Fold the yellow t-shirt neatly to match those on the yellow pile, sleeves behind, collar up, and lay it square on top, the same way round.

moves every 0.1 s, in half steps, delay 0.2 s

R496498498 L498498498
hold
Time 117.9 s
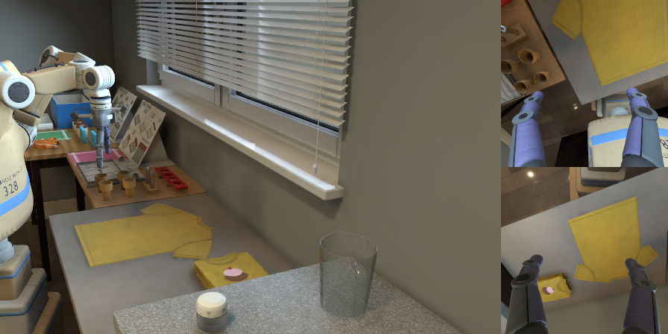C517 R392606618500600500489500599126t500426646i500574647e340553591 L371616693500600500511500401126t500575646i500426647e322548721

Re499492486
Re498486476
R498498496e496486476
hold
R498498498
hold
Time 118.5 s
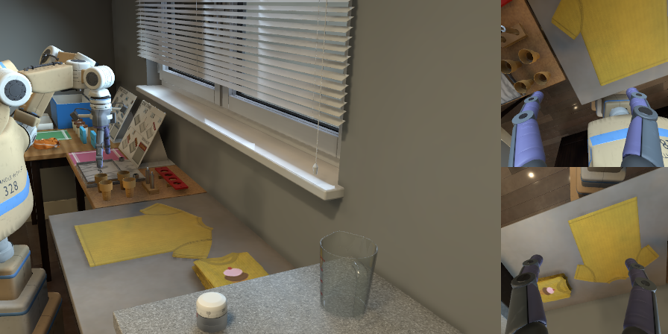C517 R392607618500600499489501599126t500426646i500574647e339551587 L371616693500600500511500401126t500575646i500426647e322548721

hold
hold
B500505500
B501519500
B502534500
B503543500
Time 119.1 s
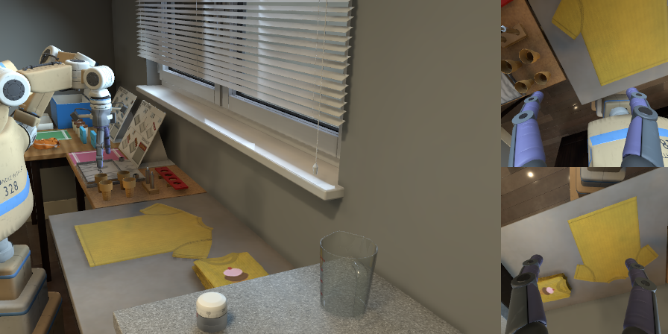C517 R392607619500600500489500599126t500426646i500574647e338551590 L371616694500600500511501401126t500575646i500426647e322548724

B503539501
B502528501
hold
hold
hold
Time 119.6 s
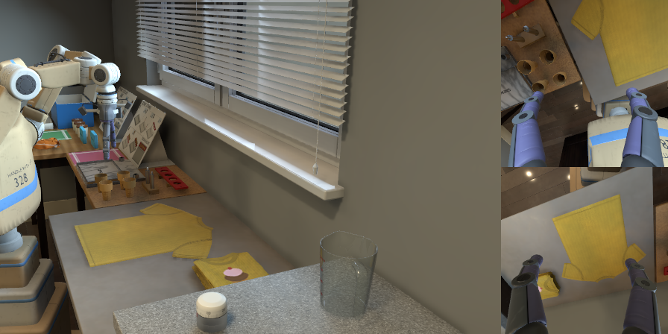C517 R391606638500600499489501599126t500426646i500574647e338550605 L370616712500600499511499401126t500575646i500426647e321548740

hold
hold
R489506507500496498500t500503501i500496501 L506504503500500498500t500497501i500504502
R483514509502490496500t500511504i500483505 L516510499500500496500t500489504i500518505
R479522512504486496500t500505500i500496500 L522516500500498496500t500495500i500505500
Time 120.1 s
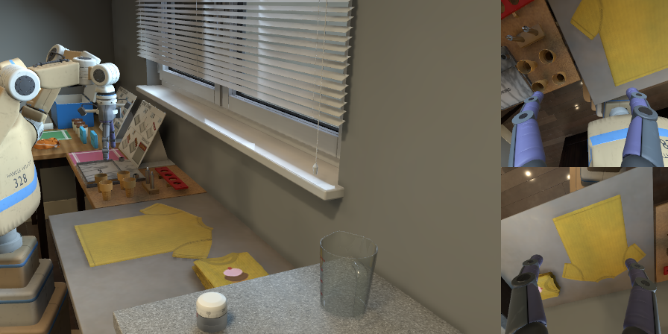C517 R390607637500600500488500599126t500426646i500573647e338550605 L371617712500600500511500401126t500574646i500426647e321548740

R476526518504486496500i500499499 L526520504501498494500
R472528522504484496500t500499497i500503497 L528524506503498494500t500501498i500496497
R470530523504482496500t500501499i500500498 L530524507503498492500t500498499i500500498
R470534523505480494500t500504500i500498499 L532526505501498492500t500496499i500503499
R470534523505478494500t500505500i500496500 L534528505501498492500t500495500i500504500
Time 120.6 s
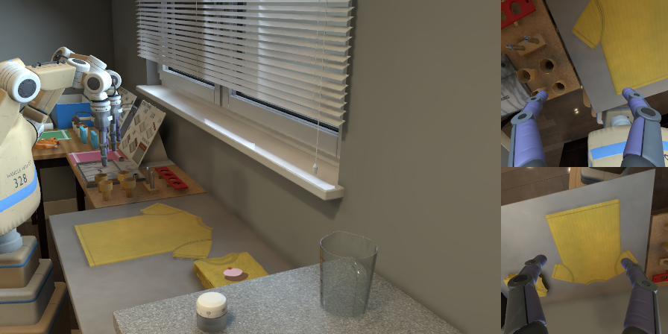C517 R385614642503600503475498597117t500432646i500566647e341549597 L378622713505600501512501401117t500568647i500434647e326551741

R468536525505476494500t500505500i500495500 L536530507501498492500t500496500i500504500
R465540527507474495500t500508500i500495500 L538532507501498490500t500492500i500505500
R465540527507474495500t500502500i500496500 L536532507501498490500t500498500
R464542527507474495500t500506500i500496500 L536534507503498490500t500493500i500504500
R465544527507474493500t500506500i500495500 L536536507503498490500t500495500i500505500
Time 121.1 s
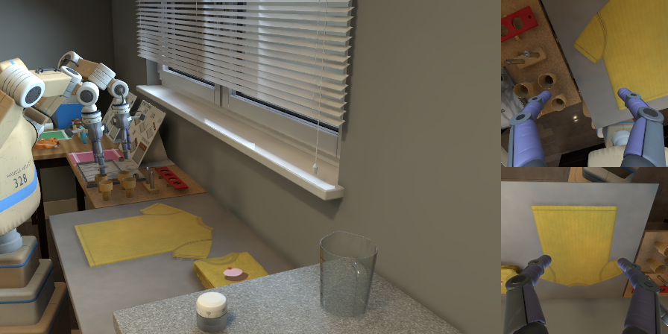C517 R378624649507599508456496590104t500440646i500561647e345551592 L387630715511599502514500401103t500559646i500439647e331555742

R466544525507472493500t500507500i500490500 L536536505501498488500t500493500
R468542523507472493500t500506500i500495500 L534536505501498488500t500494500i500505500
R468544523507470493500t500505500i500495500 L534538507501498488500t500495500i500505500
R470546523507470493500t500505500i500495500e515514507 L534538507503496488500t500495500i500505500
R472546522507470493500t500506500e515514509 L532538505501496488500t500496500i500510500
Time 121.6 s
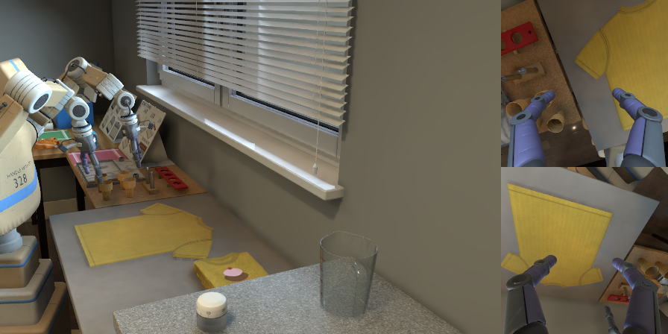C517 R370635656511598515436496576087t500449646i500552647e350554591 L397640717519598503516500401089t500551646i500446647e337560744

R472544518507470493500t500505500i500495500e515516509 L526536502501498488500t500495500i500505500
R473546516507470493500t500505500i500495500e519518510 L526538504501498488500t500495500i500505500e525534510
R477544514507470493500t500499500i500495500e519520510 L524536504503498490500t500495500i500505500e525536508
R479542512507470493500t500505500i500495500e519520510 L522536504503498490500t500495500
R479540510507472495500t500501500i500495500e519522508 L518536502501498490500t500495500i500505500
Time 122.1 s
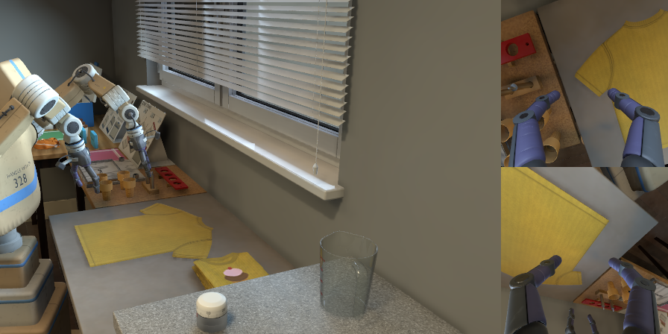C517 R363648662513596524417497556073t500456646i500546647e354558593 L405651719528596505519500402074t500544646i500454647e342567745

R479540508507472495500t500508500i500495500 L516534501501496488500i500505500
R483538507507478495500t500504500i500495500 L514532501501498490500t500496500i500505500
R486538505505482494500t500505500i500495500 L512534501503498492500t500495500i500505500
R488536503t500505500i500495500 L510532499t500495500i500505500
R488534503t500505500i500495500 L510530499500500498500t500495500i500505500
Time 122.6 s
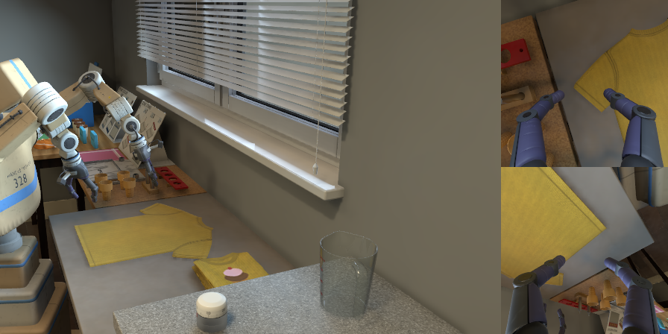C517 R358660665511594532406500534060t500462646i500538647e359564597 L411661720536593508521500402058t500537646i500462647e347574747

R490530503t500505500i500495500 L508526501i500505500
R490528503t500505500i500495500 L506524501t500496500i500505500
R492526501t500502500i500498500 L506522499t500496499i500504499
R492526499t500509498i500487497 L504522498t500488497i500516496
R494522499t500503500i500496500 L502520498t500496499i500506499
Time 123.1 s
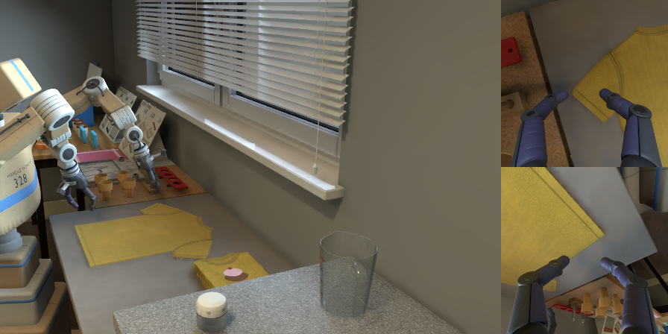C517 R356669666511594532406500533046t500469646i500532647e361569602 L414669720537593508521500402045t500530646i500468647e351579746

R494518499t500509498i500488498e503510510 L502518498t500489498i500516497
R494514497t500499500i500501501 L502512498t500504502i500496502
R494512497i500501501 L500510498
R496506498t500497501 L498504498
R498502498
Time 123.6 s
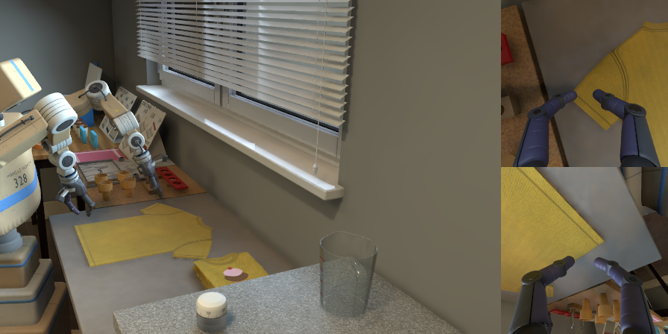C517 R355674666511594532406500533033t500474645i500524646e362572605 L414674720537593508521500402032t500525646i500477646e352582746

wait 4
R498496498
R496494498 L496494498
hold
hold
hold
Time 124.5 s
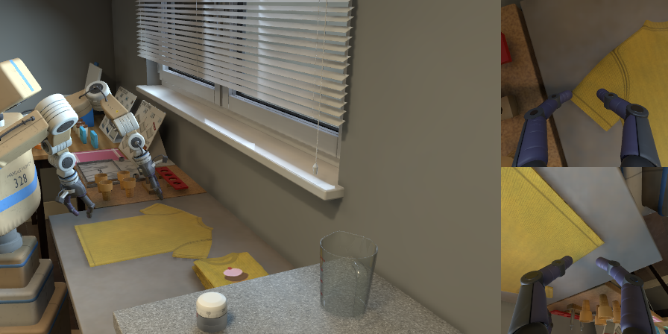C517 R355674666511594532406500533036t500473646i500526647e362572605 L414674720537593508521500402038t500527646i500473646e352582746

R498504498 L498502496
R498510496 L496508496
R498514496 L494512495e508520503
R496516496 L492516495e507524507
R496518498 L492518495e510526503
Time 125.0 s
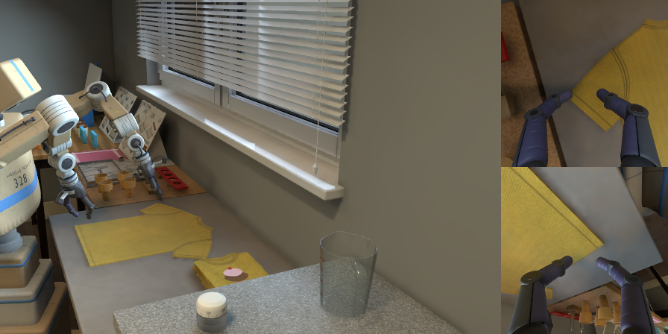C517 R355676666511594532406500533036t500473646i500526647e363574606 L414676719537593508521500402038t500527646i500473646e353584746

R496520498502498500500 L493520493e508522501
R498520496 L493518493e508522499
R496520496 L493518493
R496514498 L494514495
R498510498 L494510495
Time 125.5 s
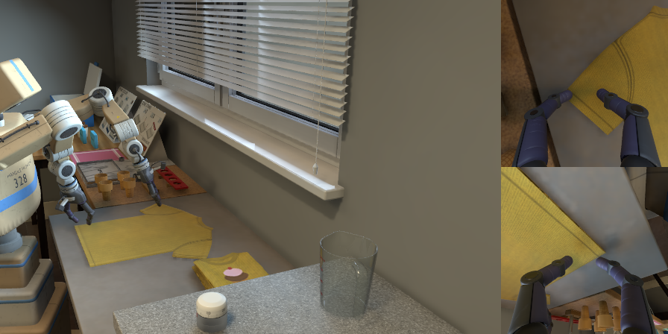C517 R354682666511594533405500532036t500473646i500526647e365578607 L413682718537593508521500402038t500527646i500473646e354589747

R498506498
L498500498
hold
hold
R498500498 L498500498
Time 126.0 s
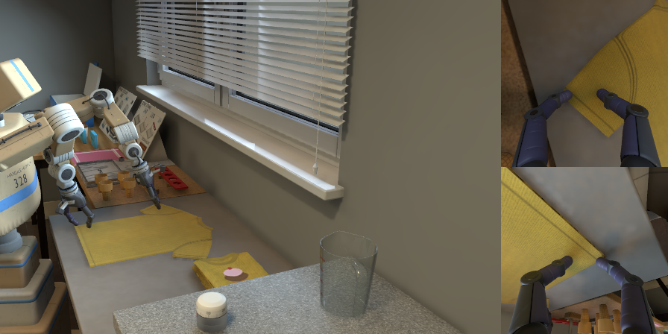C517 R354684666511594533405500532036t500473646i500526647e365579608 L412684718537593508521500402038t500527646i500473646e355590747

R498504498 L498502498
R498504498 L498502498
hold
hold
R498502498 L498500498
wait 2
R498502498 Lt500501499
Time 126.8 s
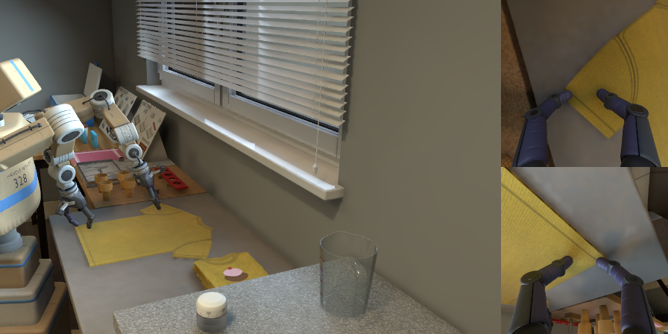C517 R354684666511594533405500532036t500473646i500526647e366580608 L412684718537593508521500402038t500527646i500473646e355591747

Ri500499500 Lt500499499
R500502496t500508498i500488497 L498500498t500492498i500510498
R502502496t500517495i500476491 L498500496t500483496i500523493
R502502496t500526489i500463482 L499500494t500475490i500536484
R500500498t500527487i500464479 L499498492t500472486i500538478
R502498496t500516493i500479490 L499496492t500482492i500523488
Rt500509498i500490498 L499496494t500489497i500514495
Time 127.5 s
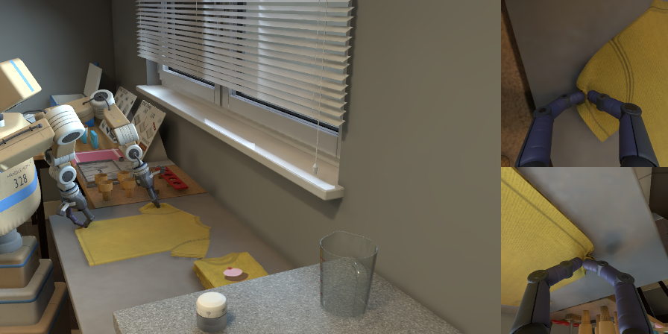C517 R355685665511594533405500532000t500492640i500501637e366581608 L412685717537593508521500402000t500510641i500494640e355591746

R502496496t500504500i500497501 L499498494t500493499i500509498
R502496496t500504500i500498501 L499498494t500492498i500510497
R504498496t500503500i500501502 L501496492t500493498i500508497
Rt500503500 L501496492t500492498i500509497
R502498496t500502500i500501502 L499498494t500491497i500511496
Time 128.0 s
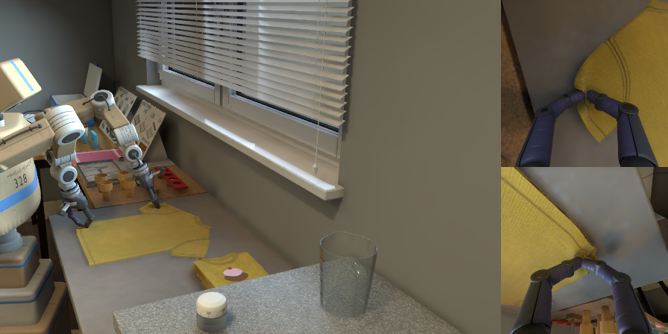C517 R356685665511594533405500532000t500490643i500503641e366581607 L413685716537593508521500402000t500510643i500493642e356591745

R504498496t500503500i500498501 L499498494t500488495i500515493
R504500496t500507497i500492497 L499498494t500483491i500523488
R502500496t500510496i500488495 L499498494t500480489i500526484
R502500496t500515492i500481489 L499498494t500475485i500532478
R502500496t500514493i500482490 L499498494i500533477
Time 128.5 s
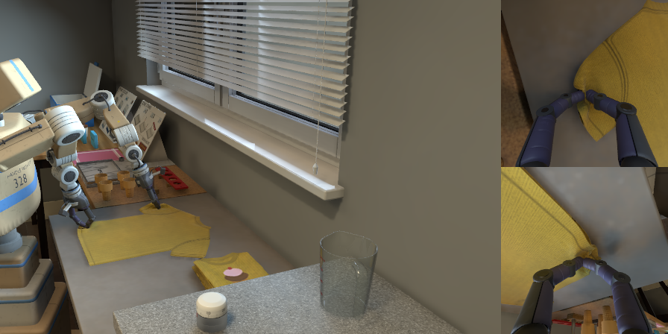C517 R357685665511594533405500532000t500492644i500503643e367581606 L413685715537593508521500402000t500509644i500493643e356591744

Rt500513494i500483491 L499498494t500475484i500534477
Rt500512494i500484492
Rt500511495i500485493
Rt500514493i500481490
Rt500523486i500469479
R500500498t500525484i500467476
hold
Rt500525484
hold
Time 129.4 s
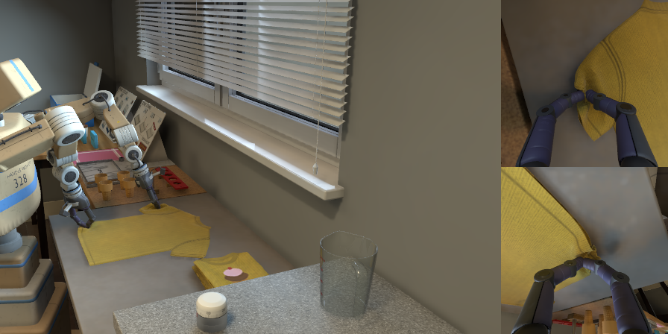C517 R358685664511594533405500532000t500493644i500503642e367581605 L413685714537593507521500402000t500509644i500493643e357591743

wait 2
R498496498500506502500 L498488498
R498492498498512504500 L498478498500500498500
R500490498497516506500 L500470496
R500488498497518506500 L501468494498498496500
R500486498499520508500 L503464488498498496500
R498486496499522508500e496490498 L505462486499500494500
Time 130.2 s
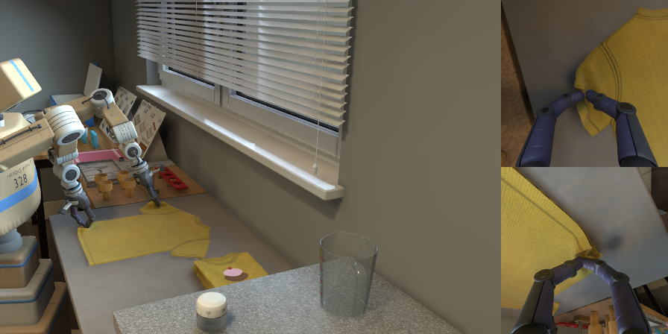C517 R358683664510595530409497542000t500493644i500503642e367580605 L413680713538592507521499402000t500509644i500493643e355589744

R501486494497524508500 L508460481499500494500
R501486492497524510500 L508460479499500494500
R503486492497526510500t500500502i500502504 L510462473498500496500
R503486490497526510500 L513464469498500496500
R503488490495526508500 L513468465499498494500
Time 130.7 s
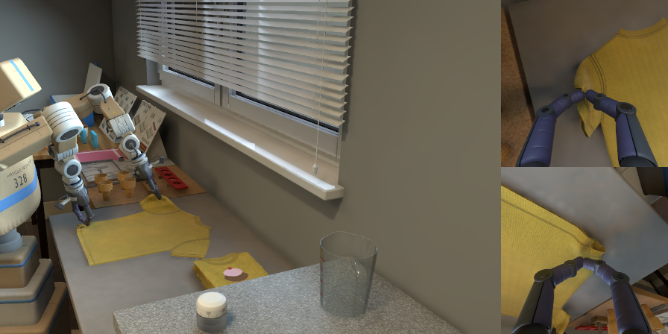C517 R359680663509596526420491560000t500492644i500503643e366578604 L416671709542590506521496402000t500509644i500493643e354584742

R503488490495526508500t500503500 L515470463499498494500
R503490488495526508500t500504498i500496498 L517474461497500494500
R503492492497518506500t500508497i500490496 L511482471
R500496496t500504498i500495498
L498496496500500498500
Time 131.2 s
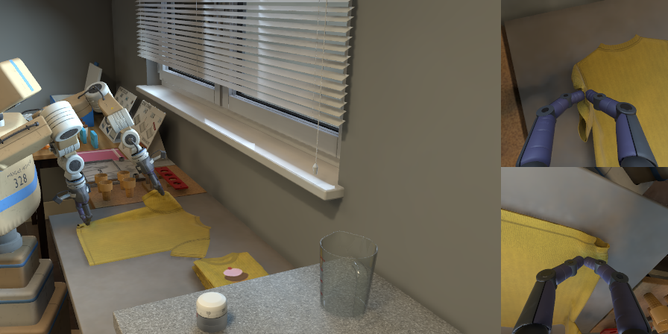C517 R360678660507597521436488576000t500492646i500505646e366577603 L420665700546589504522493403000t500509644i500493643e355582736

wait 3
Rt500503498i500496498
hold
hold
R496498502500498498500t500501499i500499499
R492498505500496498500t500497500i500506500
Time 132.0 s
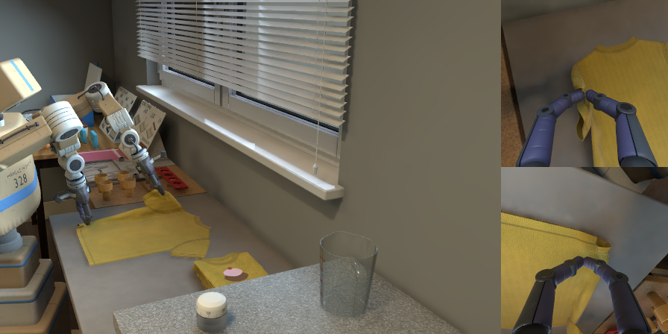C517 R360678660507598521436488576000t500492646i500505646e366577603 L420665700547588504522493403000t500509644i500493643e356582736

R487496509498494496500t500494500i500509501
R487496511499494494500t500494500i500509501
R487498513499494494500t500494500i500508501
R485498513501492494500e501512514
R489498507e516530501
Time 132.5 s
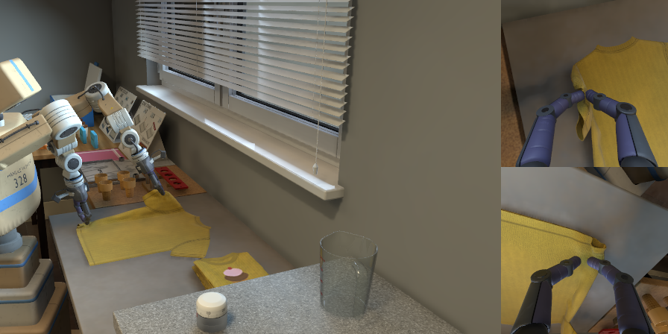C517 R357678663510597520432492573012t500485646i500514647e364576607 L420664700547588504522493403000t500509644i500493643e356582736

R494498501i500501500e527544490
R498498498500500500500e529552489
R498498500t500498500i500502499e523548494 L498496498
R492498505498496496500i500502500e509530507
R487498511499492494500t500495500i500505500e494506518
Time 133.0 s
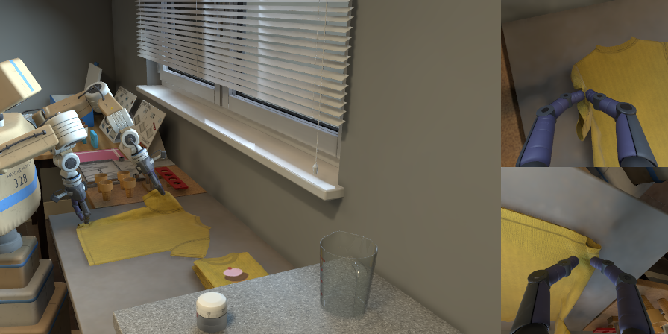C517 R356678664510597521430492571017t500483646i500516647e368584607 L420665700547588504522493403000t500509644i500493643e356582736

R485498513499488492500e488498523
R487498511499490492500e492502519
R492498505e503518508
Re512532499
R496500500500498500500t500498500i500503500e512534497
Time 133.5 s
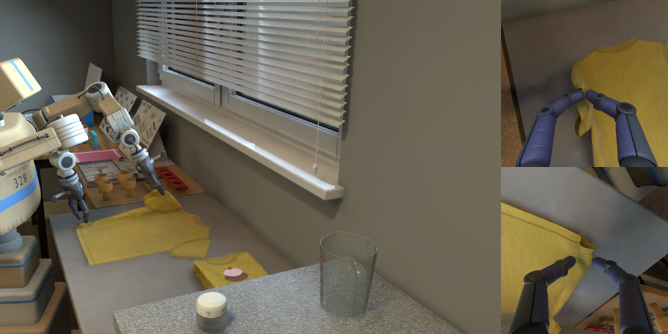C517 R354678667514597520425497566027t500478646i500521647e367588611 L420664700547588504522493403000t500509644i500493643e356582735

R494498501498494496500e506524505
R492498505499492494500t500498500
Re506526505
R496498500500498498500e510536499
R498498498500498498500t500497500i500503500e510536497
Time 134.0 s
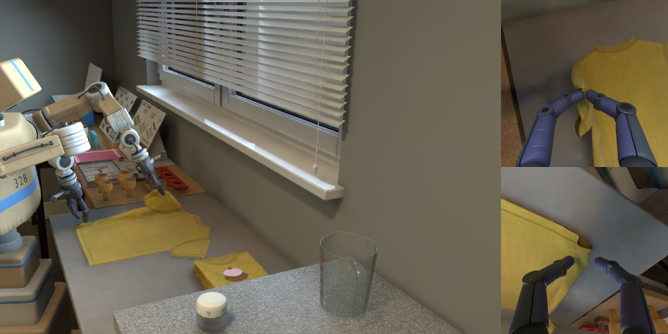C517 R353678668516597520423500563032t500476646i500524647e368593613 L420664700547588504522493403000t500509644i500493643e356582735

R498498500501494494500e504522502
R496498502499492494500t500496500i500504500
R496498500498494496500t500498500e500508504
R496502498
R498506498
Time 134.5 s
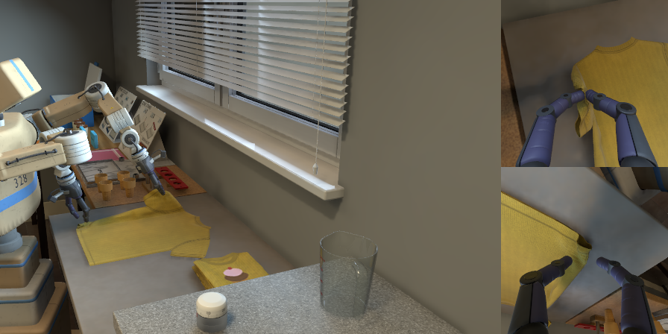C517 R353678668518596520420502560039t500472646i500528647e369599614 L420664700547588504522493403000t500509644i500493643e356582735

R498508498
R498512498e504520498
R498512498e506522499
R498512498
R498510498
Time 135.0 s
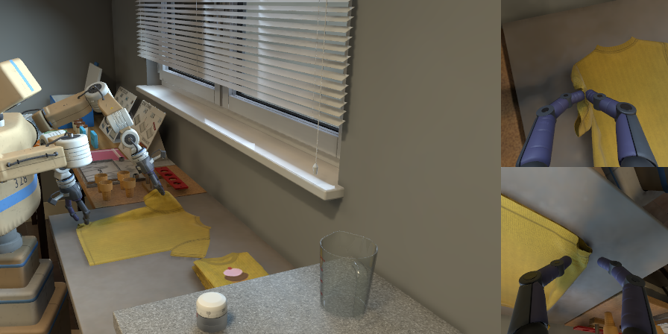C517 R352681668518596520420502559040t500472646i500528647e369602614 L420664700547588504522493403000t500509644i500493643e356582735

R496510500
R498506498
R498502498
hold
hold
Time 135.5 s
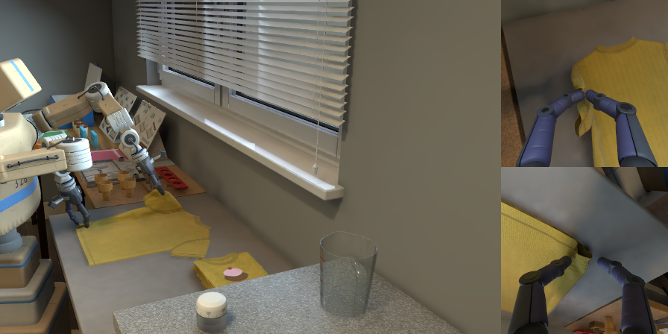C517 R353684668518596520420502559040t500472646i500528647e370605615 L420664700547588504522493403000t500509644i500493643e356582735

R500498498t500502500i500498500
Rt500503500i500494499
R500498496t500504500i500496500e502490496
R500496496i500495499e503482494
R500496496t500507498i500490497e498480496
R500498496t500504500i500496500e503484492
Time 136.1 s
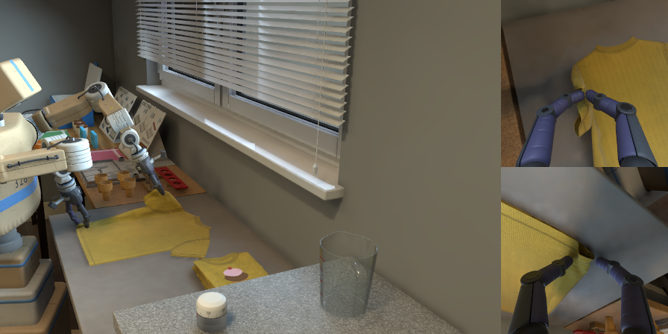C517 R353684668518596520420502560033t500475646i500524646e370603614 L420664700547588504522493403000t500509644i500493643e356582735

Rt500502500i500497500e501482494
R500496496t500505499i500493498
R500496496t500510497i500485495
hold
R500498496t500507498i500490497e503492494
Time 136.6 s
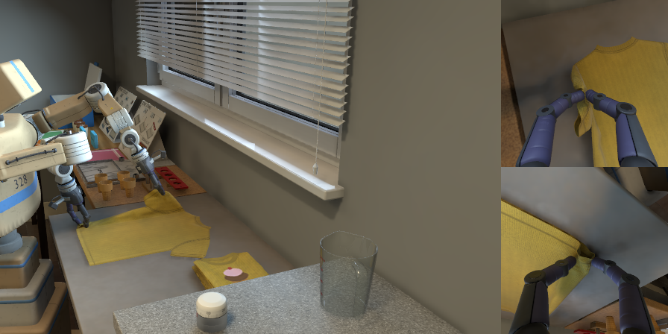C517 R353684668518596520420502560022t500480645i500518645e369599614 L420664700547588504522493403000t500509644i500493643e355582736

R502498496t500505499i500494499e498486498
Rt500505499i500495499e498486498
Rt500505499
R500498498t500506498i500494498e500494496
R500498496i500493498e500494496
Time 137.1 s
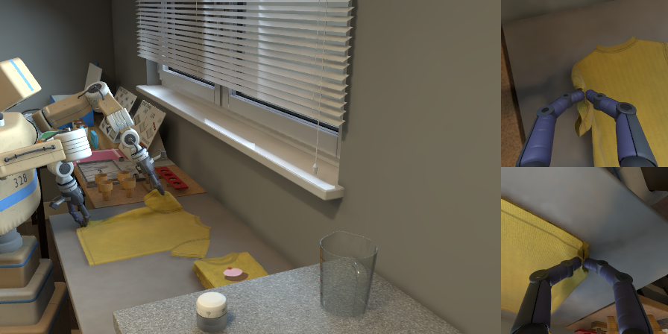C517 R354684667518596520420502560000t500489643i500506642e369597614 L420665700547588504522493403000t500509644i500493643e356582735

R500496496t500506498
R500496496
Rt500507498i500493497
Ri500492497
Rt500508497
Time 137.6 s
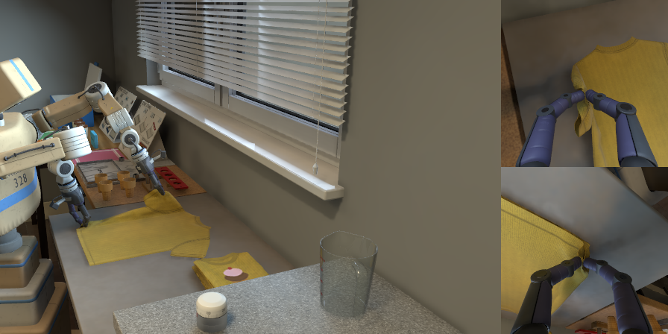C517 R355684667518596520420502560000t500489644i500506643e369596613 L420664700547588504522493403000t500509644i500493643e356582735

Ri500491497
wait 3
Rt500509497i500491496
hold
Ri500490496
Rt500509496
hold
Ri500489495
hold
R498494498 L498494496
R498492498500502500500 L501492494
R498488498500504500500 L501492492500500498500
R498486496e496484498 L501492492
R500484496500504502500e494474495 L501492490
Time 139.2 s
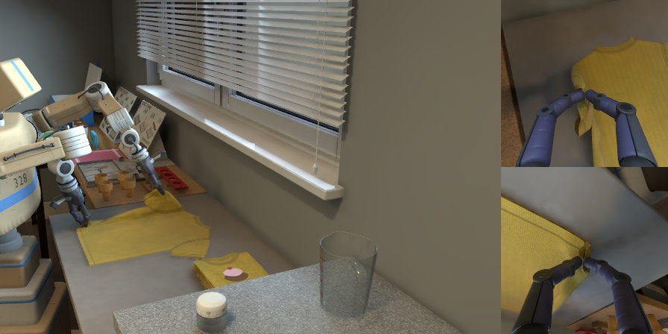C517 R355683667518596520420502560000t500490645i500506644e369595613 L420664700547588504522493403000t500509644i500493643e356582735

R501484494500504502500e497474492 L503492490498500498500
R501484494500504502500 L503492488
R499486492498506502500 L503494486500500498500
R501484492498508502500 L505492484500500496500
R501484490498510504500 L505492484
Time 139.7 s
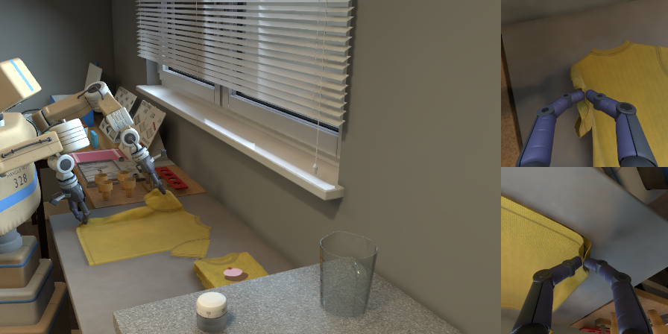C517 R355680666517597519422501563000t500490645i500506644e368590612 L421663697548588503522492403000t500509644i500493643e356581733

R503484488498512504500e501486488 L505494484498500498500
R503484484498514504500e499482488 L506496482498500498500
R504484482497514506500e499480486 L506496480498500496500
R504486482497516506500e501482484 L508496481
R504490480497516506500e501486484 L508498479498500496500
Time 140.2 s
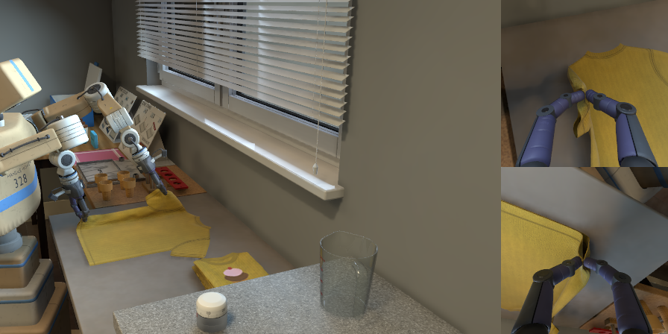C517 R356676663516598515429500571000t500490645i500506644e367586610 L424662693550586503521491403000t500509644i500493643e357582730

R504492480497514506500e505498484 L508498479498500496500
R504494482497514506500e507500485 L508498479499498494500
R504496482498516504500 L506502478
R504498482498516504500 L506504476498500496500
R506498482497516506500 L508504479498500496500
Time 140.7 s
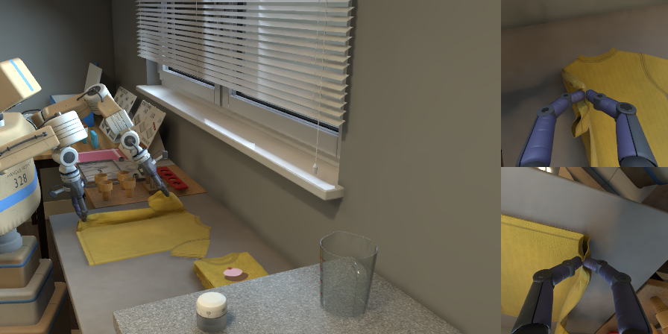C517 R357675658513599511439499580000t500490645i500506644e368584606 L426662688553585502522489403000t500509644i500493643e358583725

R505500484497514506500 L508504479498500496500
R503500484496514504500 L508504479498500496500
R503500486496512504500 L508506479498500496500
R503500486498512504500 L506506480498500496500
R503502486500512504500 L506506482500500496500
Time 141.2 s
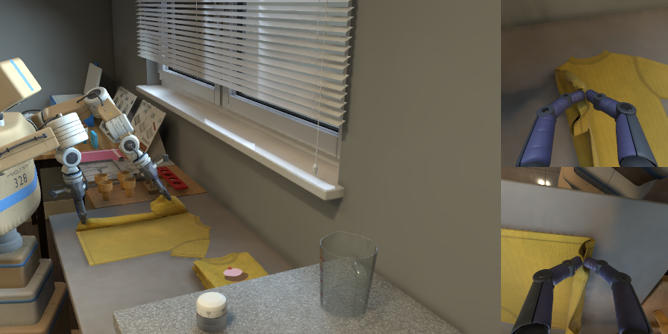C517 R359675654510599507451499587000t500490645i500506644e369584604 L429664682556583501521487403000t500509644i500493643e359586721

R503502488498510504500e501496492 L506504482500500496500
R503502490498508502500e496488496 L505504484
R501500492500506502500e496490496 L503502490498500498500
R498500496500504502500e500496496 L501500494
R500498498
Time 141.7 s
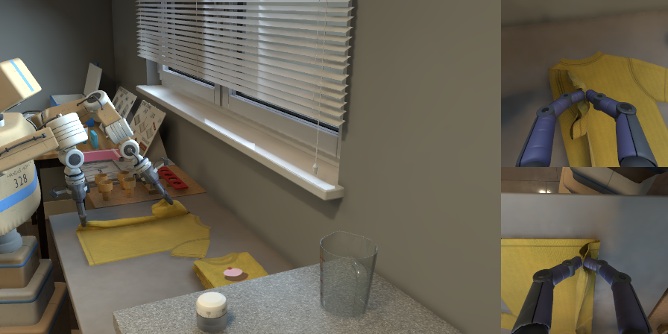C517 R360676651507600505459499591000t500490645i500506644e370583602 L431666678558581501521486403000t500509644i500493643e360588717

hold
hold
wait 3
L496496502
hold
hold
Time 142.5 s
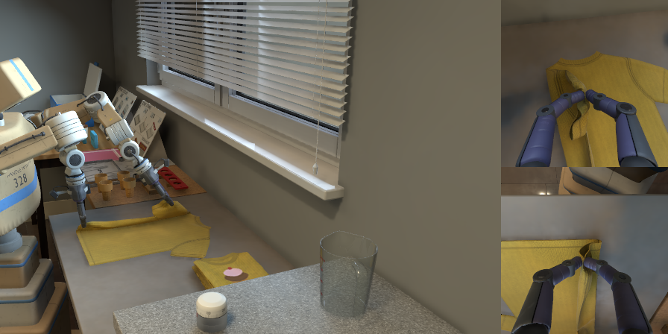C517 R360676651507600505460498592000t500490645i500506644e370583602 L431666678558581500521485403000t500509644i500493643e360588717

L498498500
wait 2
R498498496500502500500 L501502492
R501500492500504500500 L503506486
R503502490500506502500 L506510482502502498500
R503502488498508502500 L508512481
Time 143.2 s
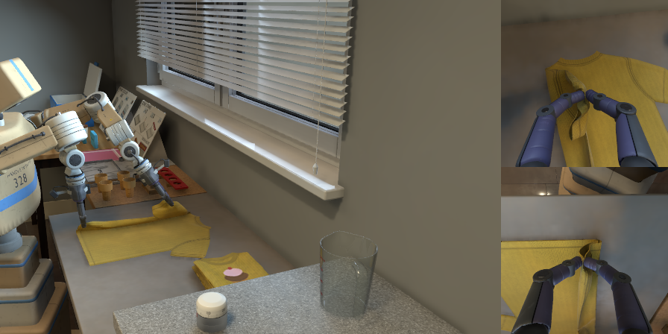C517 R360676650507600505461498592000t500490645i500506644e370583601 L432667677558581500521485403000t500509644i500493643e360589716

R503504486498508504500 L508514479500502496500
R503504486498508504500 L508516479500502496500
R505504486498510504500 L508518477500504496500
R503506488498510502500 L508520477
R503506488498510502500 L506518480500502496500
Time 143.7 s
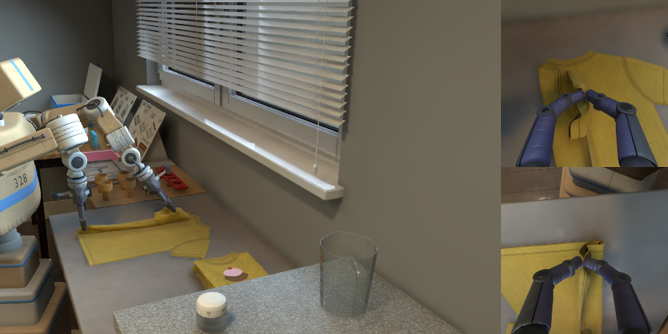C517 R362678647504600502468499595000t500490645i500506644e371584599 L434672671560580500518486403000t500509644i500493643e361593710

R503506488498508502500 L504520482500502496500
R503506490500508502500 L505518484500504496500e505532488
R501506492500508502500 L505520486e505536490
R501508492498508502500 L503520488
R501506492498506502500 L501518490500502498500
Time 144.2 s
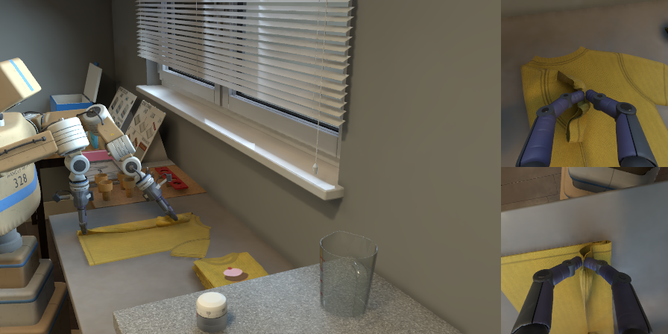C517 R363680644502600501476499597000t500490645i500506644e373587597 L437677667562579499516486402000t500509644i500493643e362600706

R499506494500504502500 L501516492
R498504496500504502500 L501514494500502498500
R498504496500504502500 L498510496
R498504498498504502500 L498508498
hold
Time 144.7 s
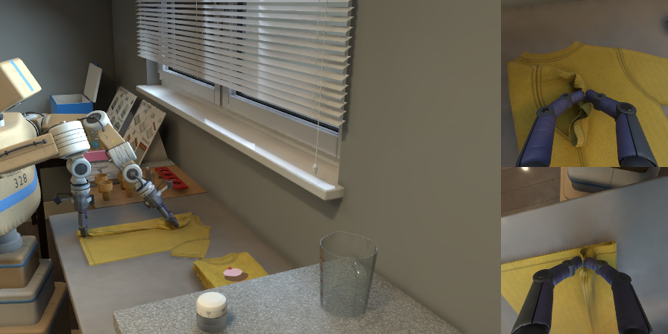C517 R363682643500600500480500598000t500490645i500506644e373588596 L437682664563578498514486402000t500509644i500493643e362604704

hold
hold
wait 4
Rt500508496i500491496 L498498500500500498500t500477486i500531480
R498498498t500501498i500499499 L498498498500502498500t500490494i500516492
R501498494t500494501i500509502 L498498496500502498500t500505501i500496502
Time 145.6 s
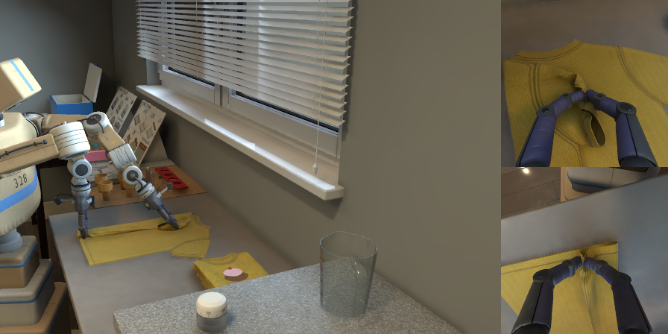C517 R363683643499600499481500598000t500490645i500506644e373589596 L438683664563578498514486402000t500509644i500493643e362605704

R501498494t500492501i500512503 L498496496500502498500t500510502i500488504
R501498494t500492502i500513503 L498496496t500511502i500486504e502514504
R499498494i500507501 L500498496500502498500t500508502
R499496494t500498500 L500498496500502496500t500502501i500495501
R501496494 L501498494
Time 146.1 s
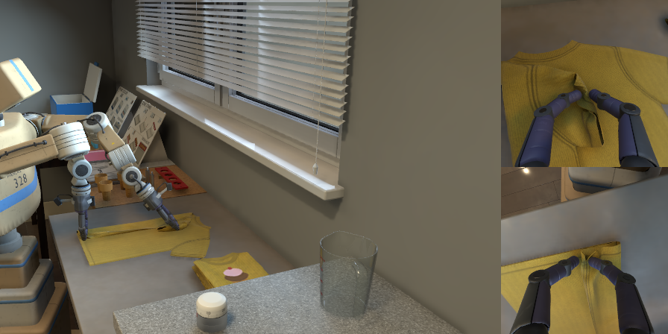C517 R364683642499600500481500598017t500482646i500516646e374589595 L438683663564577497513486402015t500517645i500485646e362605704

R501498492 L501498494498502496500t500499500
R501498492 L503498492498504496500
R499498492 L503498492
R499498492 L503498490500504498500
R501498492 L503496490500504496500
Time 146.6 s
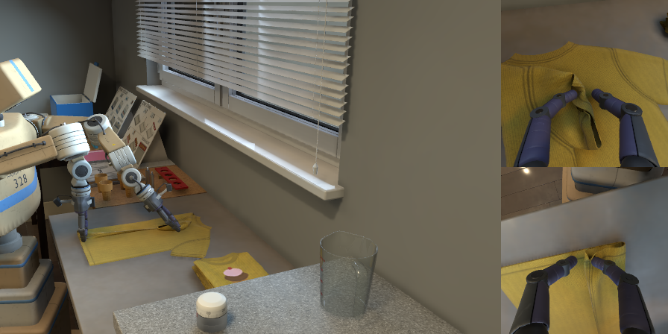C517 R364683640499600500481500598022t500481646i500519647e374589593 L439683661566575495510485402022t500519646i500481647e362607704

R501496492 L505496490
R499494492 L507498489498502496500
R499492494 L507498489498502496500
R501486494 L505496488498502496500i500501500e499516494
R501480494 L505496486500504496500e499522494
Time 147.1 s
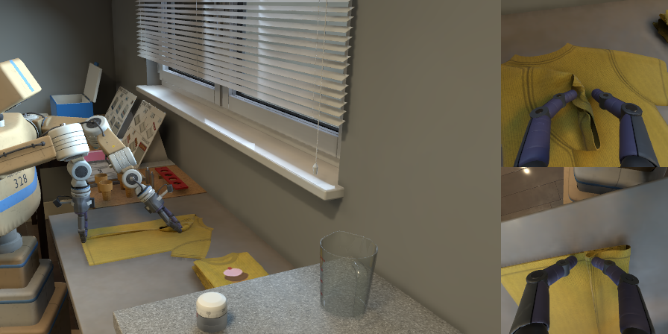C517 R365682637499600500481500598022t500481646i500519647e374588591 L441683658568573494507485401022t500519646i500481647e362608702

R501476494 L507498487500504496500
R498478496 L507498487
R498484498 L505496492498502498500
hold
hold
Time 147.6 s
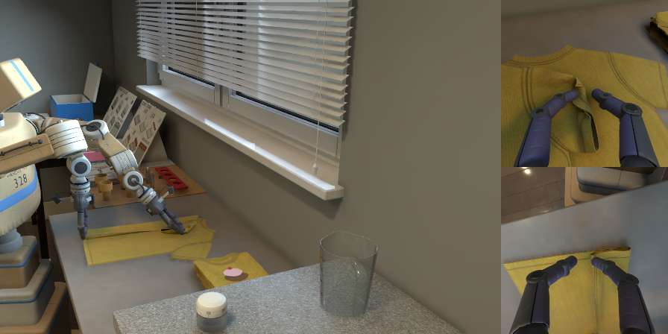C517 R365678636499600500481500598022t500481646i500519647e374585589 L443683655570571492504484401021t500519646i500481647e361611699

hold
L496496500
hold
hold
R498494498 L498490500
R500488496t500499500i500501500 L498484500
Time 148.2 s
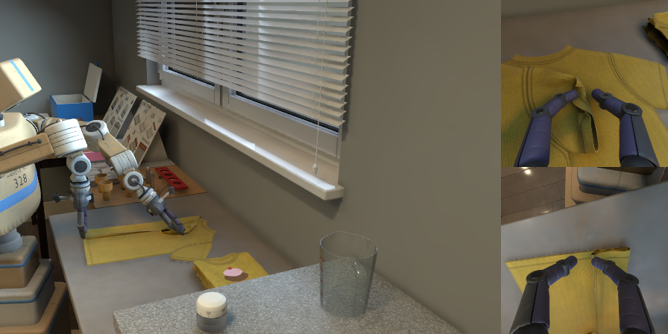C517 R365678636499600500481500598022t500481646i500519647e374585589 L443683655570571491504484401021t500519646i500482647e361611700

R501484494 L498478500
R503482494t500498500i500502500 L498476502
R503480494t500499500 L496476502
R503478492t500498500i500502500 L494476503
R501476490t500499500 L490476503
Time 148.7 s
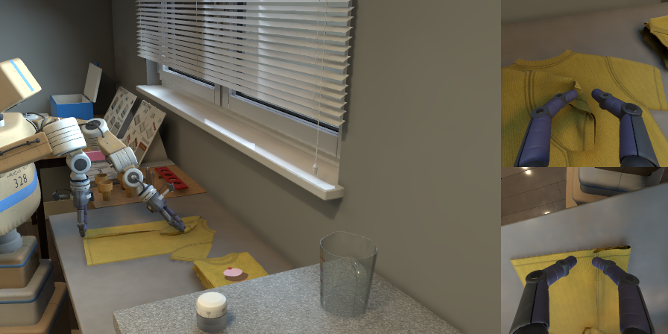C517 R366675635499600500481500598024t500479646i500520647e373583586 L444679654570571491504484401021t500519646i500482647e361608700

R503478492t500499500i500502500 L488474503
R503478492t500499500i500501500e493484487 L486472503
R501480494i500502500e495486488 L486472505
R501482494t500499500i500501500e495488492 L484472505
R500486496 L482472504
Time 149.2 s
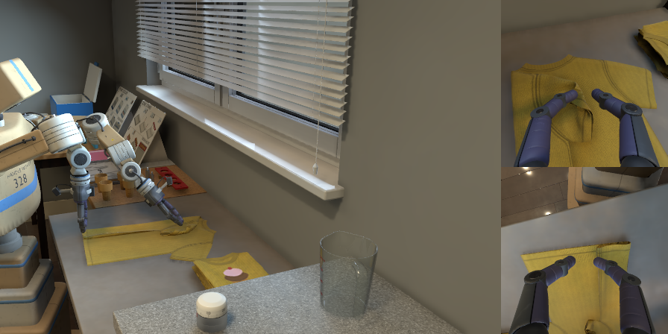C517 R367670633499600500481500598028t500478646i500522647e372580583 L442674655570571491504484401021t500519646i500482647e362605702

R500492498
R498496500 L494492501
hold
hold
B500497503
B500490510
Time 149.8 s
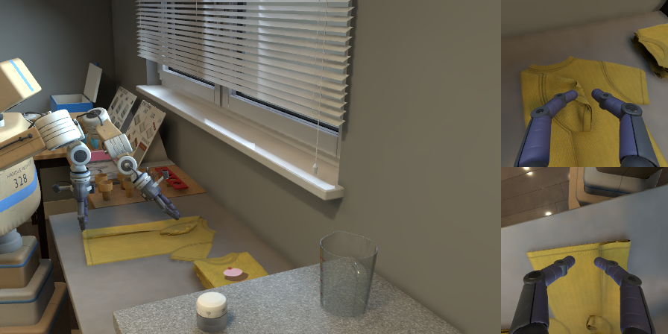C517 R367668632499600500481500598030t500477646i500523647e371578582 L439669655570571491504484401021t500519646i500482647e362601705

B501479521
B502467533
B504457544
B504449552
B505441559
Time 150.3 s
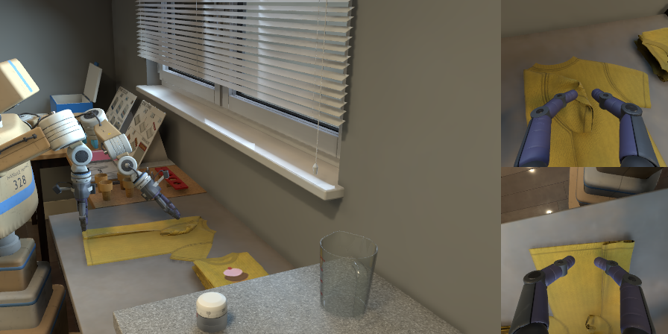C517 R370668627499600499474501597030t500477646i500523647e379578577 L440669656570571496511484402021t500519646i500482647e359601698

B506435565
B507431568
B507429571
B507431569
B506434567
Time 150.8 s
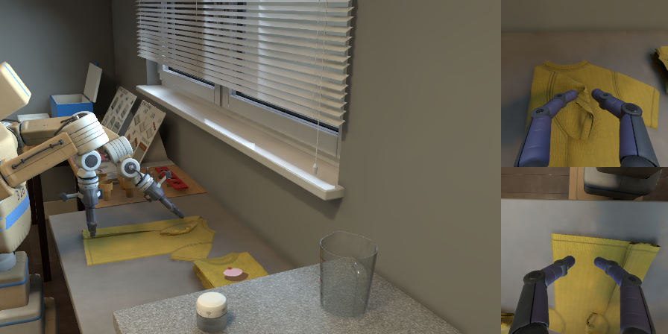C517 R381668615500600499453500588030t500477646i500523647e401578568 L443669658570571512532484407021t500519646i500482647e354601681

B506439562
B505446554
B504453547
B502463537
B501474526
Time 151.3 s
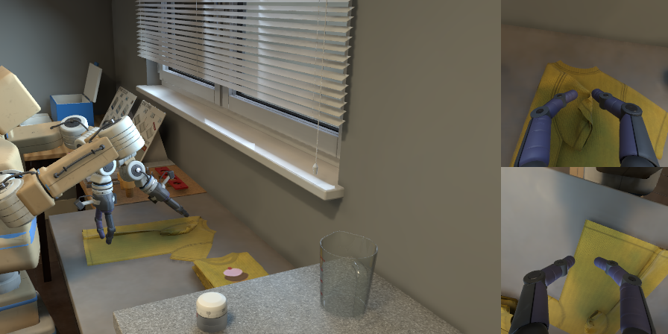C517 R393668606500600499436500577030t500477646i500523647e420578564 L445669661566571526551484415021t500519646i500482647e353601667

B501485515
hold
hold
hold
hold
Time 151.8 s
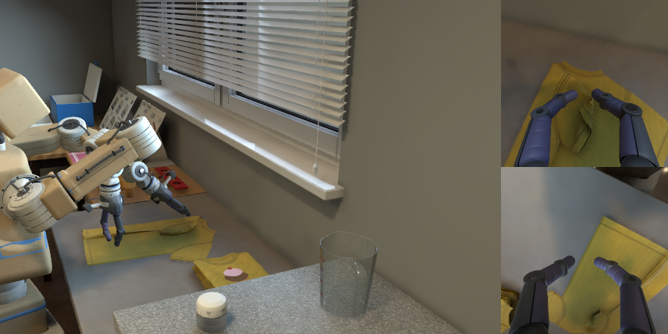C517 R398668603500600499430500571030t500477646i500523647e428578564 L445669662563571531557484420021t500519646i500482647e353601661

hold
hold
hold
hold
hold
hold
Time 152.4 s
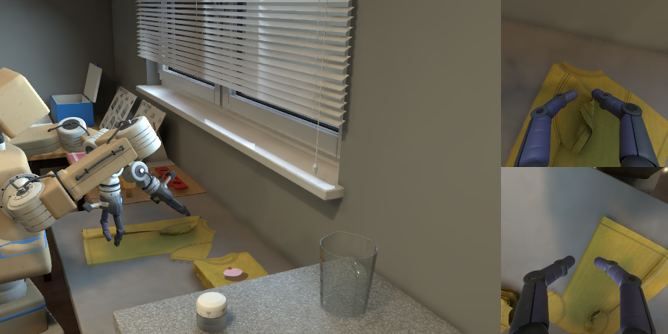C517 R398668603500600499430500572030t500477646i500523647e429578563 L445669662563571531557484420021t500519646i500482647e353601661

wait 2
R506494502501500498500 L485492503500502500500
R515492504502498497500 L472488506500504503500t500501500i500499500
R519490508504498495500 L464484510500506503500
R522490507504498495500 L463484509500508503500
R525490510504498495500 L457484509501508506500i500499500
R528490510505496494500 L455484508501508506500t500501500i500499500
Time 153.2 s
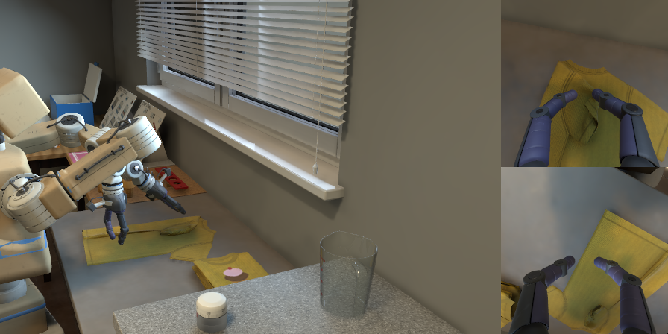C517 R403666604502600501429501571030t500477646i500523647e429577562 L439667663563572529554485417023t500520646i500481647e350597667

R530490511505496494500 L454484507501508506500i500499500
R531490512505496494500 L451482507501510506500i500499500
R533492513508498493500 L449482506501510506500i500499500
R533492513508496493500 L448482505499510507500t500501500i500499500
R534492512506496492500 L448482502501512508500i500499500
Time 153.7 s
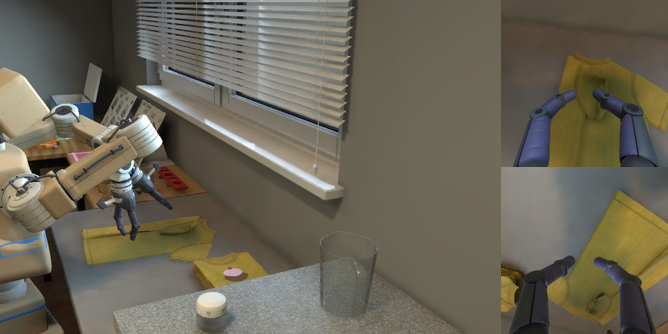C517 R411665608507600506427501568030t500477646i500523647e430576559 L427663665562574524548488413025t500521646i500480647e342591677

R536492513506496492500 L447484499501512508500t500501500i500499500
R534494515506496492500 L447486496502512507500i500499500
R536494516507496491500 L448486495499512507500t500501500i500499500
R536496516507496491500 L448486495501514508500
R536496516509496492500e503500492 L449488493501514508500t500501500i500499500
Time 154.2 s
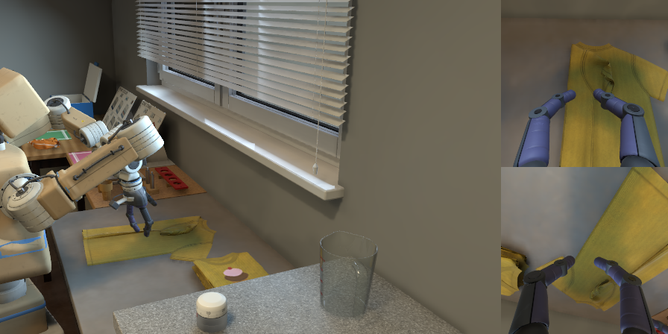C517 R421663612513598512425502566030t500477646i500523647e432576557 L414660665560578518539492408027t500522646i500478647e333586684

R534496515509494492500 L452490487501514508500
R534496515509494489500 L454492484501514508500t500501500i500499500
R534496515509494489500 L455494482501514508500
R532498518509496492500 L455496482501514508500i500499500
R526500528509496492500 L461498479501514508500
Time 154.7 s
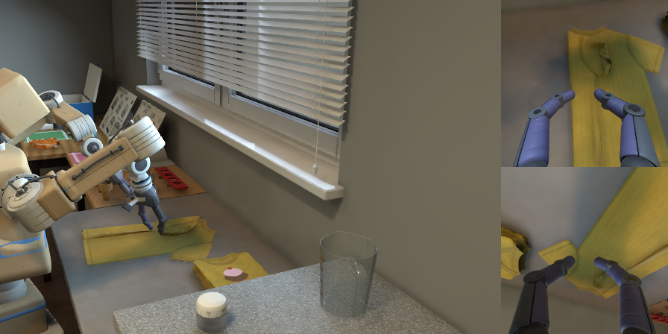C517 R431663616520596520422503562030t500477646i500523647e433577555 L402658662556582512527495404029t500523646i500477647e325583688

R522504540509494489500 L461500475501514508500t500501500i500499500
R514506557509494489500 L465502470501512508500
R508508567510494490500 L468502467501512508500
R503512577510494490500 L470504461501514508500e507492491
R499514581510496490500 L472506458501514506500t500501500i500499500e510490487
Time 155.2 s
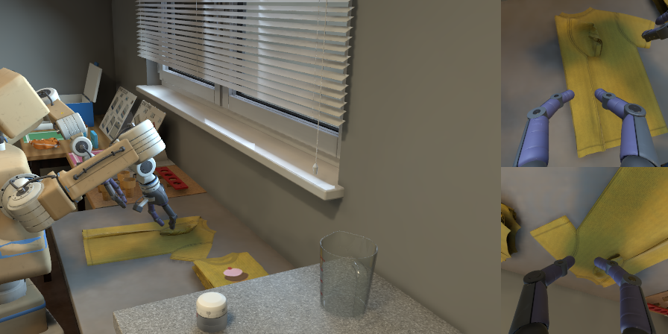C517 R436665629526592528419505559030t500477646i500523647e431580561 L392659655552585506516498401031t500524646i500476647e323581689

R498514583510496490500 L476508456501512506500
R495516583510494490500 L479510453501512508500
R493518579510494490500 L483512448501512508500
R491518572509494489500 L482512445499512507500i500499500
R490518561510494490500 L485512442501512506500
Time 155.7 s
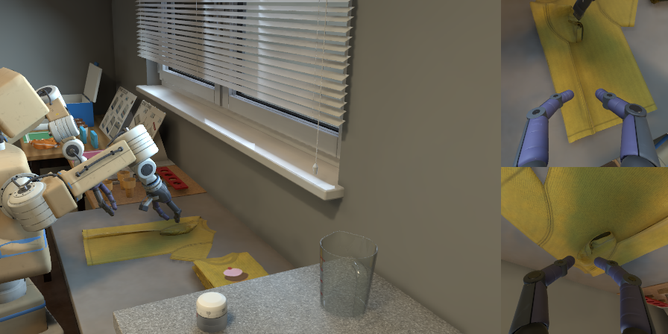C517 R437669648531588535417507556030t500477646i500523647e425586573 L387661645547588502506499400033t500525646i500475647e327579685

R490516551509496492500 L488514442501512506500t500501500
R491516537508496493500 L493516441502512507500
R494514523508496493500 L495516442501512506500i500499500
R496516515 L495516442501512506500
R497516510 L498516442501510506500t500501500
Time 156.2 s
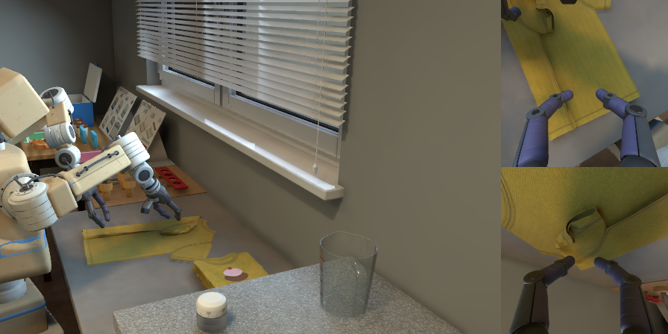C517 R435674663536583543415510553030t500477646i500523647e417594583 L384666629542591498494500400035t500526646i500475647e337579675

R497516508501500498500 L499516443501510506500
R498516506 L501516444499508504500
R496516505 L501516447499508504500
R498514503 L501516450501508506500i500499500
R499512502 L502516453502508504500
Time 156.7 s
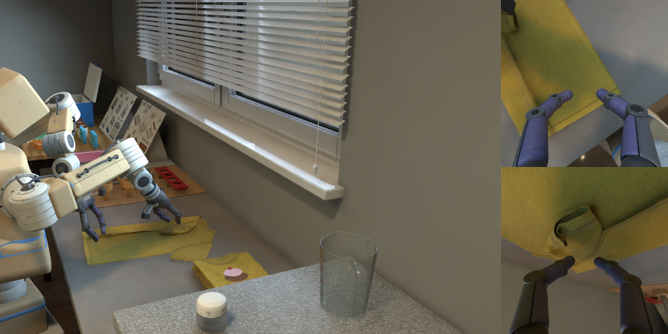C517 R435679665537582544415510552030t500477646i500523647e416598585 L384671616537593495487500401036t500527647i500474647e344581666

R497510500 L502512458500506503500
R497506500 L500506474e512518489
L499500489500502500500e508528509
L498500496t500501500e508534512
R498500499e503512500 L500504487500502500500e508520499
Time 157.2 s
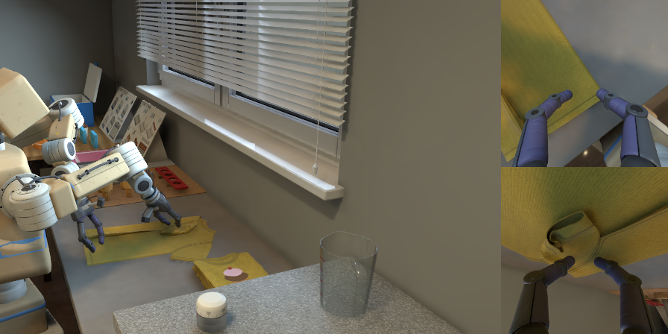C517 R434682666537582544415510552030t500477646i500523647e415601586 L384674607534594494481500402037t500527647i500473647e350586658

R497506498e504518501 L501506476499504502500e507504485
Re502516501 L501504480e505502484
R500500497
L498498499
hold
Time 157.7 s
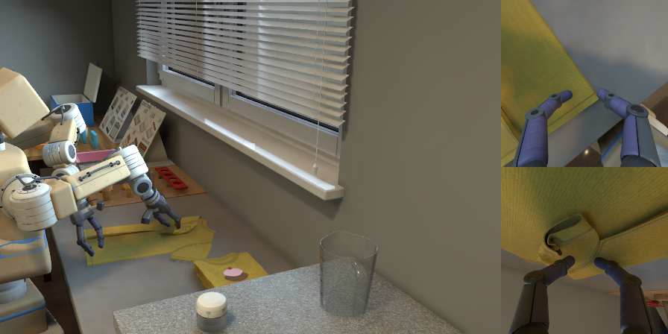C517 R434683666537582544415510552030t500477646i500523647e416603586 L385675604533594493479500402038t500528647i500473647e352588656

hold
hold
hold
R500496497
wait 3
R500496500503510505500
R503494500508520512500
R503492500512524514500
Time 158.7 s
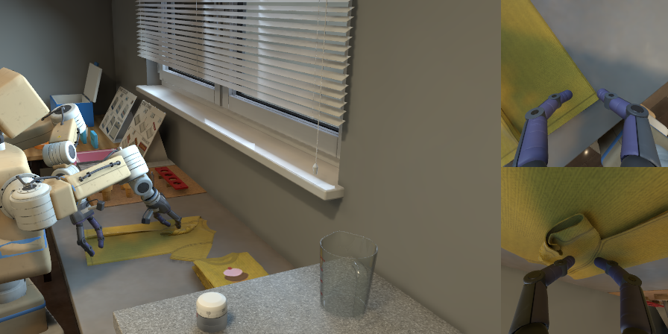C517 R435683666537582544415510552030t500477646i500523647e416603586 L385676604533594493479500402038t500528647i500473647e352588656

R503492500513526513500
R502494501511526512500
R500494500510524513500
R500496497508516509500
R501496496505508504500
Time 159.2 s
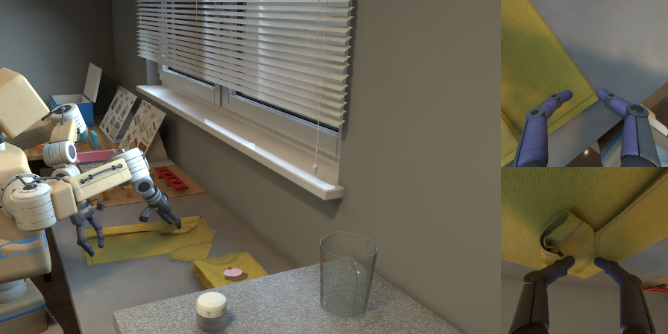C517 R436682667537582544429495570030t500477646i500523647e417605586 L385676604533594493480500402038t500528647i500473647e352588656

R501498493
R502496491
R502496488
R504496485
R504498482
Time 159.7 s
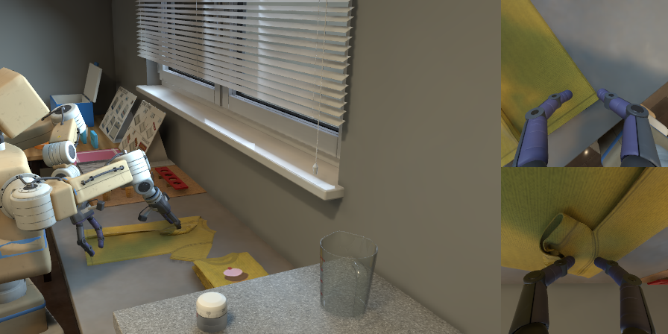C517 R436682666537582544433490574030t500477646i500523647e419605584 L385676604533594493479500402038t500528647i500473647e352588656

R505498481
R506496479
R507496478
R507496478
R507498478
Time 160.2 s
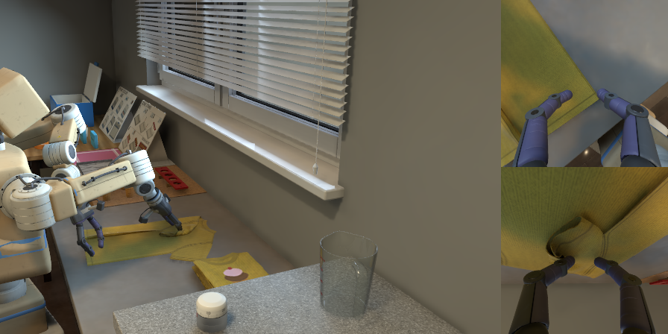C517 R438682661537582544433490574030t500477646i500523647e423604580 L385676604533594493479500402038t500528647i500473647e352588656

R502498484
hold
hold
hold
hold
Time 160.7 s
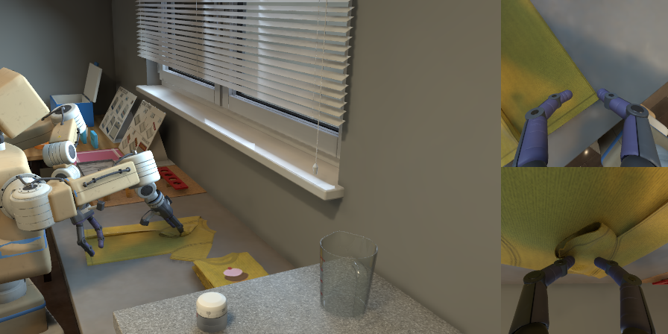C517 R439682658537582544433490574030t500477646i500523647e426603578 L385676604533594493480500402038t500528647i500473647e352588656

R501496493
R504496485
R506498482
R505498484
R505498484e509494492
R505498484
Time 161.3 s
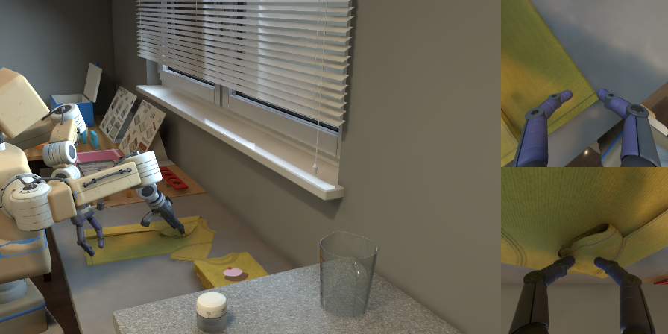C517 R441682655537582544433490574030t500477646i500523647e428603576 L385676604533594493479500402038t500528647i500473647e352588656

R504498482
R505498484
R506496482
R506496482
R504496482
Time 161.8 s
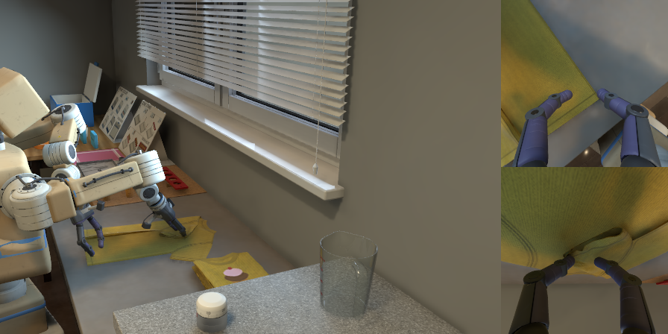C517 R443682651537582544433490574030t500477646i500523647e431602572 L385676604533594493479500402038t500528647i500473647e352588656

R505496484
R505496484499502502500
R506496482498504503500
R504490482496506505500
R504484482495506503500
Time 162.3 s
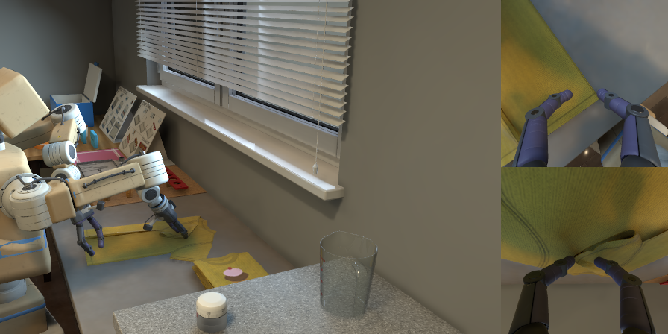C517 R444682646537582543434490575030t500477646i500523647e433601569 L385676604533594493479500402038t500528647i500473647e352588656

R504478482495506503500
R502476481495508503500
R502474481493508505500
R502474484493506505500
R500482490498504503500
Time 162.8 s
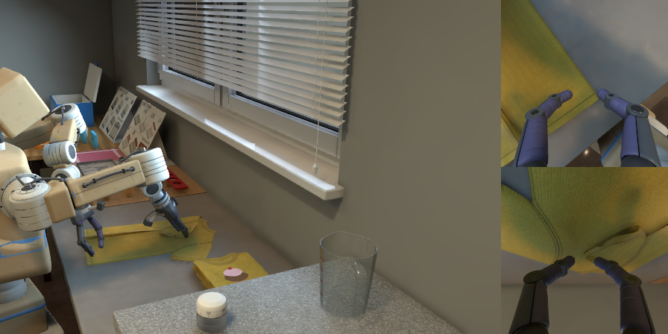C517 R446677642536586537439491579030t500477646i500523647e434597568 L385676604533594493479500402038t500528647i500473647e352588656

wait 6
R497498500
hold
hold
hold
R501494493498504503500t500499500i500501500
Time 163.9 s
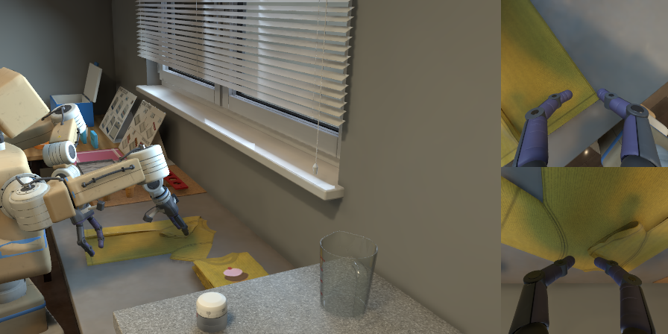C517 R446675641535586536441491580030t500477646i500523647e434596567 L385676604533594493479500402038t500528647i500473647e352588656

R504490482498510506500t500498500i500502500
R507488475497514508500
R508488473496518512500t500498500i500502500
R511488470494520513500
R510490467494522513500t500498500i500502500
R510490465493522515500i500501500e502488491
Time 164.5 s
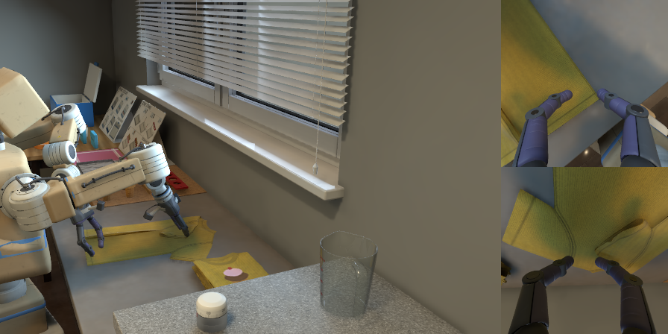C517 R448674635532590529451489586034t500475646i500525647e435595565 L385676604533594493479500402038t500528647i500473647e352588656

R510490465493524515500t500498500i500502500e498484496
R512490466493526515500t500499500i500501500e497484498
R512492466492528517500t500499500i500502500e494484501
R513494467491528518500t500499500e494486501
R512496469492526517500e493486502
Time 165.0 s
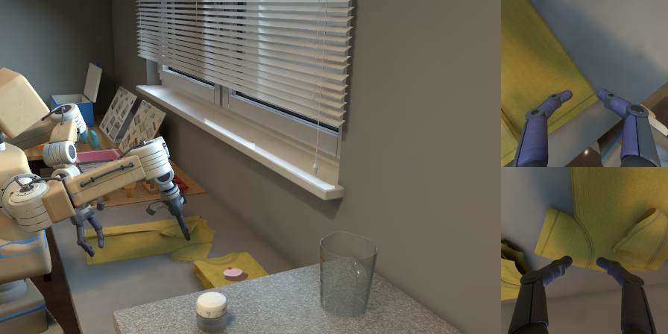C517 R451672627526595519469489595038t500472646i500527647e436592563 L385676604533594493479500402038t500528647i500473647e352588656

R512498469493524515500e497494500
R511500470493522515500e499500502
R511502473494522513500e499504504
R509504476494522513500e497502508
R507506478496520512500
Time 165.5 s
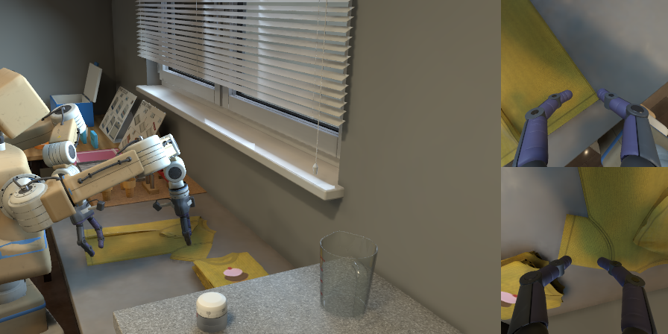C517 R455672618514599508495493600040t500472646i500528647e435589562 L385676604533594493479500402038t500528647i500473647e352588656

R508506481494518511500
R505508481494516511500
R504508485495514509500
R503506487497512508500
R500504490498510506500
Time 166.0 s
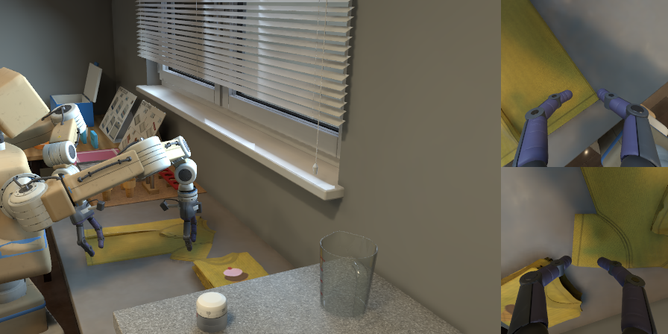C517 R457674613505600502511497599040t500472646i500528647e435590563 L385676604533594493479500402038t500528647i500473647e352588656

hold
hold
hold
Le501510506
Le504524508
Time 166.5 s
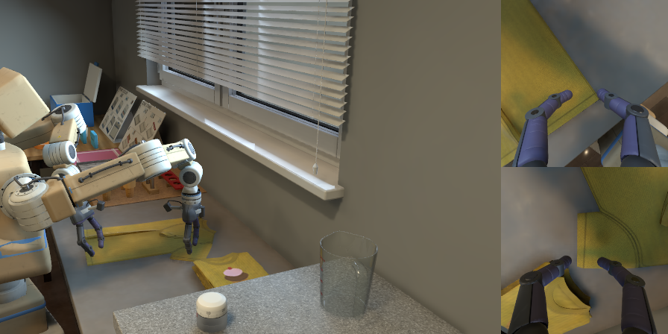C517 R458676611500600500518500598040t500472646i500528647e435592563 L385676604533594493479500402038t500528647i500473647e352588656

Le507538511
R497500500 L497500500t500502500i500497500
R499506502 L497508500501500498500
R498512503 L497514500503500500500e502504497
R498516503 L497516500e501498496
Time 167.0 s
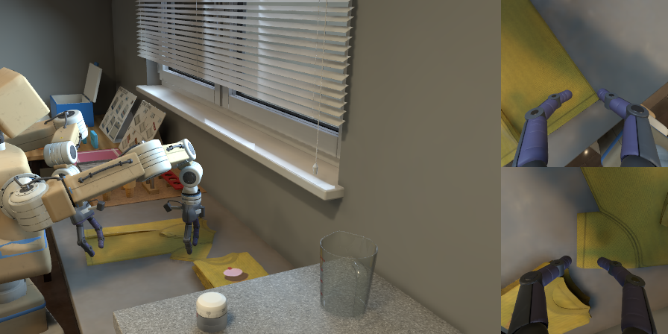C517 R458676612500600500518500598040t500472646i500528647e435592563 L385676604533594493480500402040t500529647i500472647e353593657

R498516503 L496518502503500500500
R498516503 L496518502
R498516503 L496518502501498498500e506528502
R496516502 L497516500e506532502
R496512502 L496512499e505532504
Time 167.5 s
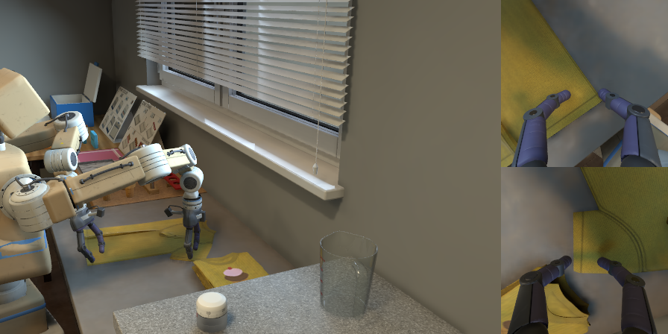C517 R458682613500600500518500598040t500472646i500528647e435596565 L385682604534594495480502402043t500530647i500470647e354596655

R497508500 L497508500e502526507
R498504499 L497506500e502520504
R497504498 L497504500
L497502500
Li500500499
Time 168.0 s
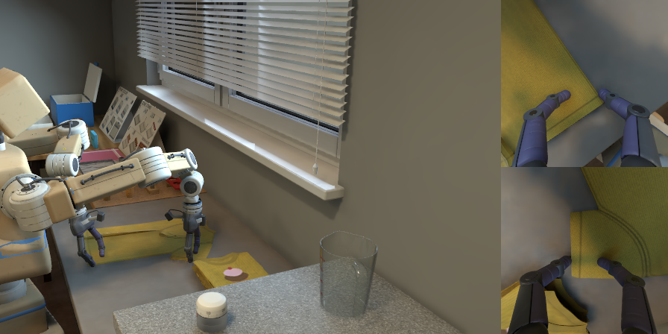C517 R458684613500600501518499598040t500472646i500528647e435598566 L385684604534594495480502402043t500530646i500470647e355601656

L497502500502500501500
Lt500501499
hold
R496500499t500503499i500496499 Lt500497500i500503500
R497500500t500508498i500490498 L497500500t500493499i500509498
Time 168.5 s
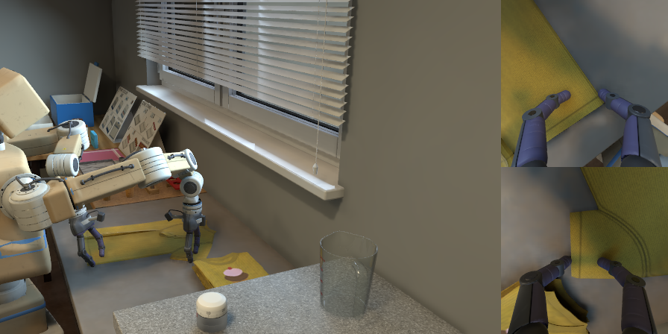C517 R458684613500600501518499598040t500472646i500528646e435598566 L385684604534594495480502402043t500530645i500471646e355601656

R498500503t500511497i500484496 L496500502503500500500t500490498i500513497
R498498503t500510497i500485496 L499500504t500489497i500515496e500492497
R498498503t500509498i500488497 L499500504501500498500t500493499i500509498e498488499
R498496503t500507499i500492498 L498498506t500492499i500509498e496486505
R496496505t500506499i500494499 L496496505t500497501i500503501e496488505
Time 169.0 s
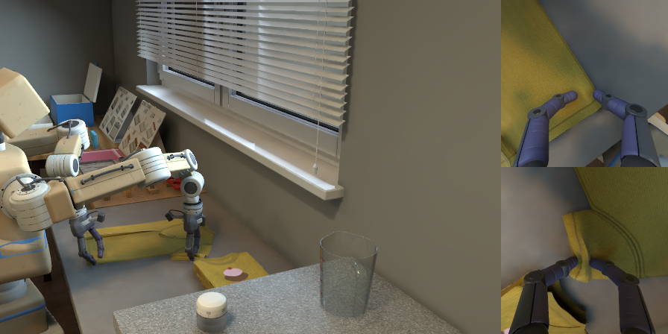C517 R459685614500600500518500598014t500483643i500513643e435598567 L385685604534594496481503402019t500520643i500484643e355601655

Rt500504500i500497500 L498498506t500500501i500498502
R498498503t500503500i500496500 L499498504t500500501i500498502
R498498503t500501501i500499501 L499498504t500500501
R496498505t500504499i500495499 L499498504t500497500i500502500
R498496503t500504500i500496500 L499498504t500496500i500505499
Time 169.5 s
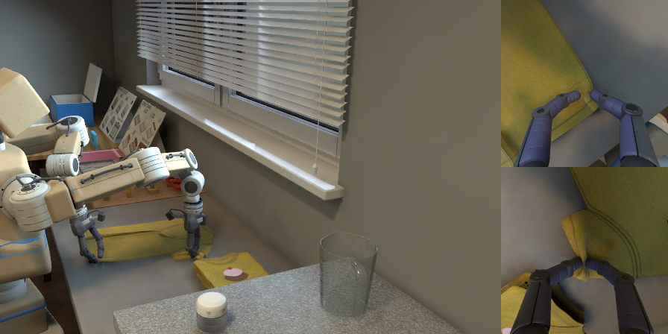C517 R459685615500600500518500598002t500489643i500508643e433599569 L385685606534594496480503402013t500516644i500486644e355598656

R498496503t500505499i500493498 L498498506t500495499i500507498
R498496503t500506498i500492497 L498498506t500495499i500506498
R496498505t500507497i500491496 L499498504i500503500
L499498504t500500501i500499502
R496498502 L499498504t500500501
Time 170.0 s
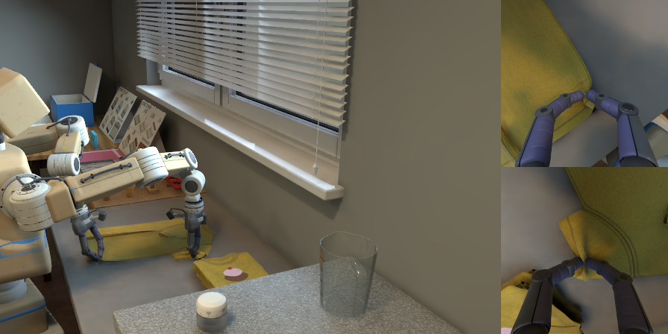C517 R459685617500600500518500598001t500490644i500507644e432599570 L385685607534594496481503402001t500510643i500492643e354598657

R498496503 L499498504i500500501
L499498504t500498500i500502499
R497498500 L498498506t500497500i500504499
Lt500496499i500504498
Li500504499
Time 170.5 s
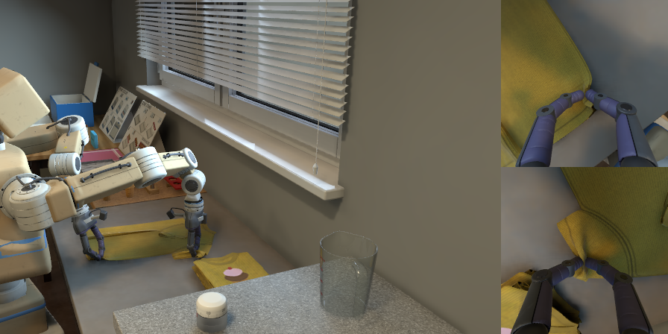C517 R459685618500600500518500598001t500490644i500507644e431600572 L386685608534594496480503402000t500509644i500493644e354598658

Lt500496498i500505498
hold
Lt500498500i500503500
Lt500500501i500500501
hold
Lt500497500i500503499
Lt500496499i500506498
Lt500495498i500507497
Lt500494497i500509496
Lt500493497i500510496
hold
hold
Lt500492496i500512494
hold
R495496496
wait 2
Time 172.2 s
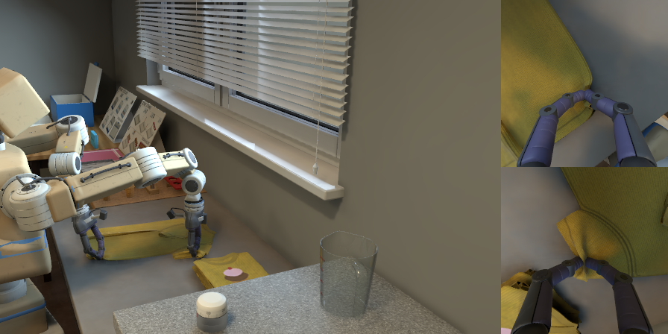C517 R459685618500600500518500598001t500490644i500507644e431600572 L385685608534594496480503402000t500506645i500495645e354598658

hold
R494496498
R496492499500498500500 L499496502
R494486501500496497500 L499492502
R494484501501496496500 L497490500t500493497i500510496
R493484499501496496500 L496490499t500497499i500505498
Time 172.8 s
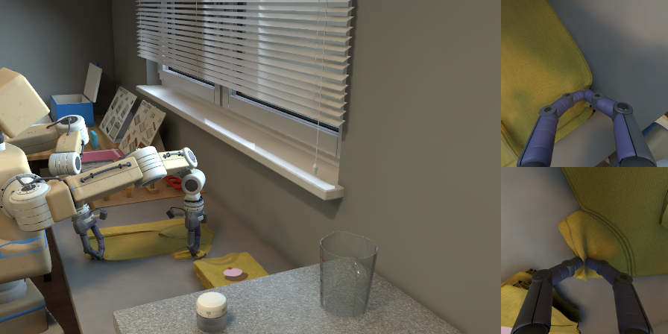C517 R459683618501600500517500599001t500490644i500507644e431599572 L386684609534594496480503402000t500506645i500495645e354598659

R494482501502494497500 L497490500t500498499i500503499
R493482502502494497500 L497490500t500497499
R493482502501494496500 L496490502t500495498i500506497
R496482502501496496500 L497490500t500494498i500508497
R496484502502496497500 L497490500t500497499i500504499e496486502
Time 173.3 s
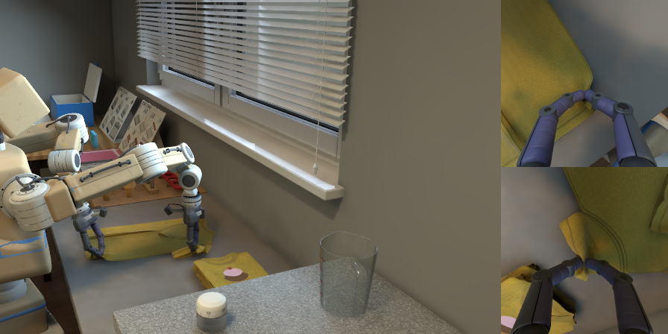C517 R458680619504600502512498599001t500490644i500507644e432596570 L385682609534594496481503402000t500507645i500494645e353596659

R494486501501496498500 L497492500t500497499e494476501
R496490499501496498500 L497494500t500495498i500507497e496482499
R496492499 Lt500494497i500509496e497490500
Lt500493497i500510495
Lt500492496i500512494
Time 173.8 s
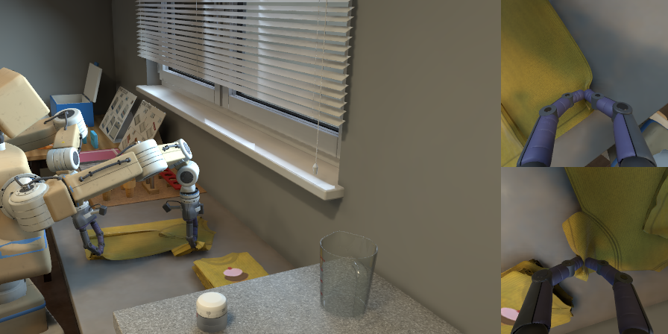C517 R458677619506600503509496600001t500490644i500507644e432594569 L385681609534594496480503402000t500506645i500494646e353593658

Lt500491496i500513494
Li500514494
Lt500491496
L498496499t500494497i500510495
L497496498t500505499i500497498
L497496498t500518501i500483501
L497496495t500521501i500478502
L497494495t500517501i500481502
L497494495
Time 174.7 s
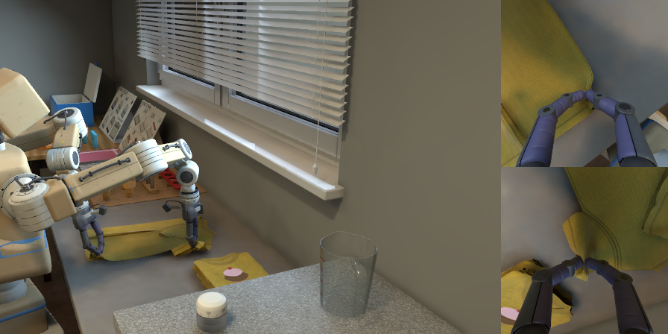C517 R458677619506600503509496600001t500490644i500507644e432594569 L385681609534594496480503402012t500516646i500487645e353592657

hold
L498496496
L497496495
L497496495
L497496495
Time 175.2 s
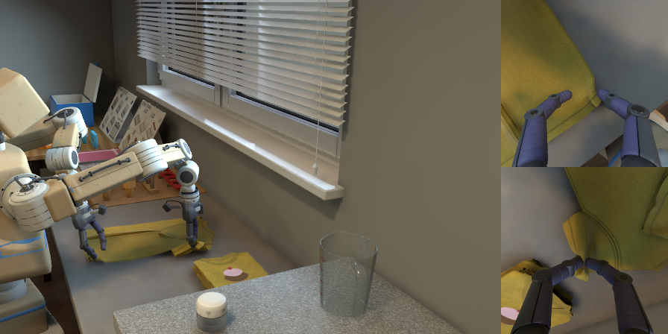C517 R458677619506600503509496600001t500490644i500507644e432594569 L385680607534594496481503402039t500528646i500472647e353591656

hold
L497496498
L495494496
hold
L497496498
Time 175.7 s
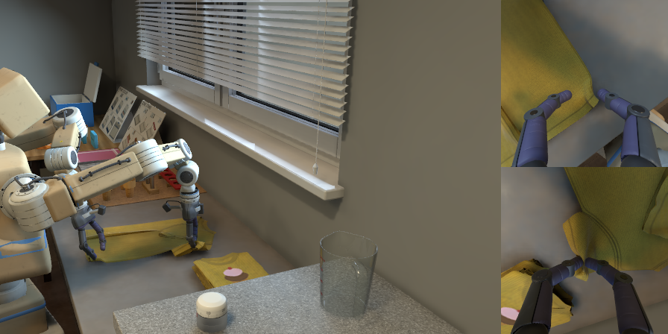C517 R458677619506600503509496600001t500490644i500507644e432594569 L385680606534594496480503402039t500528646i500472647e353591656

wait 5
L497498500
hold
hold
L497498500e502518507
Le505538517
Le506552518
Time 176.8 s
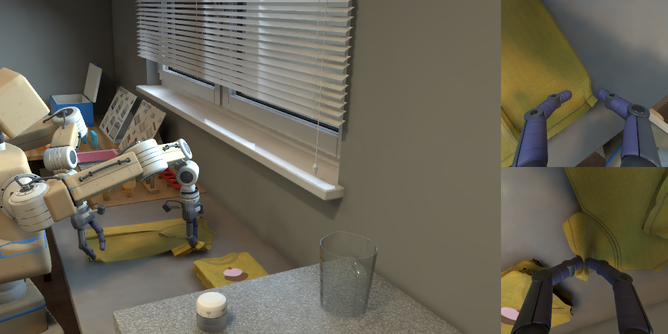C517 R458677619506600503509496600001t500490644i500507644e432594569 L385679606534594496480503402039t500528646i500472647e353592656

Le506560518
L496500499
L496502499502498501500
L493502499502496501500
L491504498500496503500
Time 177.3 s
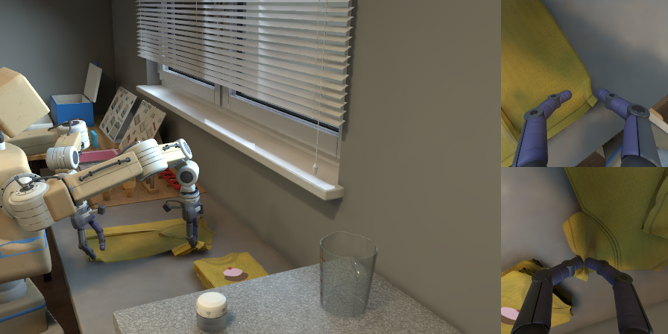C517 R458677619506600503509496600001t500490644i500507644e432594569 L385680606534594496481503402039t500528646i500472647e355602658

L490506500502494504500
L492506501502494504500
L493506499502494504500
L494508498500494503500
L497508498500496503500
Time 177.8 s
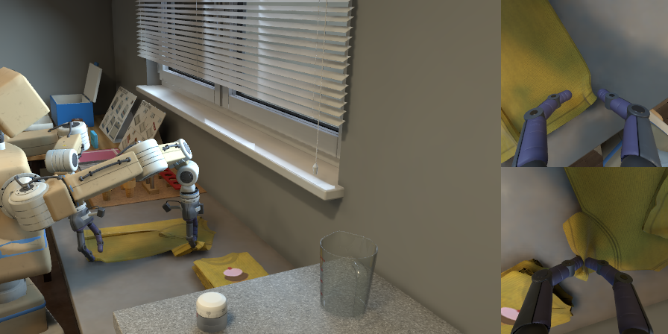C517 R458677619506600503509496600001t500490644i500507644e432594569 L383681606531595499485503401039t500528646i500472647e355602656

L497508500
L497506500e499518507
L497506500
hold
hold
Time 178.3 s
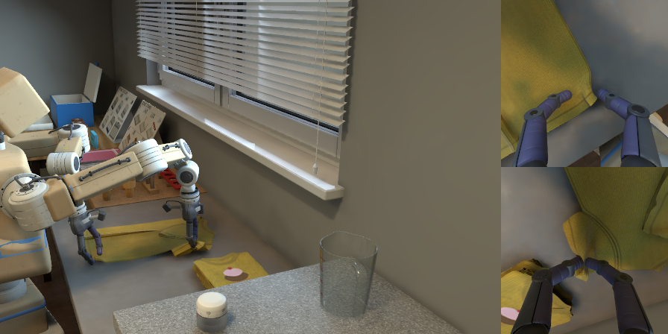C517 R458677619506600503509496600001t500490644i500507644e432594569 L383684606529596499487503401039t500528646i500472647e356605655

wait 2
Lt500499500i500502500
Lt500497500i500505499
L498500503t500493499i500510498
Lt500492498i500511497e499490502
L498500506t500489497i500514496
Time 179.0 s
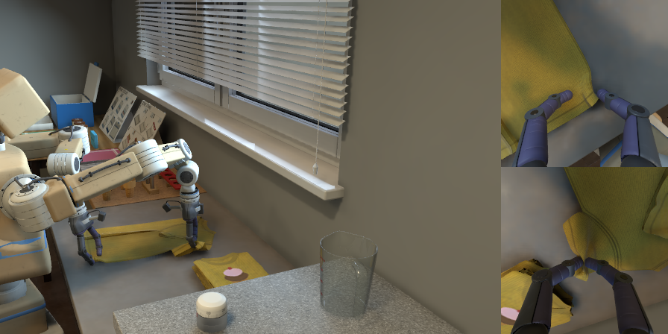C517 R458677619506600503509496600001t500490644i500507644e432594569 L383684606529596499487503401033t500526646i500476646e356605655

L499500504t500490497i500513496e496486505
L499498504t500496500i500505500e496480505
L498496503t500500502i500499502e496480505
L496496505t500501502i500497502e496486505
L496498505t500499501i500500501e496486505
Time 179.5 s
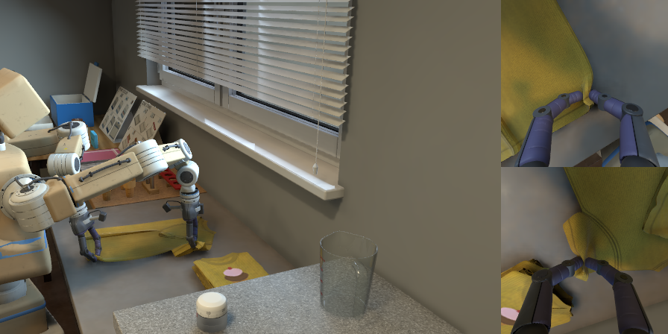C517 R458677619506600503509496600001t500490644i500507644e432594569 L383685607529596500487503401010t500516644i500489643e355601655

hold
Li500500501
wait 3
L499498502t500498500i500502500
Lt500495499i500507498e498492503
L499500502t500492498i500511496e497486500
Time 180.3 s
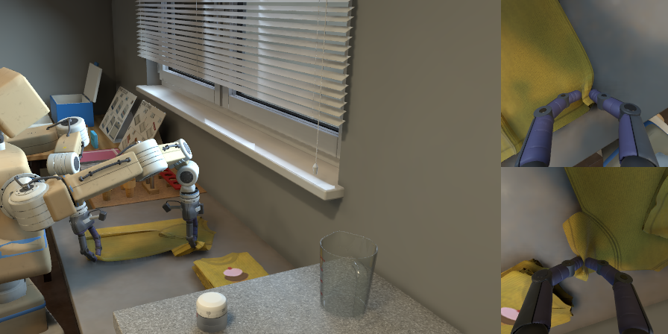C517 R458677619506600503509496600001t500490644i500507644e432594569 L383684608529596499487503401010t500515645i500488645e355599656

L498500503t500492497i500511495e497486500
L498498503t500496499i500504499e498492503
Lt500496499i500505498
L499498502t500497500i500503500
L498498503t500498500i500502500
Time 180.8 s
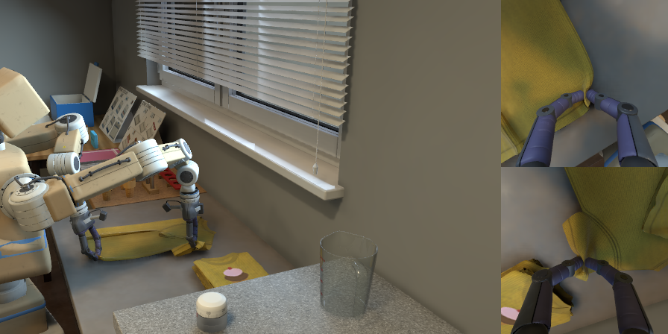C517 R458677619506600503509496600001t500490644i500507644e432594569 L383685608529596500487503401001t500510644i500493644e354596655

Lt500497499i500504499
Lt500495499i500506498
Lt500494498i500508497
Lt500493497i500509496
Lt500492496i500511495
Li500512495
Lt500491497
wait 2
R496492502500498497500 Lt500491496
R495488503500496497500 L497496500500498500500i500513494
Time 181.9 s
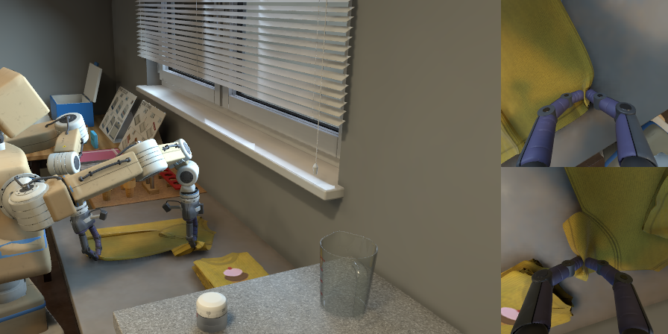C517 R458677619506600503509496600001t500490644i500507644e432594569 L383684609529596499487503401000t500510645i500493645e354596656

R493484505501494496500 L497494500
R493484505502494497500 L498492499499498502500t500493497i500511496
R492482507502494497500 L496490499499496502500t500496498i500506498
R491480508502494494500 L497488500t500497499i500504499
R491480511502492494500 L497488500500496500500
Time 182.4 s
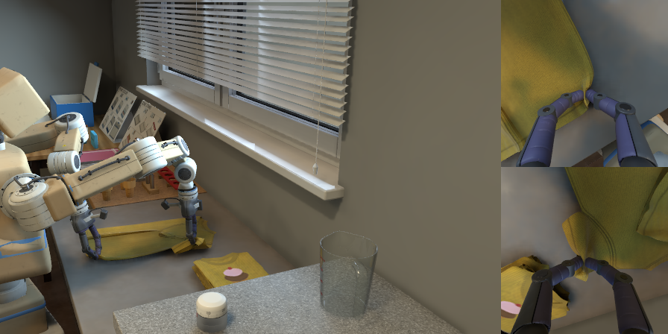C517 R458675621508600505505495600001t500490644i500507644e432592568 L383684609528596499489503401000t500510645i500493645e354595656

R491480511502492494500 L497490500e496484502
R490480513502492494500 L494490501499496502500e495482496
R489478514502492494500 L494488501499496502500i500505498e496488502
R490480515503490492500 L497488500499496502500
R491482518503490492500 L497490500499496502500
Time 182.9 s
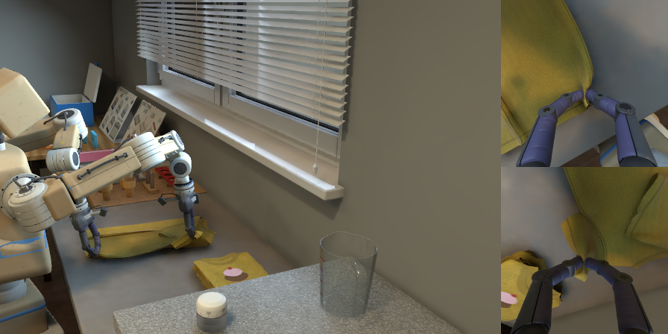C517 R456670624513599507497493600001t500490644i500507644e430588569 L383681609528596500492502400001t500510645i500493645e353592655

R489484517503490492500 L496490502499494504500
R488484521503488492500 L495488503499490504500e496486499
R487484523505486491500 L493488505499488504500e494484501
R486484524505486491500 L492490507499488504500e495490506
R487484526505488491500 L493490509496488505500e494492508
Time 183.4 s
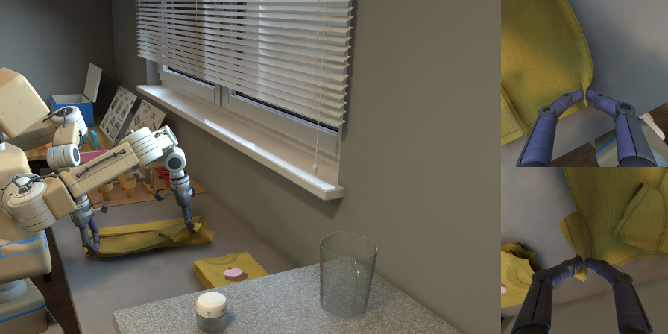C517 R454666630519597512486490599001t500490644i500507644e428586570 L382679610524597501499501400001t500510646i500493645e353589655

R486486527505488491500 L493490509496488505500e493488509
R486488527505486491500 L491490511498488506500e491482508
R486490527503486490500 L490492513498488506500e491486508
R486492527503486490500 L492494514498488506500
R486494527505488491500 L493496512499488504500
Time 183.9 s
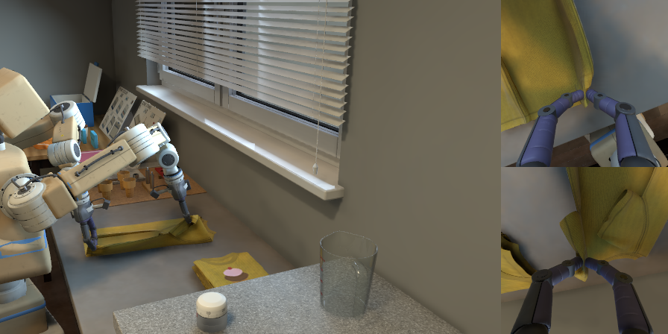C517 R451663637525595518473489596001t500490644i500507644e425584572 L380677612520598501510499401001t500510645i500493645e351585656

R487494526505488491500e487498513 L493496512499488504500
R487498523503488492500e487500513 L493498509498488506500
R487498523505488491500e490500510 L491498511496486505500
R488502521503488492500 L491498511496488505500
R487502523503488492500 L494498511499488504500
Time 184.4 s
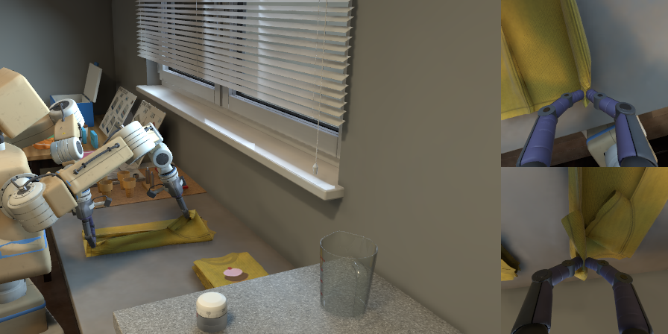C517 R449663644530592524462488592001t500490644i500507644e422584575 L379677616515599501521498402001t500510645i500493645e350585659

R488504521503488492500 L494500511499488504500
R491504518503490492500 L493500509499490504500
R491504518503490492500 L493500509499490504500
R489504517503490492500 L495500509498492503500
R490504515504492495500 L495500509498492503500
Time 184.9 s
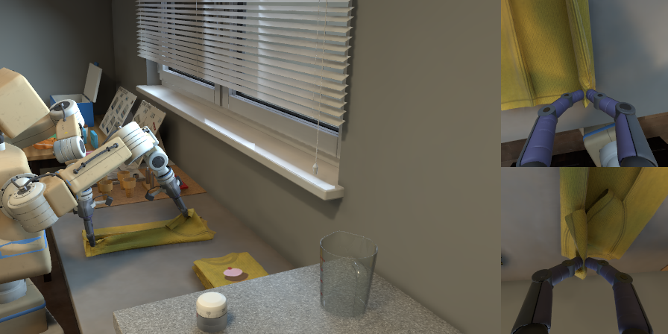C517 R447664650534589530452489587000t500490644i500507644e421585577 L377677618511599501531497405001t500510645i500493645e349586661

R493506512504494495500 L494500508499492504500
R493506512502494494500 L494500508500492503500
R493504509501494496500 L495500506499494502500
R494502508502494497500 L496500505499496502500
R496500505 L496500502
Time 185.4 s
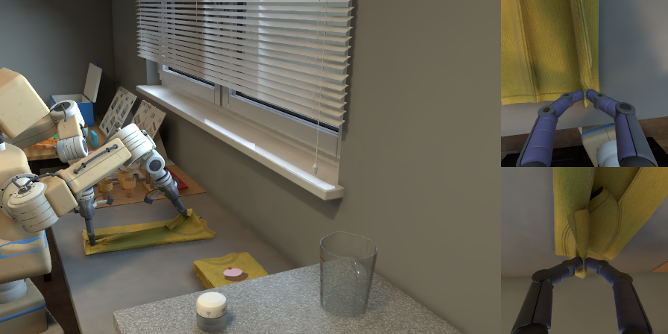C517 R445666654536587534446489584000t500490644i500507644e419587579 L376678621508600500538497407001t500510645i500493645e348587664

L497498500500498500500
L498498499
hold
hold
hold
hold
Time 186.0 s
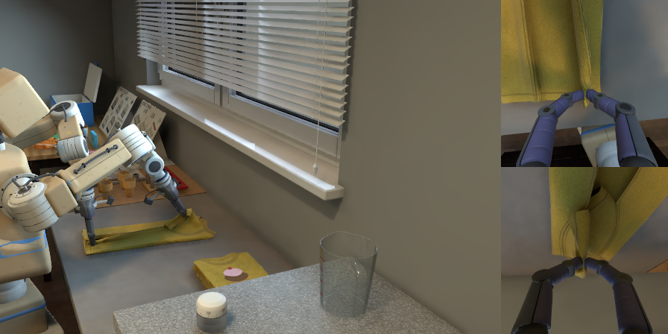C517 R445667655536587535445489583000t500490644i500507644e420587579 L376678621508600500539497408001t500510645i500493645e348587664

hold
R500498497
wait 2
R498496499
R498498503 L497498500
R495502506500498497500 L495498503499498502500
R493506509501494496500 L494500508499496502500
R492508514501492496500 L494500511500494503500
R490512515502492494500 L496502512500492503500
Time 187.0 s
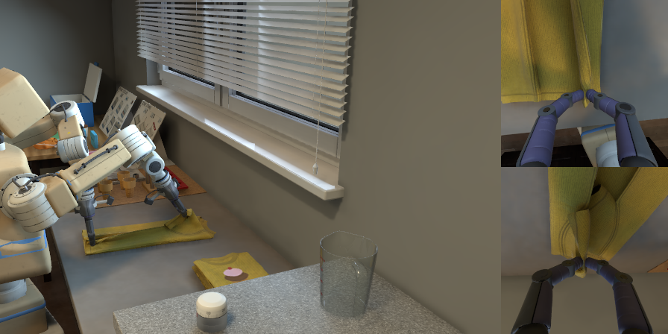C517 R445667655536586535445489583000t500490644i500507644e419588579 L376678621508600499539497408001t500510645i500493645e348588665

R492514517502492494500 L496502512499492504500
R491516518504492495500 L494502511498492503500
R492516517505492494500 L493502512498492503500
R490516515503490492500 L493504512499490504500
R490518513503490492500 L494504511499490504500
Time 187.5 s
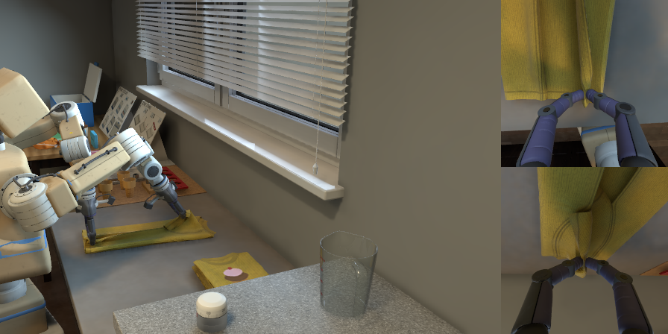C517 R443671661537584540438490578000t500490644i500507644e418592582 L375679625505600499546497411001t500510645i500493645e347589668

R493518512502492494500e501530508 L494504508498492503500
R493518512504494495500e505532504 L494504508499494502500
R494516511502494497500e502530507 L494504508500494503500
R494516508501494496500e501528506 L495504506500494503500
R495512506504494495500e503524505 L496502505499494502500
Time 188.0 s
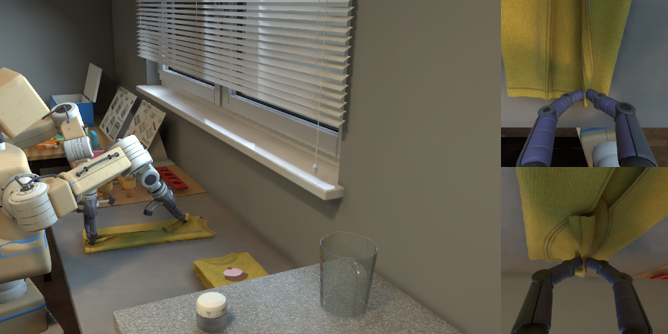C517 R441676664538581544433492573000t500490644i500507644e418596583 L374681627502600497552497415001t500510645i500493645e346590670

R496514505504494495500e506524502 L496504505499496502500
R496512502e503520502 L496502502499496502500
R497508500501496498500e503518502 L497502500
R497506500e502516501 L497502500500498500500e499504504
Re503512500 L499498502
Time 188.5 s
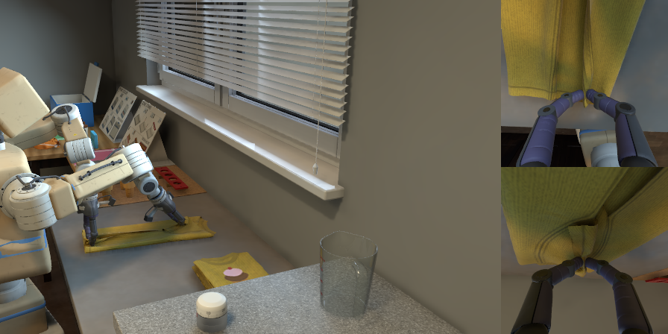C517 R441680667539579547429493570000t500490644i500507644e419601584 L373682629500600497556497417001t500510645i500493645e346591672

hold
hold
hold
hold
hold
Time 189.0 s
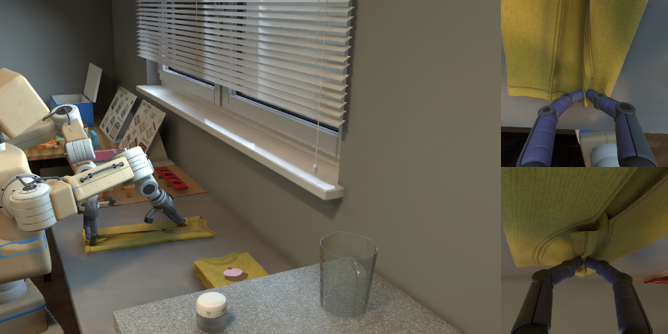C517 R440681667538579548428493569000t500490644i500507644e419603584 L373683629500600497556497418001t500510645i500493645e345592672

hold
L500498497
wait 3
Re502512501 Le501502498
Re508528496
Re513542493
Re515550491
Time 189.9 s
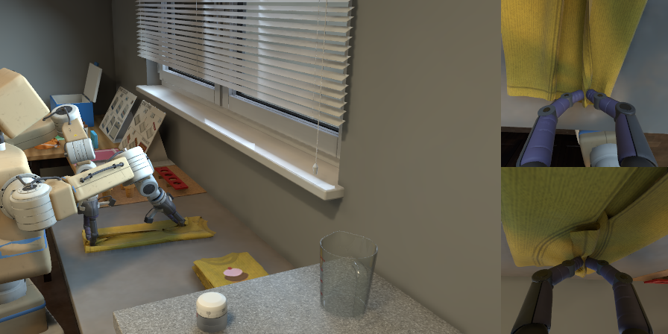C517 R440681667538579548428493569000t500490644i500507644e420605583 L373683629500600497556497418001t500510645i500493645e346592672

Re513550490
R497500498e509552492 L497498498
Re503550492
Re501550493
Re498552493
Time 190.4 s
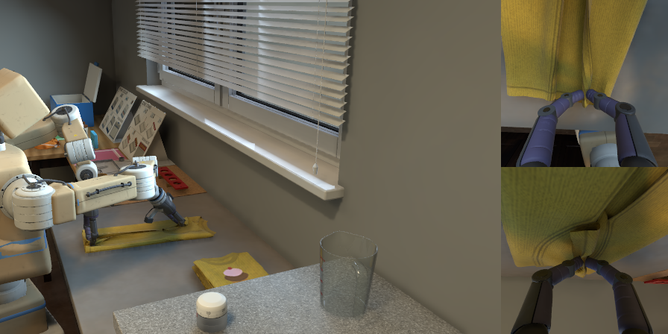C517 R440681667538579548428493569000t500490644i500507644e424617580 L373683629500600497556497418001t500510645i500493645e346592672

Rt500506498i500492497e495542496 Li500504499
R497496500t500501500i500499500 L497496500t500501500i500498500
Rt500494501i500507502 L498494503t500507501i500492501
R493494502t500491502i500511503 L496494505t500509501i500489501
R492496504t500491502i500511503 L496494505
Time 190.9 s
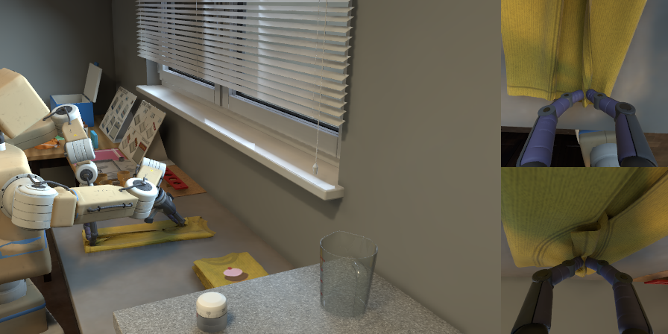C517 R440681667538579548428493569001t500490644i500508644e423625579 L373683629500600497556497418002t500511646i500492646e345592672

R492496504t500495501i500507501 L495496503
R492496504 L495496503
R490496503 L496498505
R489496504 L495498506
R488496506501498498500 L495498506
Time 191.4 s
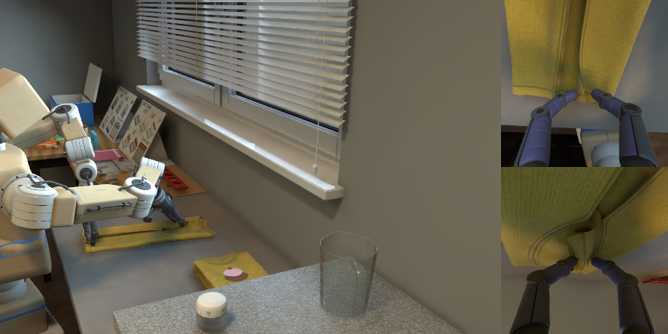C517 R439681668538579548428493569021t500481646i500519646e422625580 L372682631500600497557497418021t500519646i500481647e344591673

R487496507 L494496508
R484496508503498500500 L495496509
R482496506 L495498509
R481498508 L494498508
R480498509502500501500 L494498508
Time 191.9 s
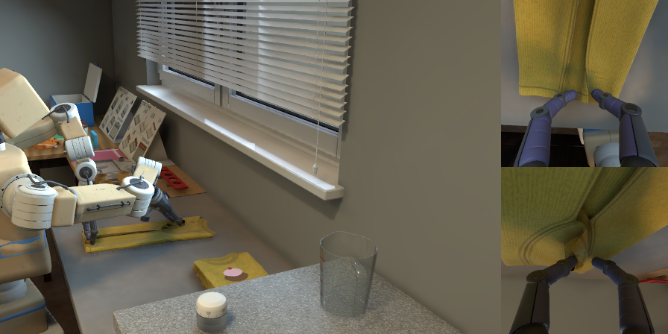C517 R436681671538578550427493568022t500481646i500519646e420625582 L371682633500600497556497418021t500519646i500481647e343591675

R478498511 L495498509
R480496509503498500500 L495498509
R478496508 L494498508
R477498507 L495496506
R477498507502500501500 L497496508
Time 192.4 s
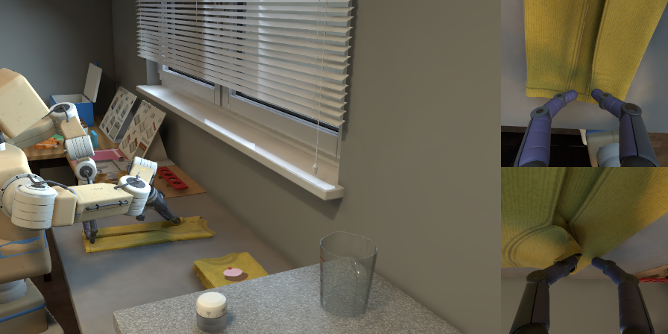C517 R431681674538577551427491567022t500481646i500519646e417625584 L370682636500600497556497418021t500519646i500481647e341591677

R479498507 L495496506
R479496507503498500500 L495494506
R479496504 L495488503
R482492501 L495484503
R482488501 L495480503
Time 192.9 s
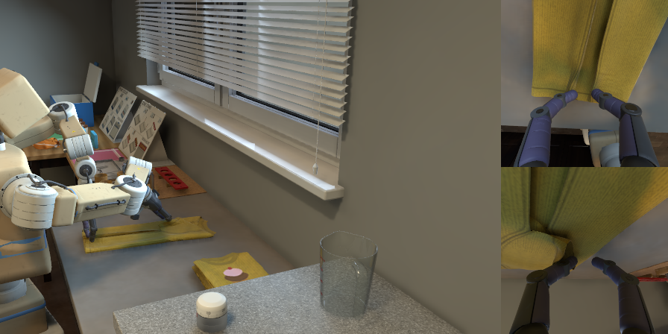C517 R426681676537577552426490566022t500481646i500519646e414625586 L370681638500600497556497418021t500519646i500481647e340590679

R480480499 L495476503
R478474498 L495474503
R480468497 L496472502e490474497
R485474496 L497476500e491474495
R492484497
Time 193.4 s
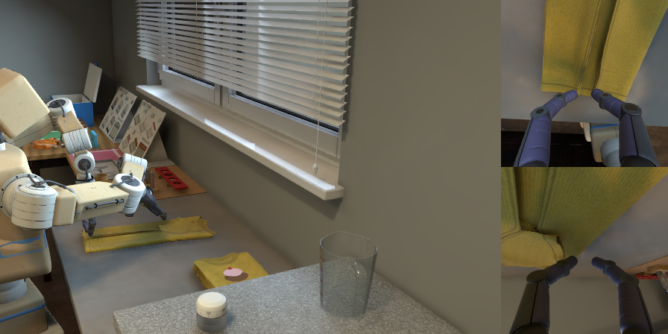C517 R421678677537577553426490566022t500481646i500519646e413624587 L368677639500600497557497418021t500519646i500481647e338588680

R497494498
L498498499
hold
R499494489500498500500t500499500i500501500 L497496500499496502500t500502500i500499500
R500490474497494500500 L499496504499490502500
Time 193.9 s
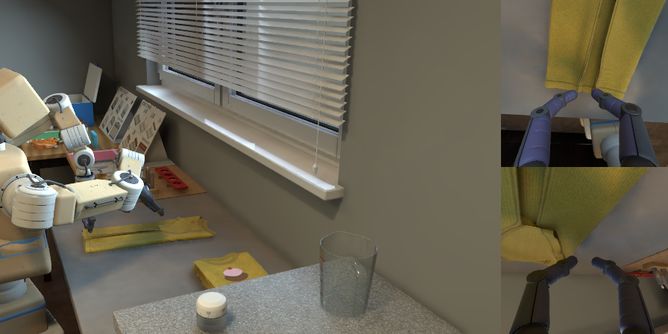C517 R419675677537577552426490566022t500481646i500519646e412623588 L368674639500600497556497418021t500519646i500481647e336584679

R503486461497490500500t500497500i500503500 L501496508499486502500t500503500i500497500
R504484450496486499500 L501494511497482500500
R502482443494484498500t500496500i500503500 L500492513497478500500t500503500i500496500
R501480437493482499500t500498500e545490466 L499492514494476501500
R498480435491480498500t500497500i500503500e549466464 L500494516494474501500t500503500i500497500
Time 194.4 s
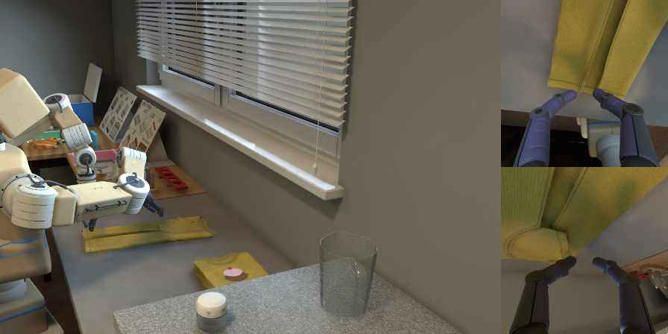C517 R420672669533578554421492560027t500478646i500521646e420624582 L368673642500600495565496424027t500522646i500479647e334585682

R497480429490478500500e554448458 L500494516494470501500
R494482427488478498500t500497500i500504500e550446456 L499494517496468502500t500503500i500497500
R493484425487476500500e543450455 L498494516495468503500
R487486429487474500500t500497500i500503500e539452454 L498494516493466502500t500503500i500496500
R483488435487474500500i500502500e531450458 L499496514494466501500
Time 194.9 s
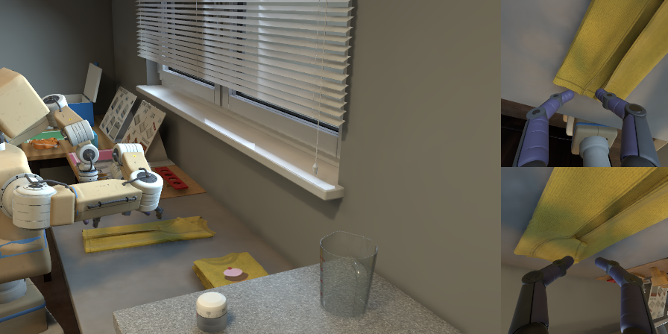C517 R419668652525581554411497545035t500474646i500525646e432614572 L369672646500599490582494444034t500526647i500475647e329586687

R479488440488472498500t500497500i500503500e523452462 L499496514494464501500t500503500i500497500
R473490448488472498500e518458468 L497496513493462502500e488508508
R468494457487472500500t500497500i500503500e509464479 L495498509493464502500t500503500i500497500e482514516
R460494466487472500500e500462490 L497496508494466501500e482512516
R456498472488474498500t500498500i500502500e497468498 L495500506494470501500
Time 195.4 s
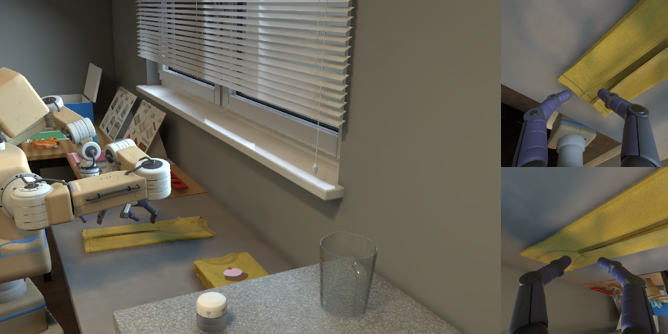C517 R414666638515585551403502525042t500471646i500529647e438604564 L368672650502599485595493470042t500530647i500471647e325588691

R452498477490476500500e492468504 L496498505494472501500
R450504476490476500500t500498500i500502500e487466507 L495500503496474502500t500502500i500498500
R449508477490476500500t500499500e484468510 L496502502496476502500
R451508479491478498500t500498500i500502500e482478516 L496502502496476502500
R451510481491480498500t500499500e484492520 L494504501497476500500
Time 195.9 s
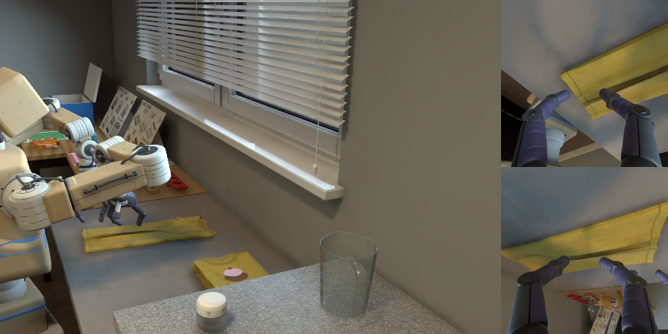C517 R402667630504590544400504500047t500468646i500531647e435593564 L368672652506598481600494500047t500532647i500468647e320591695

R450514483490480500500t500498500i500502500 L494504501497478500500t500501500i500498500
R450516486493480499500t500499500 L496504499496478499500
R450516486493480499500t500499500 L496504499494480501500t500502500
R453516488493482499500t500499500i500501500 L494506498496482502500
R456514491494484501500t500498500i500502500 L494504498497484500500t500502500i500498500
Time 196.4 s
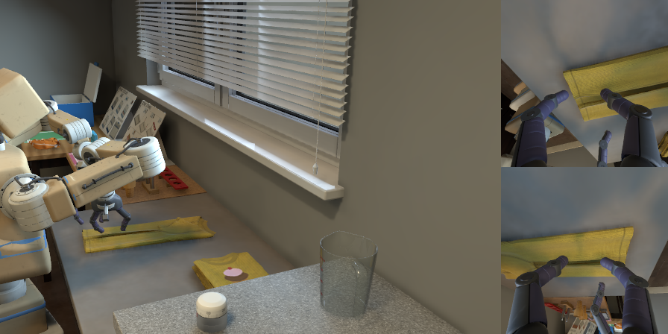C517 R389671626498593538402505482051t500466646i500534646e430593570 L367674652510597479598494520051t500534647i500466647e317594698

R459514493496486499500 L494504498497484500500
R462514493496488499500i500502500 L495504496497486500500t500502500
R465512495496490499500t500499500 L495504496499488502500
R475508496497492500500 L497502498500492500500
R488502498 L498498499500496500500
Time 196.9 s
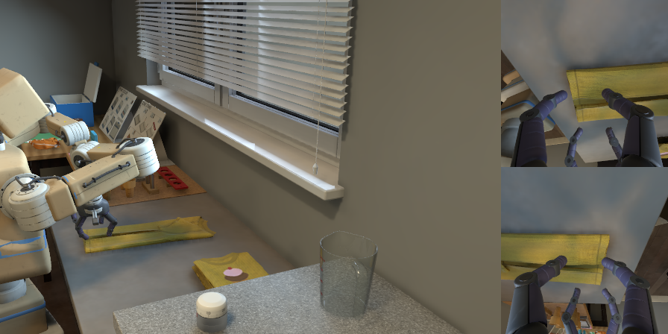C517 R379675624494594533405505470055t500464646i500535646e426594575 L366676652512597477594496533054t500536646i500465647e315596699

R497500498 L500498497
hold
hold
hold
R500502497 L498502496
R500506497 L497506498
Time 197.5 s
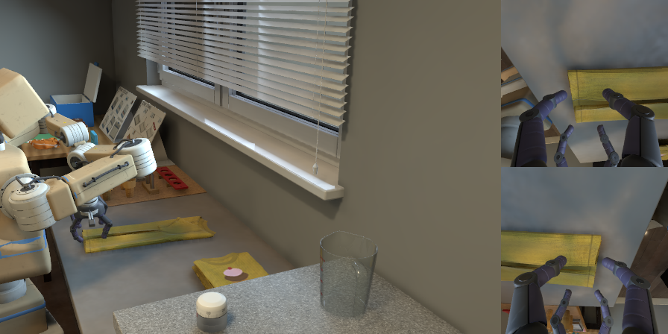C517 R376676624493595531406504466056t500464646i500536646e424595578 L366676652513597477593496537055t500537646i500465647e315596699

R500510497 L497512498
R501514498 L497514498
R501516498 L497514495
R500516497 L497514495
R500514497 L498514496
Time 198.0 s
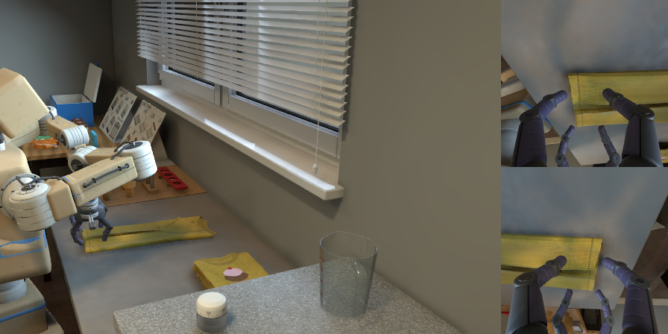C517 R376680624493595531406504466056t500464646i500536646e425598578 L365680652513597477593496537055t500537646i500465647e315599699

R500512497 L498514499
R498510499 L498512499
R498510499 L497508498
R500506497 L500506497
R500504497 L500504497
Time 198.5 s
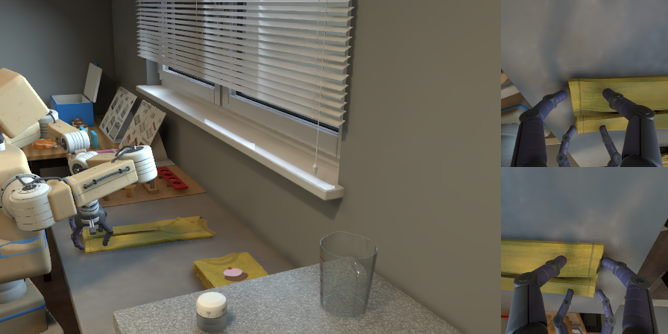C517 R376684624493595531406504466056t500464646i500536646e425601579 L365684652513597477593496537055t500537646i500465647e316601700

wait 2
Lt500499499i500499500
Ri500501501
Rt500501500i500500501 Li500501500
Rt500505500i500493500 Lt500495500i500506500
R501502498t500510499i500487498 L501500498t500492499i500512498
Rt500512498i500482497 L501500498t500488498i500518497
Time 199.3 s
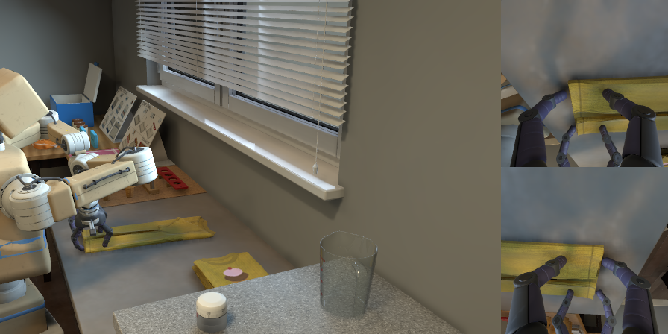C517 R376684624493595531406504466055t500464646i500535646e425601579 L365684652513597477593497537055t500536646i500464646e316602700

Rt500510498 Lt500501501i500498501
Ri500493499 Lt500505502
R498498496t500504501i500498501 Lt500508502
Rt500502501i500501502 Lt500507501i500493501
Rt500501501i500502502 Lt500503500i500496500
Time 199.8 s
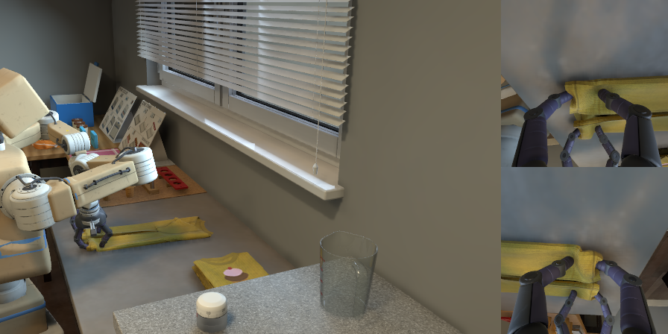C517 R376684625493595531406504466026t500476644i500519644e425601579 L365684652513597477593496537044t500532646i500471646e316602700

Rt500498500i500504501 Lt500501500
Rt500494501i500508501 Lt500499500i500497501
R501500498t500491501i500511501 Lt500499500
R501500498t500491501i500511501 Lt500498500
Rt500493501i500510501 Lt500498500
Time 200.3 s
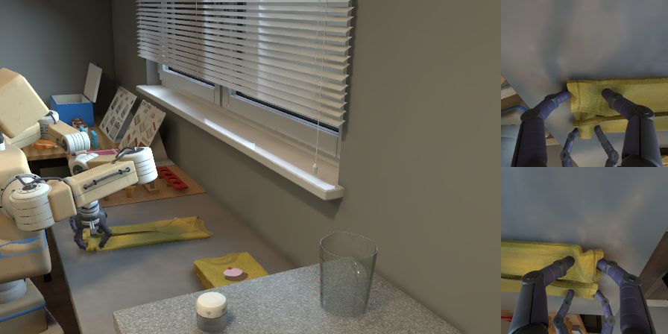C517 R376684624493595531406504466032t500474645i500523646e425601579 L365684652513597477593496537050t500535646i500469646e316602700

Rt500495501i500509501 L500500497t500498500
Ri500508501 Lt500498500i500497501
Ri500508501 Lt500498500
Rt500499500i500503501 Li500499501
Rt500505499i500494500 Lt500496499i500505499
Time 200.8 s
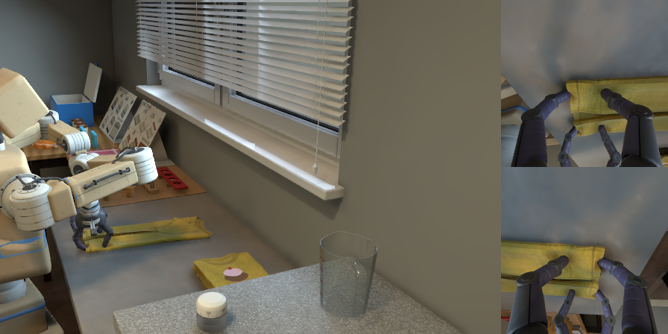C517 R377684625493595531406504466048t500467646i500531646e425601578 L365684652513597477593496537048t500533646i500468646e316602700

Rt500510498i500486498 L501500498t500491498i500512498
Rt500512497i500483496 Lt500488497i500518496
Rt500511497i500485496 Lt500489498
Rt500506499i500493499 Lt500495500i500506499
Ri500499501 Lt500499501i500500501
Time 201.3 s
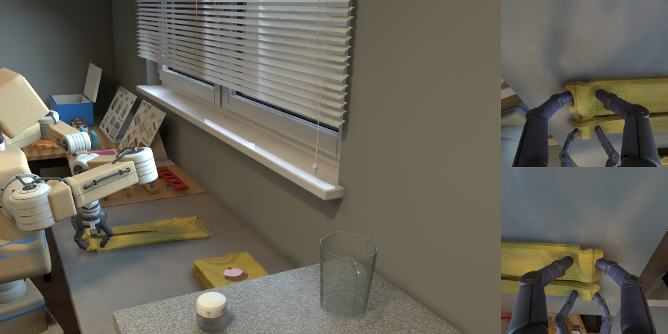C517 R377684625493595531406504466023t500478644i500517643e425601578 L365684652513597477593496537022t500522644i500483644e316602700

R501498498t500497502i500505503 Lt500504501i500494502
Rt500493502i500511503 Lt500506502i500490503
Rt500492502i500512502 Lt500507501i500490502
Rt500492502 Lt500506501
Rt500494502i500507501 L501500498t500505501i500496501
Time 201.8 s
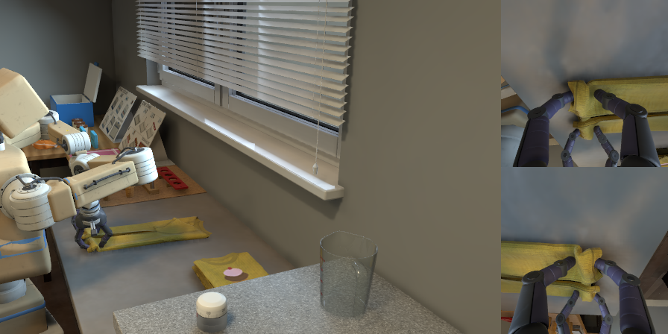C517 R377684625493595531406504466030t500476645i500522646e425601578 L365684652513597477593496537032t500525645i500476646e316602700

Rt500498501i500501501 Lt500501500i500501500
R501500498t500505499i500492499 Lt500495499i500508498
Rt500510498i500486497 Lt500490498i500514497
Rt500511497i500484495 Lt500489497i500515495
Rt500508498i500489497 Lt500492498i500510497
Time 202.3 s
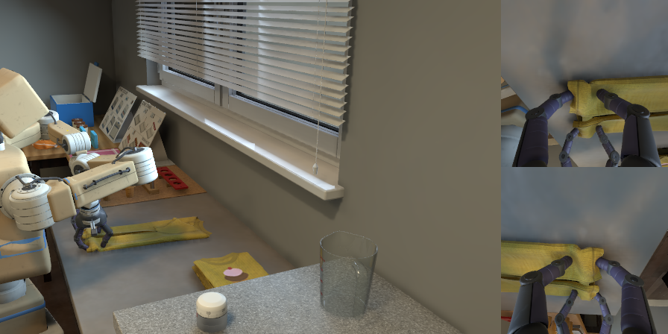C517 R377684625493595531406504466027t500476645i500520645e425601578 L366684652513597477593496537027t500524645i500480645e316602700

Rt500504500i500495500 L500498497t500494499i500506499
R500500497t500499502i500503503 Lt500500502i500497503
R501500498 L501498498t500502502i500496503
Rt500497501i500506502 Lt500501502i500497502
Rt500495502i500507502 Lt500500501i500500501
Rt500497502i500504502 L501500498i500501500
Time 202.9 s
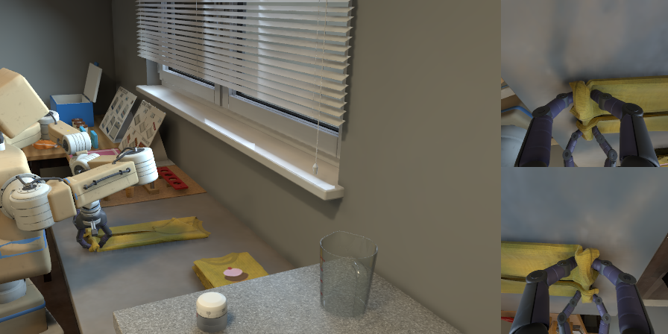C517 R377684625493595531406504466014t500483644i500513645e425601578 L366684652513597477593496537014t500517644i500486645e316602699

R503500500t500497502i500503501 L501500498i500501500
L501500498t500502501i500498501
Rt500497502i500503501 Lt500503501i500496501
Rt500496502 Lt500504501i500496501
Lt500504502
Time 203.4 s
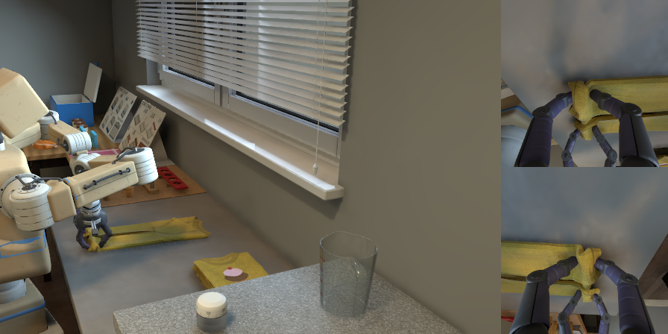C517 R377684625493595531406504466019t500483645i500518646e426601578 L366684652513597477593496536016t500516645i500484646e316602699

Lt500504502i500497501
Rt500495502 Lt500504502
Rt500498501i500501500 Lt500502501i500499500
Rt500504499i500493498 Lt500496499i500507498
Rt500508497i500487495 Lt500492497i500513495
Rt500510496i500484494 Lt500490496i500516494
Rt500509497i500488495 Lt500491497i500513495
Ri500491497 L500498497
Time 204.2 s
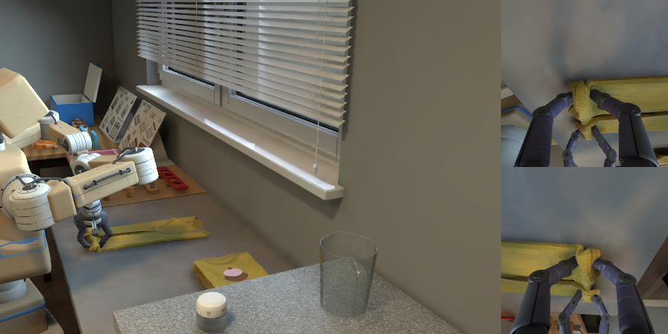C517 R378684625493595531406504466006t500487644i500510643e426601578 L366684652513597477593496537006t500513644i500490644e316602699

hold
Rt500507498 Lt500494498i500509497
Ri500491497
Lt500493498i500510496
hold
Rt500507497i500490496
R500498497 Li500511496
L500498497
hold
Lt500492497
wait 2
R497496498 L498494496
R497490498 L497490498
R495486496499500502500 L497486498i500512495
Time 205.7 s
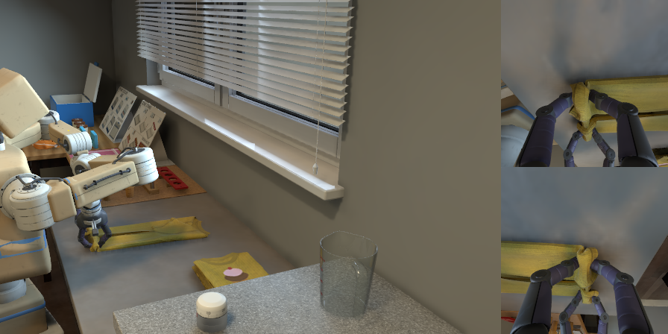C517 R378684625493595531406504466004t500488644i500509644e426601578 L366684652513597477593496537004t500511644i500491645e317602699

R495484496t500508497 L497482498499500502500
R495482496 L497480495
R495478496500498500500 L497480495
R494476495499498502500 L497478495
R494476495i500490496 L495474496500500503500
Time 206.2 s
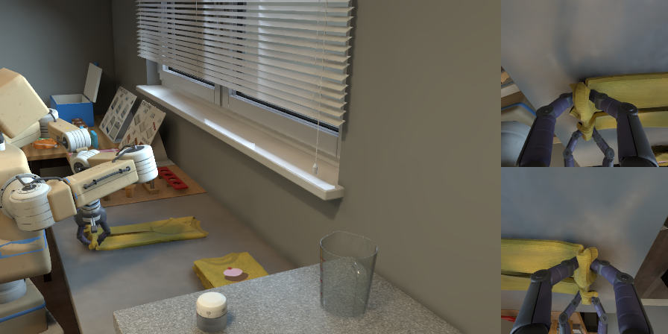C517 R377681625492595530406503466004t500489644i500509644e425599578 L365681652512597477593497537004t500512645i500491645e316600699

R495476496500500503500 L497474498e501480496
R495474496 L498474496500502503500e502476494
R495472496 L498472496499502502500
R495472496499500502500 L495470496
R495470496e501480493 L497470498499500502500
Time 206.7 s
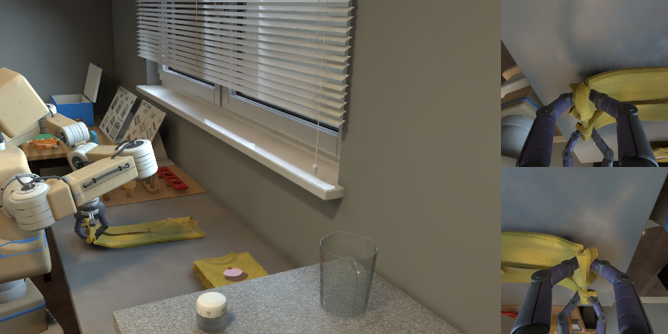C517 R375675624491595530406502465004t500489644i500509644e425595577 L365675651510597477593499536004t500512645i500491645e315595699

R495470496499498502500e502478491 L500470497500500503500
R497468498e499476492 L501468496
R500468497 L500468497
R500468497499500502500 L498468499499500502500
R500468497e500474487 L500468497
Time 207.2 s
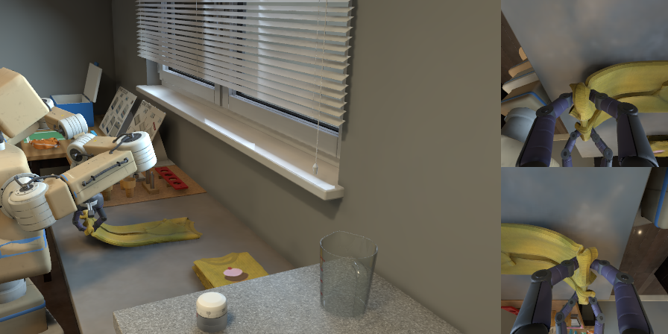C517 R375669624489595529406501465004t500489644i500509644e425590575 L365668651509597476593500536004t500512645i500491645e314591698

R498468499e494466488 L500468497
R500470497e496468486 L500468497
R500470497 L500468497
R500470497 L500470497e496476492
R501470498 L500470497e495472491
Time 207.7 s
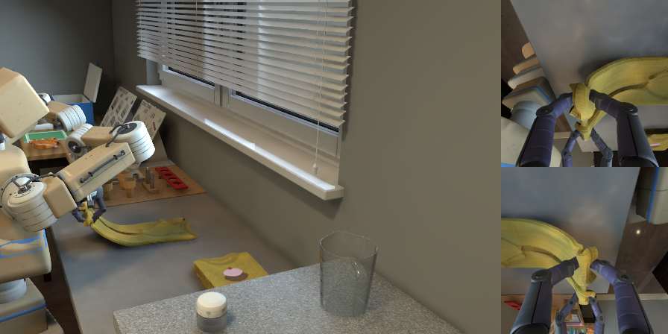C517 R374661624489595529406500465004t500489644i500509644e424582573 L364661651509597476593501536004t500512645i500491645e313587697

R500472497 L500472497e495474491
R500472497 L500472497e496480492
R500474497 L500474497e498484493
R501474498 L501474498
R501476498 L501476498
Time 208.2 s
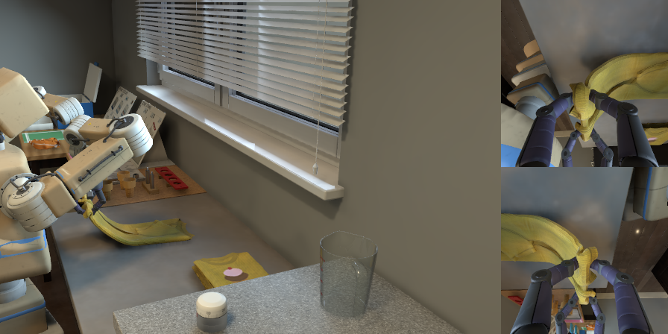C517 R375654624489595529406500465004t500489644i500509644e423578570 L364654651509597476593501536004t500512645i500491645e311580695

R501478498 L501478498
R500482497 L500482497
R500484497 L500484497
R500484497 L500484497
hold
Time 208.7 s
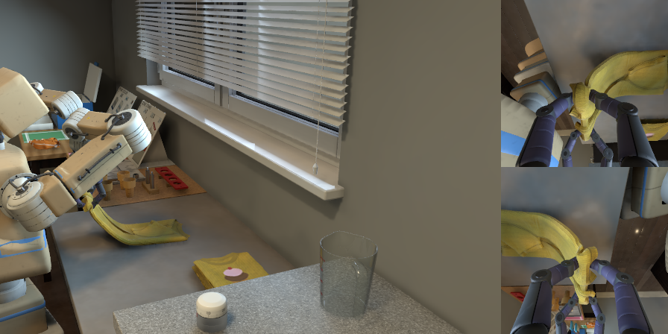C517 R375648624489595529406500465004t500489644i500509644e422574569 L365648651509597475593501536004t500512645i500491645e310577694

L500494497
hold
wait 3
R500492497 L500494497
R500488497 L500488497e496486492
R500482497 L498482496e493480489
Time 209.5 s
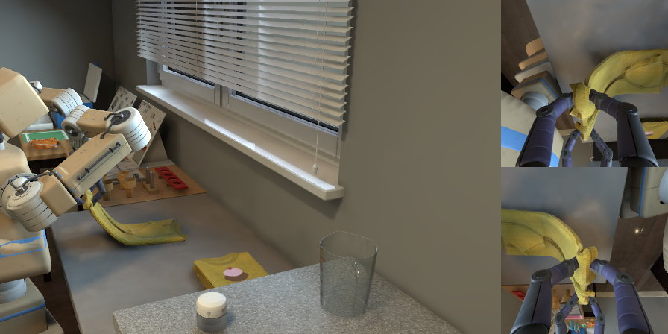C517 R375647624489595529406500465004t500489644i500509644e422574568 L365647651509597476593501536004t500512645i500491645e310576693

R498480496 L498478496e493480489
R497476498 L497476498
R498476499 L498476499
R498474499e496482489 L500474497
R498474496e494478485 L500472497
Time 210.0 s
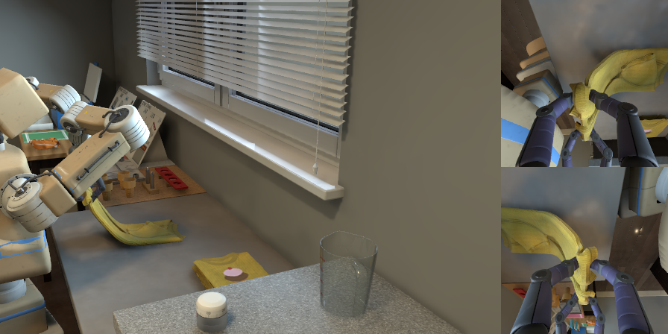C517 R375643624489595529406500465004t500489644i500509644e421571567 L365642651509597476593501536004t500512645i500491645e308572691

R498472496e492476484 L498472496
R500474497e493480487 L498474496
R500476497e494484488 L498476496
R500480497 L500480497e496484489
R500482497 L500482497e493480487
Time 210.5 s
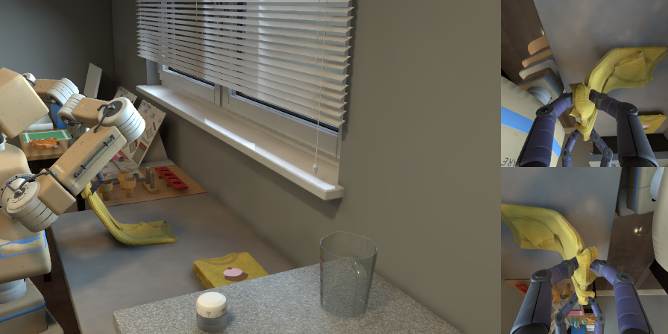C517 R375636624489595529406500465004t500489644i500509644e419565563 L365636651509597476593501536004t500512645i500491645e307568689

R500484497 L500484497e494482488
hold
hold
hold
hold
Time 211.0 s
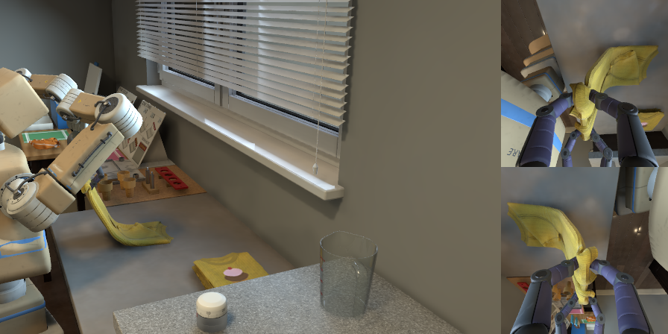C517 R375633624489595529406500465004t500489644i500509644e418564562 L365633651509597476593501536004t500512645i500491645e305565687

hold
R498504496 L498504496
R498510496 L498510496
R500516497 L500516497500502500500
R501518498 L500518497
R501520498503502500500 L501520498
R501520496 L501520498
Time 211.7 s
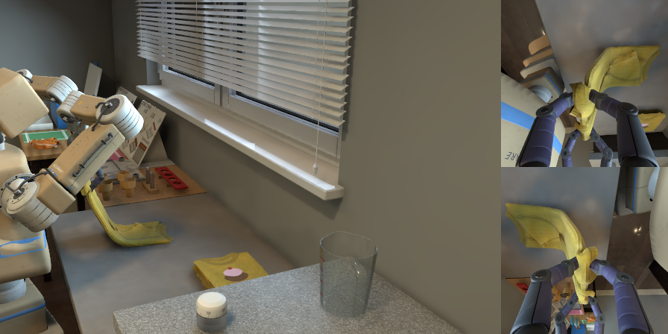C517 R375636624489595529406500465004t500489644i500509644e419565563 L365635651508597475594501535004t500512645i500491645e306566688

R502520497 L502520497
R502522497500500500500 L502522497
R502522497 L504522498
R504522498 L504522498501502498500
R504522498 L504522498
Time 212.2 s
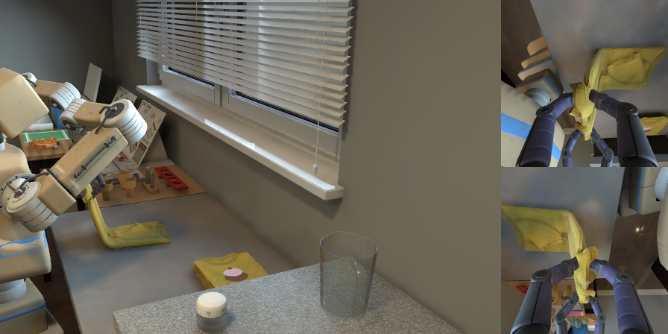C517 R375642624489595530406500465004t500489644i500509644e421569565 L366642651508597475594501535004t500512645i500491645e308570690

R504520498500502500500 L506518499
R507516498 L508516499
R508514499 L510514500
R513512500501500498500 L513512500
R518508504 L518510504501500498500
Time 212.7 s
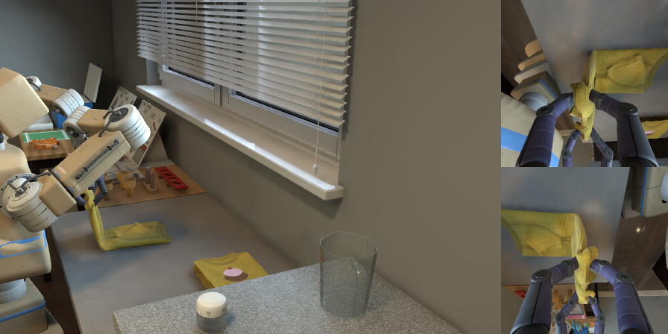C517 R377648624489595529406500466004t500489644i500509644e423573566 L367648652508597476594500534004t500512645i500491645e311573691

R525506507501500496500 L525508507501500496500
R531506509 L531504509502500494500
R535506510501500496500 L534504512
R538506510504500495500 L537506511502500497500
R540506511 L538506513502500497500
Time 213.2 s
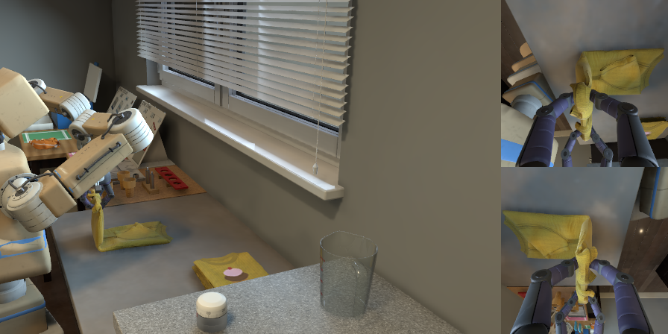C517 R382650626491595530406502466004t500489644i500509644e424574566 L373650653510597476594498534004t500512645i500491645e314574690

R538506513501500496500 L537506511502500494500
R536508513502500494500 L535510510502500494500
R534512512502500494500 L534512512502500494500
R534514509502502494500 L534514509502500494500
R534516509502502494500 L535516510502500494500
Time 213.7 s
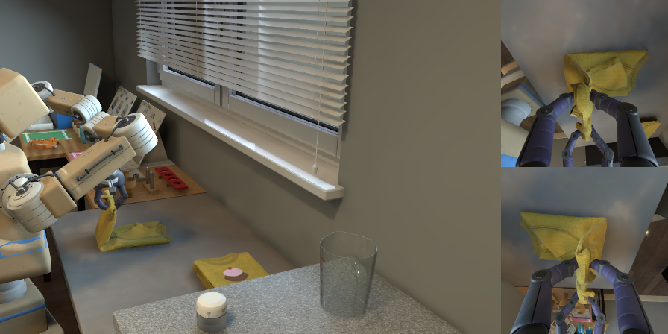C517 R393653630495595532406506466004t500489644i500509644e427577565 L384653657514596478594495534004t500512645i500491645e321576687

R535518510502500494500e506508499 L534518512502500494500
R533518510502500494500 L533518510502500494500
R531516509502500494500 L529518508503500492500
R529518508502500494500 L527518508
R527518508504500495500 L525516510502500494500
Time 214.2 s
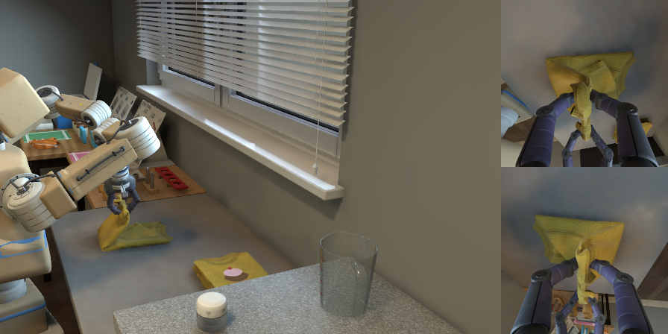C517 R402658633500595533406511467004t500489644i500509644e429579565 L393658661518596479594490533004t500512645i500491645e327580686

R524518509504500495500 L525518507502500494500
R521518506 L522518507
R519518505501500496500 L521518506501498496500
R519516505501500496500 L518518504501500496500t500491497
R518516504501500496500 L516516505504500495500
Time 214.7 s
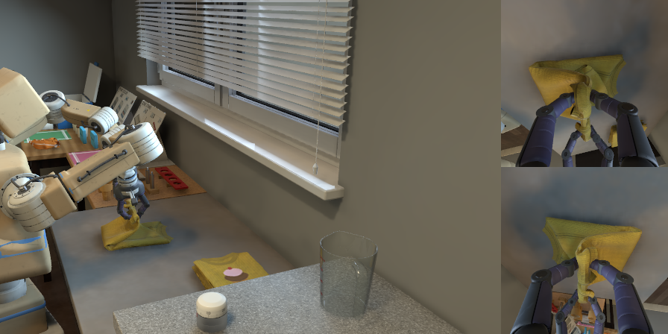C517 R409664636503594534407515467004t500489644i500509644e430583565 L400664663522596480593486533004t500512645i500491645e331584685

R518516504502500497500 L516516505504500495500
R515516504502500497500 L515516504
R512514504502500497500 L513514503501500496500t500491496
R510514503501500496500 L510514503i500513495
R509512502 L508512503
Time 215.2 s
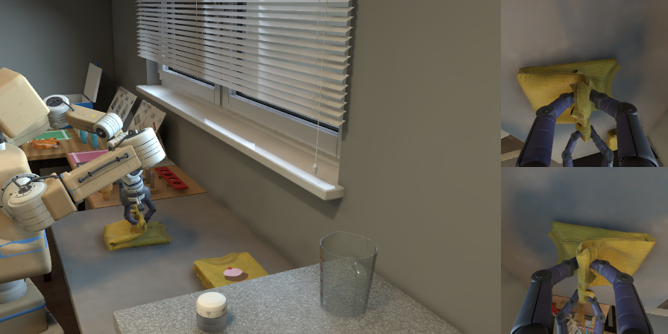C517 R414668637505593535407518467004t500489644i500509644e431586566 L404668665525595482593482533004t500511645i500491645e333587684

R509512502501500498500 L507510501501500498500
R507510501 L507510501
R507508501501500498500 L506508499500500497500
L503504500t500490496
L500498500501500498500
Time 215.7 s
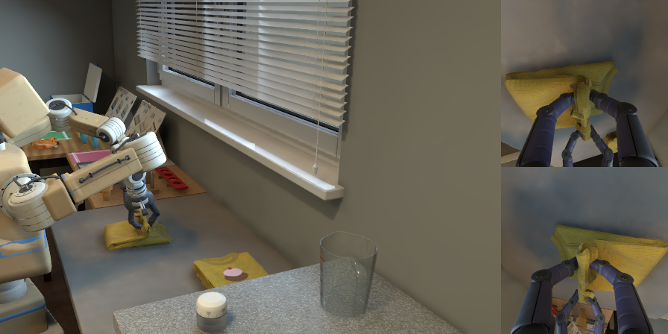C517 R417672638507593536408520467004t500489644i500509644e432589566 L407672666526595482592481533004t500512645i500491645e335590684

hold
hold
hold
hold
R501504498501500498500 L500504500
R503508500 L503508500
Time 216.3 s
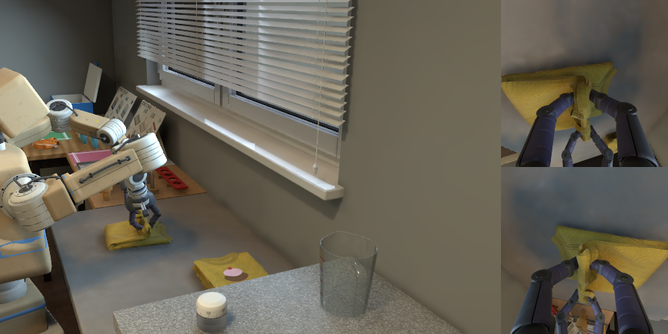C517 R417673638508593536408520467004t500489644i500509644e432589566 L408673666527595483592480533004t500511645i500491645e335590684

R506512499 L504512501501500498500
R507510501 L504510501
R507510501500500497500 L504510501
R504510501 L504510501
R504510501501500498500 L504512501500500497500
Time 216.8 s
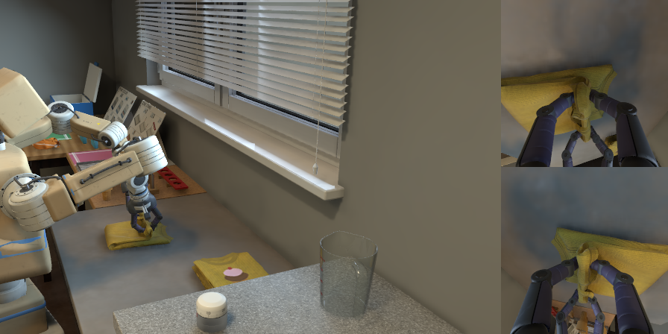C517 R419676639509593536408521467004t500489644i500509644e432591567 L409676667528595483592479533004t500511645i500491645e336592683

R504510501 L504510501
R506504499t500503499i500495498 L504504501t500495498i500507497
R506496499t500495501i500505501 L504496501t500504500i500496500
R506494499t500490501i500512502 L504494501t500510500i500488501
R507494501t500489501i500513502 L506494502t500511500i500487501
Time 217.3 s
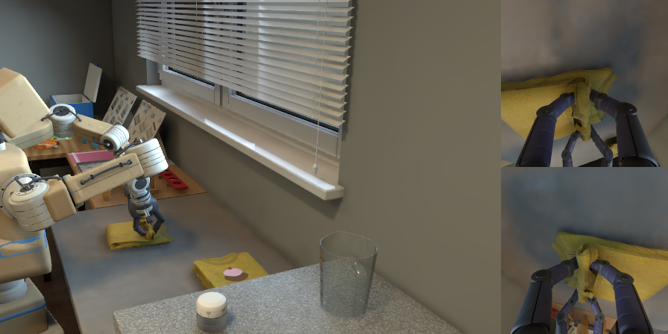C517 R421678639509593537408522467006t500487645i500510644e433592567 L411678667529594483592478533006t500513646i500490645e337594683

R507494501i500510502 L506494502t500509500i500488501
R509494502t500497500i500505501 L506494502t500503501i500495501
R509494502 L508494503
R510496500 L508496503t500499500i500501500
R512498502 L510498503501498498500i500501500
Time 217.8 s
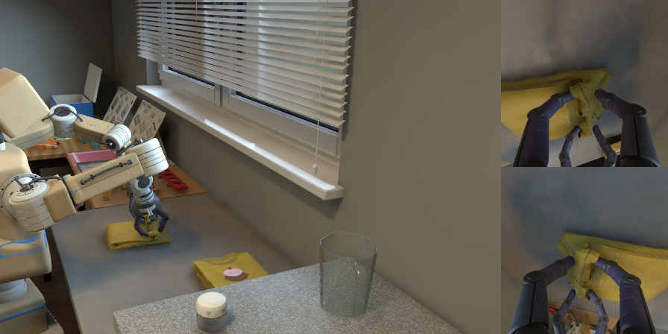C517 R423677640509593537408522467029t500477646i500522647e433592567 L413677668529594483592478533030t500523646i500477647e339594682

R513498503 L512498504504498498500
R515498504 L515498504
R518498504 L516498505
R519500505 L518498504501500498500
R521498506 L518498506502500497500
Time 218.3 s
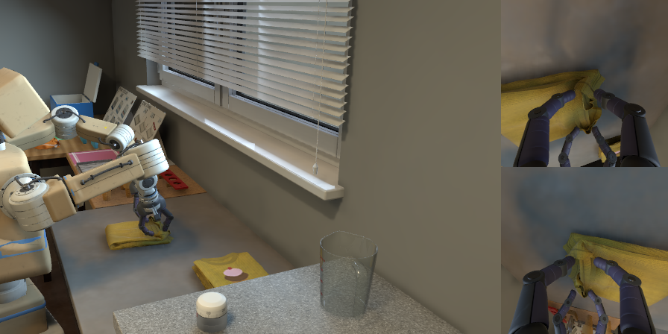C517 R427677641509593537408522467029t500477646i500522647e434593566 L417677670529594484592477533028t500523646i500478647e342595678

R518498506 L518498506
R518498506 L518498506
R518500506 L518498504502500497500
R519500505 L518498504
R516498505 L515498504
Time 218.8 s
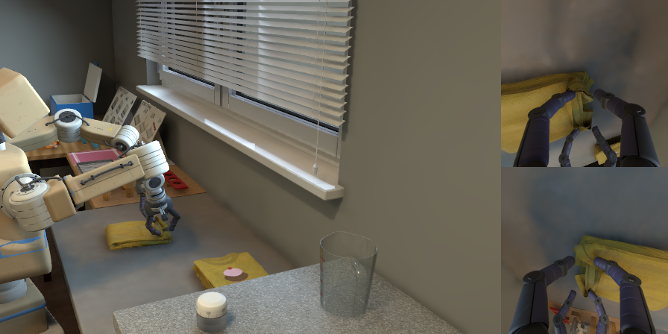C517 R432678643509593537408522467029t500477646i500522647e434594567 L422678672531594486591475533028t500523646i500478647e345597674

R515498504 L513498506503498500500
R512498504 L512498504504498498500
R510496503 L509496502
R509494502 L506494502
R506490502 L504492501501500498500
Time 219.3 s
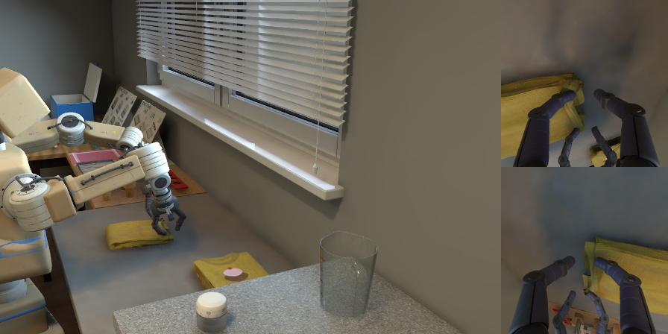C517 R437678645509593537408522467029t500477646i500522647e433595567 L427678673532594488591474533028t500523646i500478647e349599669

R506486502 L503488500
R504480501 L502480501
R503476500 L500476500
R501476498e493484502 L498476499
R500484500 L498484499
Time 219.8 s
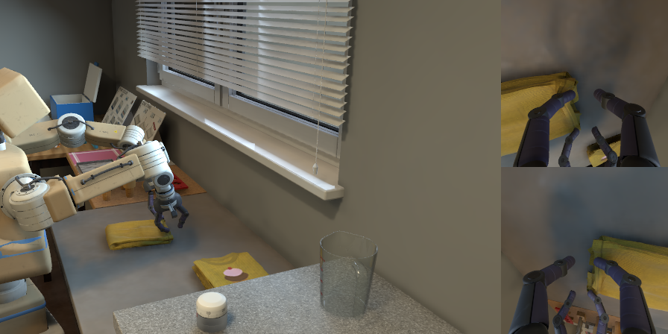C517 R439675645509592537408522467029t500477646i500522647e433593567 L429674674532594488591473533028t500523646i500478647e350599667

L496492499
R498496499
hold
hold
hold
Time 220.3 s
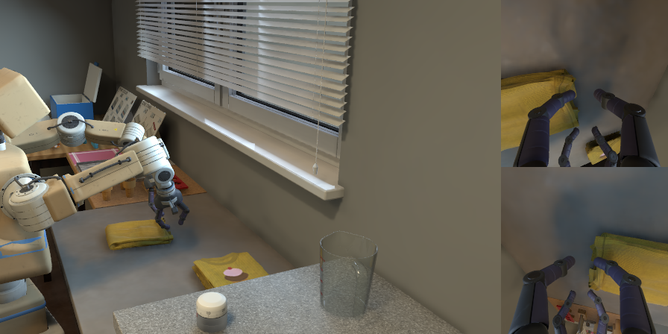C517 R439673646509593537408522467029t500477646i500522647e432591567 L429673674532594488591473533028t500523646i500478647e350598666

hold
L491498498
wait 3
R495488496t500499500i500501500 L491488495502500501500t500502500i500498500
R489478494503500500500t500497500i500503500 L488478493504500501500t500503500i500497500
R483472492 L482470491504498501500
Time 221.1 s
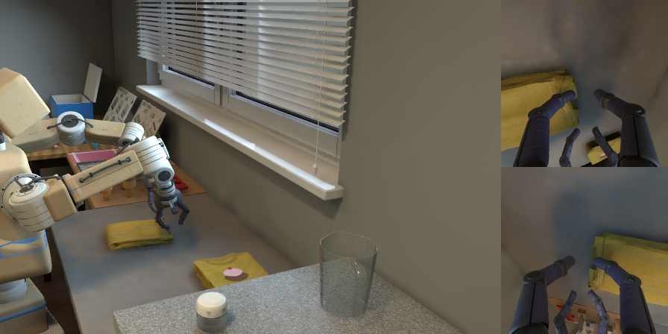C517 R439673645509593537408522467029t500477646i500522647e432591567 L428673674532594488591473533028t500523646i500478647e350597667

R479470488504500501500t500497500i500503500 L476468489506498502500t500503500i500497500
R473474486504498501500i500502500 L470474486508496503500
R467480484506498499500t500497500i500503500 L465482483510496503500t500503500i500497500
R454488481507498501500 L453488478512496504500
R441494478510498500500t500497500i500503500 L440492476516496505500t500502500i500497500e475466516
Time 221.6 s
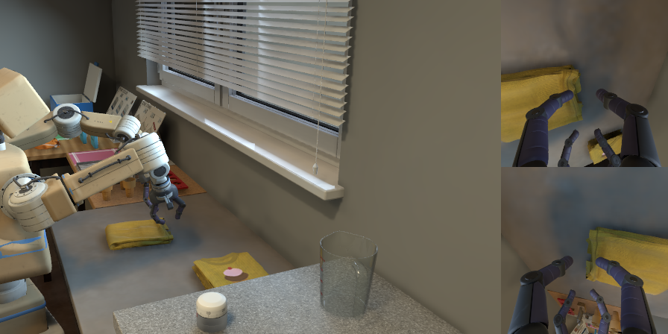C517 R434667643509591540408523467036t500473646i500526647e434587562 L424666672531595494590473533036t500527646i500474647e345589670

R426496474512496502500 L426496472518496506500e474464513
R414496473512496502500t500498500i500503500 L416498467518494506500t500502500i500497500e474464510
R407496472512496502500 L408498465518494506500t500502500e478468505
R408498471512496502500t500498500i500503500 L409498466519494508500t500503500i500497500e487474497
R421498473512496502500 L421498471518494509500e497480488
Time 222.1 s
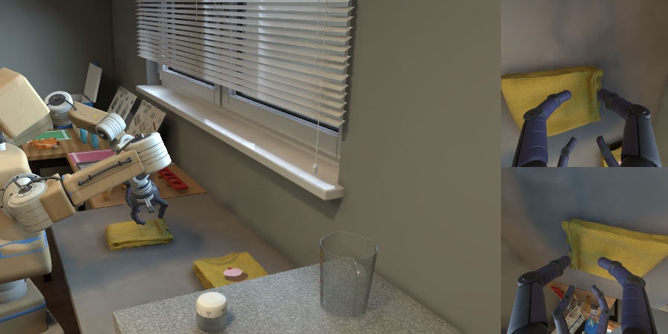C517 R417665637508587549409526468043t500470646i500530647e436586559 L407665665527596510590471533043t500530646i500471647e338579675

R433498475512498502500t500498500i500502500 L434498473517496508500t500502500i500498500e505484481
R445504479507498501500 L445504477512496507500e506490482
R454510481504498501500t500498500 L451512479509498505500t500501500i500499500
R460518483504498501500i500501500 L460518483508498503500t500501500i500499500
R466522485 L466520485505498504500t500501500i500499500
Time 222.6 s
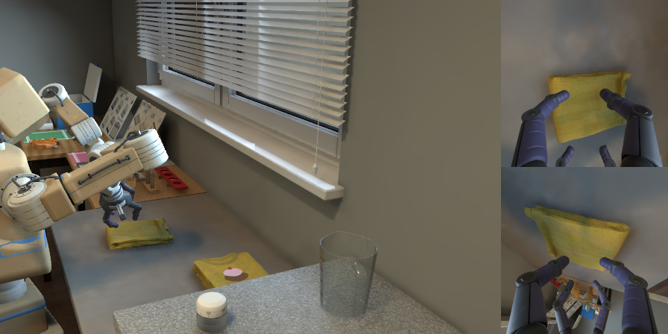C517 R399666631506582557410529468048t500468646i500532647e433585563 L389666659522594525590471533048t500533646i500468647e337575671

R472524488503498500500i500501500 L473522486505498504500t500501500i500499500e514502483
R476524489t500499501i500501500 L477522490505498504500t500501500i500498500e513494474
R482520491502500501500i500501500 L483520492504498501500t500501500e512498479
R487516494503500502500t500499500i500501500 L485516493504498501500i500499500
R492508497 L491508495
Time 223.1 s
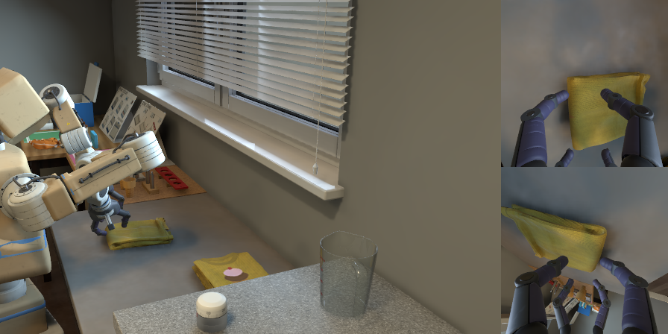C517 R391672628505581559410529468051t500466646i500533647e430589569 L381672656519594530590471533050t500534646i500467647e340575667

hold
hold
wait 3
L500498500
L502498501
hold
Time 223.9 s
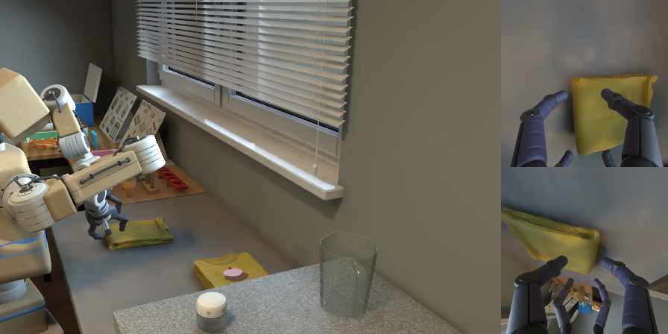C517 R390674628504580560410529468052t500465646i500534647e431591569 L380674655519593531590471533051t500534646i500466647e341575666

hold
hold
R498508496t500502500i500497500 L497506495t500498500i500503499
R497518495t500506499i500491498 L493516492t500495499i500509498
R495526493t500505500i500495500 L492524494t500495500i500505500
R494524498t500504500i500495500 L492524497t500496501i500504501
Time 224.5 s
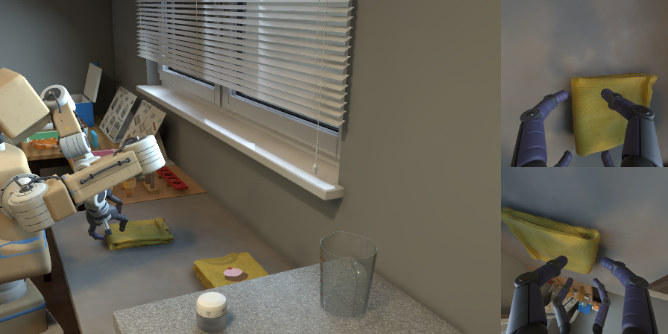C517 R390676628504580560410529468050t500466646i500533647e431593569 L380675655519593531590471533049t500533646i500467646e342577666

R494522498t500504501 L494524498t500496501i500502501
R494518498t500502500i500497500e499514507 L494520498t500498500i500504500
R496514499t500506499i500491498 L497516498i500501500
R498510499t500502500i500497500 L498510499t500499500i500501500
R498506499t500500501i500502501 L498504499
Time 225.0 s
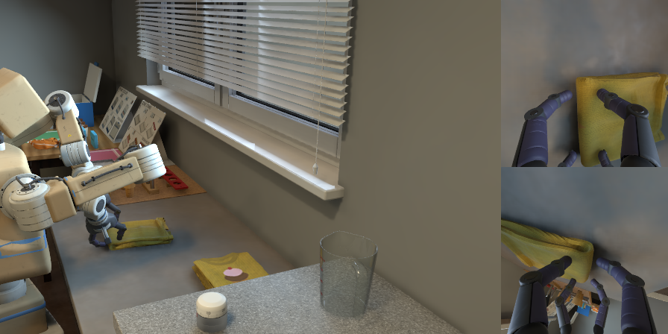C517 R389682627504580560410529468037t500473646i500526646e431597571 L379681654519593531590471533037t500527646i500474647e345581666

Rt500499501i500502501 L498500499t500499500
R498498499t500501500 Lt500496499i500506499
R500498500t500501500 L502498501t500496500i500504500
R503498500t500504499i500495499 L503500500t500497499i500504499
R503500500t500507498i500490497 L503500500t500497500i500503500
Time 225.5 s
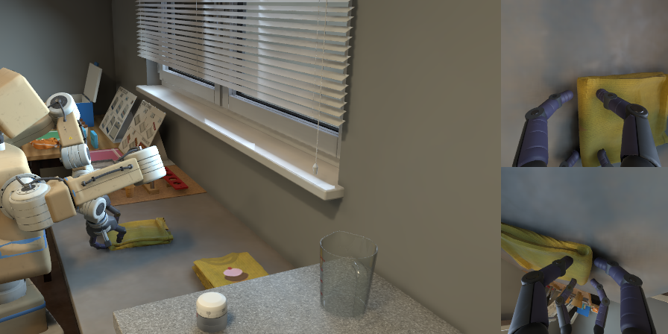C517 R390683627504580560410529468032t500474646i500523646e431599571 L379683654519593531590471533032t500525646i500476646e345582666

R503500500t500511497i500485496 L503498500i500504499
R502498501 L502498501i500501501
Rt500507498i500491498 Lt500497499i500504499
R500498500t500505499i500495499 L500498500t500493498i500510497
Rt500502500i500499501 Lt500490497i500516495
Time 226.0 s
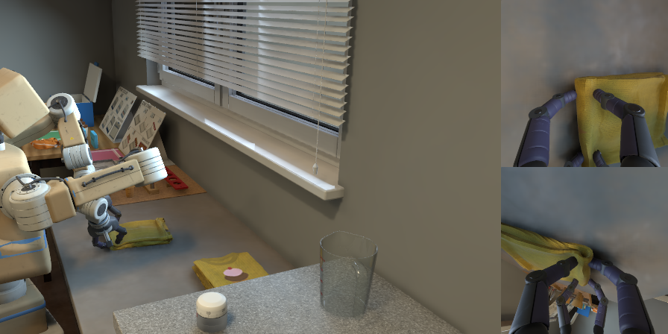C517 R391683628504580560410529468010t500484644i500511643e432599570 L380683655519593531590471533024t500521646i500480646e345582666

Rt500501501i500501502 Li500513496
Rt500500501i500502502 Lt500495499i500506499
Lt500498500i500501500
Lt500499501i500499501
Ri500501500 Lt500500501i500498501
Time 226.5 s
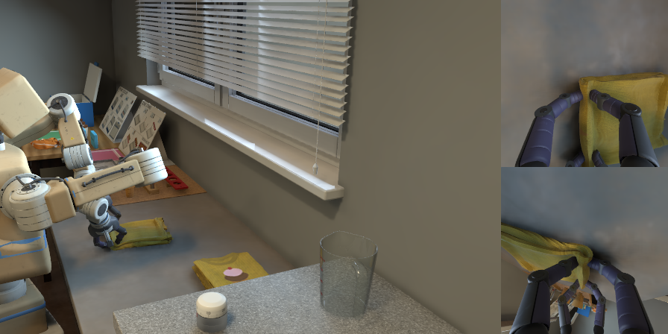C517 R391684628504580560410529468011t500484645i500512645e432599570 L381683655519593531590471533007t500514644i500491644e345582666

hold
Ri500501501 Li500498501
Rt500500501
Ri500501501 Lt500501500
Rt500499501i500501501 L500498500t500501501i500498502
R500498500t500500501i500501500 Li500498501
Rt500501500i500499500 L500500500i500500501
R500498500t500503499i500495498 L500500500t500495498i500508497
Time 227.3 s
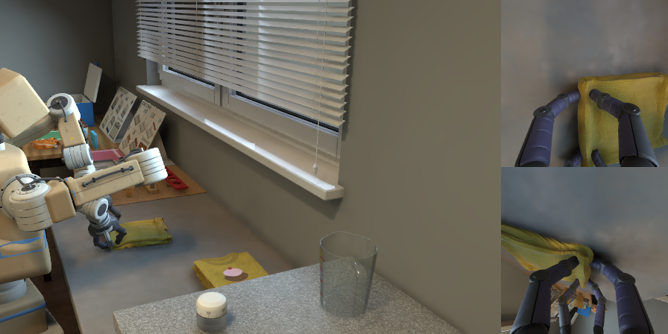C517 R391684628504580560410529468014t500484646i500514647e432599570 L381683655519593531590471533013t500516646i500486646e345582666

R500498500t500507497i500489496 Lt500491496i500514494
Rt500510496i500484494 L500498500t500489496i500516493
Rt500510496i500486494
R498498499 Li500512495
Ri500488495
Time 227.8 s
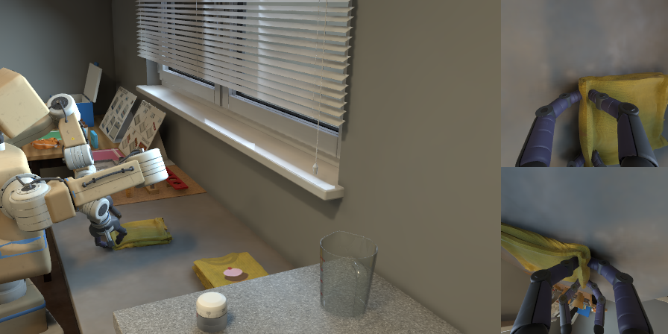C517 R392684628504580560410529468005t500487645i500509645e433599570 L381683655519593531590471533005t500512645i500490645e345582666

hold
Li500513495
hold
hold
Lt500491496
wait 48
R498494499 L498494499499500502500
R498488499 L498488499
R498482499499500502500 L500484500
R498480499 L500482500499500502500
R500476500499500502500 L500478500
R503472500499500502500 L502474501500500503500
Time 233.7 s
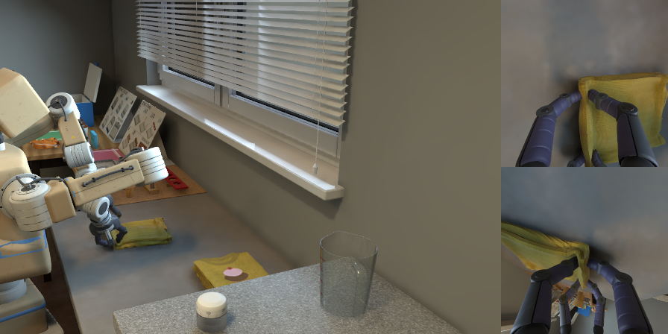C517 R392682628504580560410528468005t500487645i500509645e433598569 L381682655518593531590472533005t500512645i500491645e345581666

R503468500500500503500 L503470500499500504500
R503468500499500504500 L504468501
R502464501 L504464501499500504500
R503462502498500503500 L504462501499500504500
R504460501499500504500 L504460501499500504500
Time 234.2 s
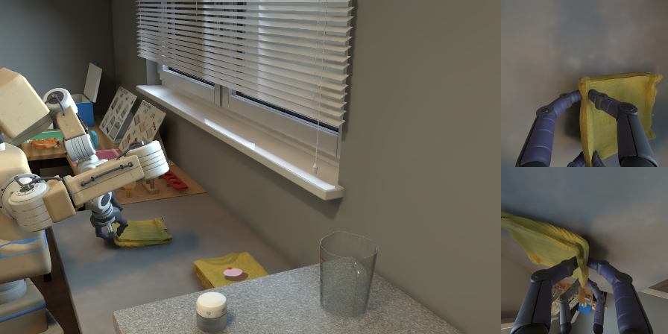C517 R393675628502581559409525468005t500487645i500508645e434592565 L382675656515594530591475533005t500512645i500491645e342577666

R506458502498500506500 L506460502499500504500t500491497i500513494
R509456502 L508458503499500504500
R508458503499500504500 L508458503498500503500
R506460502499500504500e504478475 L508458503498500503500
R508460503499500504500e500476477 L508460503499500504500i500514494
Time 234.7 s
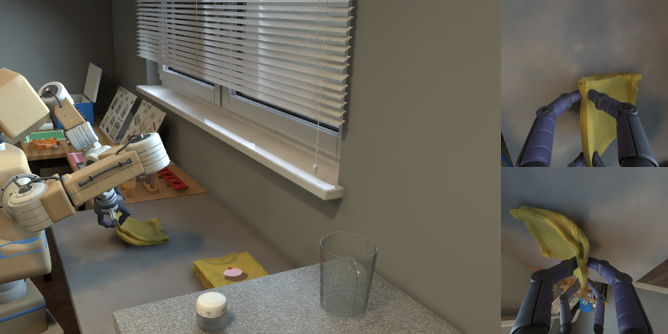C517 R395665629499582558408522467005t500487645i500509645e436585559 L384665656511595528592479533005t500512645i500490645e339571665

R509462502e502482478 L508464503t500491496
R507466501498500503500e505488481 L507466501500500503500e495482483
R504470501e502490484 L504470501e495482483
R503474502499500502500e502492488 L504474501499500502500e494484485
R502486501e505498491 L502486501
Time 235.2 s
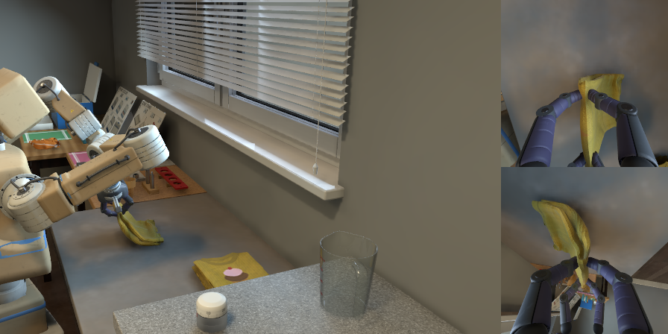C517 R397655630496582557407518467005t500487645i500509645e436580554 L387655657508596527593482533005t500511645i500490646e337566661

R500492500 L500492500
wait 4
R497498500
hold
R497498500
hold
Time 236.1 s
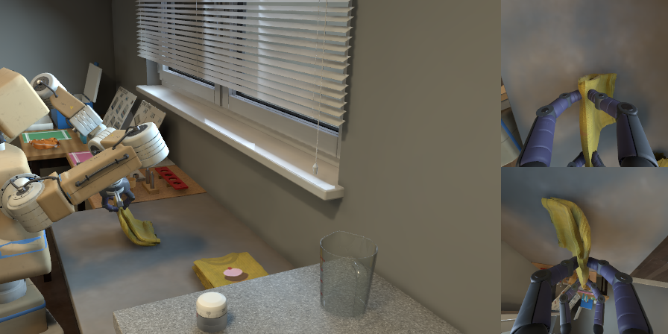C517 R398653630495583556407517467005t500487645i500509645e436579553 L387653657508596527593483534005t500511645i500490646e336565660

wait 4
R498490499 L500490500
R500482500 L503482502499500502500
R502476501 L505476504
R502476504 L503474505497500500500
R502474504500500503500 L503474505497500500500
R502472504 L503472505
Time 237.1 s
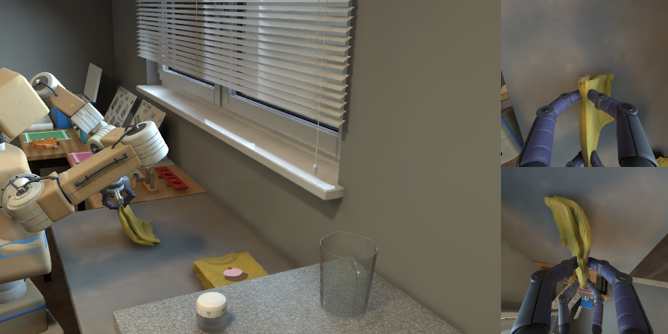C517 R398650630495582556407517467005t500487645i500509645e435578552 L389650658507596526593484534005t500511645i500490646e336564659

R503468505 L503470505499500502500
R505468507499500502500 L503468505499500502500
R505468507 L504468508499500502500e495488483
R505468507499500502500 L505468509499500502500e492484478
R505466509499500502500 L505468509497502500500e493486479
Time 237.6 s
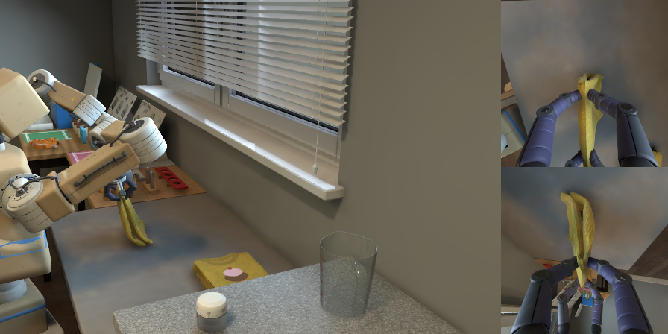C517 R399643632494583556407515467005t500487645i500509645e435575550 L390643659506597524593486534005t500511645i500490646e334561657

R504468511500500503500 L504468508497502500500
R504468511500500503500 L504468511498500503500
R504468511499500504500 L503468512
R506468512 L504468514499500502500
R502468514498502503500 L503468515499502502500
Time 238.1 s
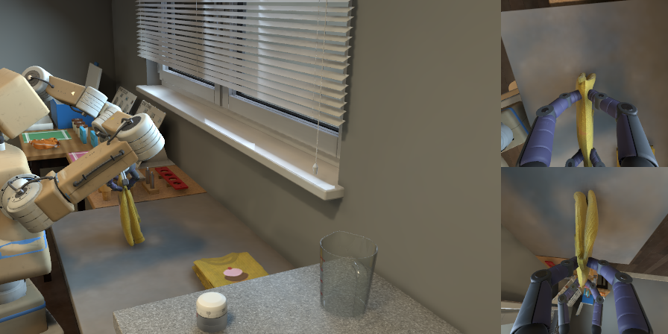C517 R401635635492583556407513467005t500487645i500509645e433573549 L392635662504597522593488534004t500511645i500490646e333558652

R499466517499506504500 L505468517500506503500
R496468518499508504500 L505468519500510503500
R495470519499512504500 L505470522500512503500
R494472521498512506500 L504472527499512502500
R493476525499514507500 L506476528499512502500
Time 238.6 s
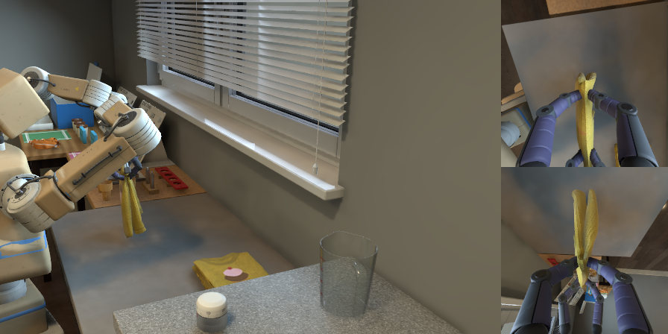C517 R402628639491583555405509471005t500488645i500509645e430569551 L394628666503598521595490529004t500511645i500490646e334558647

R493480525499514507500e481488521 L506482528502512501500
R494484526498514509500 L508488529502514501500
R495488529498514509500 L508490532503514500500
R496494530500516510500 L508492535506516499500
R497492533500516510500 L510492536506516499500
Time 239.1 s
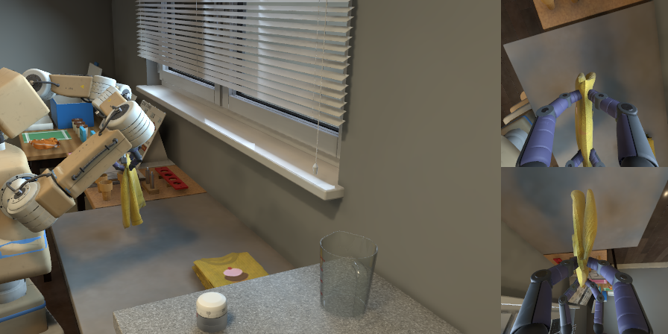C517 R401623645492583554402502481005t500488645i500509645e426567555 L396623673504598521598492519004t500511645i500490646e335558646

R495492535501518511500 L510492536508516499500e516520505
R494492536500518513500 L511494537511518499500e522526507
R494492536500520513500 L511494537511518499500e523526510
R496492538503520512500 L513494536511518499500e520522511
R496494538503520512500 L511496534511518499500e514518511
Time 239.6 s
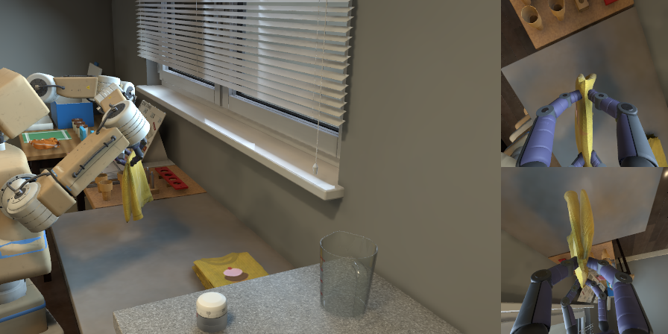C517 R400622655491583555400491498004t500488645i500508645e420568564 L400622684508596526600491503004t500511645i500490646e339562648

R495496535503518512500 L512498533512518497500
R497496533503518512500 L511496531512516497500
R496496530504518511500 L512496527512516497500
R498498529504516511500 L511498524510516497500
R497498526504516511500 L511498524510516497500
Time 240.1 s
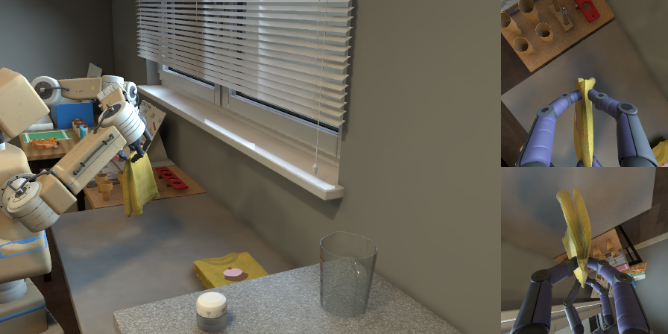C517 R400621664491581558403479514004t500488645i500508645e416571571 L404621693514593534599490486004t500511645i500490646e340564651

R499498524504516511500 L513498523511514496500e504512518
R499496524504516511500 L511498522509514495500
R500496523505516509500 L511498519509514495500
R498498522504514508500t500509497 L509498517509514495500
R498498519504514508500 L509498515509514495500e501508521
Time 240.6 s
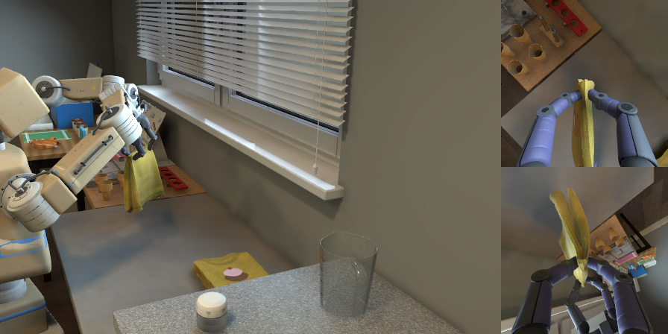C517 R400621671492579561408471526004t500488645i500508645e414573574 L408621699520590539596489474004t500511645i500490646e339565654

R499498517504514508500i500488495 L509498515508512496500
R501496518505512509500t500510496 L509500515508510496500
R499496517505512507500 L508498512508510496500
R500498516505512507500i500487494 L507498511508510493500
R500498513505512507500 L507496511508510493500e495508522
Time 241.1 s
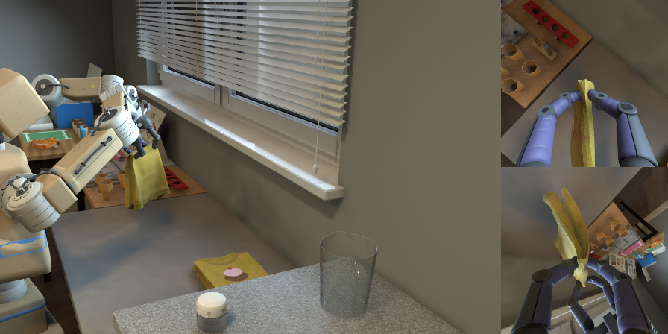C517 R400621678493576565415462536004t500488645i500509645e412576578 L411622704529586543592489462004t500511645i500491645e336565660

R498498512505510507500 L507498508507510495500e498512522
R500498510503508505500 L508498506505510497500e501512518
R501496508503508505500 L506498505505508497500e499510517
R501496508503508505500 L505498507507506495500e500510516
R499498507503508505500 L503498505504506495500e499508514
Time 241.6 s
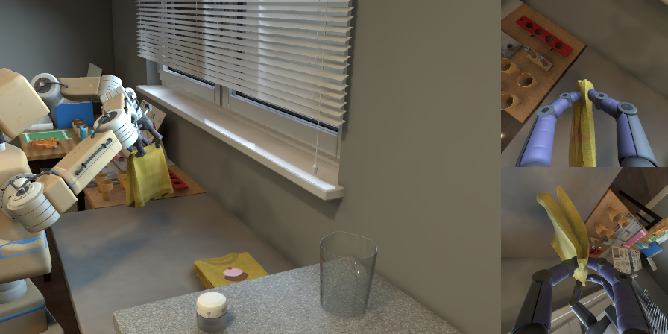C517 R400621682495574568421456542004t500488645i500509645e410577580 L414621707536582545587487453004t500511645i500491645e334565665

R499498504502506504500 L503498502504506495500
hold
R498498499
R500498497 L500496497
hold
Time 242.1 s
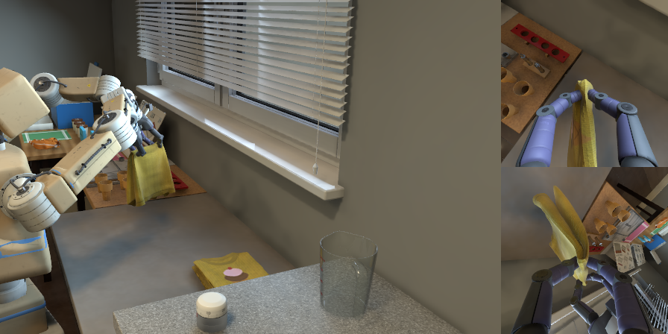C517 R401621684496572569424453545004t500488645i500509645e409578581 L415622709540579546585486449004t500512645i500491645e332566668

hold
hold
hold
R499496494 L498498496
R501496493
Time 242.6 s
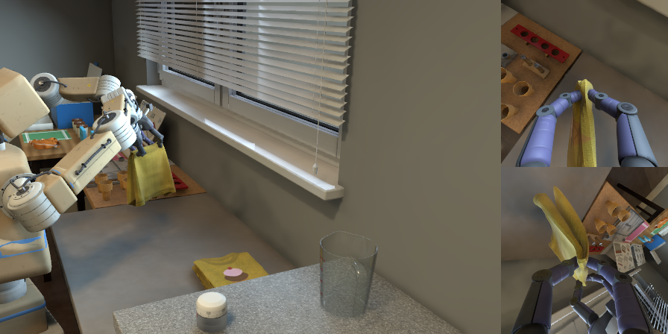C517 R401621684496572569424453545004t500488645i500509645e409578581 L415621709540579546585486449004t500512645i500491645e332566668

L498496496
R499498494 L498496496
hold
hold
hold
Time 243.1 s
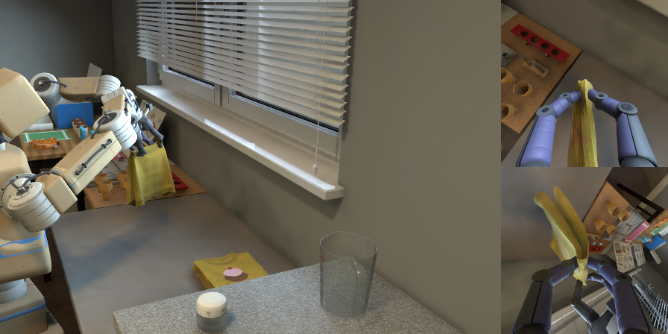C517 R401621683496572569424453545004t500488645i500509645e410578581 L415621709540579546585486449004t500512645i500491645e332566668

hold
hold
hold
hold
hold
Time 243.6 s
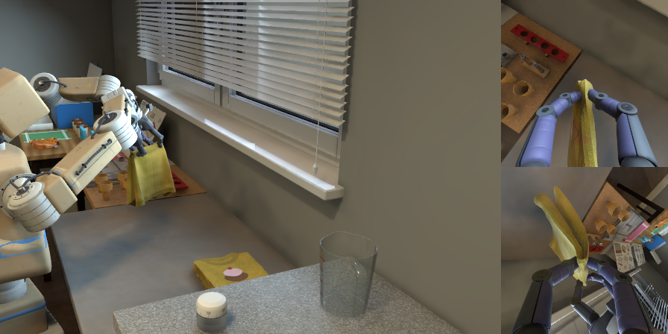C517 R401621683496572569424453545004t500488645i500509645e410578581 L415621709540579546585486449004t500512645i500491645e332566668

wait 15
B500498494
B501495482
B502491467
L502498494502500501500 B503488453
B503485442
B503483432
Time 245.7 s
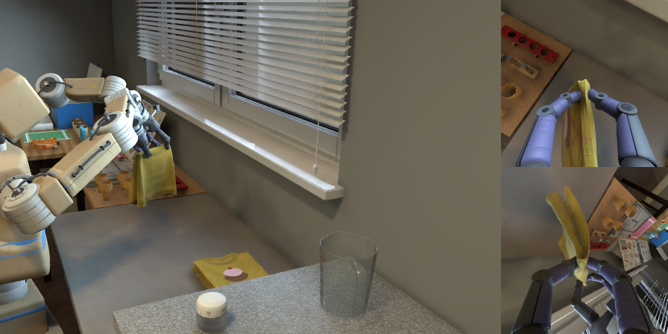C517 R410621677501572569427453550004t500488645i500508645e412578575 L425621701543579543582486444004t500512645i500491645e339566666

B503481427
B503479422
L497496496 B503479422
B503480424
B503482431
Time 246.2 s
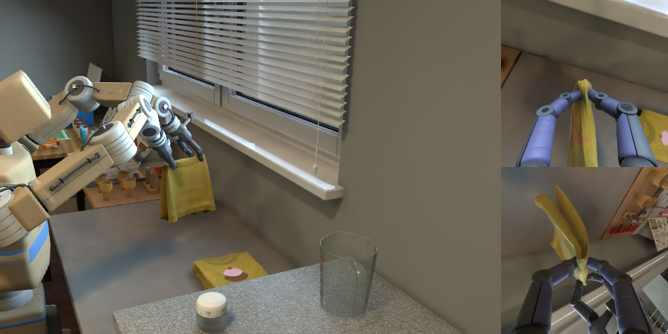C517 R443621641520572566444453568004t500488645i500508645e416578542 L464621660553579530563487423004t500512645i500491645e373566649

B503485440
B503487451
B502491464
B501495480
hold
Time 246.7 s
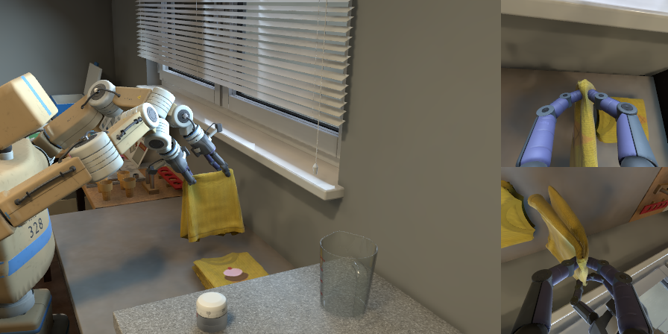C517 R459621611533572561459453578004t500488645i500508645e414578519 L485621625558579519547487412004t500512645i500491645e392566633

hold
hold
hold
hold
hold
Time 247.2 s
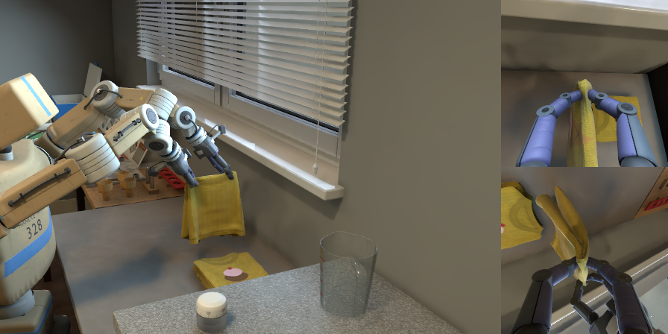C517 R460621609534572560460453579004t500488645i500508645e413578517 L485621623558579518545487412004t500512645i500491645e394566632

hold
hold
hold
hold
hold
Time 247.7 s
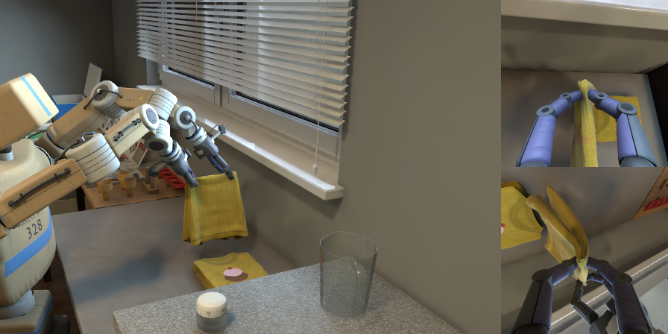C517 R460621609534572560460453579004t500488645i500508645e413578518 L485621623558579518545487412004t500512645i500491645e393566632

hold
hold
hold
hold
hold
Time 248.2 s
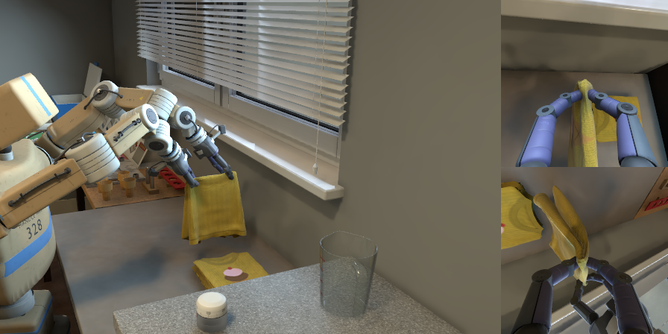C517 R460621609534572560460453579004t500488645i500508645e413578518 L485621623558579518545487412004t500512645i500491645e393566632

hold
hold
hold
hold
hold
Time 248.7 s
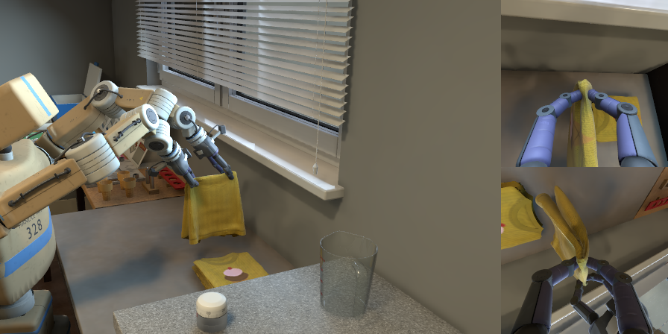C517 R460621609534572560460453579004t500488645i500508645e413578518 L485621623558579518545487412004t500512645i500491645e393566632

hold
hold
R496504498 L494504495
R494512495 L493510493500502500500
R495518493500502500500 L495516491498504500500
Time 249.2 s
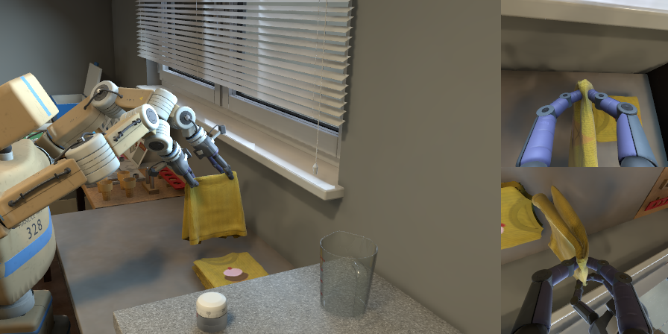C517 R460622609534572560460453579004t500488645i500508645e414578517 L485622623558579518545487412004t500512645i500491645e393566632

R493520491500504500500 L495518489
R493522489500504500500 L495520487498504498500
R495520487500504500500 L496520485
R500516486 L500518484498504500500
R502514482500502500500 L502514482
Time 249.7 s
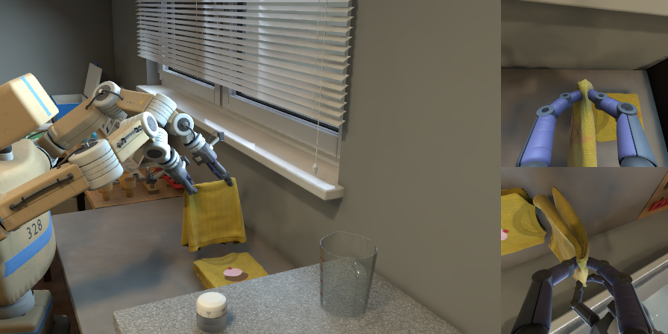C517 R459627608535572560462453580004t500488645i500508645e416581514 L485627620560579515543485411004t500512645i500491645e394567635

R505510476 L504510478498502500500
R507506473 L507506475496500498500
R511502469502502500500 L511502471
R512502467504500502500 L511502469496500498500
R512502465504500502500 L512502467494500495500
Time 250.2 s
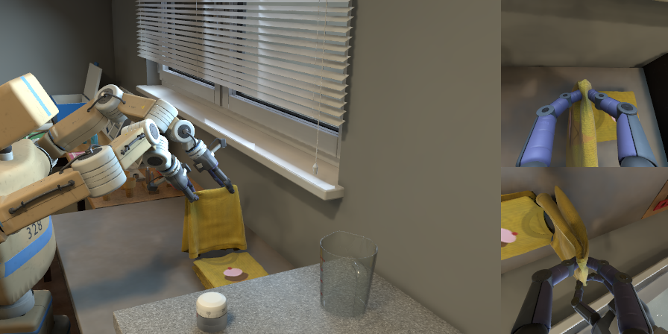C517 R461630602536572559463452580004t500488645i500508645e419583509 L487630615560579513541483411004t500512645i500491645e396569632

R512502467504500502500 L511502469494500495500
R506502481 L506500481496500498500
R501500492
hold
R498496500
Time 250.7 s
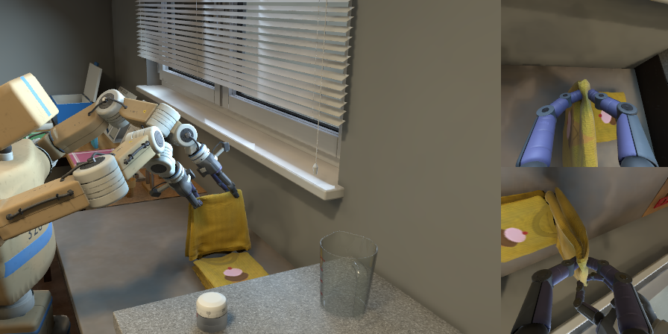C517 R464631596535571561464450578004t500488645i500508645e422585502 L490631609562578510541479411004t500512645i500491645e398572628

hold
hold
hold
hold
hold
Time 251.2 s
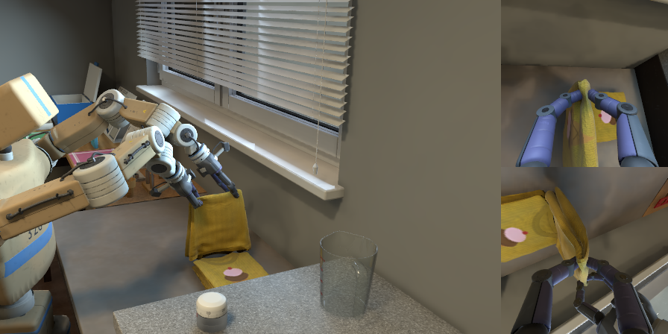C517 R464631596535571561464450579004t500488645i500508645e422585502 L490631609562578510541479411004t500512645i500491645e398572628

hold
hold
hold
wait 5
R504500486502500500500 L504500486496500498500
R509502473504500500500 L509502475494500497500
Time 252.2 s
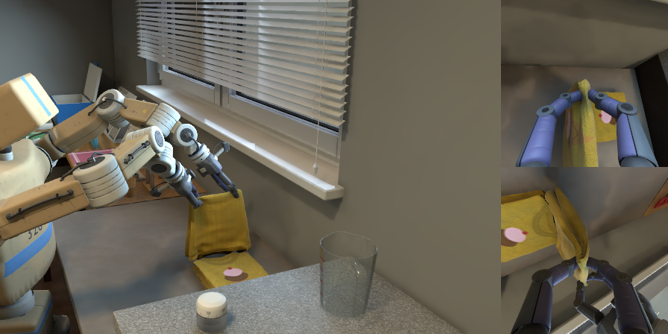C517 R464631596535571561464450579004t500488645i500508645e422585502 L490631609562578510541479411004t500512645i500491645e398572628

R514506465 L512506467494500497500
R512508467504500502500 L511506469492500495500
R511510469 L511508471492500495500
R511510473 L509510475492500495500
R509510475502500500500 L509512477492502495500
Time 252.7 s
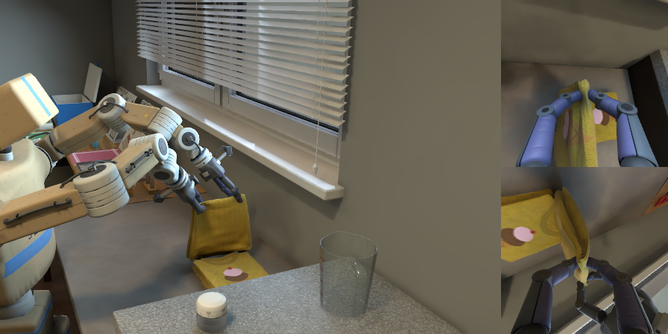C517 R468634589534570563464447577004t500488645i500508645e424588494 L493633602564577506541473413004t500512645i500491645e400575624

R507512477 L506512479492502497500
R506510479502500500500 L506510483492500497500
R506508483502500500500 L504508484494500497500
R501504490 L501504492
hold
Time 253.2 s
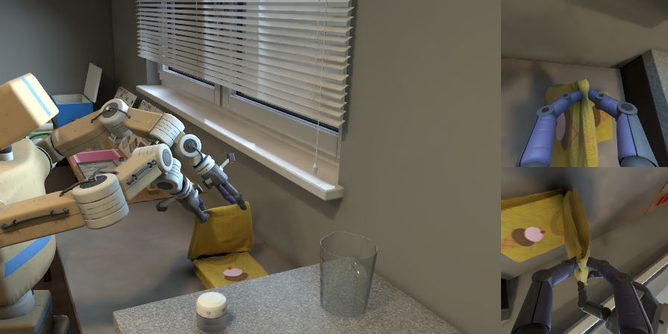C517 R470636583534569564465446576004t500488645i500508645e425591489 L496636597566575501540467414004t500512645i500491645e401578623

hold
R498496502
hold
hold
hold
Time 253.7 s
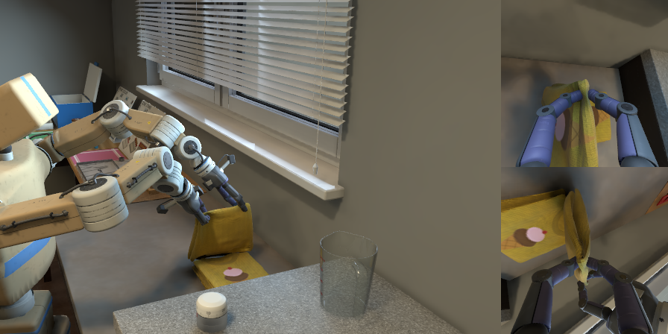C517 R471637583533569565465446576004t500488645i500508645e425592487 L496637596566575501539466415004t500512645i500491645e402579623

hold
R498496502
hold
R496498502
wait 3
L496496504
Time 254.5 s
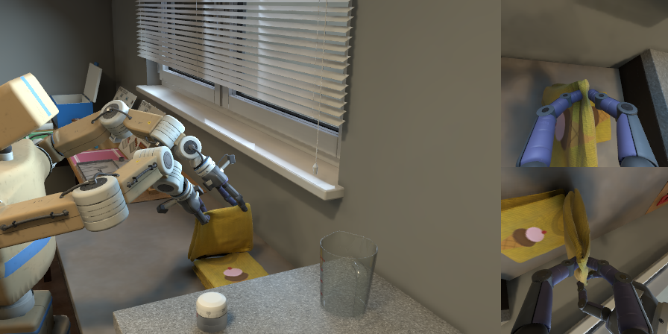C517 R471637583533569565465446576004t500488645i500508645e425592488 L496637596566575501539466415004t500512645i500491645e402579623

R496496504e499496508 L495496506 B500498500
R495496508e499494512 L495498508 B501497500
R493498509 L493498509 B502495500
R493498511 L491498511 B502494500
R490498515 L488498515 B502492500
R488496517 L488496517 B503491499
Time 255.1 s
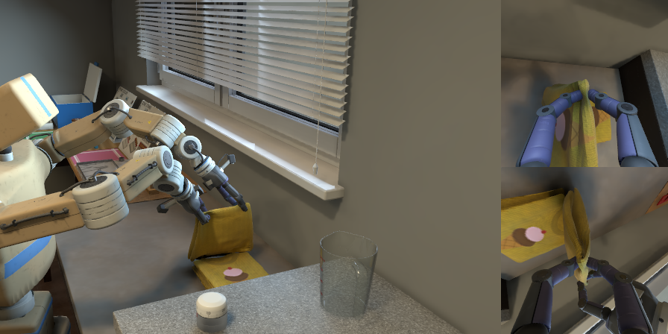C517 R471637583533569565465446576004t500488645i500508645e426591488 L496637596566575500539466415004t500512645i500491645e402578624

R488496519 L488496521 B503489499
R488498521 L487498523 B504488500
R485498523 L485498525 B504487500
R485498525 L485496527 B504486500
R483496526 L483498528 B504485500
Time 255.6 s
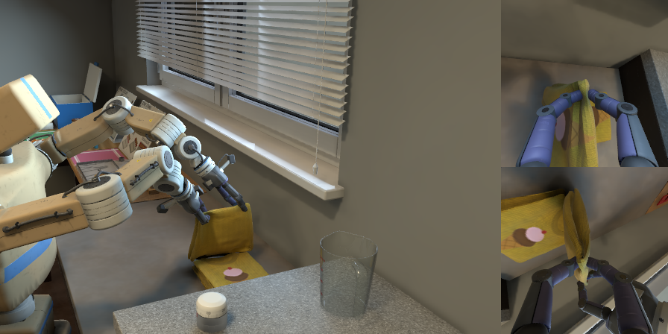C517 R471637583534569565465446576004t500488645i500508645e428591487 L496637596566575500539466414004t500512645i500491645e404576625

R483496526 L483498528 B505484500
R483496530 L483498528 B505484500
R485498529 L483498528 B505484500
R483496530 L483496530 B505484500
R483496530 L483496530 B505483500
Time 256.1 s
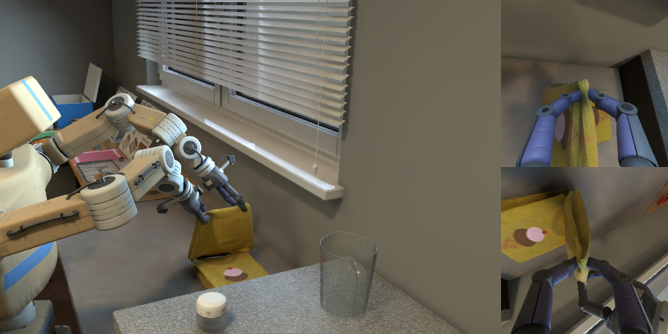C517 R471637583533569564465446576004t500488645i500508645e431591486 L496637596566575500539466414004t500512645i500491645e405574626

R483498528 L483498530 B505483500
R483498526 L483498528 B505484500
R485496527 L485496527 B505485500
R485496527 L485496527 B505485500
R485496525 L485496525 B504486500
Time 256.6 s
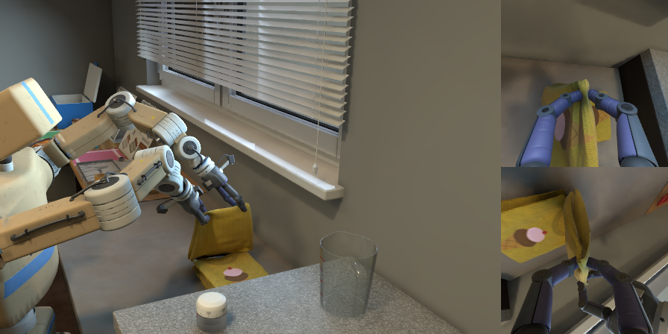C517 R471637583533569564465446576004t500488645i500508645e433590485 L496637596566575500539466414004t500512645i500491645e405573626

R486498521 L485498523 B504487499
R486496519 L488498521 B503488499
R488498519 L488498519 B503489500
R490496515 L490496515 B503491500
R491498511 L491496511 B503492500
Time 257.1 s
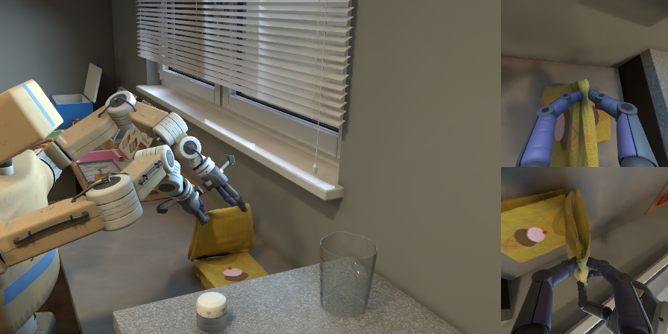C517 R471637582534569564465446576004t500488645i500508645e433590484 L496637595566575500539466414004t500512645i500491645e405572626

R493498509 L493496509 B502493500
R493498505 L493496505 B501495500
L496496504
B501499500
R496496500
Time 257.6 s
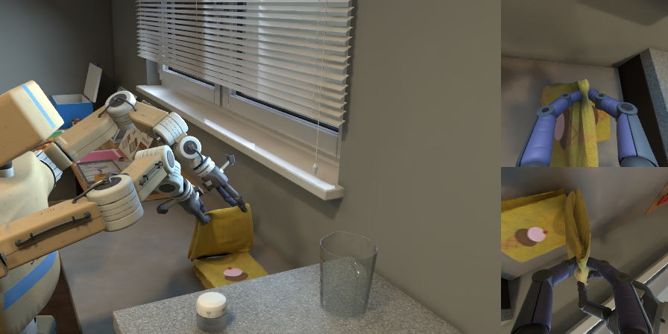C517 R471637582534569564465446576004t500488645i500508645e433590484 L496637595566575500539466414004t500512645i500491645e405572625

hold
hold
hold
hold
hold
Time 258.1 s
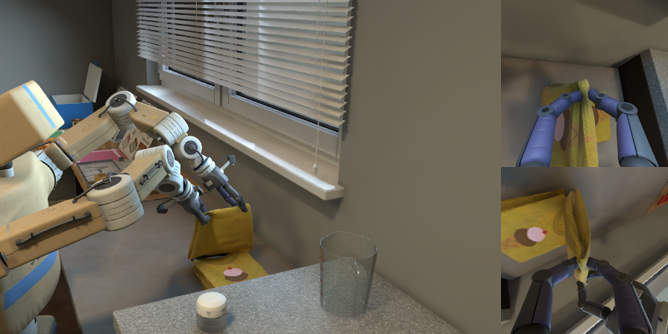C517 R471637582534569564465446576004t500488645i500508645e434590484 L496637595566575500539466414004t500512645i500491645e406572625

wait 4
R501498492 L501498494502500500500
R503500488 L503500488
R506502485498500500500 L506502483504500500500
R506504483 L506502481504500500500
R506504479498500498500 L506502481504498502500
R508506479496500498500 L506504479506498503500
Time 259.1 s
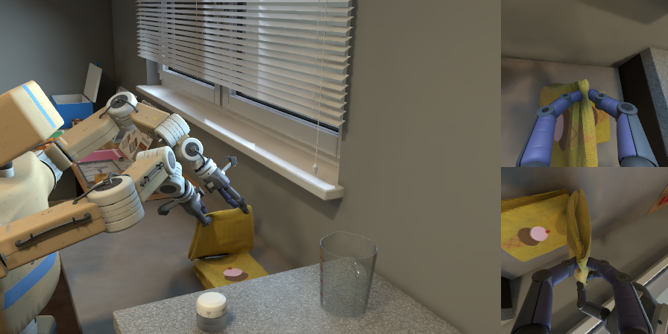C517 R472638580534569564465446577004t500488645i500508645e435591482 L498638593565576502539468414004t500512645i500491645e408573622

R508506479 L509508477506500503500
R509508477496500500500 L509510477506500503500
R509510475496500500500 L511510477506500501500
R511512475496500498500 L511510475506500501500
R511514475496500498500 L511514475506500501500
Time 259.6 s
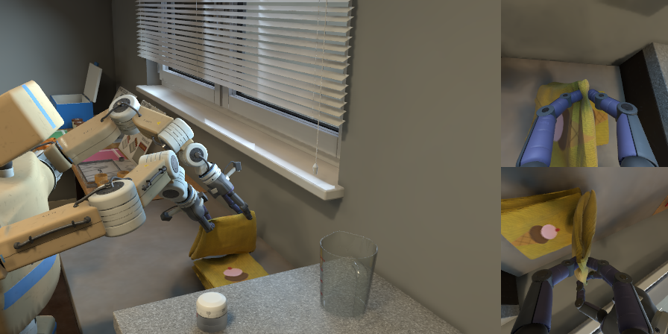C517 R475641575534571562464449578004t500488645i500508645e436591479 L500641587564577506541473413004t500512645i500491645e412574613

R509516473496500498500 L511516473506500503500
R509520473496500498500 L511520473
R511522473496500498500 L509522473504500502500
R511524475494500497500 L509524475504500500500
R509526475494500497500 L509526475506500501500
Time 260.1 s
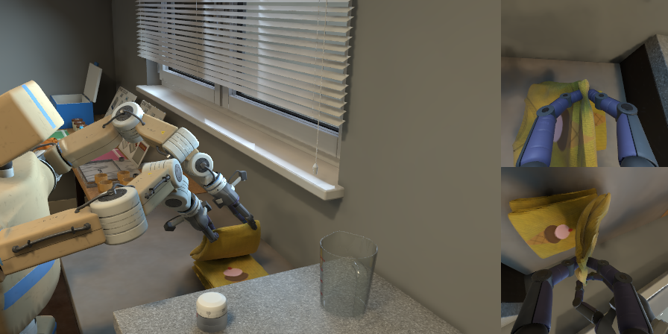C517 R478645569536572560463452580004t500488645i500508645e438593475 L504645582562578509541477412004t500512645i500491645e415577606

R509528477494500497500 L509526477
R508528479494500497500 L509528477504500502500
R508528479494500497500 L508528479506500503500
R508530479 L508530479
R506530481496500498500 L508530481504500500500
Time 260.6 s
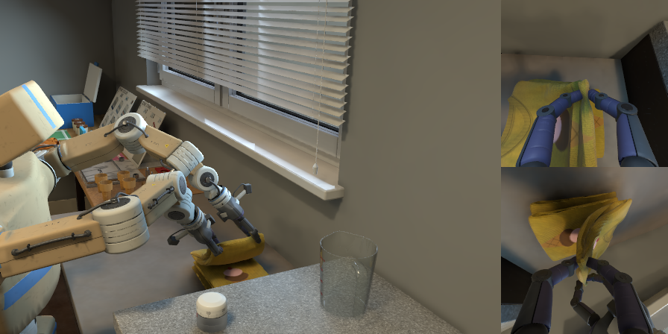C517 R481654563537574556462458582004t500488645i500508645e439597472 L507654575560579513542482411004t500512645i500491645e419584594

R506532483494500497500 L506530483504500500500
R506530485494500497500 L504530482504502500500e512544467
R503526486494500497500e502508500 L503528486504502500500e511548473
R503526488e500504500 L503526488502500500500
R503522490496500498500e500508500 L501522490
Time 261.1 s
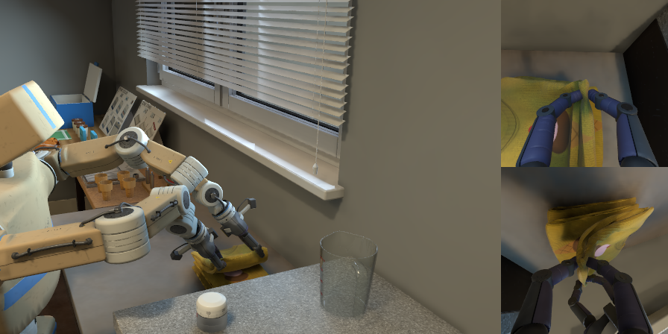C517 R484663558539576553461462584004t500488646i500508645e440601470 L509662571559579515541486410004t500512645i500491645e421593587

R501522490 L501522492
R501518490496502500500 L499520494
R501516492 L499516494
R501514494498500498500 L498514496
R501512494498500498500 L498512496
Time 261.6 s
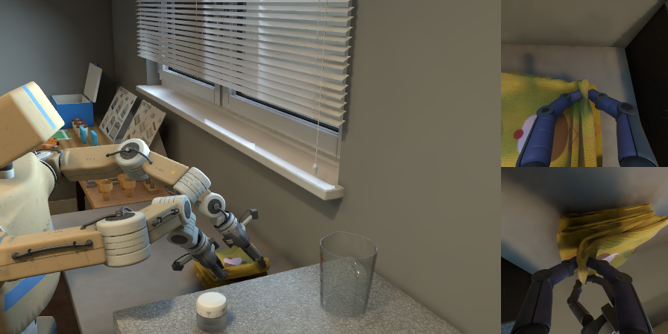C517 R485668556540577550461464585004t500488646i500508645e441602470 L510668569559579515542486410004t500512645i500491645e422598584

R498508496 L498510498
R498504498
R498500500
hold
hold
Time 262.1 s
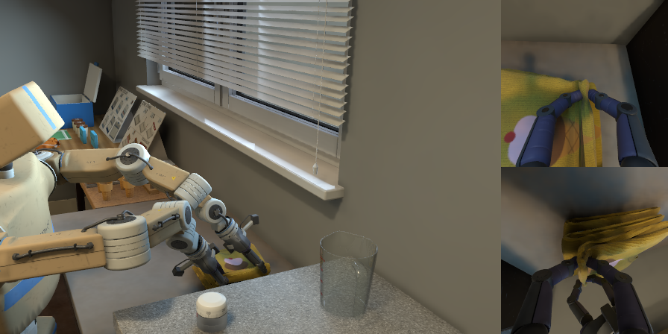C517 R485671555540577550461466585004t500488646i500508645e441604469 L511671568559579515542486410004t500512645i500491645e422601582

R499500494498500500500 L496498496498500500500
R501500488496500498500 L497496492496500498500
R502500486494500497500 L499498492496500498500
R501500490494500497500i500488495 L499498494496500498500
R501502490494500497500t500507497i500492497 L501496492494500497500t500494497i500508496
R503500486492500495500t500499499i500503500 L501492488t500502500i500498500
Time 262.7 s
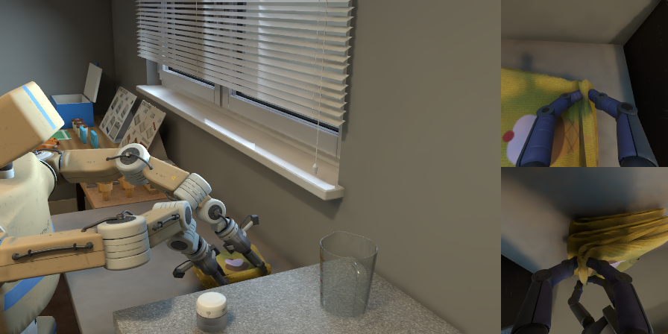C517 R486672553541578547460469586004t500488646i500508645e441604469 L511671566560579514542484411004t500512645i500491645e422601582

R506498485490500495500t500493500i500510502 L503492488496500498500t500507500i500491501
R503496486490500495500i500510502 L502492486496500498500t500507501i500490502
R503496486490500497500t500490501i500513502 L501492488494500497500t500509500i500487501
R503496486492500497500t500495501i500508501 L502494486494500497500t500505501i500492501
R503496490494500497500i500504500 L501496492t500502500i500497500e502528486
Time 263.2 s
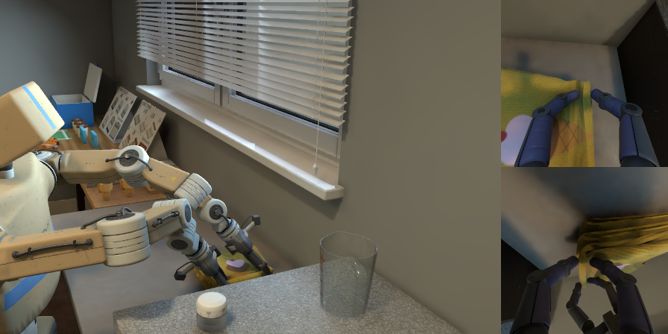C517 R488672550544580541459477588021t500480646i500518647e441602470 L513670563562578510541479411022t500520646i500482646e422602580

Le501530490
Le500526498
R496498502
Le504518504
Le501516506
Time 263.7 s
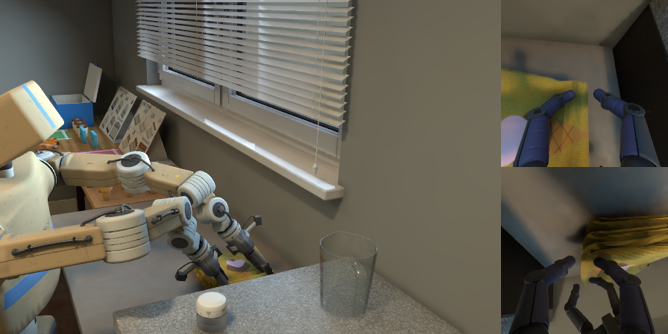C517 R488672548545580539459479589028t500477646i500522647e440601470 L514670561562578509541478412027t500522646i500478647e422606580

Le501518506
Le506534521
Le505536525
Le504530523
R498496496 L496496498
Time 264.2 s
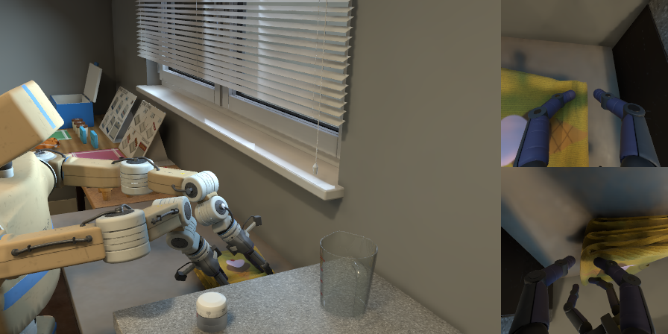C517 R488672549545580539459479589028t500477646i500522647e440601471 L514670562562578509541478412027t500522646i500478647e423611583

R501496492498500498500 L497496494
R501498492 L497496492
R499498494498500500500 L496496496
hold
R498496500
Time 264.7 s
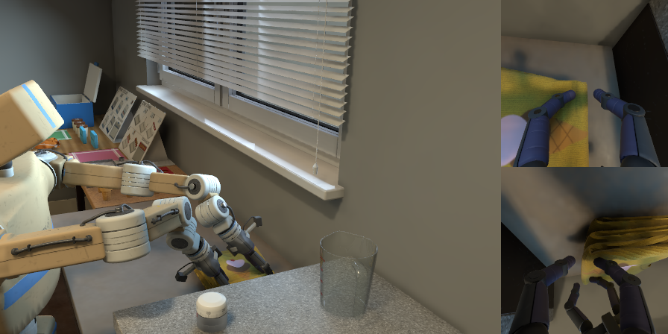C517 R489672547545580539459481589028t500477646i500522647e440601470 L514670560562578509541478412027t500522646i500478646e423613583

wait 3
L494496501
hold
hold
R496492502t500499500i500501500 L494492501t500501500i500499500
R496488502t500498500i500502500 L494488501t500502500i500498500
R496484502 L492484501498500500500
R496484502i500502500 L492482501t500502500i500498500
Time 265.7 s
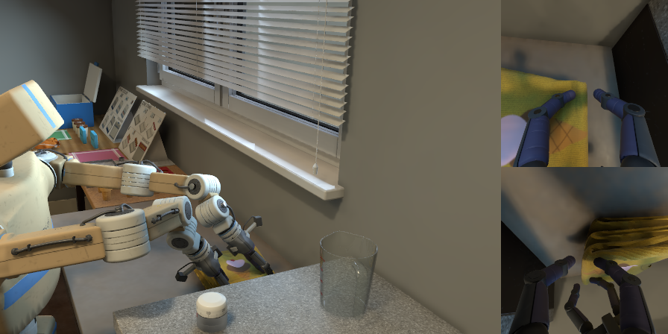C517 R489671547545580539459481589029t500477647i500522647e440600470 L514669560562578509541478412028t500522646i500478647e423612584

R494480503 L490478503498500498500
R492478503t500497500i500503500 L489478505498500498500t500503500i500497500
R492474503i500502500 L487476507498500500500
R492470503t500495500i500505500 L487472507498500500500t500505500i500495500
R490468501 L485468506498500500500
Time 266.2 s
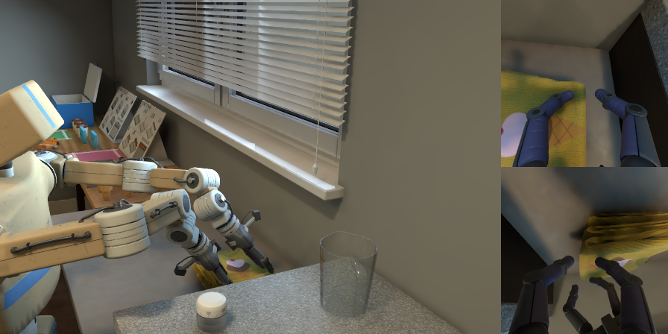C517 R488667548545580539459481589035t500474647i500525647e440598471 L513664561563577508541476412034t500526646i500475647e424610587

R486464500t500496500i500505500 L481464512498500502500t500505500i500494500
R482460500498500502500t500496500i500504500 L472460517498502504500t500504500
R478454500t500495500i500505500 L463458526t500505500i500495500
R474452497496500504500t500495500i500505500 L454454533500502504500t500504500i500496500
R468448495t500495500i500505500 L452446537500502504500t500505500i500494500e495458548
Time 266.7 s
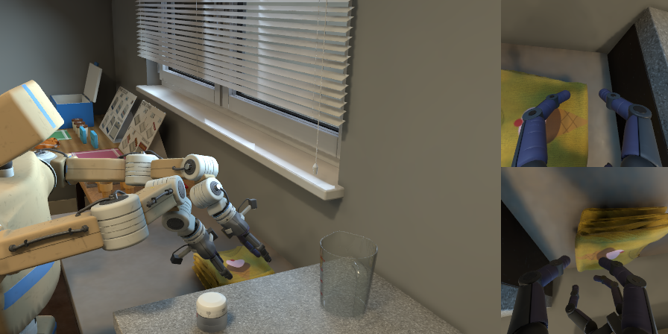C517 R485658548545581538459481589047t500468647i500531647e438592471 L509656564562578506540474412047t500532646i500469647e424607595

R466448494498498502500t500496500i500505500 L445446542499502506500t500504500e486428559
R465446490498498504500t500495500i500505500 L436450549499500508500t500505500i500494500e477414566
R467452488496500504500t500495500i500505500 L433460547499500510500t500505500i500495500e471424561
R469456487495500506500t500495500i500505500e484466500 L435464545499502510500t500505500i500495500e468434557
R471456489495502506500t500496500i500505500e482458500 L435462541501504510500t500504500i500496500e462442552
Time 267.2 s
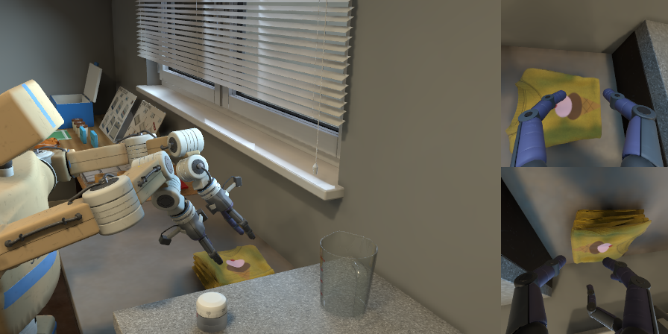C517 R477646547542583537458482589061t500461647i500538647e436583470 L496644574560580505540475412061t500539646i500462647e420592612

R471458487495502508500t500495500i500506500e478456500 L433464541501506510500t500505500i500495500e460448552
R469460487495502508500e476458499 L433466539501506510500e460456550
R471462485495502508500t500495500i500505500e476460499 L431468539501508508500t500505500i500494500e454458549
R471464485495502508500e478468500 L432468537501508508500i500496500e451458547
R471468485495502506500t500495500i500505500e482474500 L432472535501506508500t500505500i500495500e447458541
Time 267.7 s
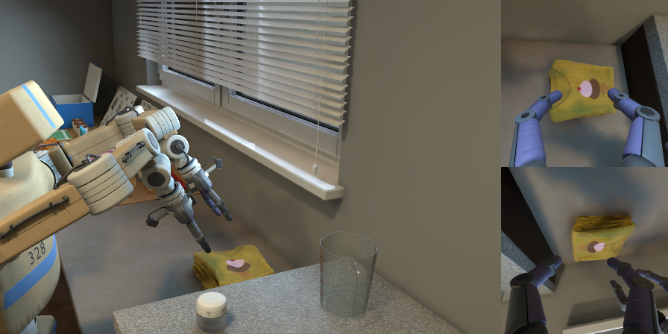C517 R470635544538586532461484590075t500454647i500545647e430572469 L479635585555584503538478410074t500546646i500455647e409578626

R472470483495502506500e482474498 L432474533501506510500e444458538
R474470483495500506500t500495500i500505500e478472498 L432474531499506508500t500505500i500495500e442460536
R475474485495500506500e480474498 L436476529499506508500e442466532
R475476485497502506500t500495500i500505500e480478498 L438480530501506508500t500504500i500495500e443470526
R477478485497502506500e484482498 L445484526501504506500t500503500i500496500e447474520
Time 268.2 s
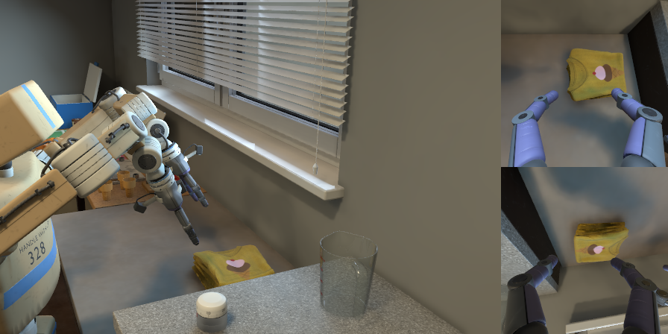C517 R463628540534589529462485591087t500448647i500551647e424564468 L462629595550587500534480408087t500552646i500449647e394568637

R481482486497502506500t500496500i500505500 L449486521501504506500t500504500i500496500e452480519
R483484488498500504500t500497499 L456486519t500504500i500496500e458484516
R485486490498500502500 L462488516500502504500e462486512
R491490493e492490501 L475492507500502504500e477492506
R494496495 L490496501
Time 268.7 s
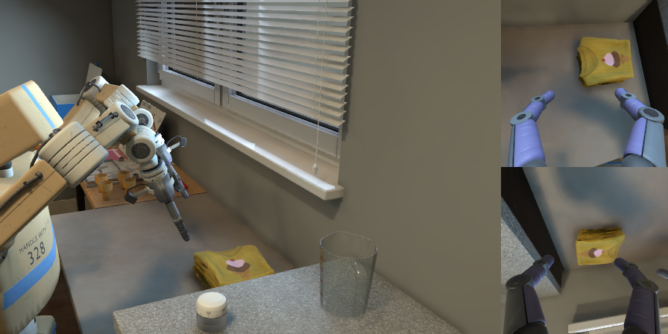C517 R458624537531591526464486592098t500442646i500557647e421560467 L449626601546589499531482407098t500558646i500443647e380563642

hold
hold
hold
hold
L498496496
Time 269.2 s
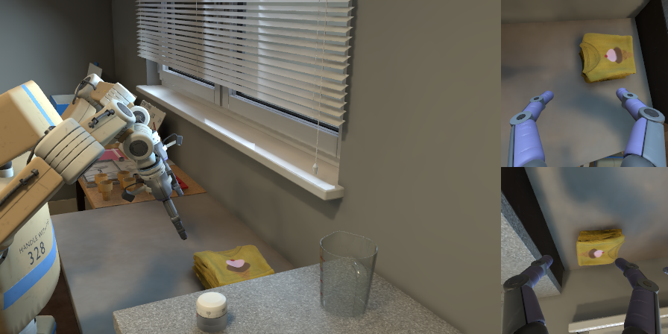C517 R457623537531592526464486592099t500441646i500557647e420560467 L447626602545589498531483406100t500559646i500442647e379563642

L501496494
hold
hold
hold
hold
hold
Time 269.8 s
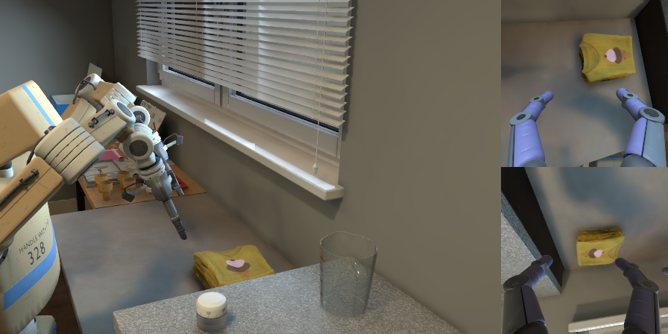C517 R457623537531592526464486592099t500441646i500557647e420560467 L448625602545589498531483406100t500559646i500442647e380562642

hold
hold
hold
hold
hold
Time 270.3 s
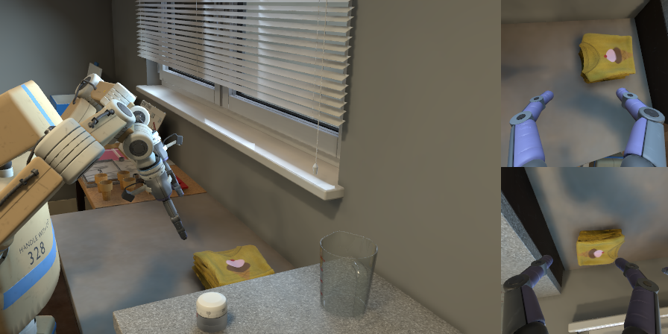C517 R457623537531592526464486592099t500441646i500557647e420560467 L448625602545589498531483406100t500559646i500442647e380562642

done
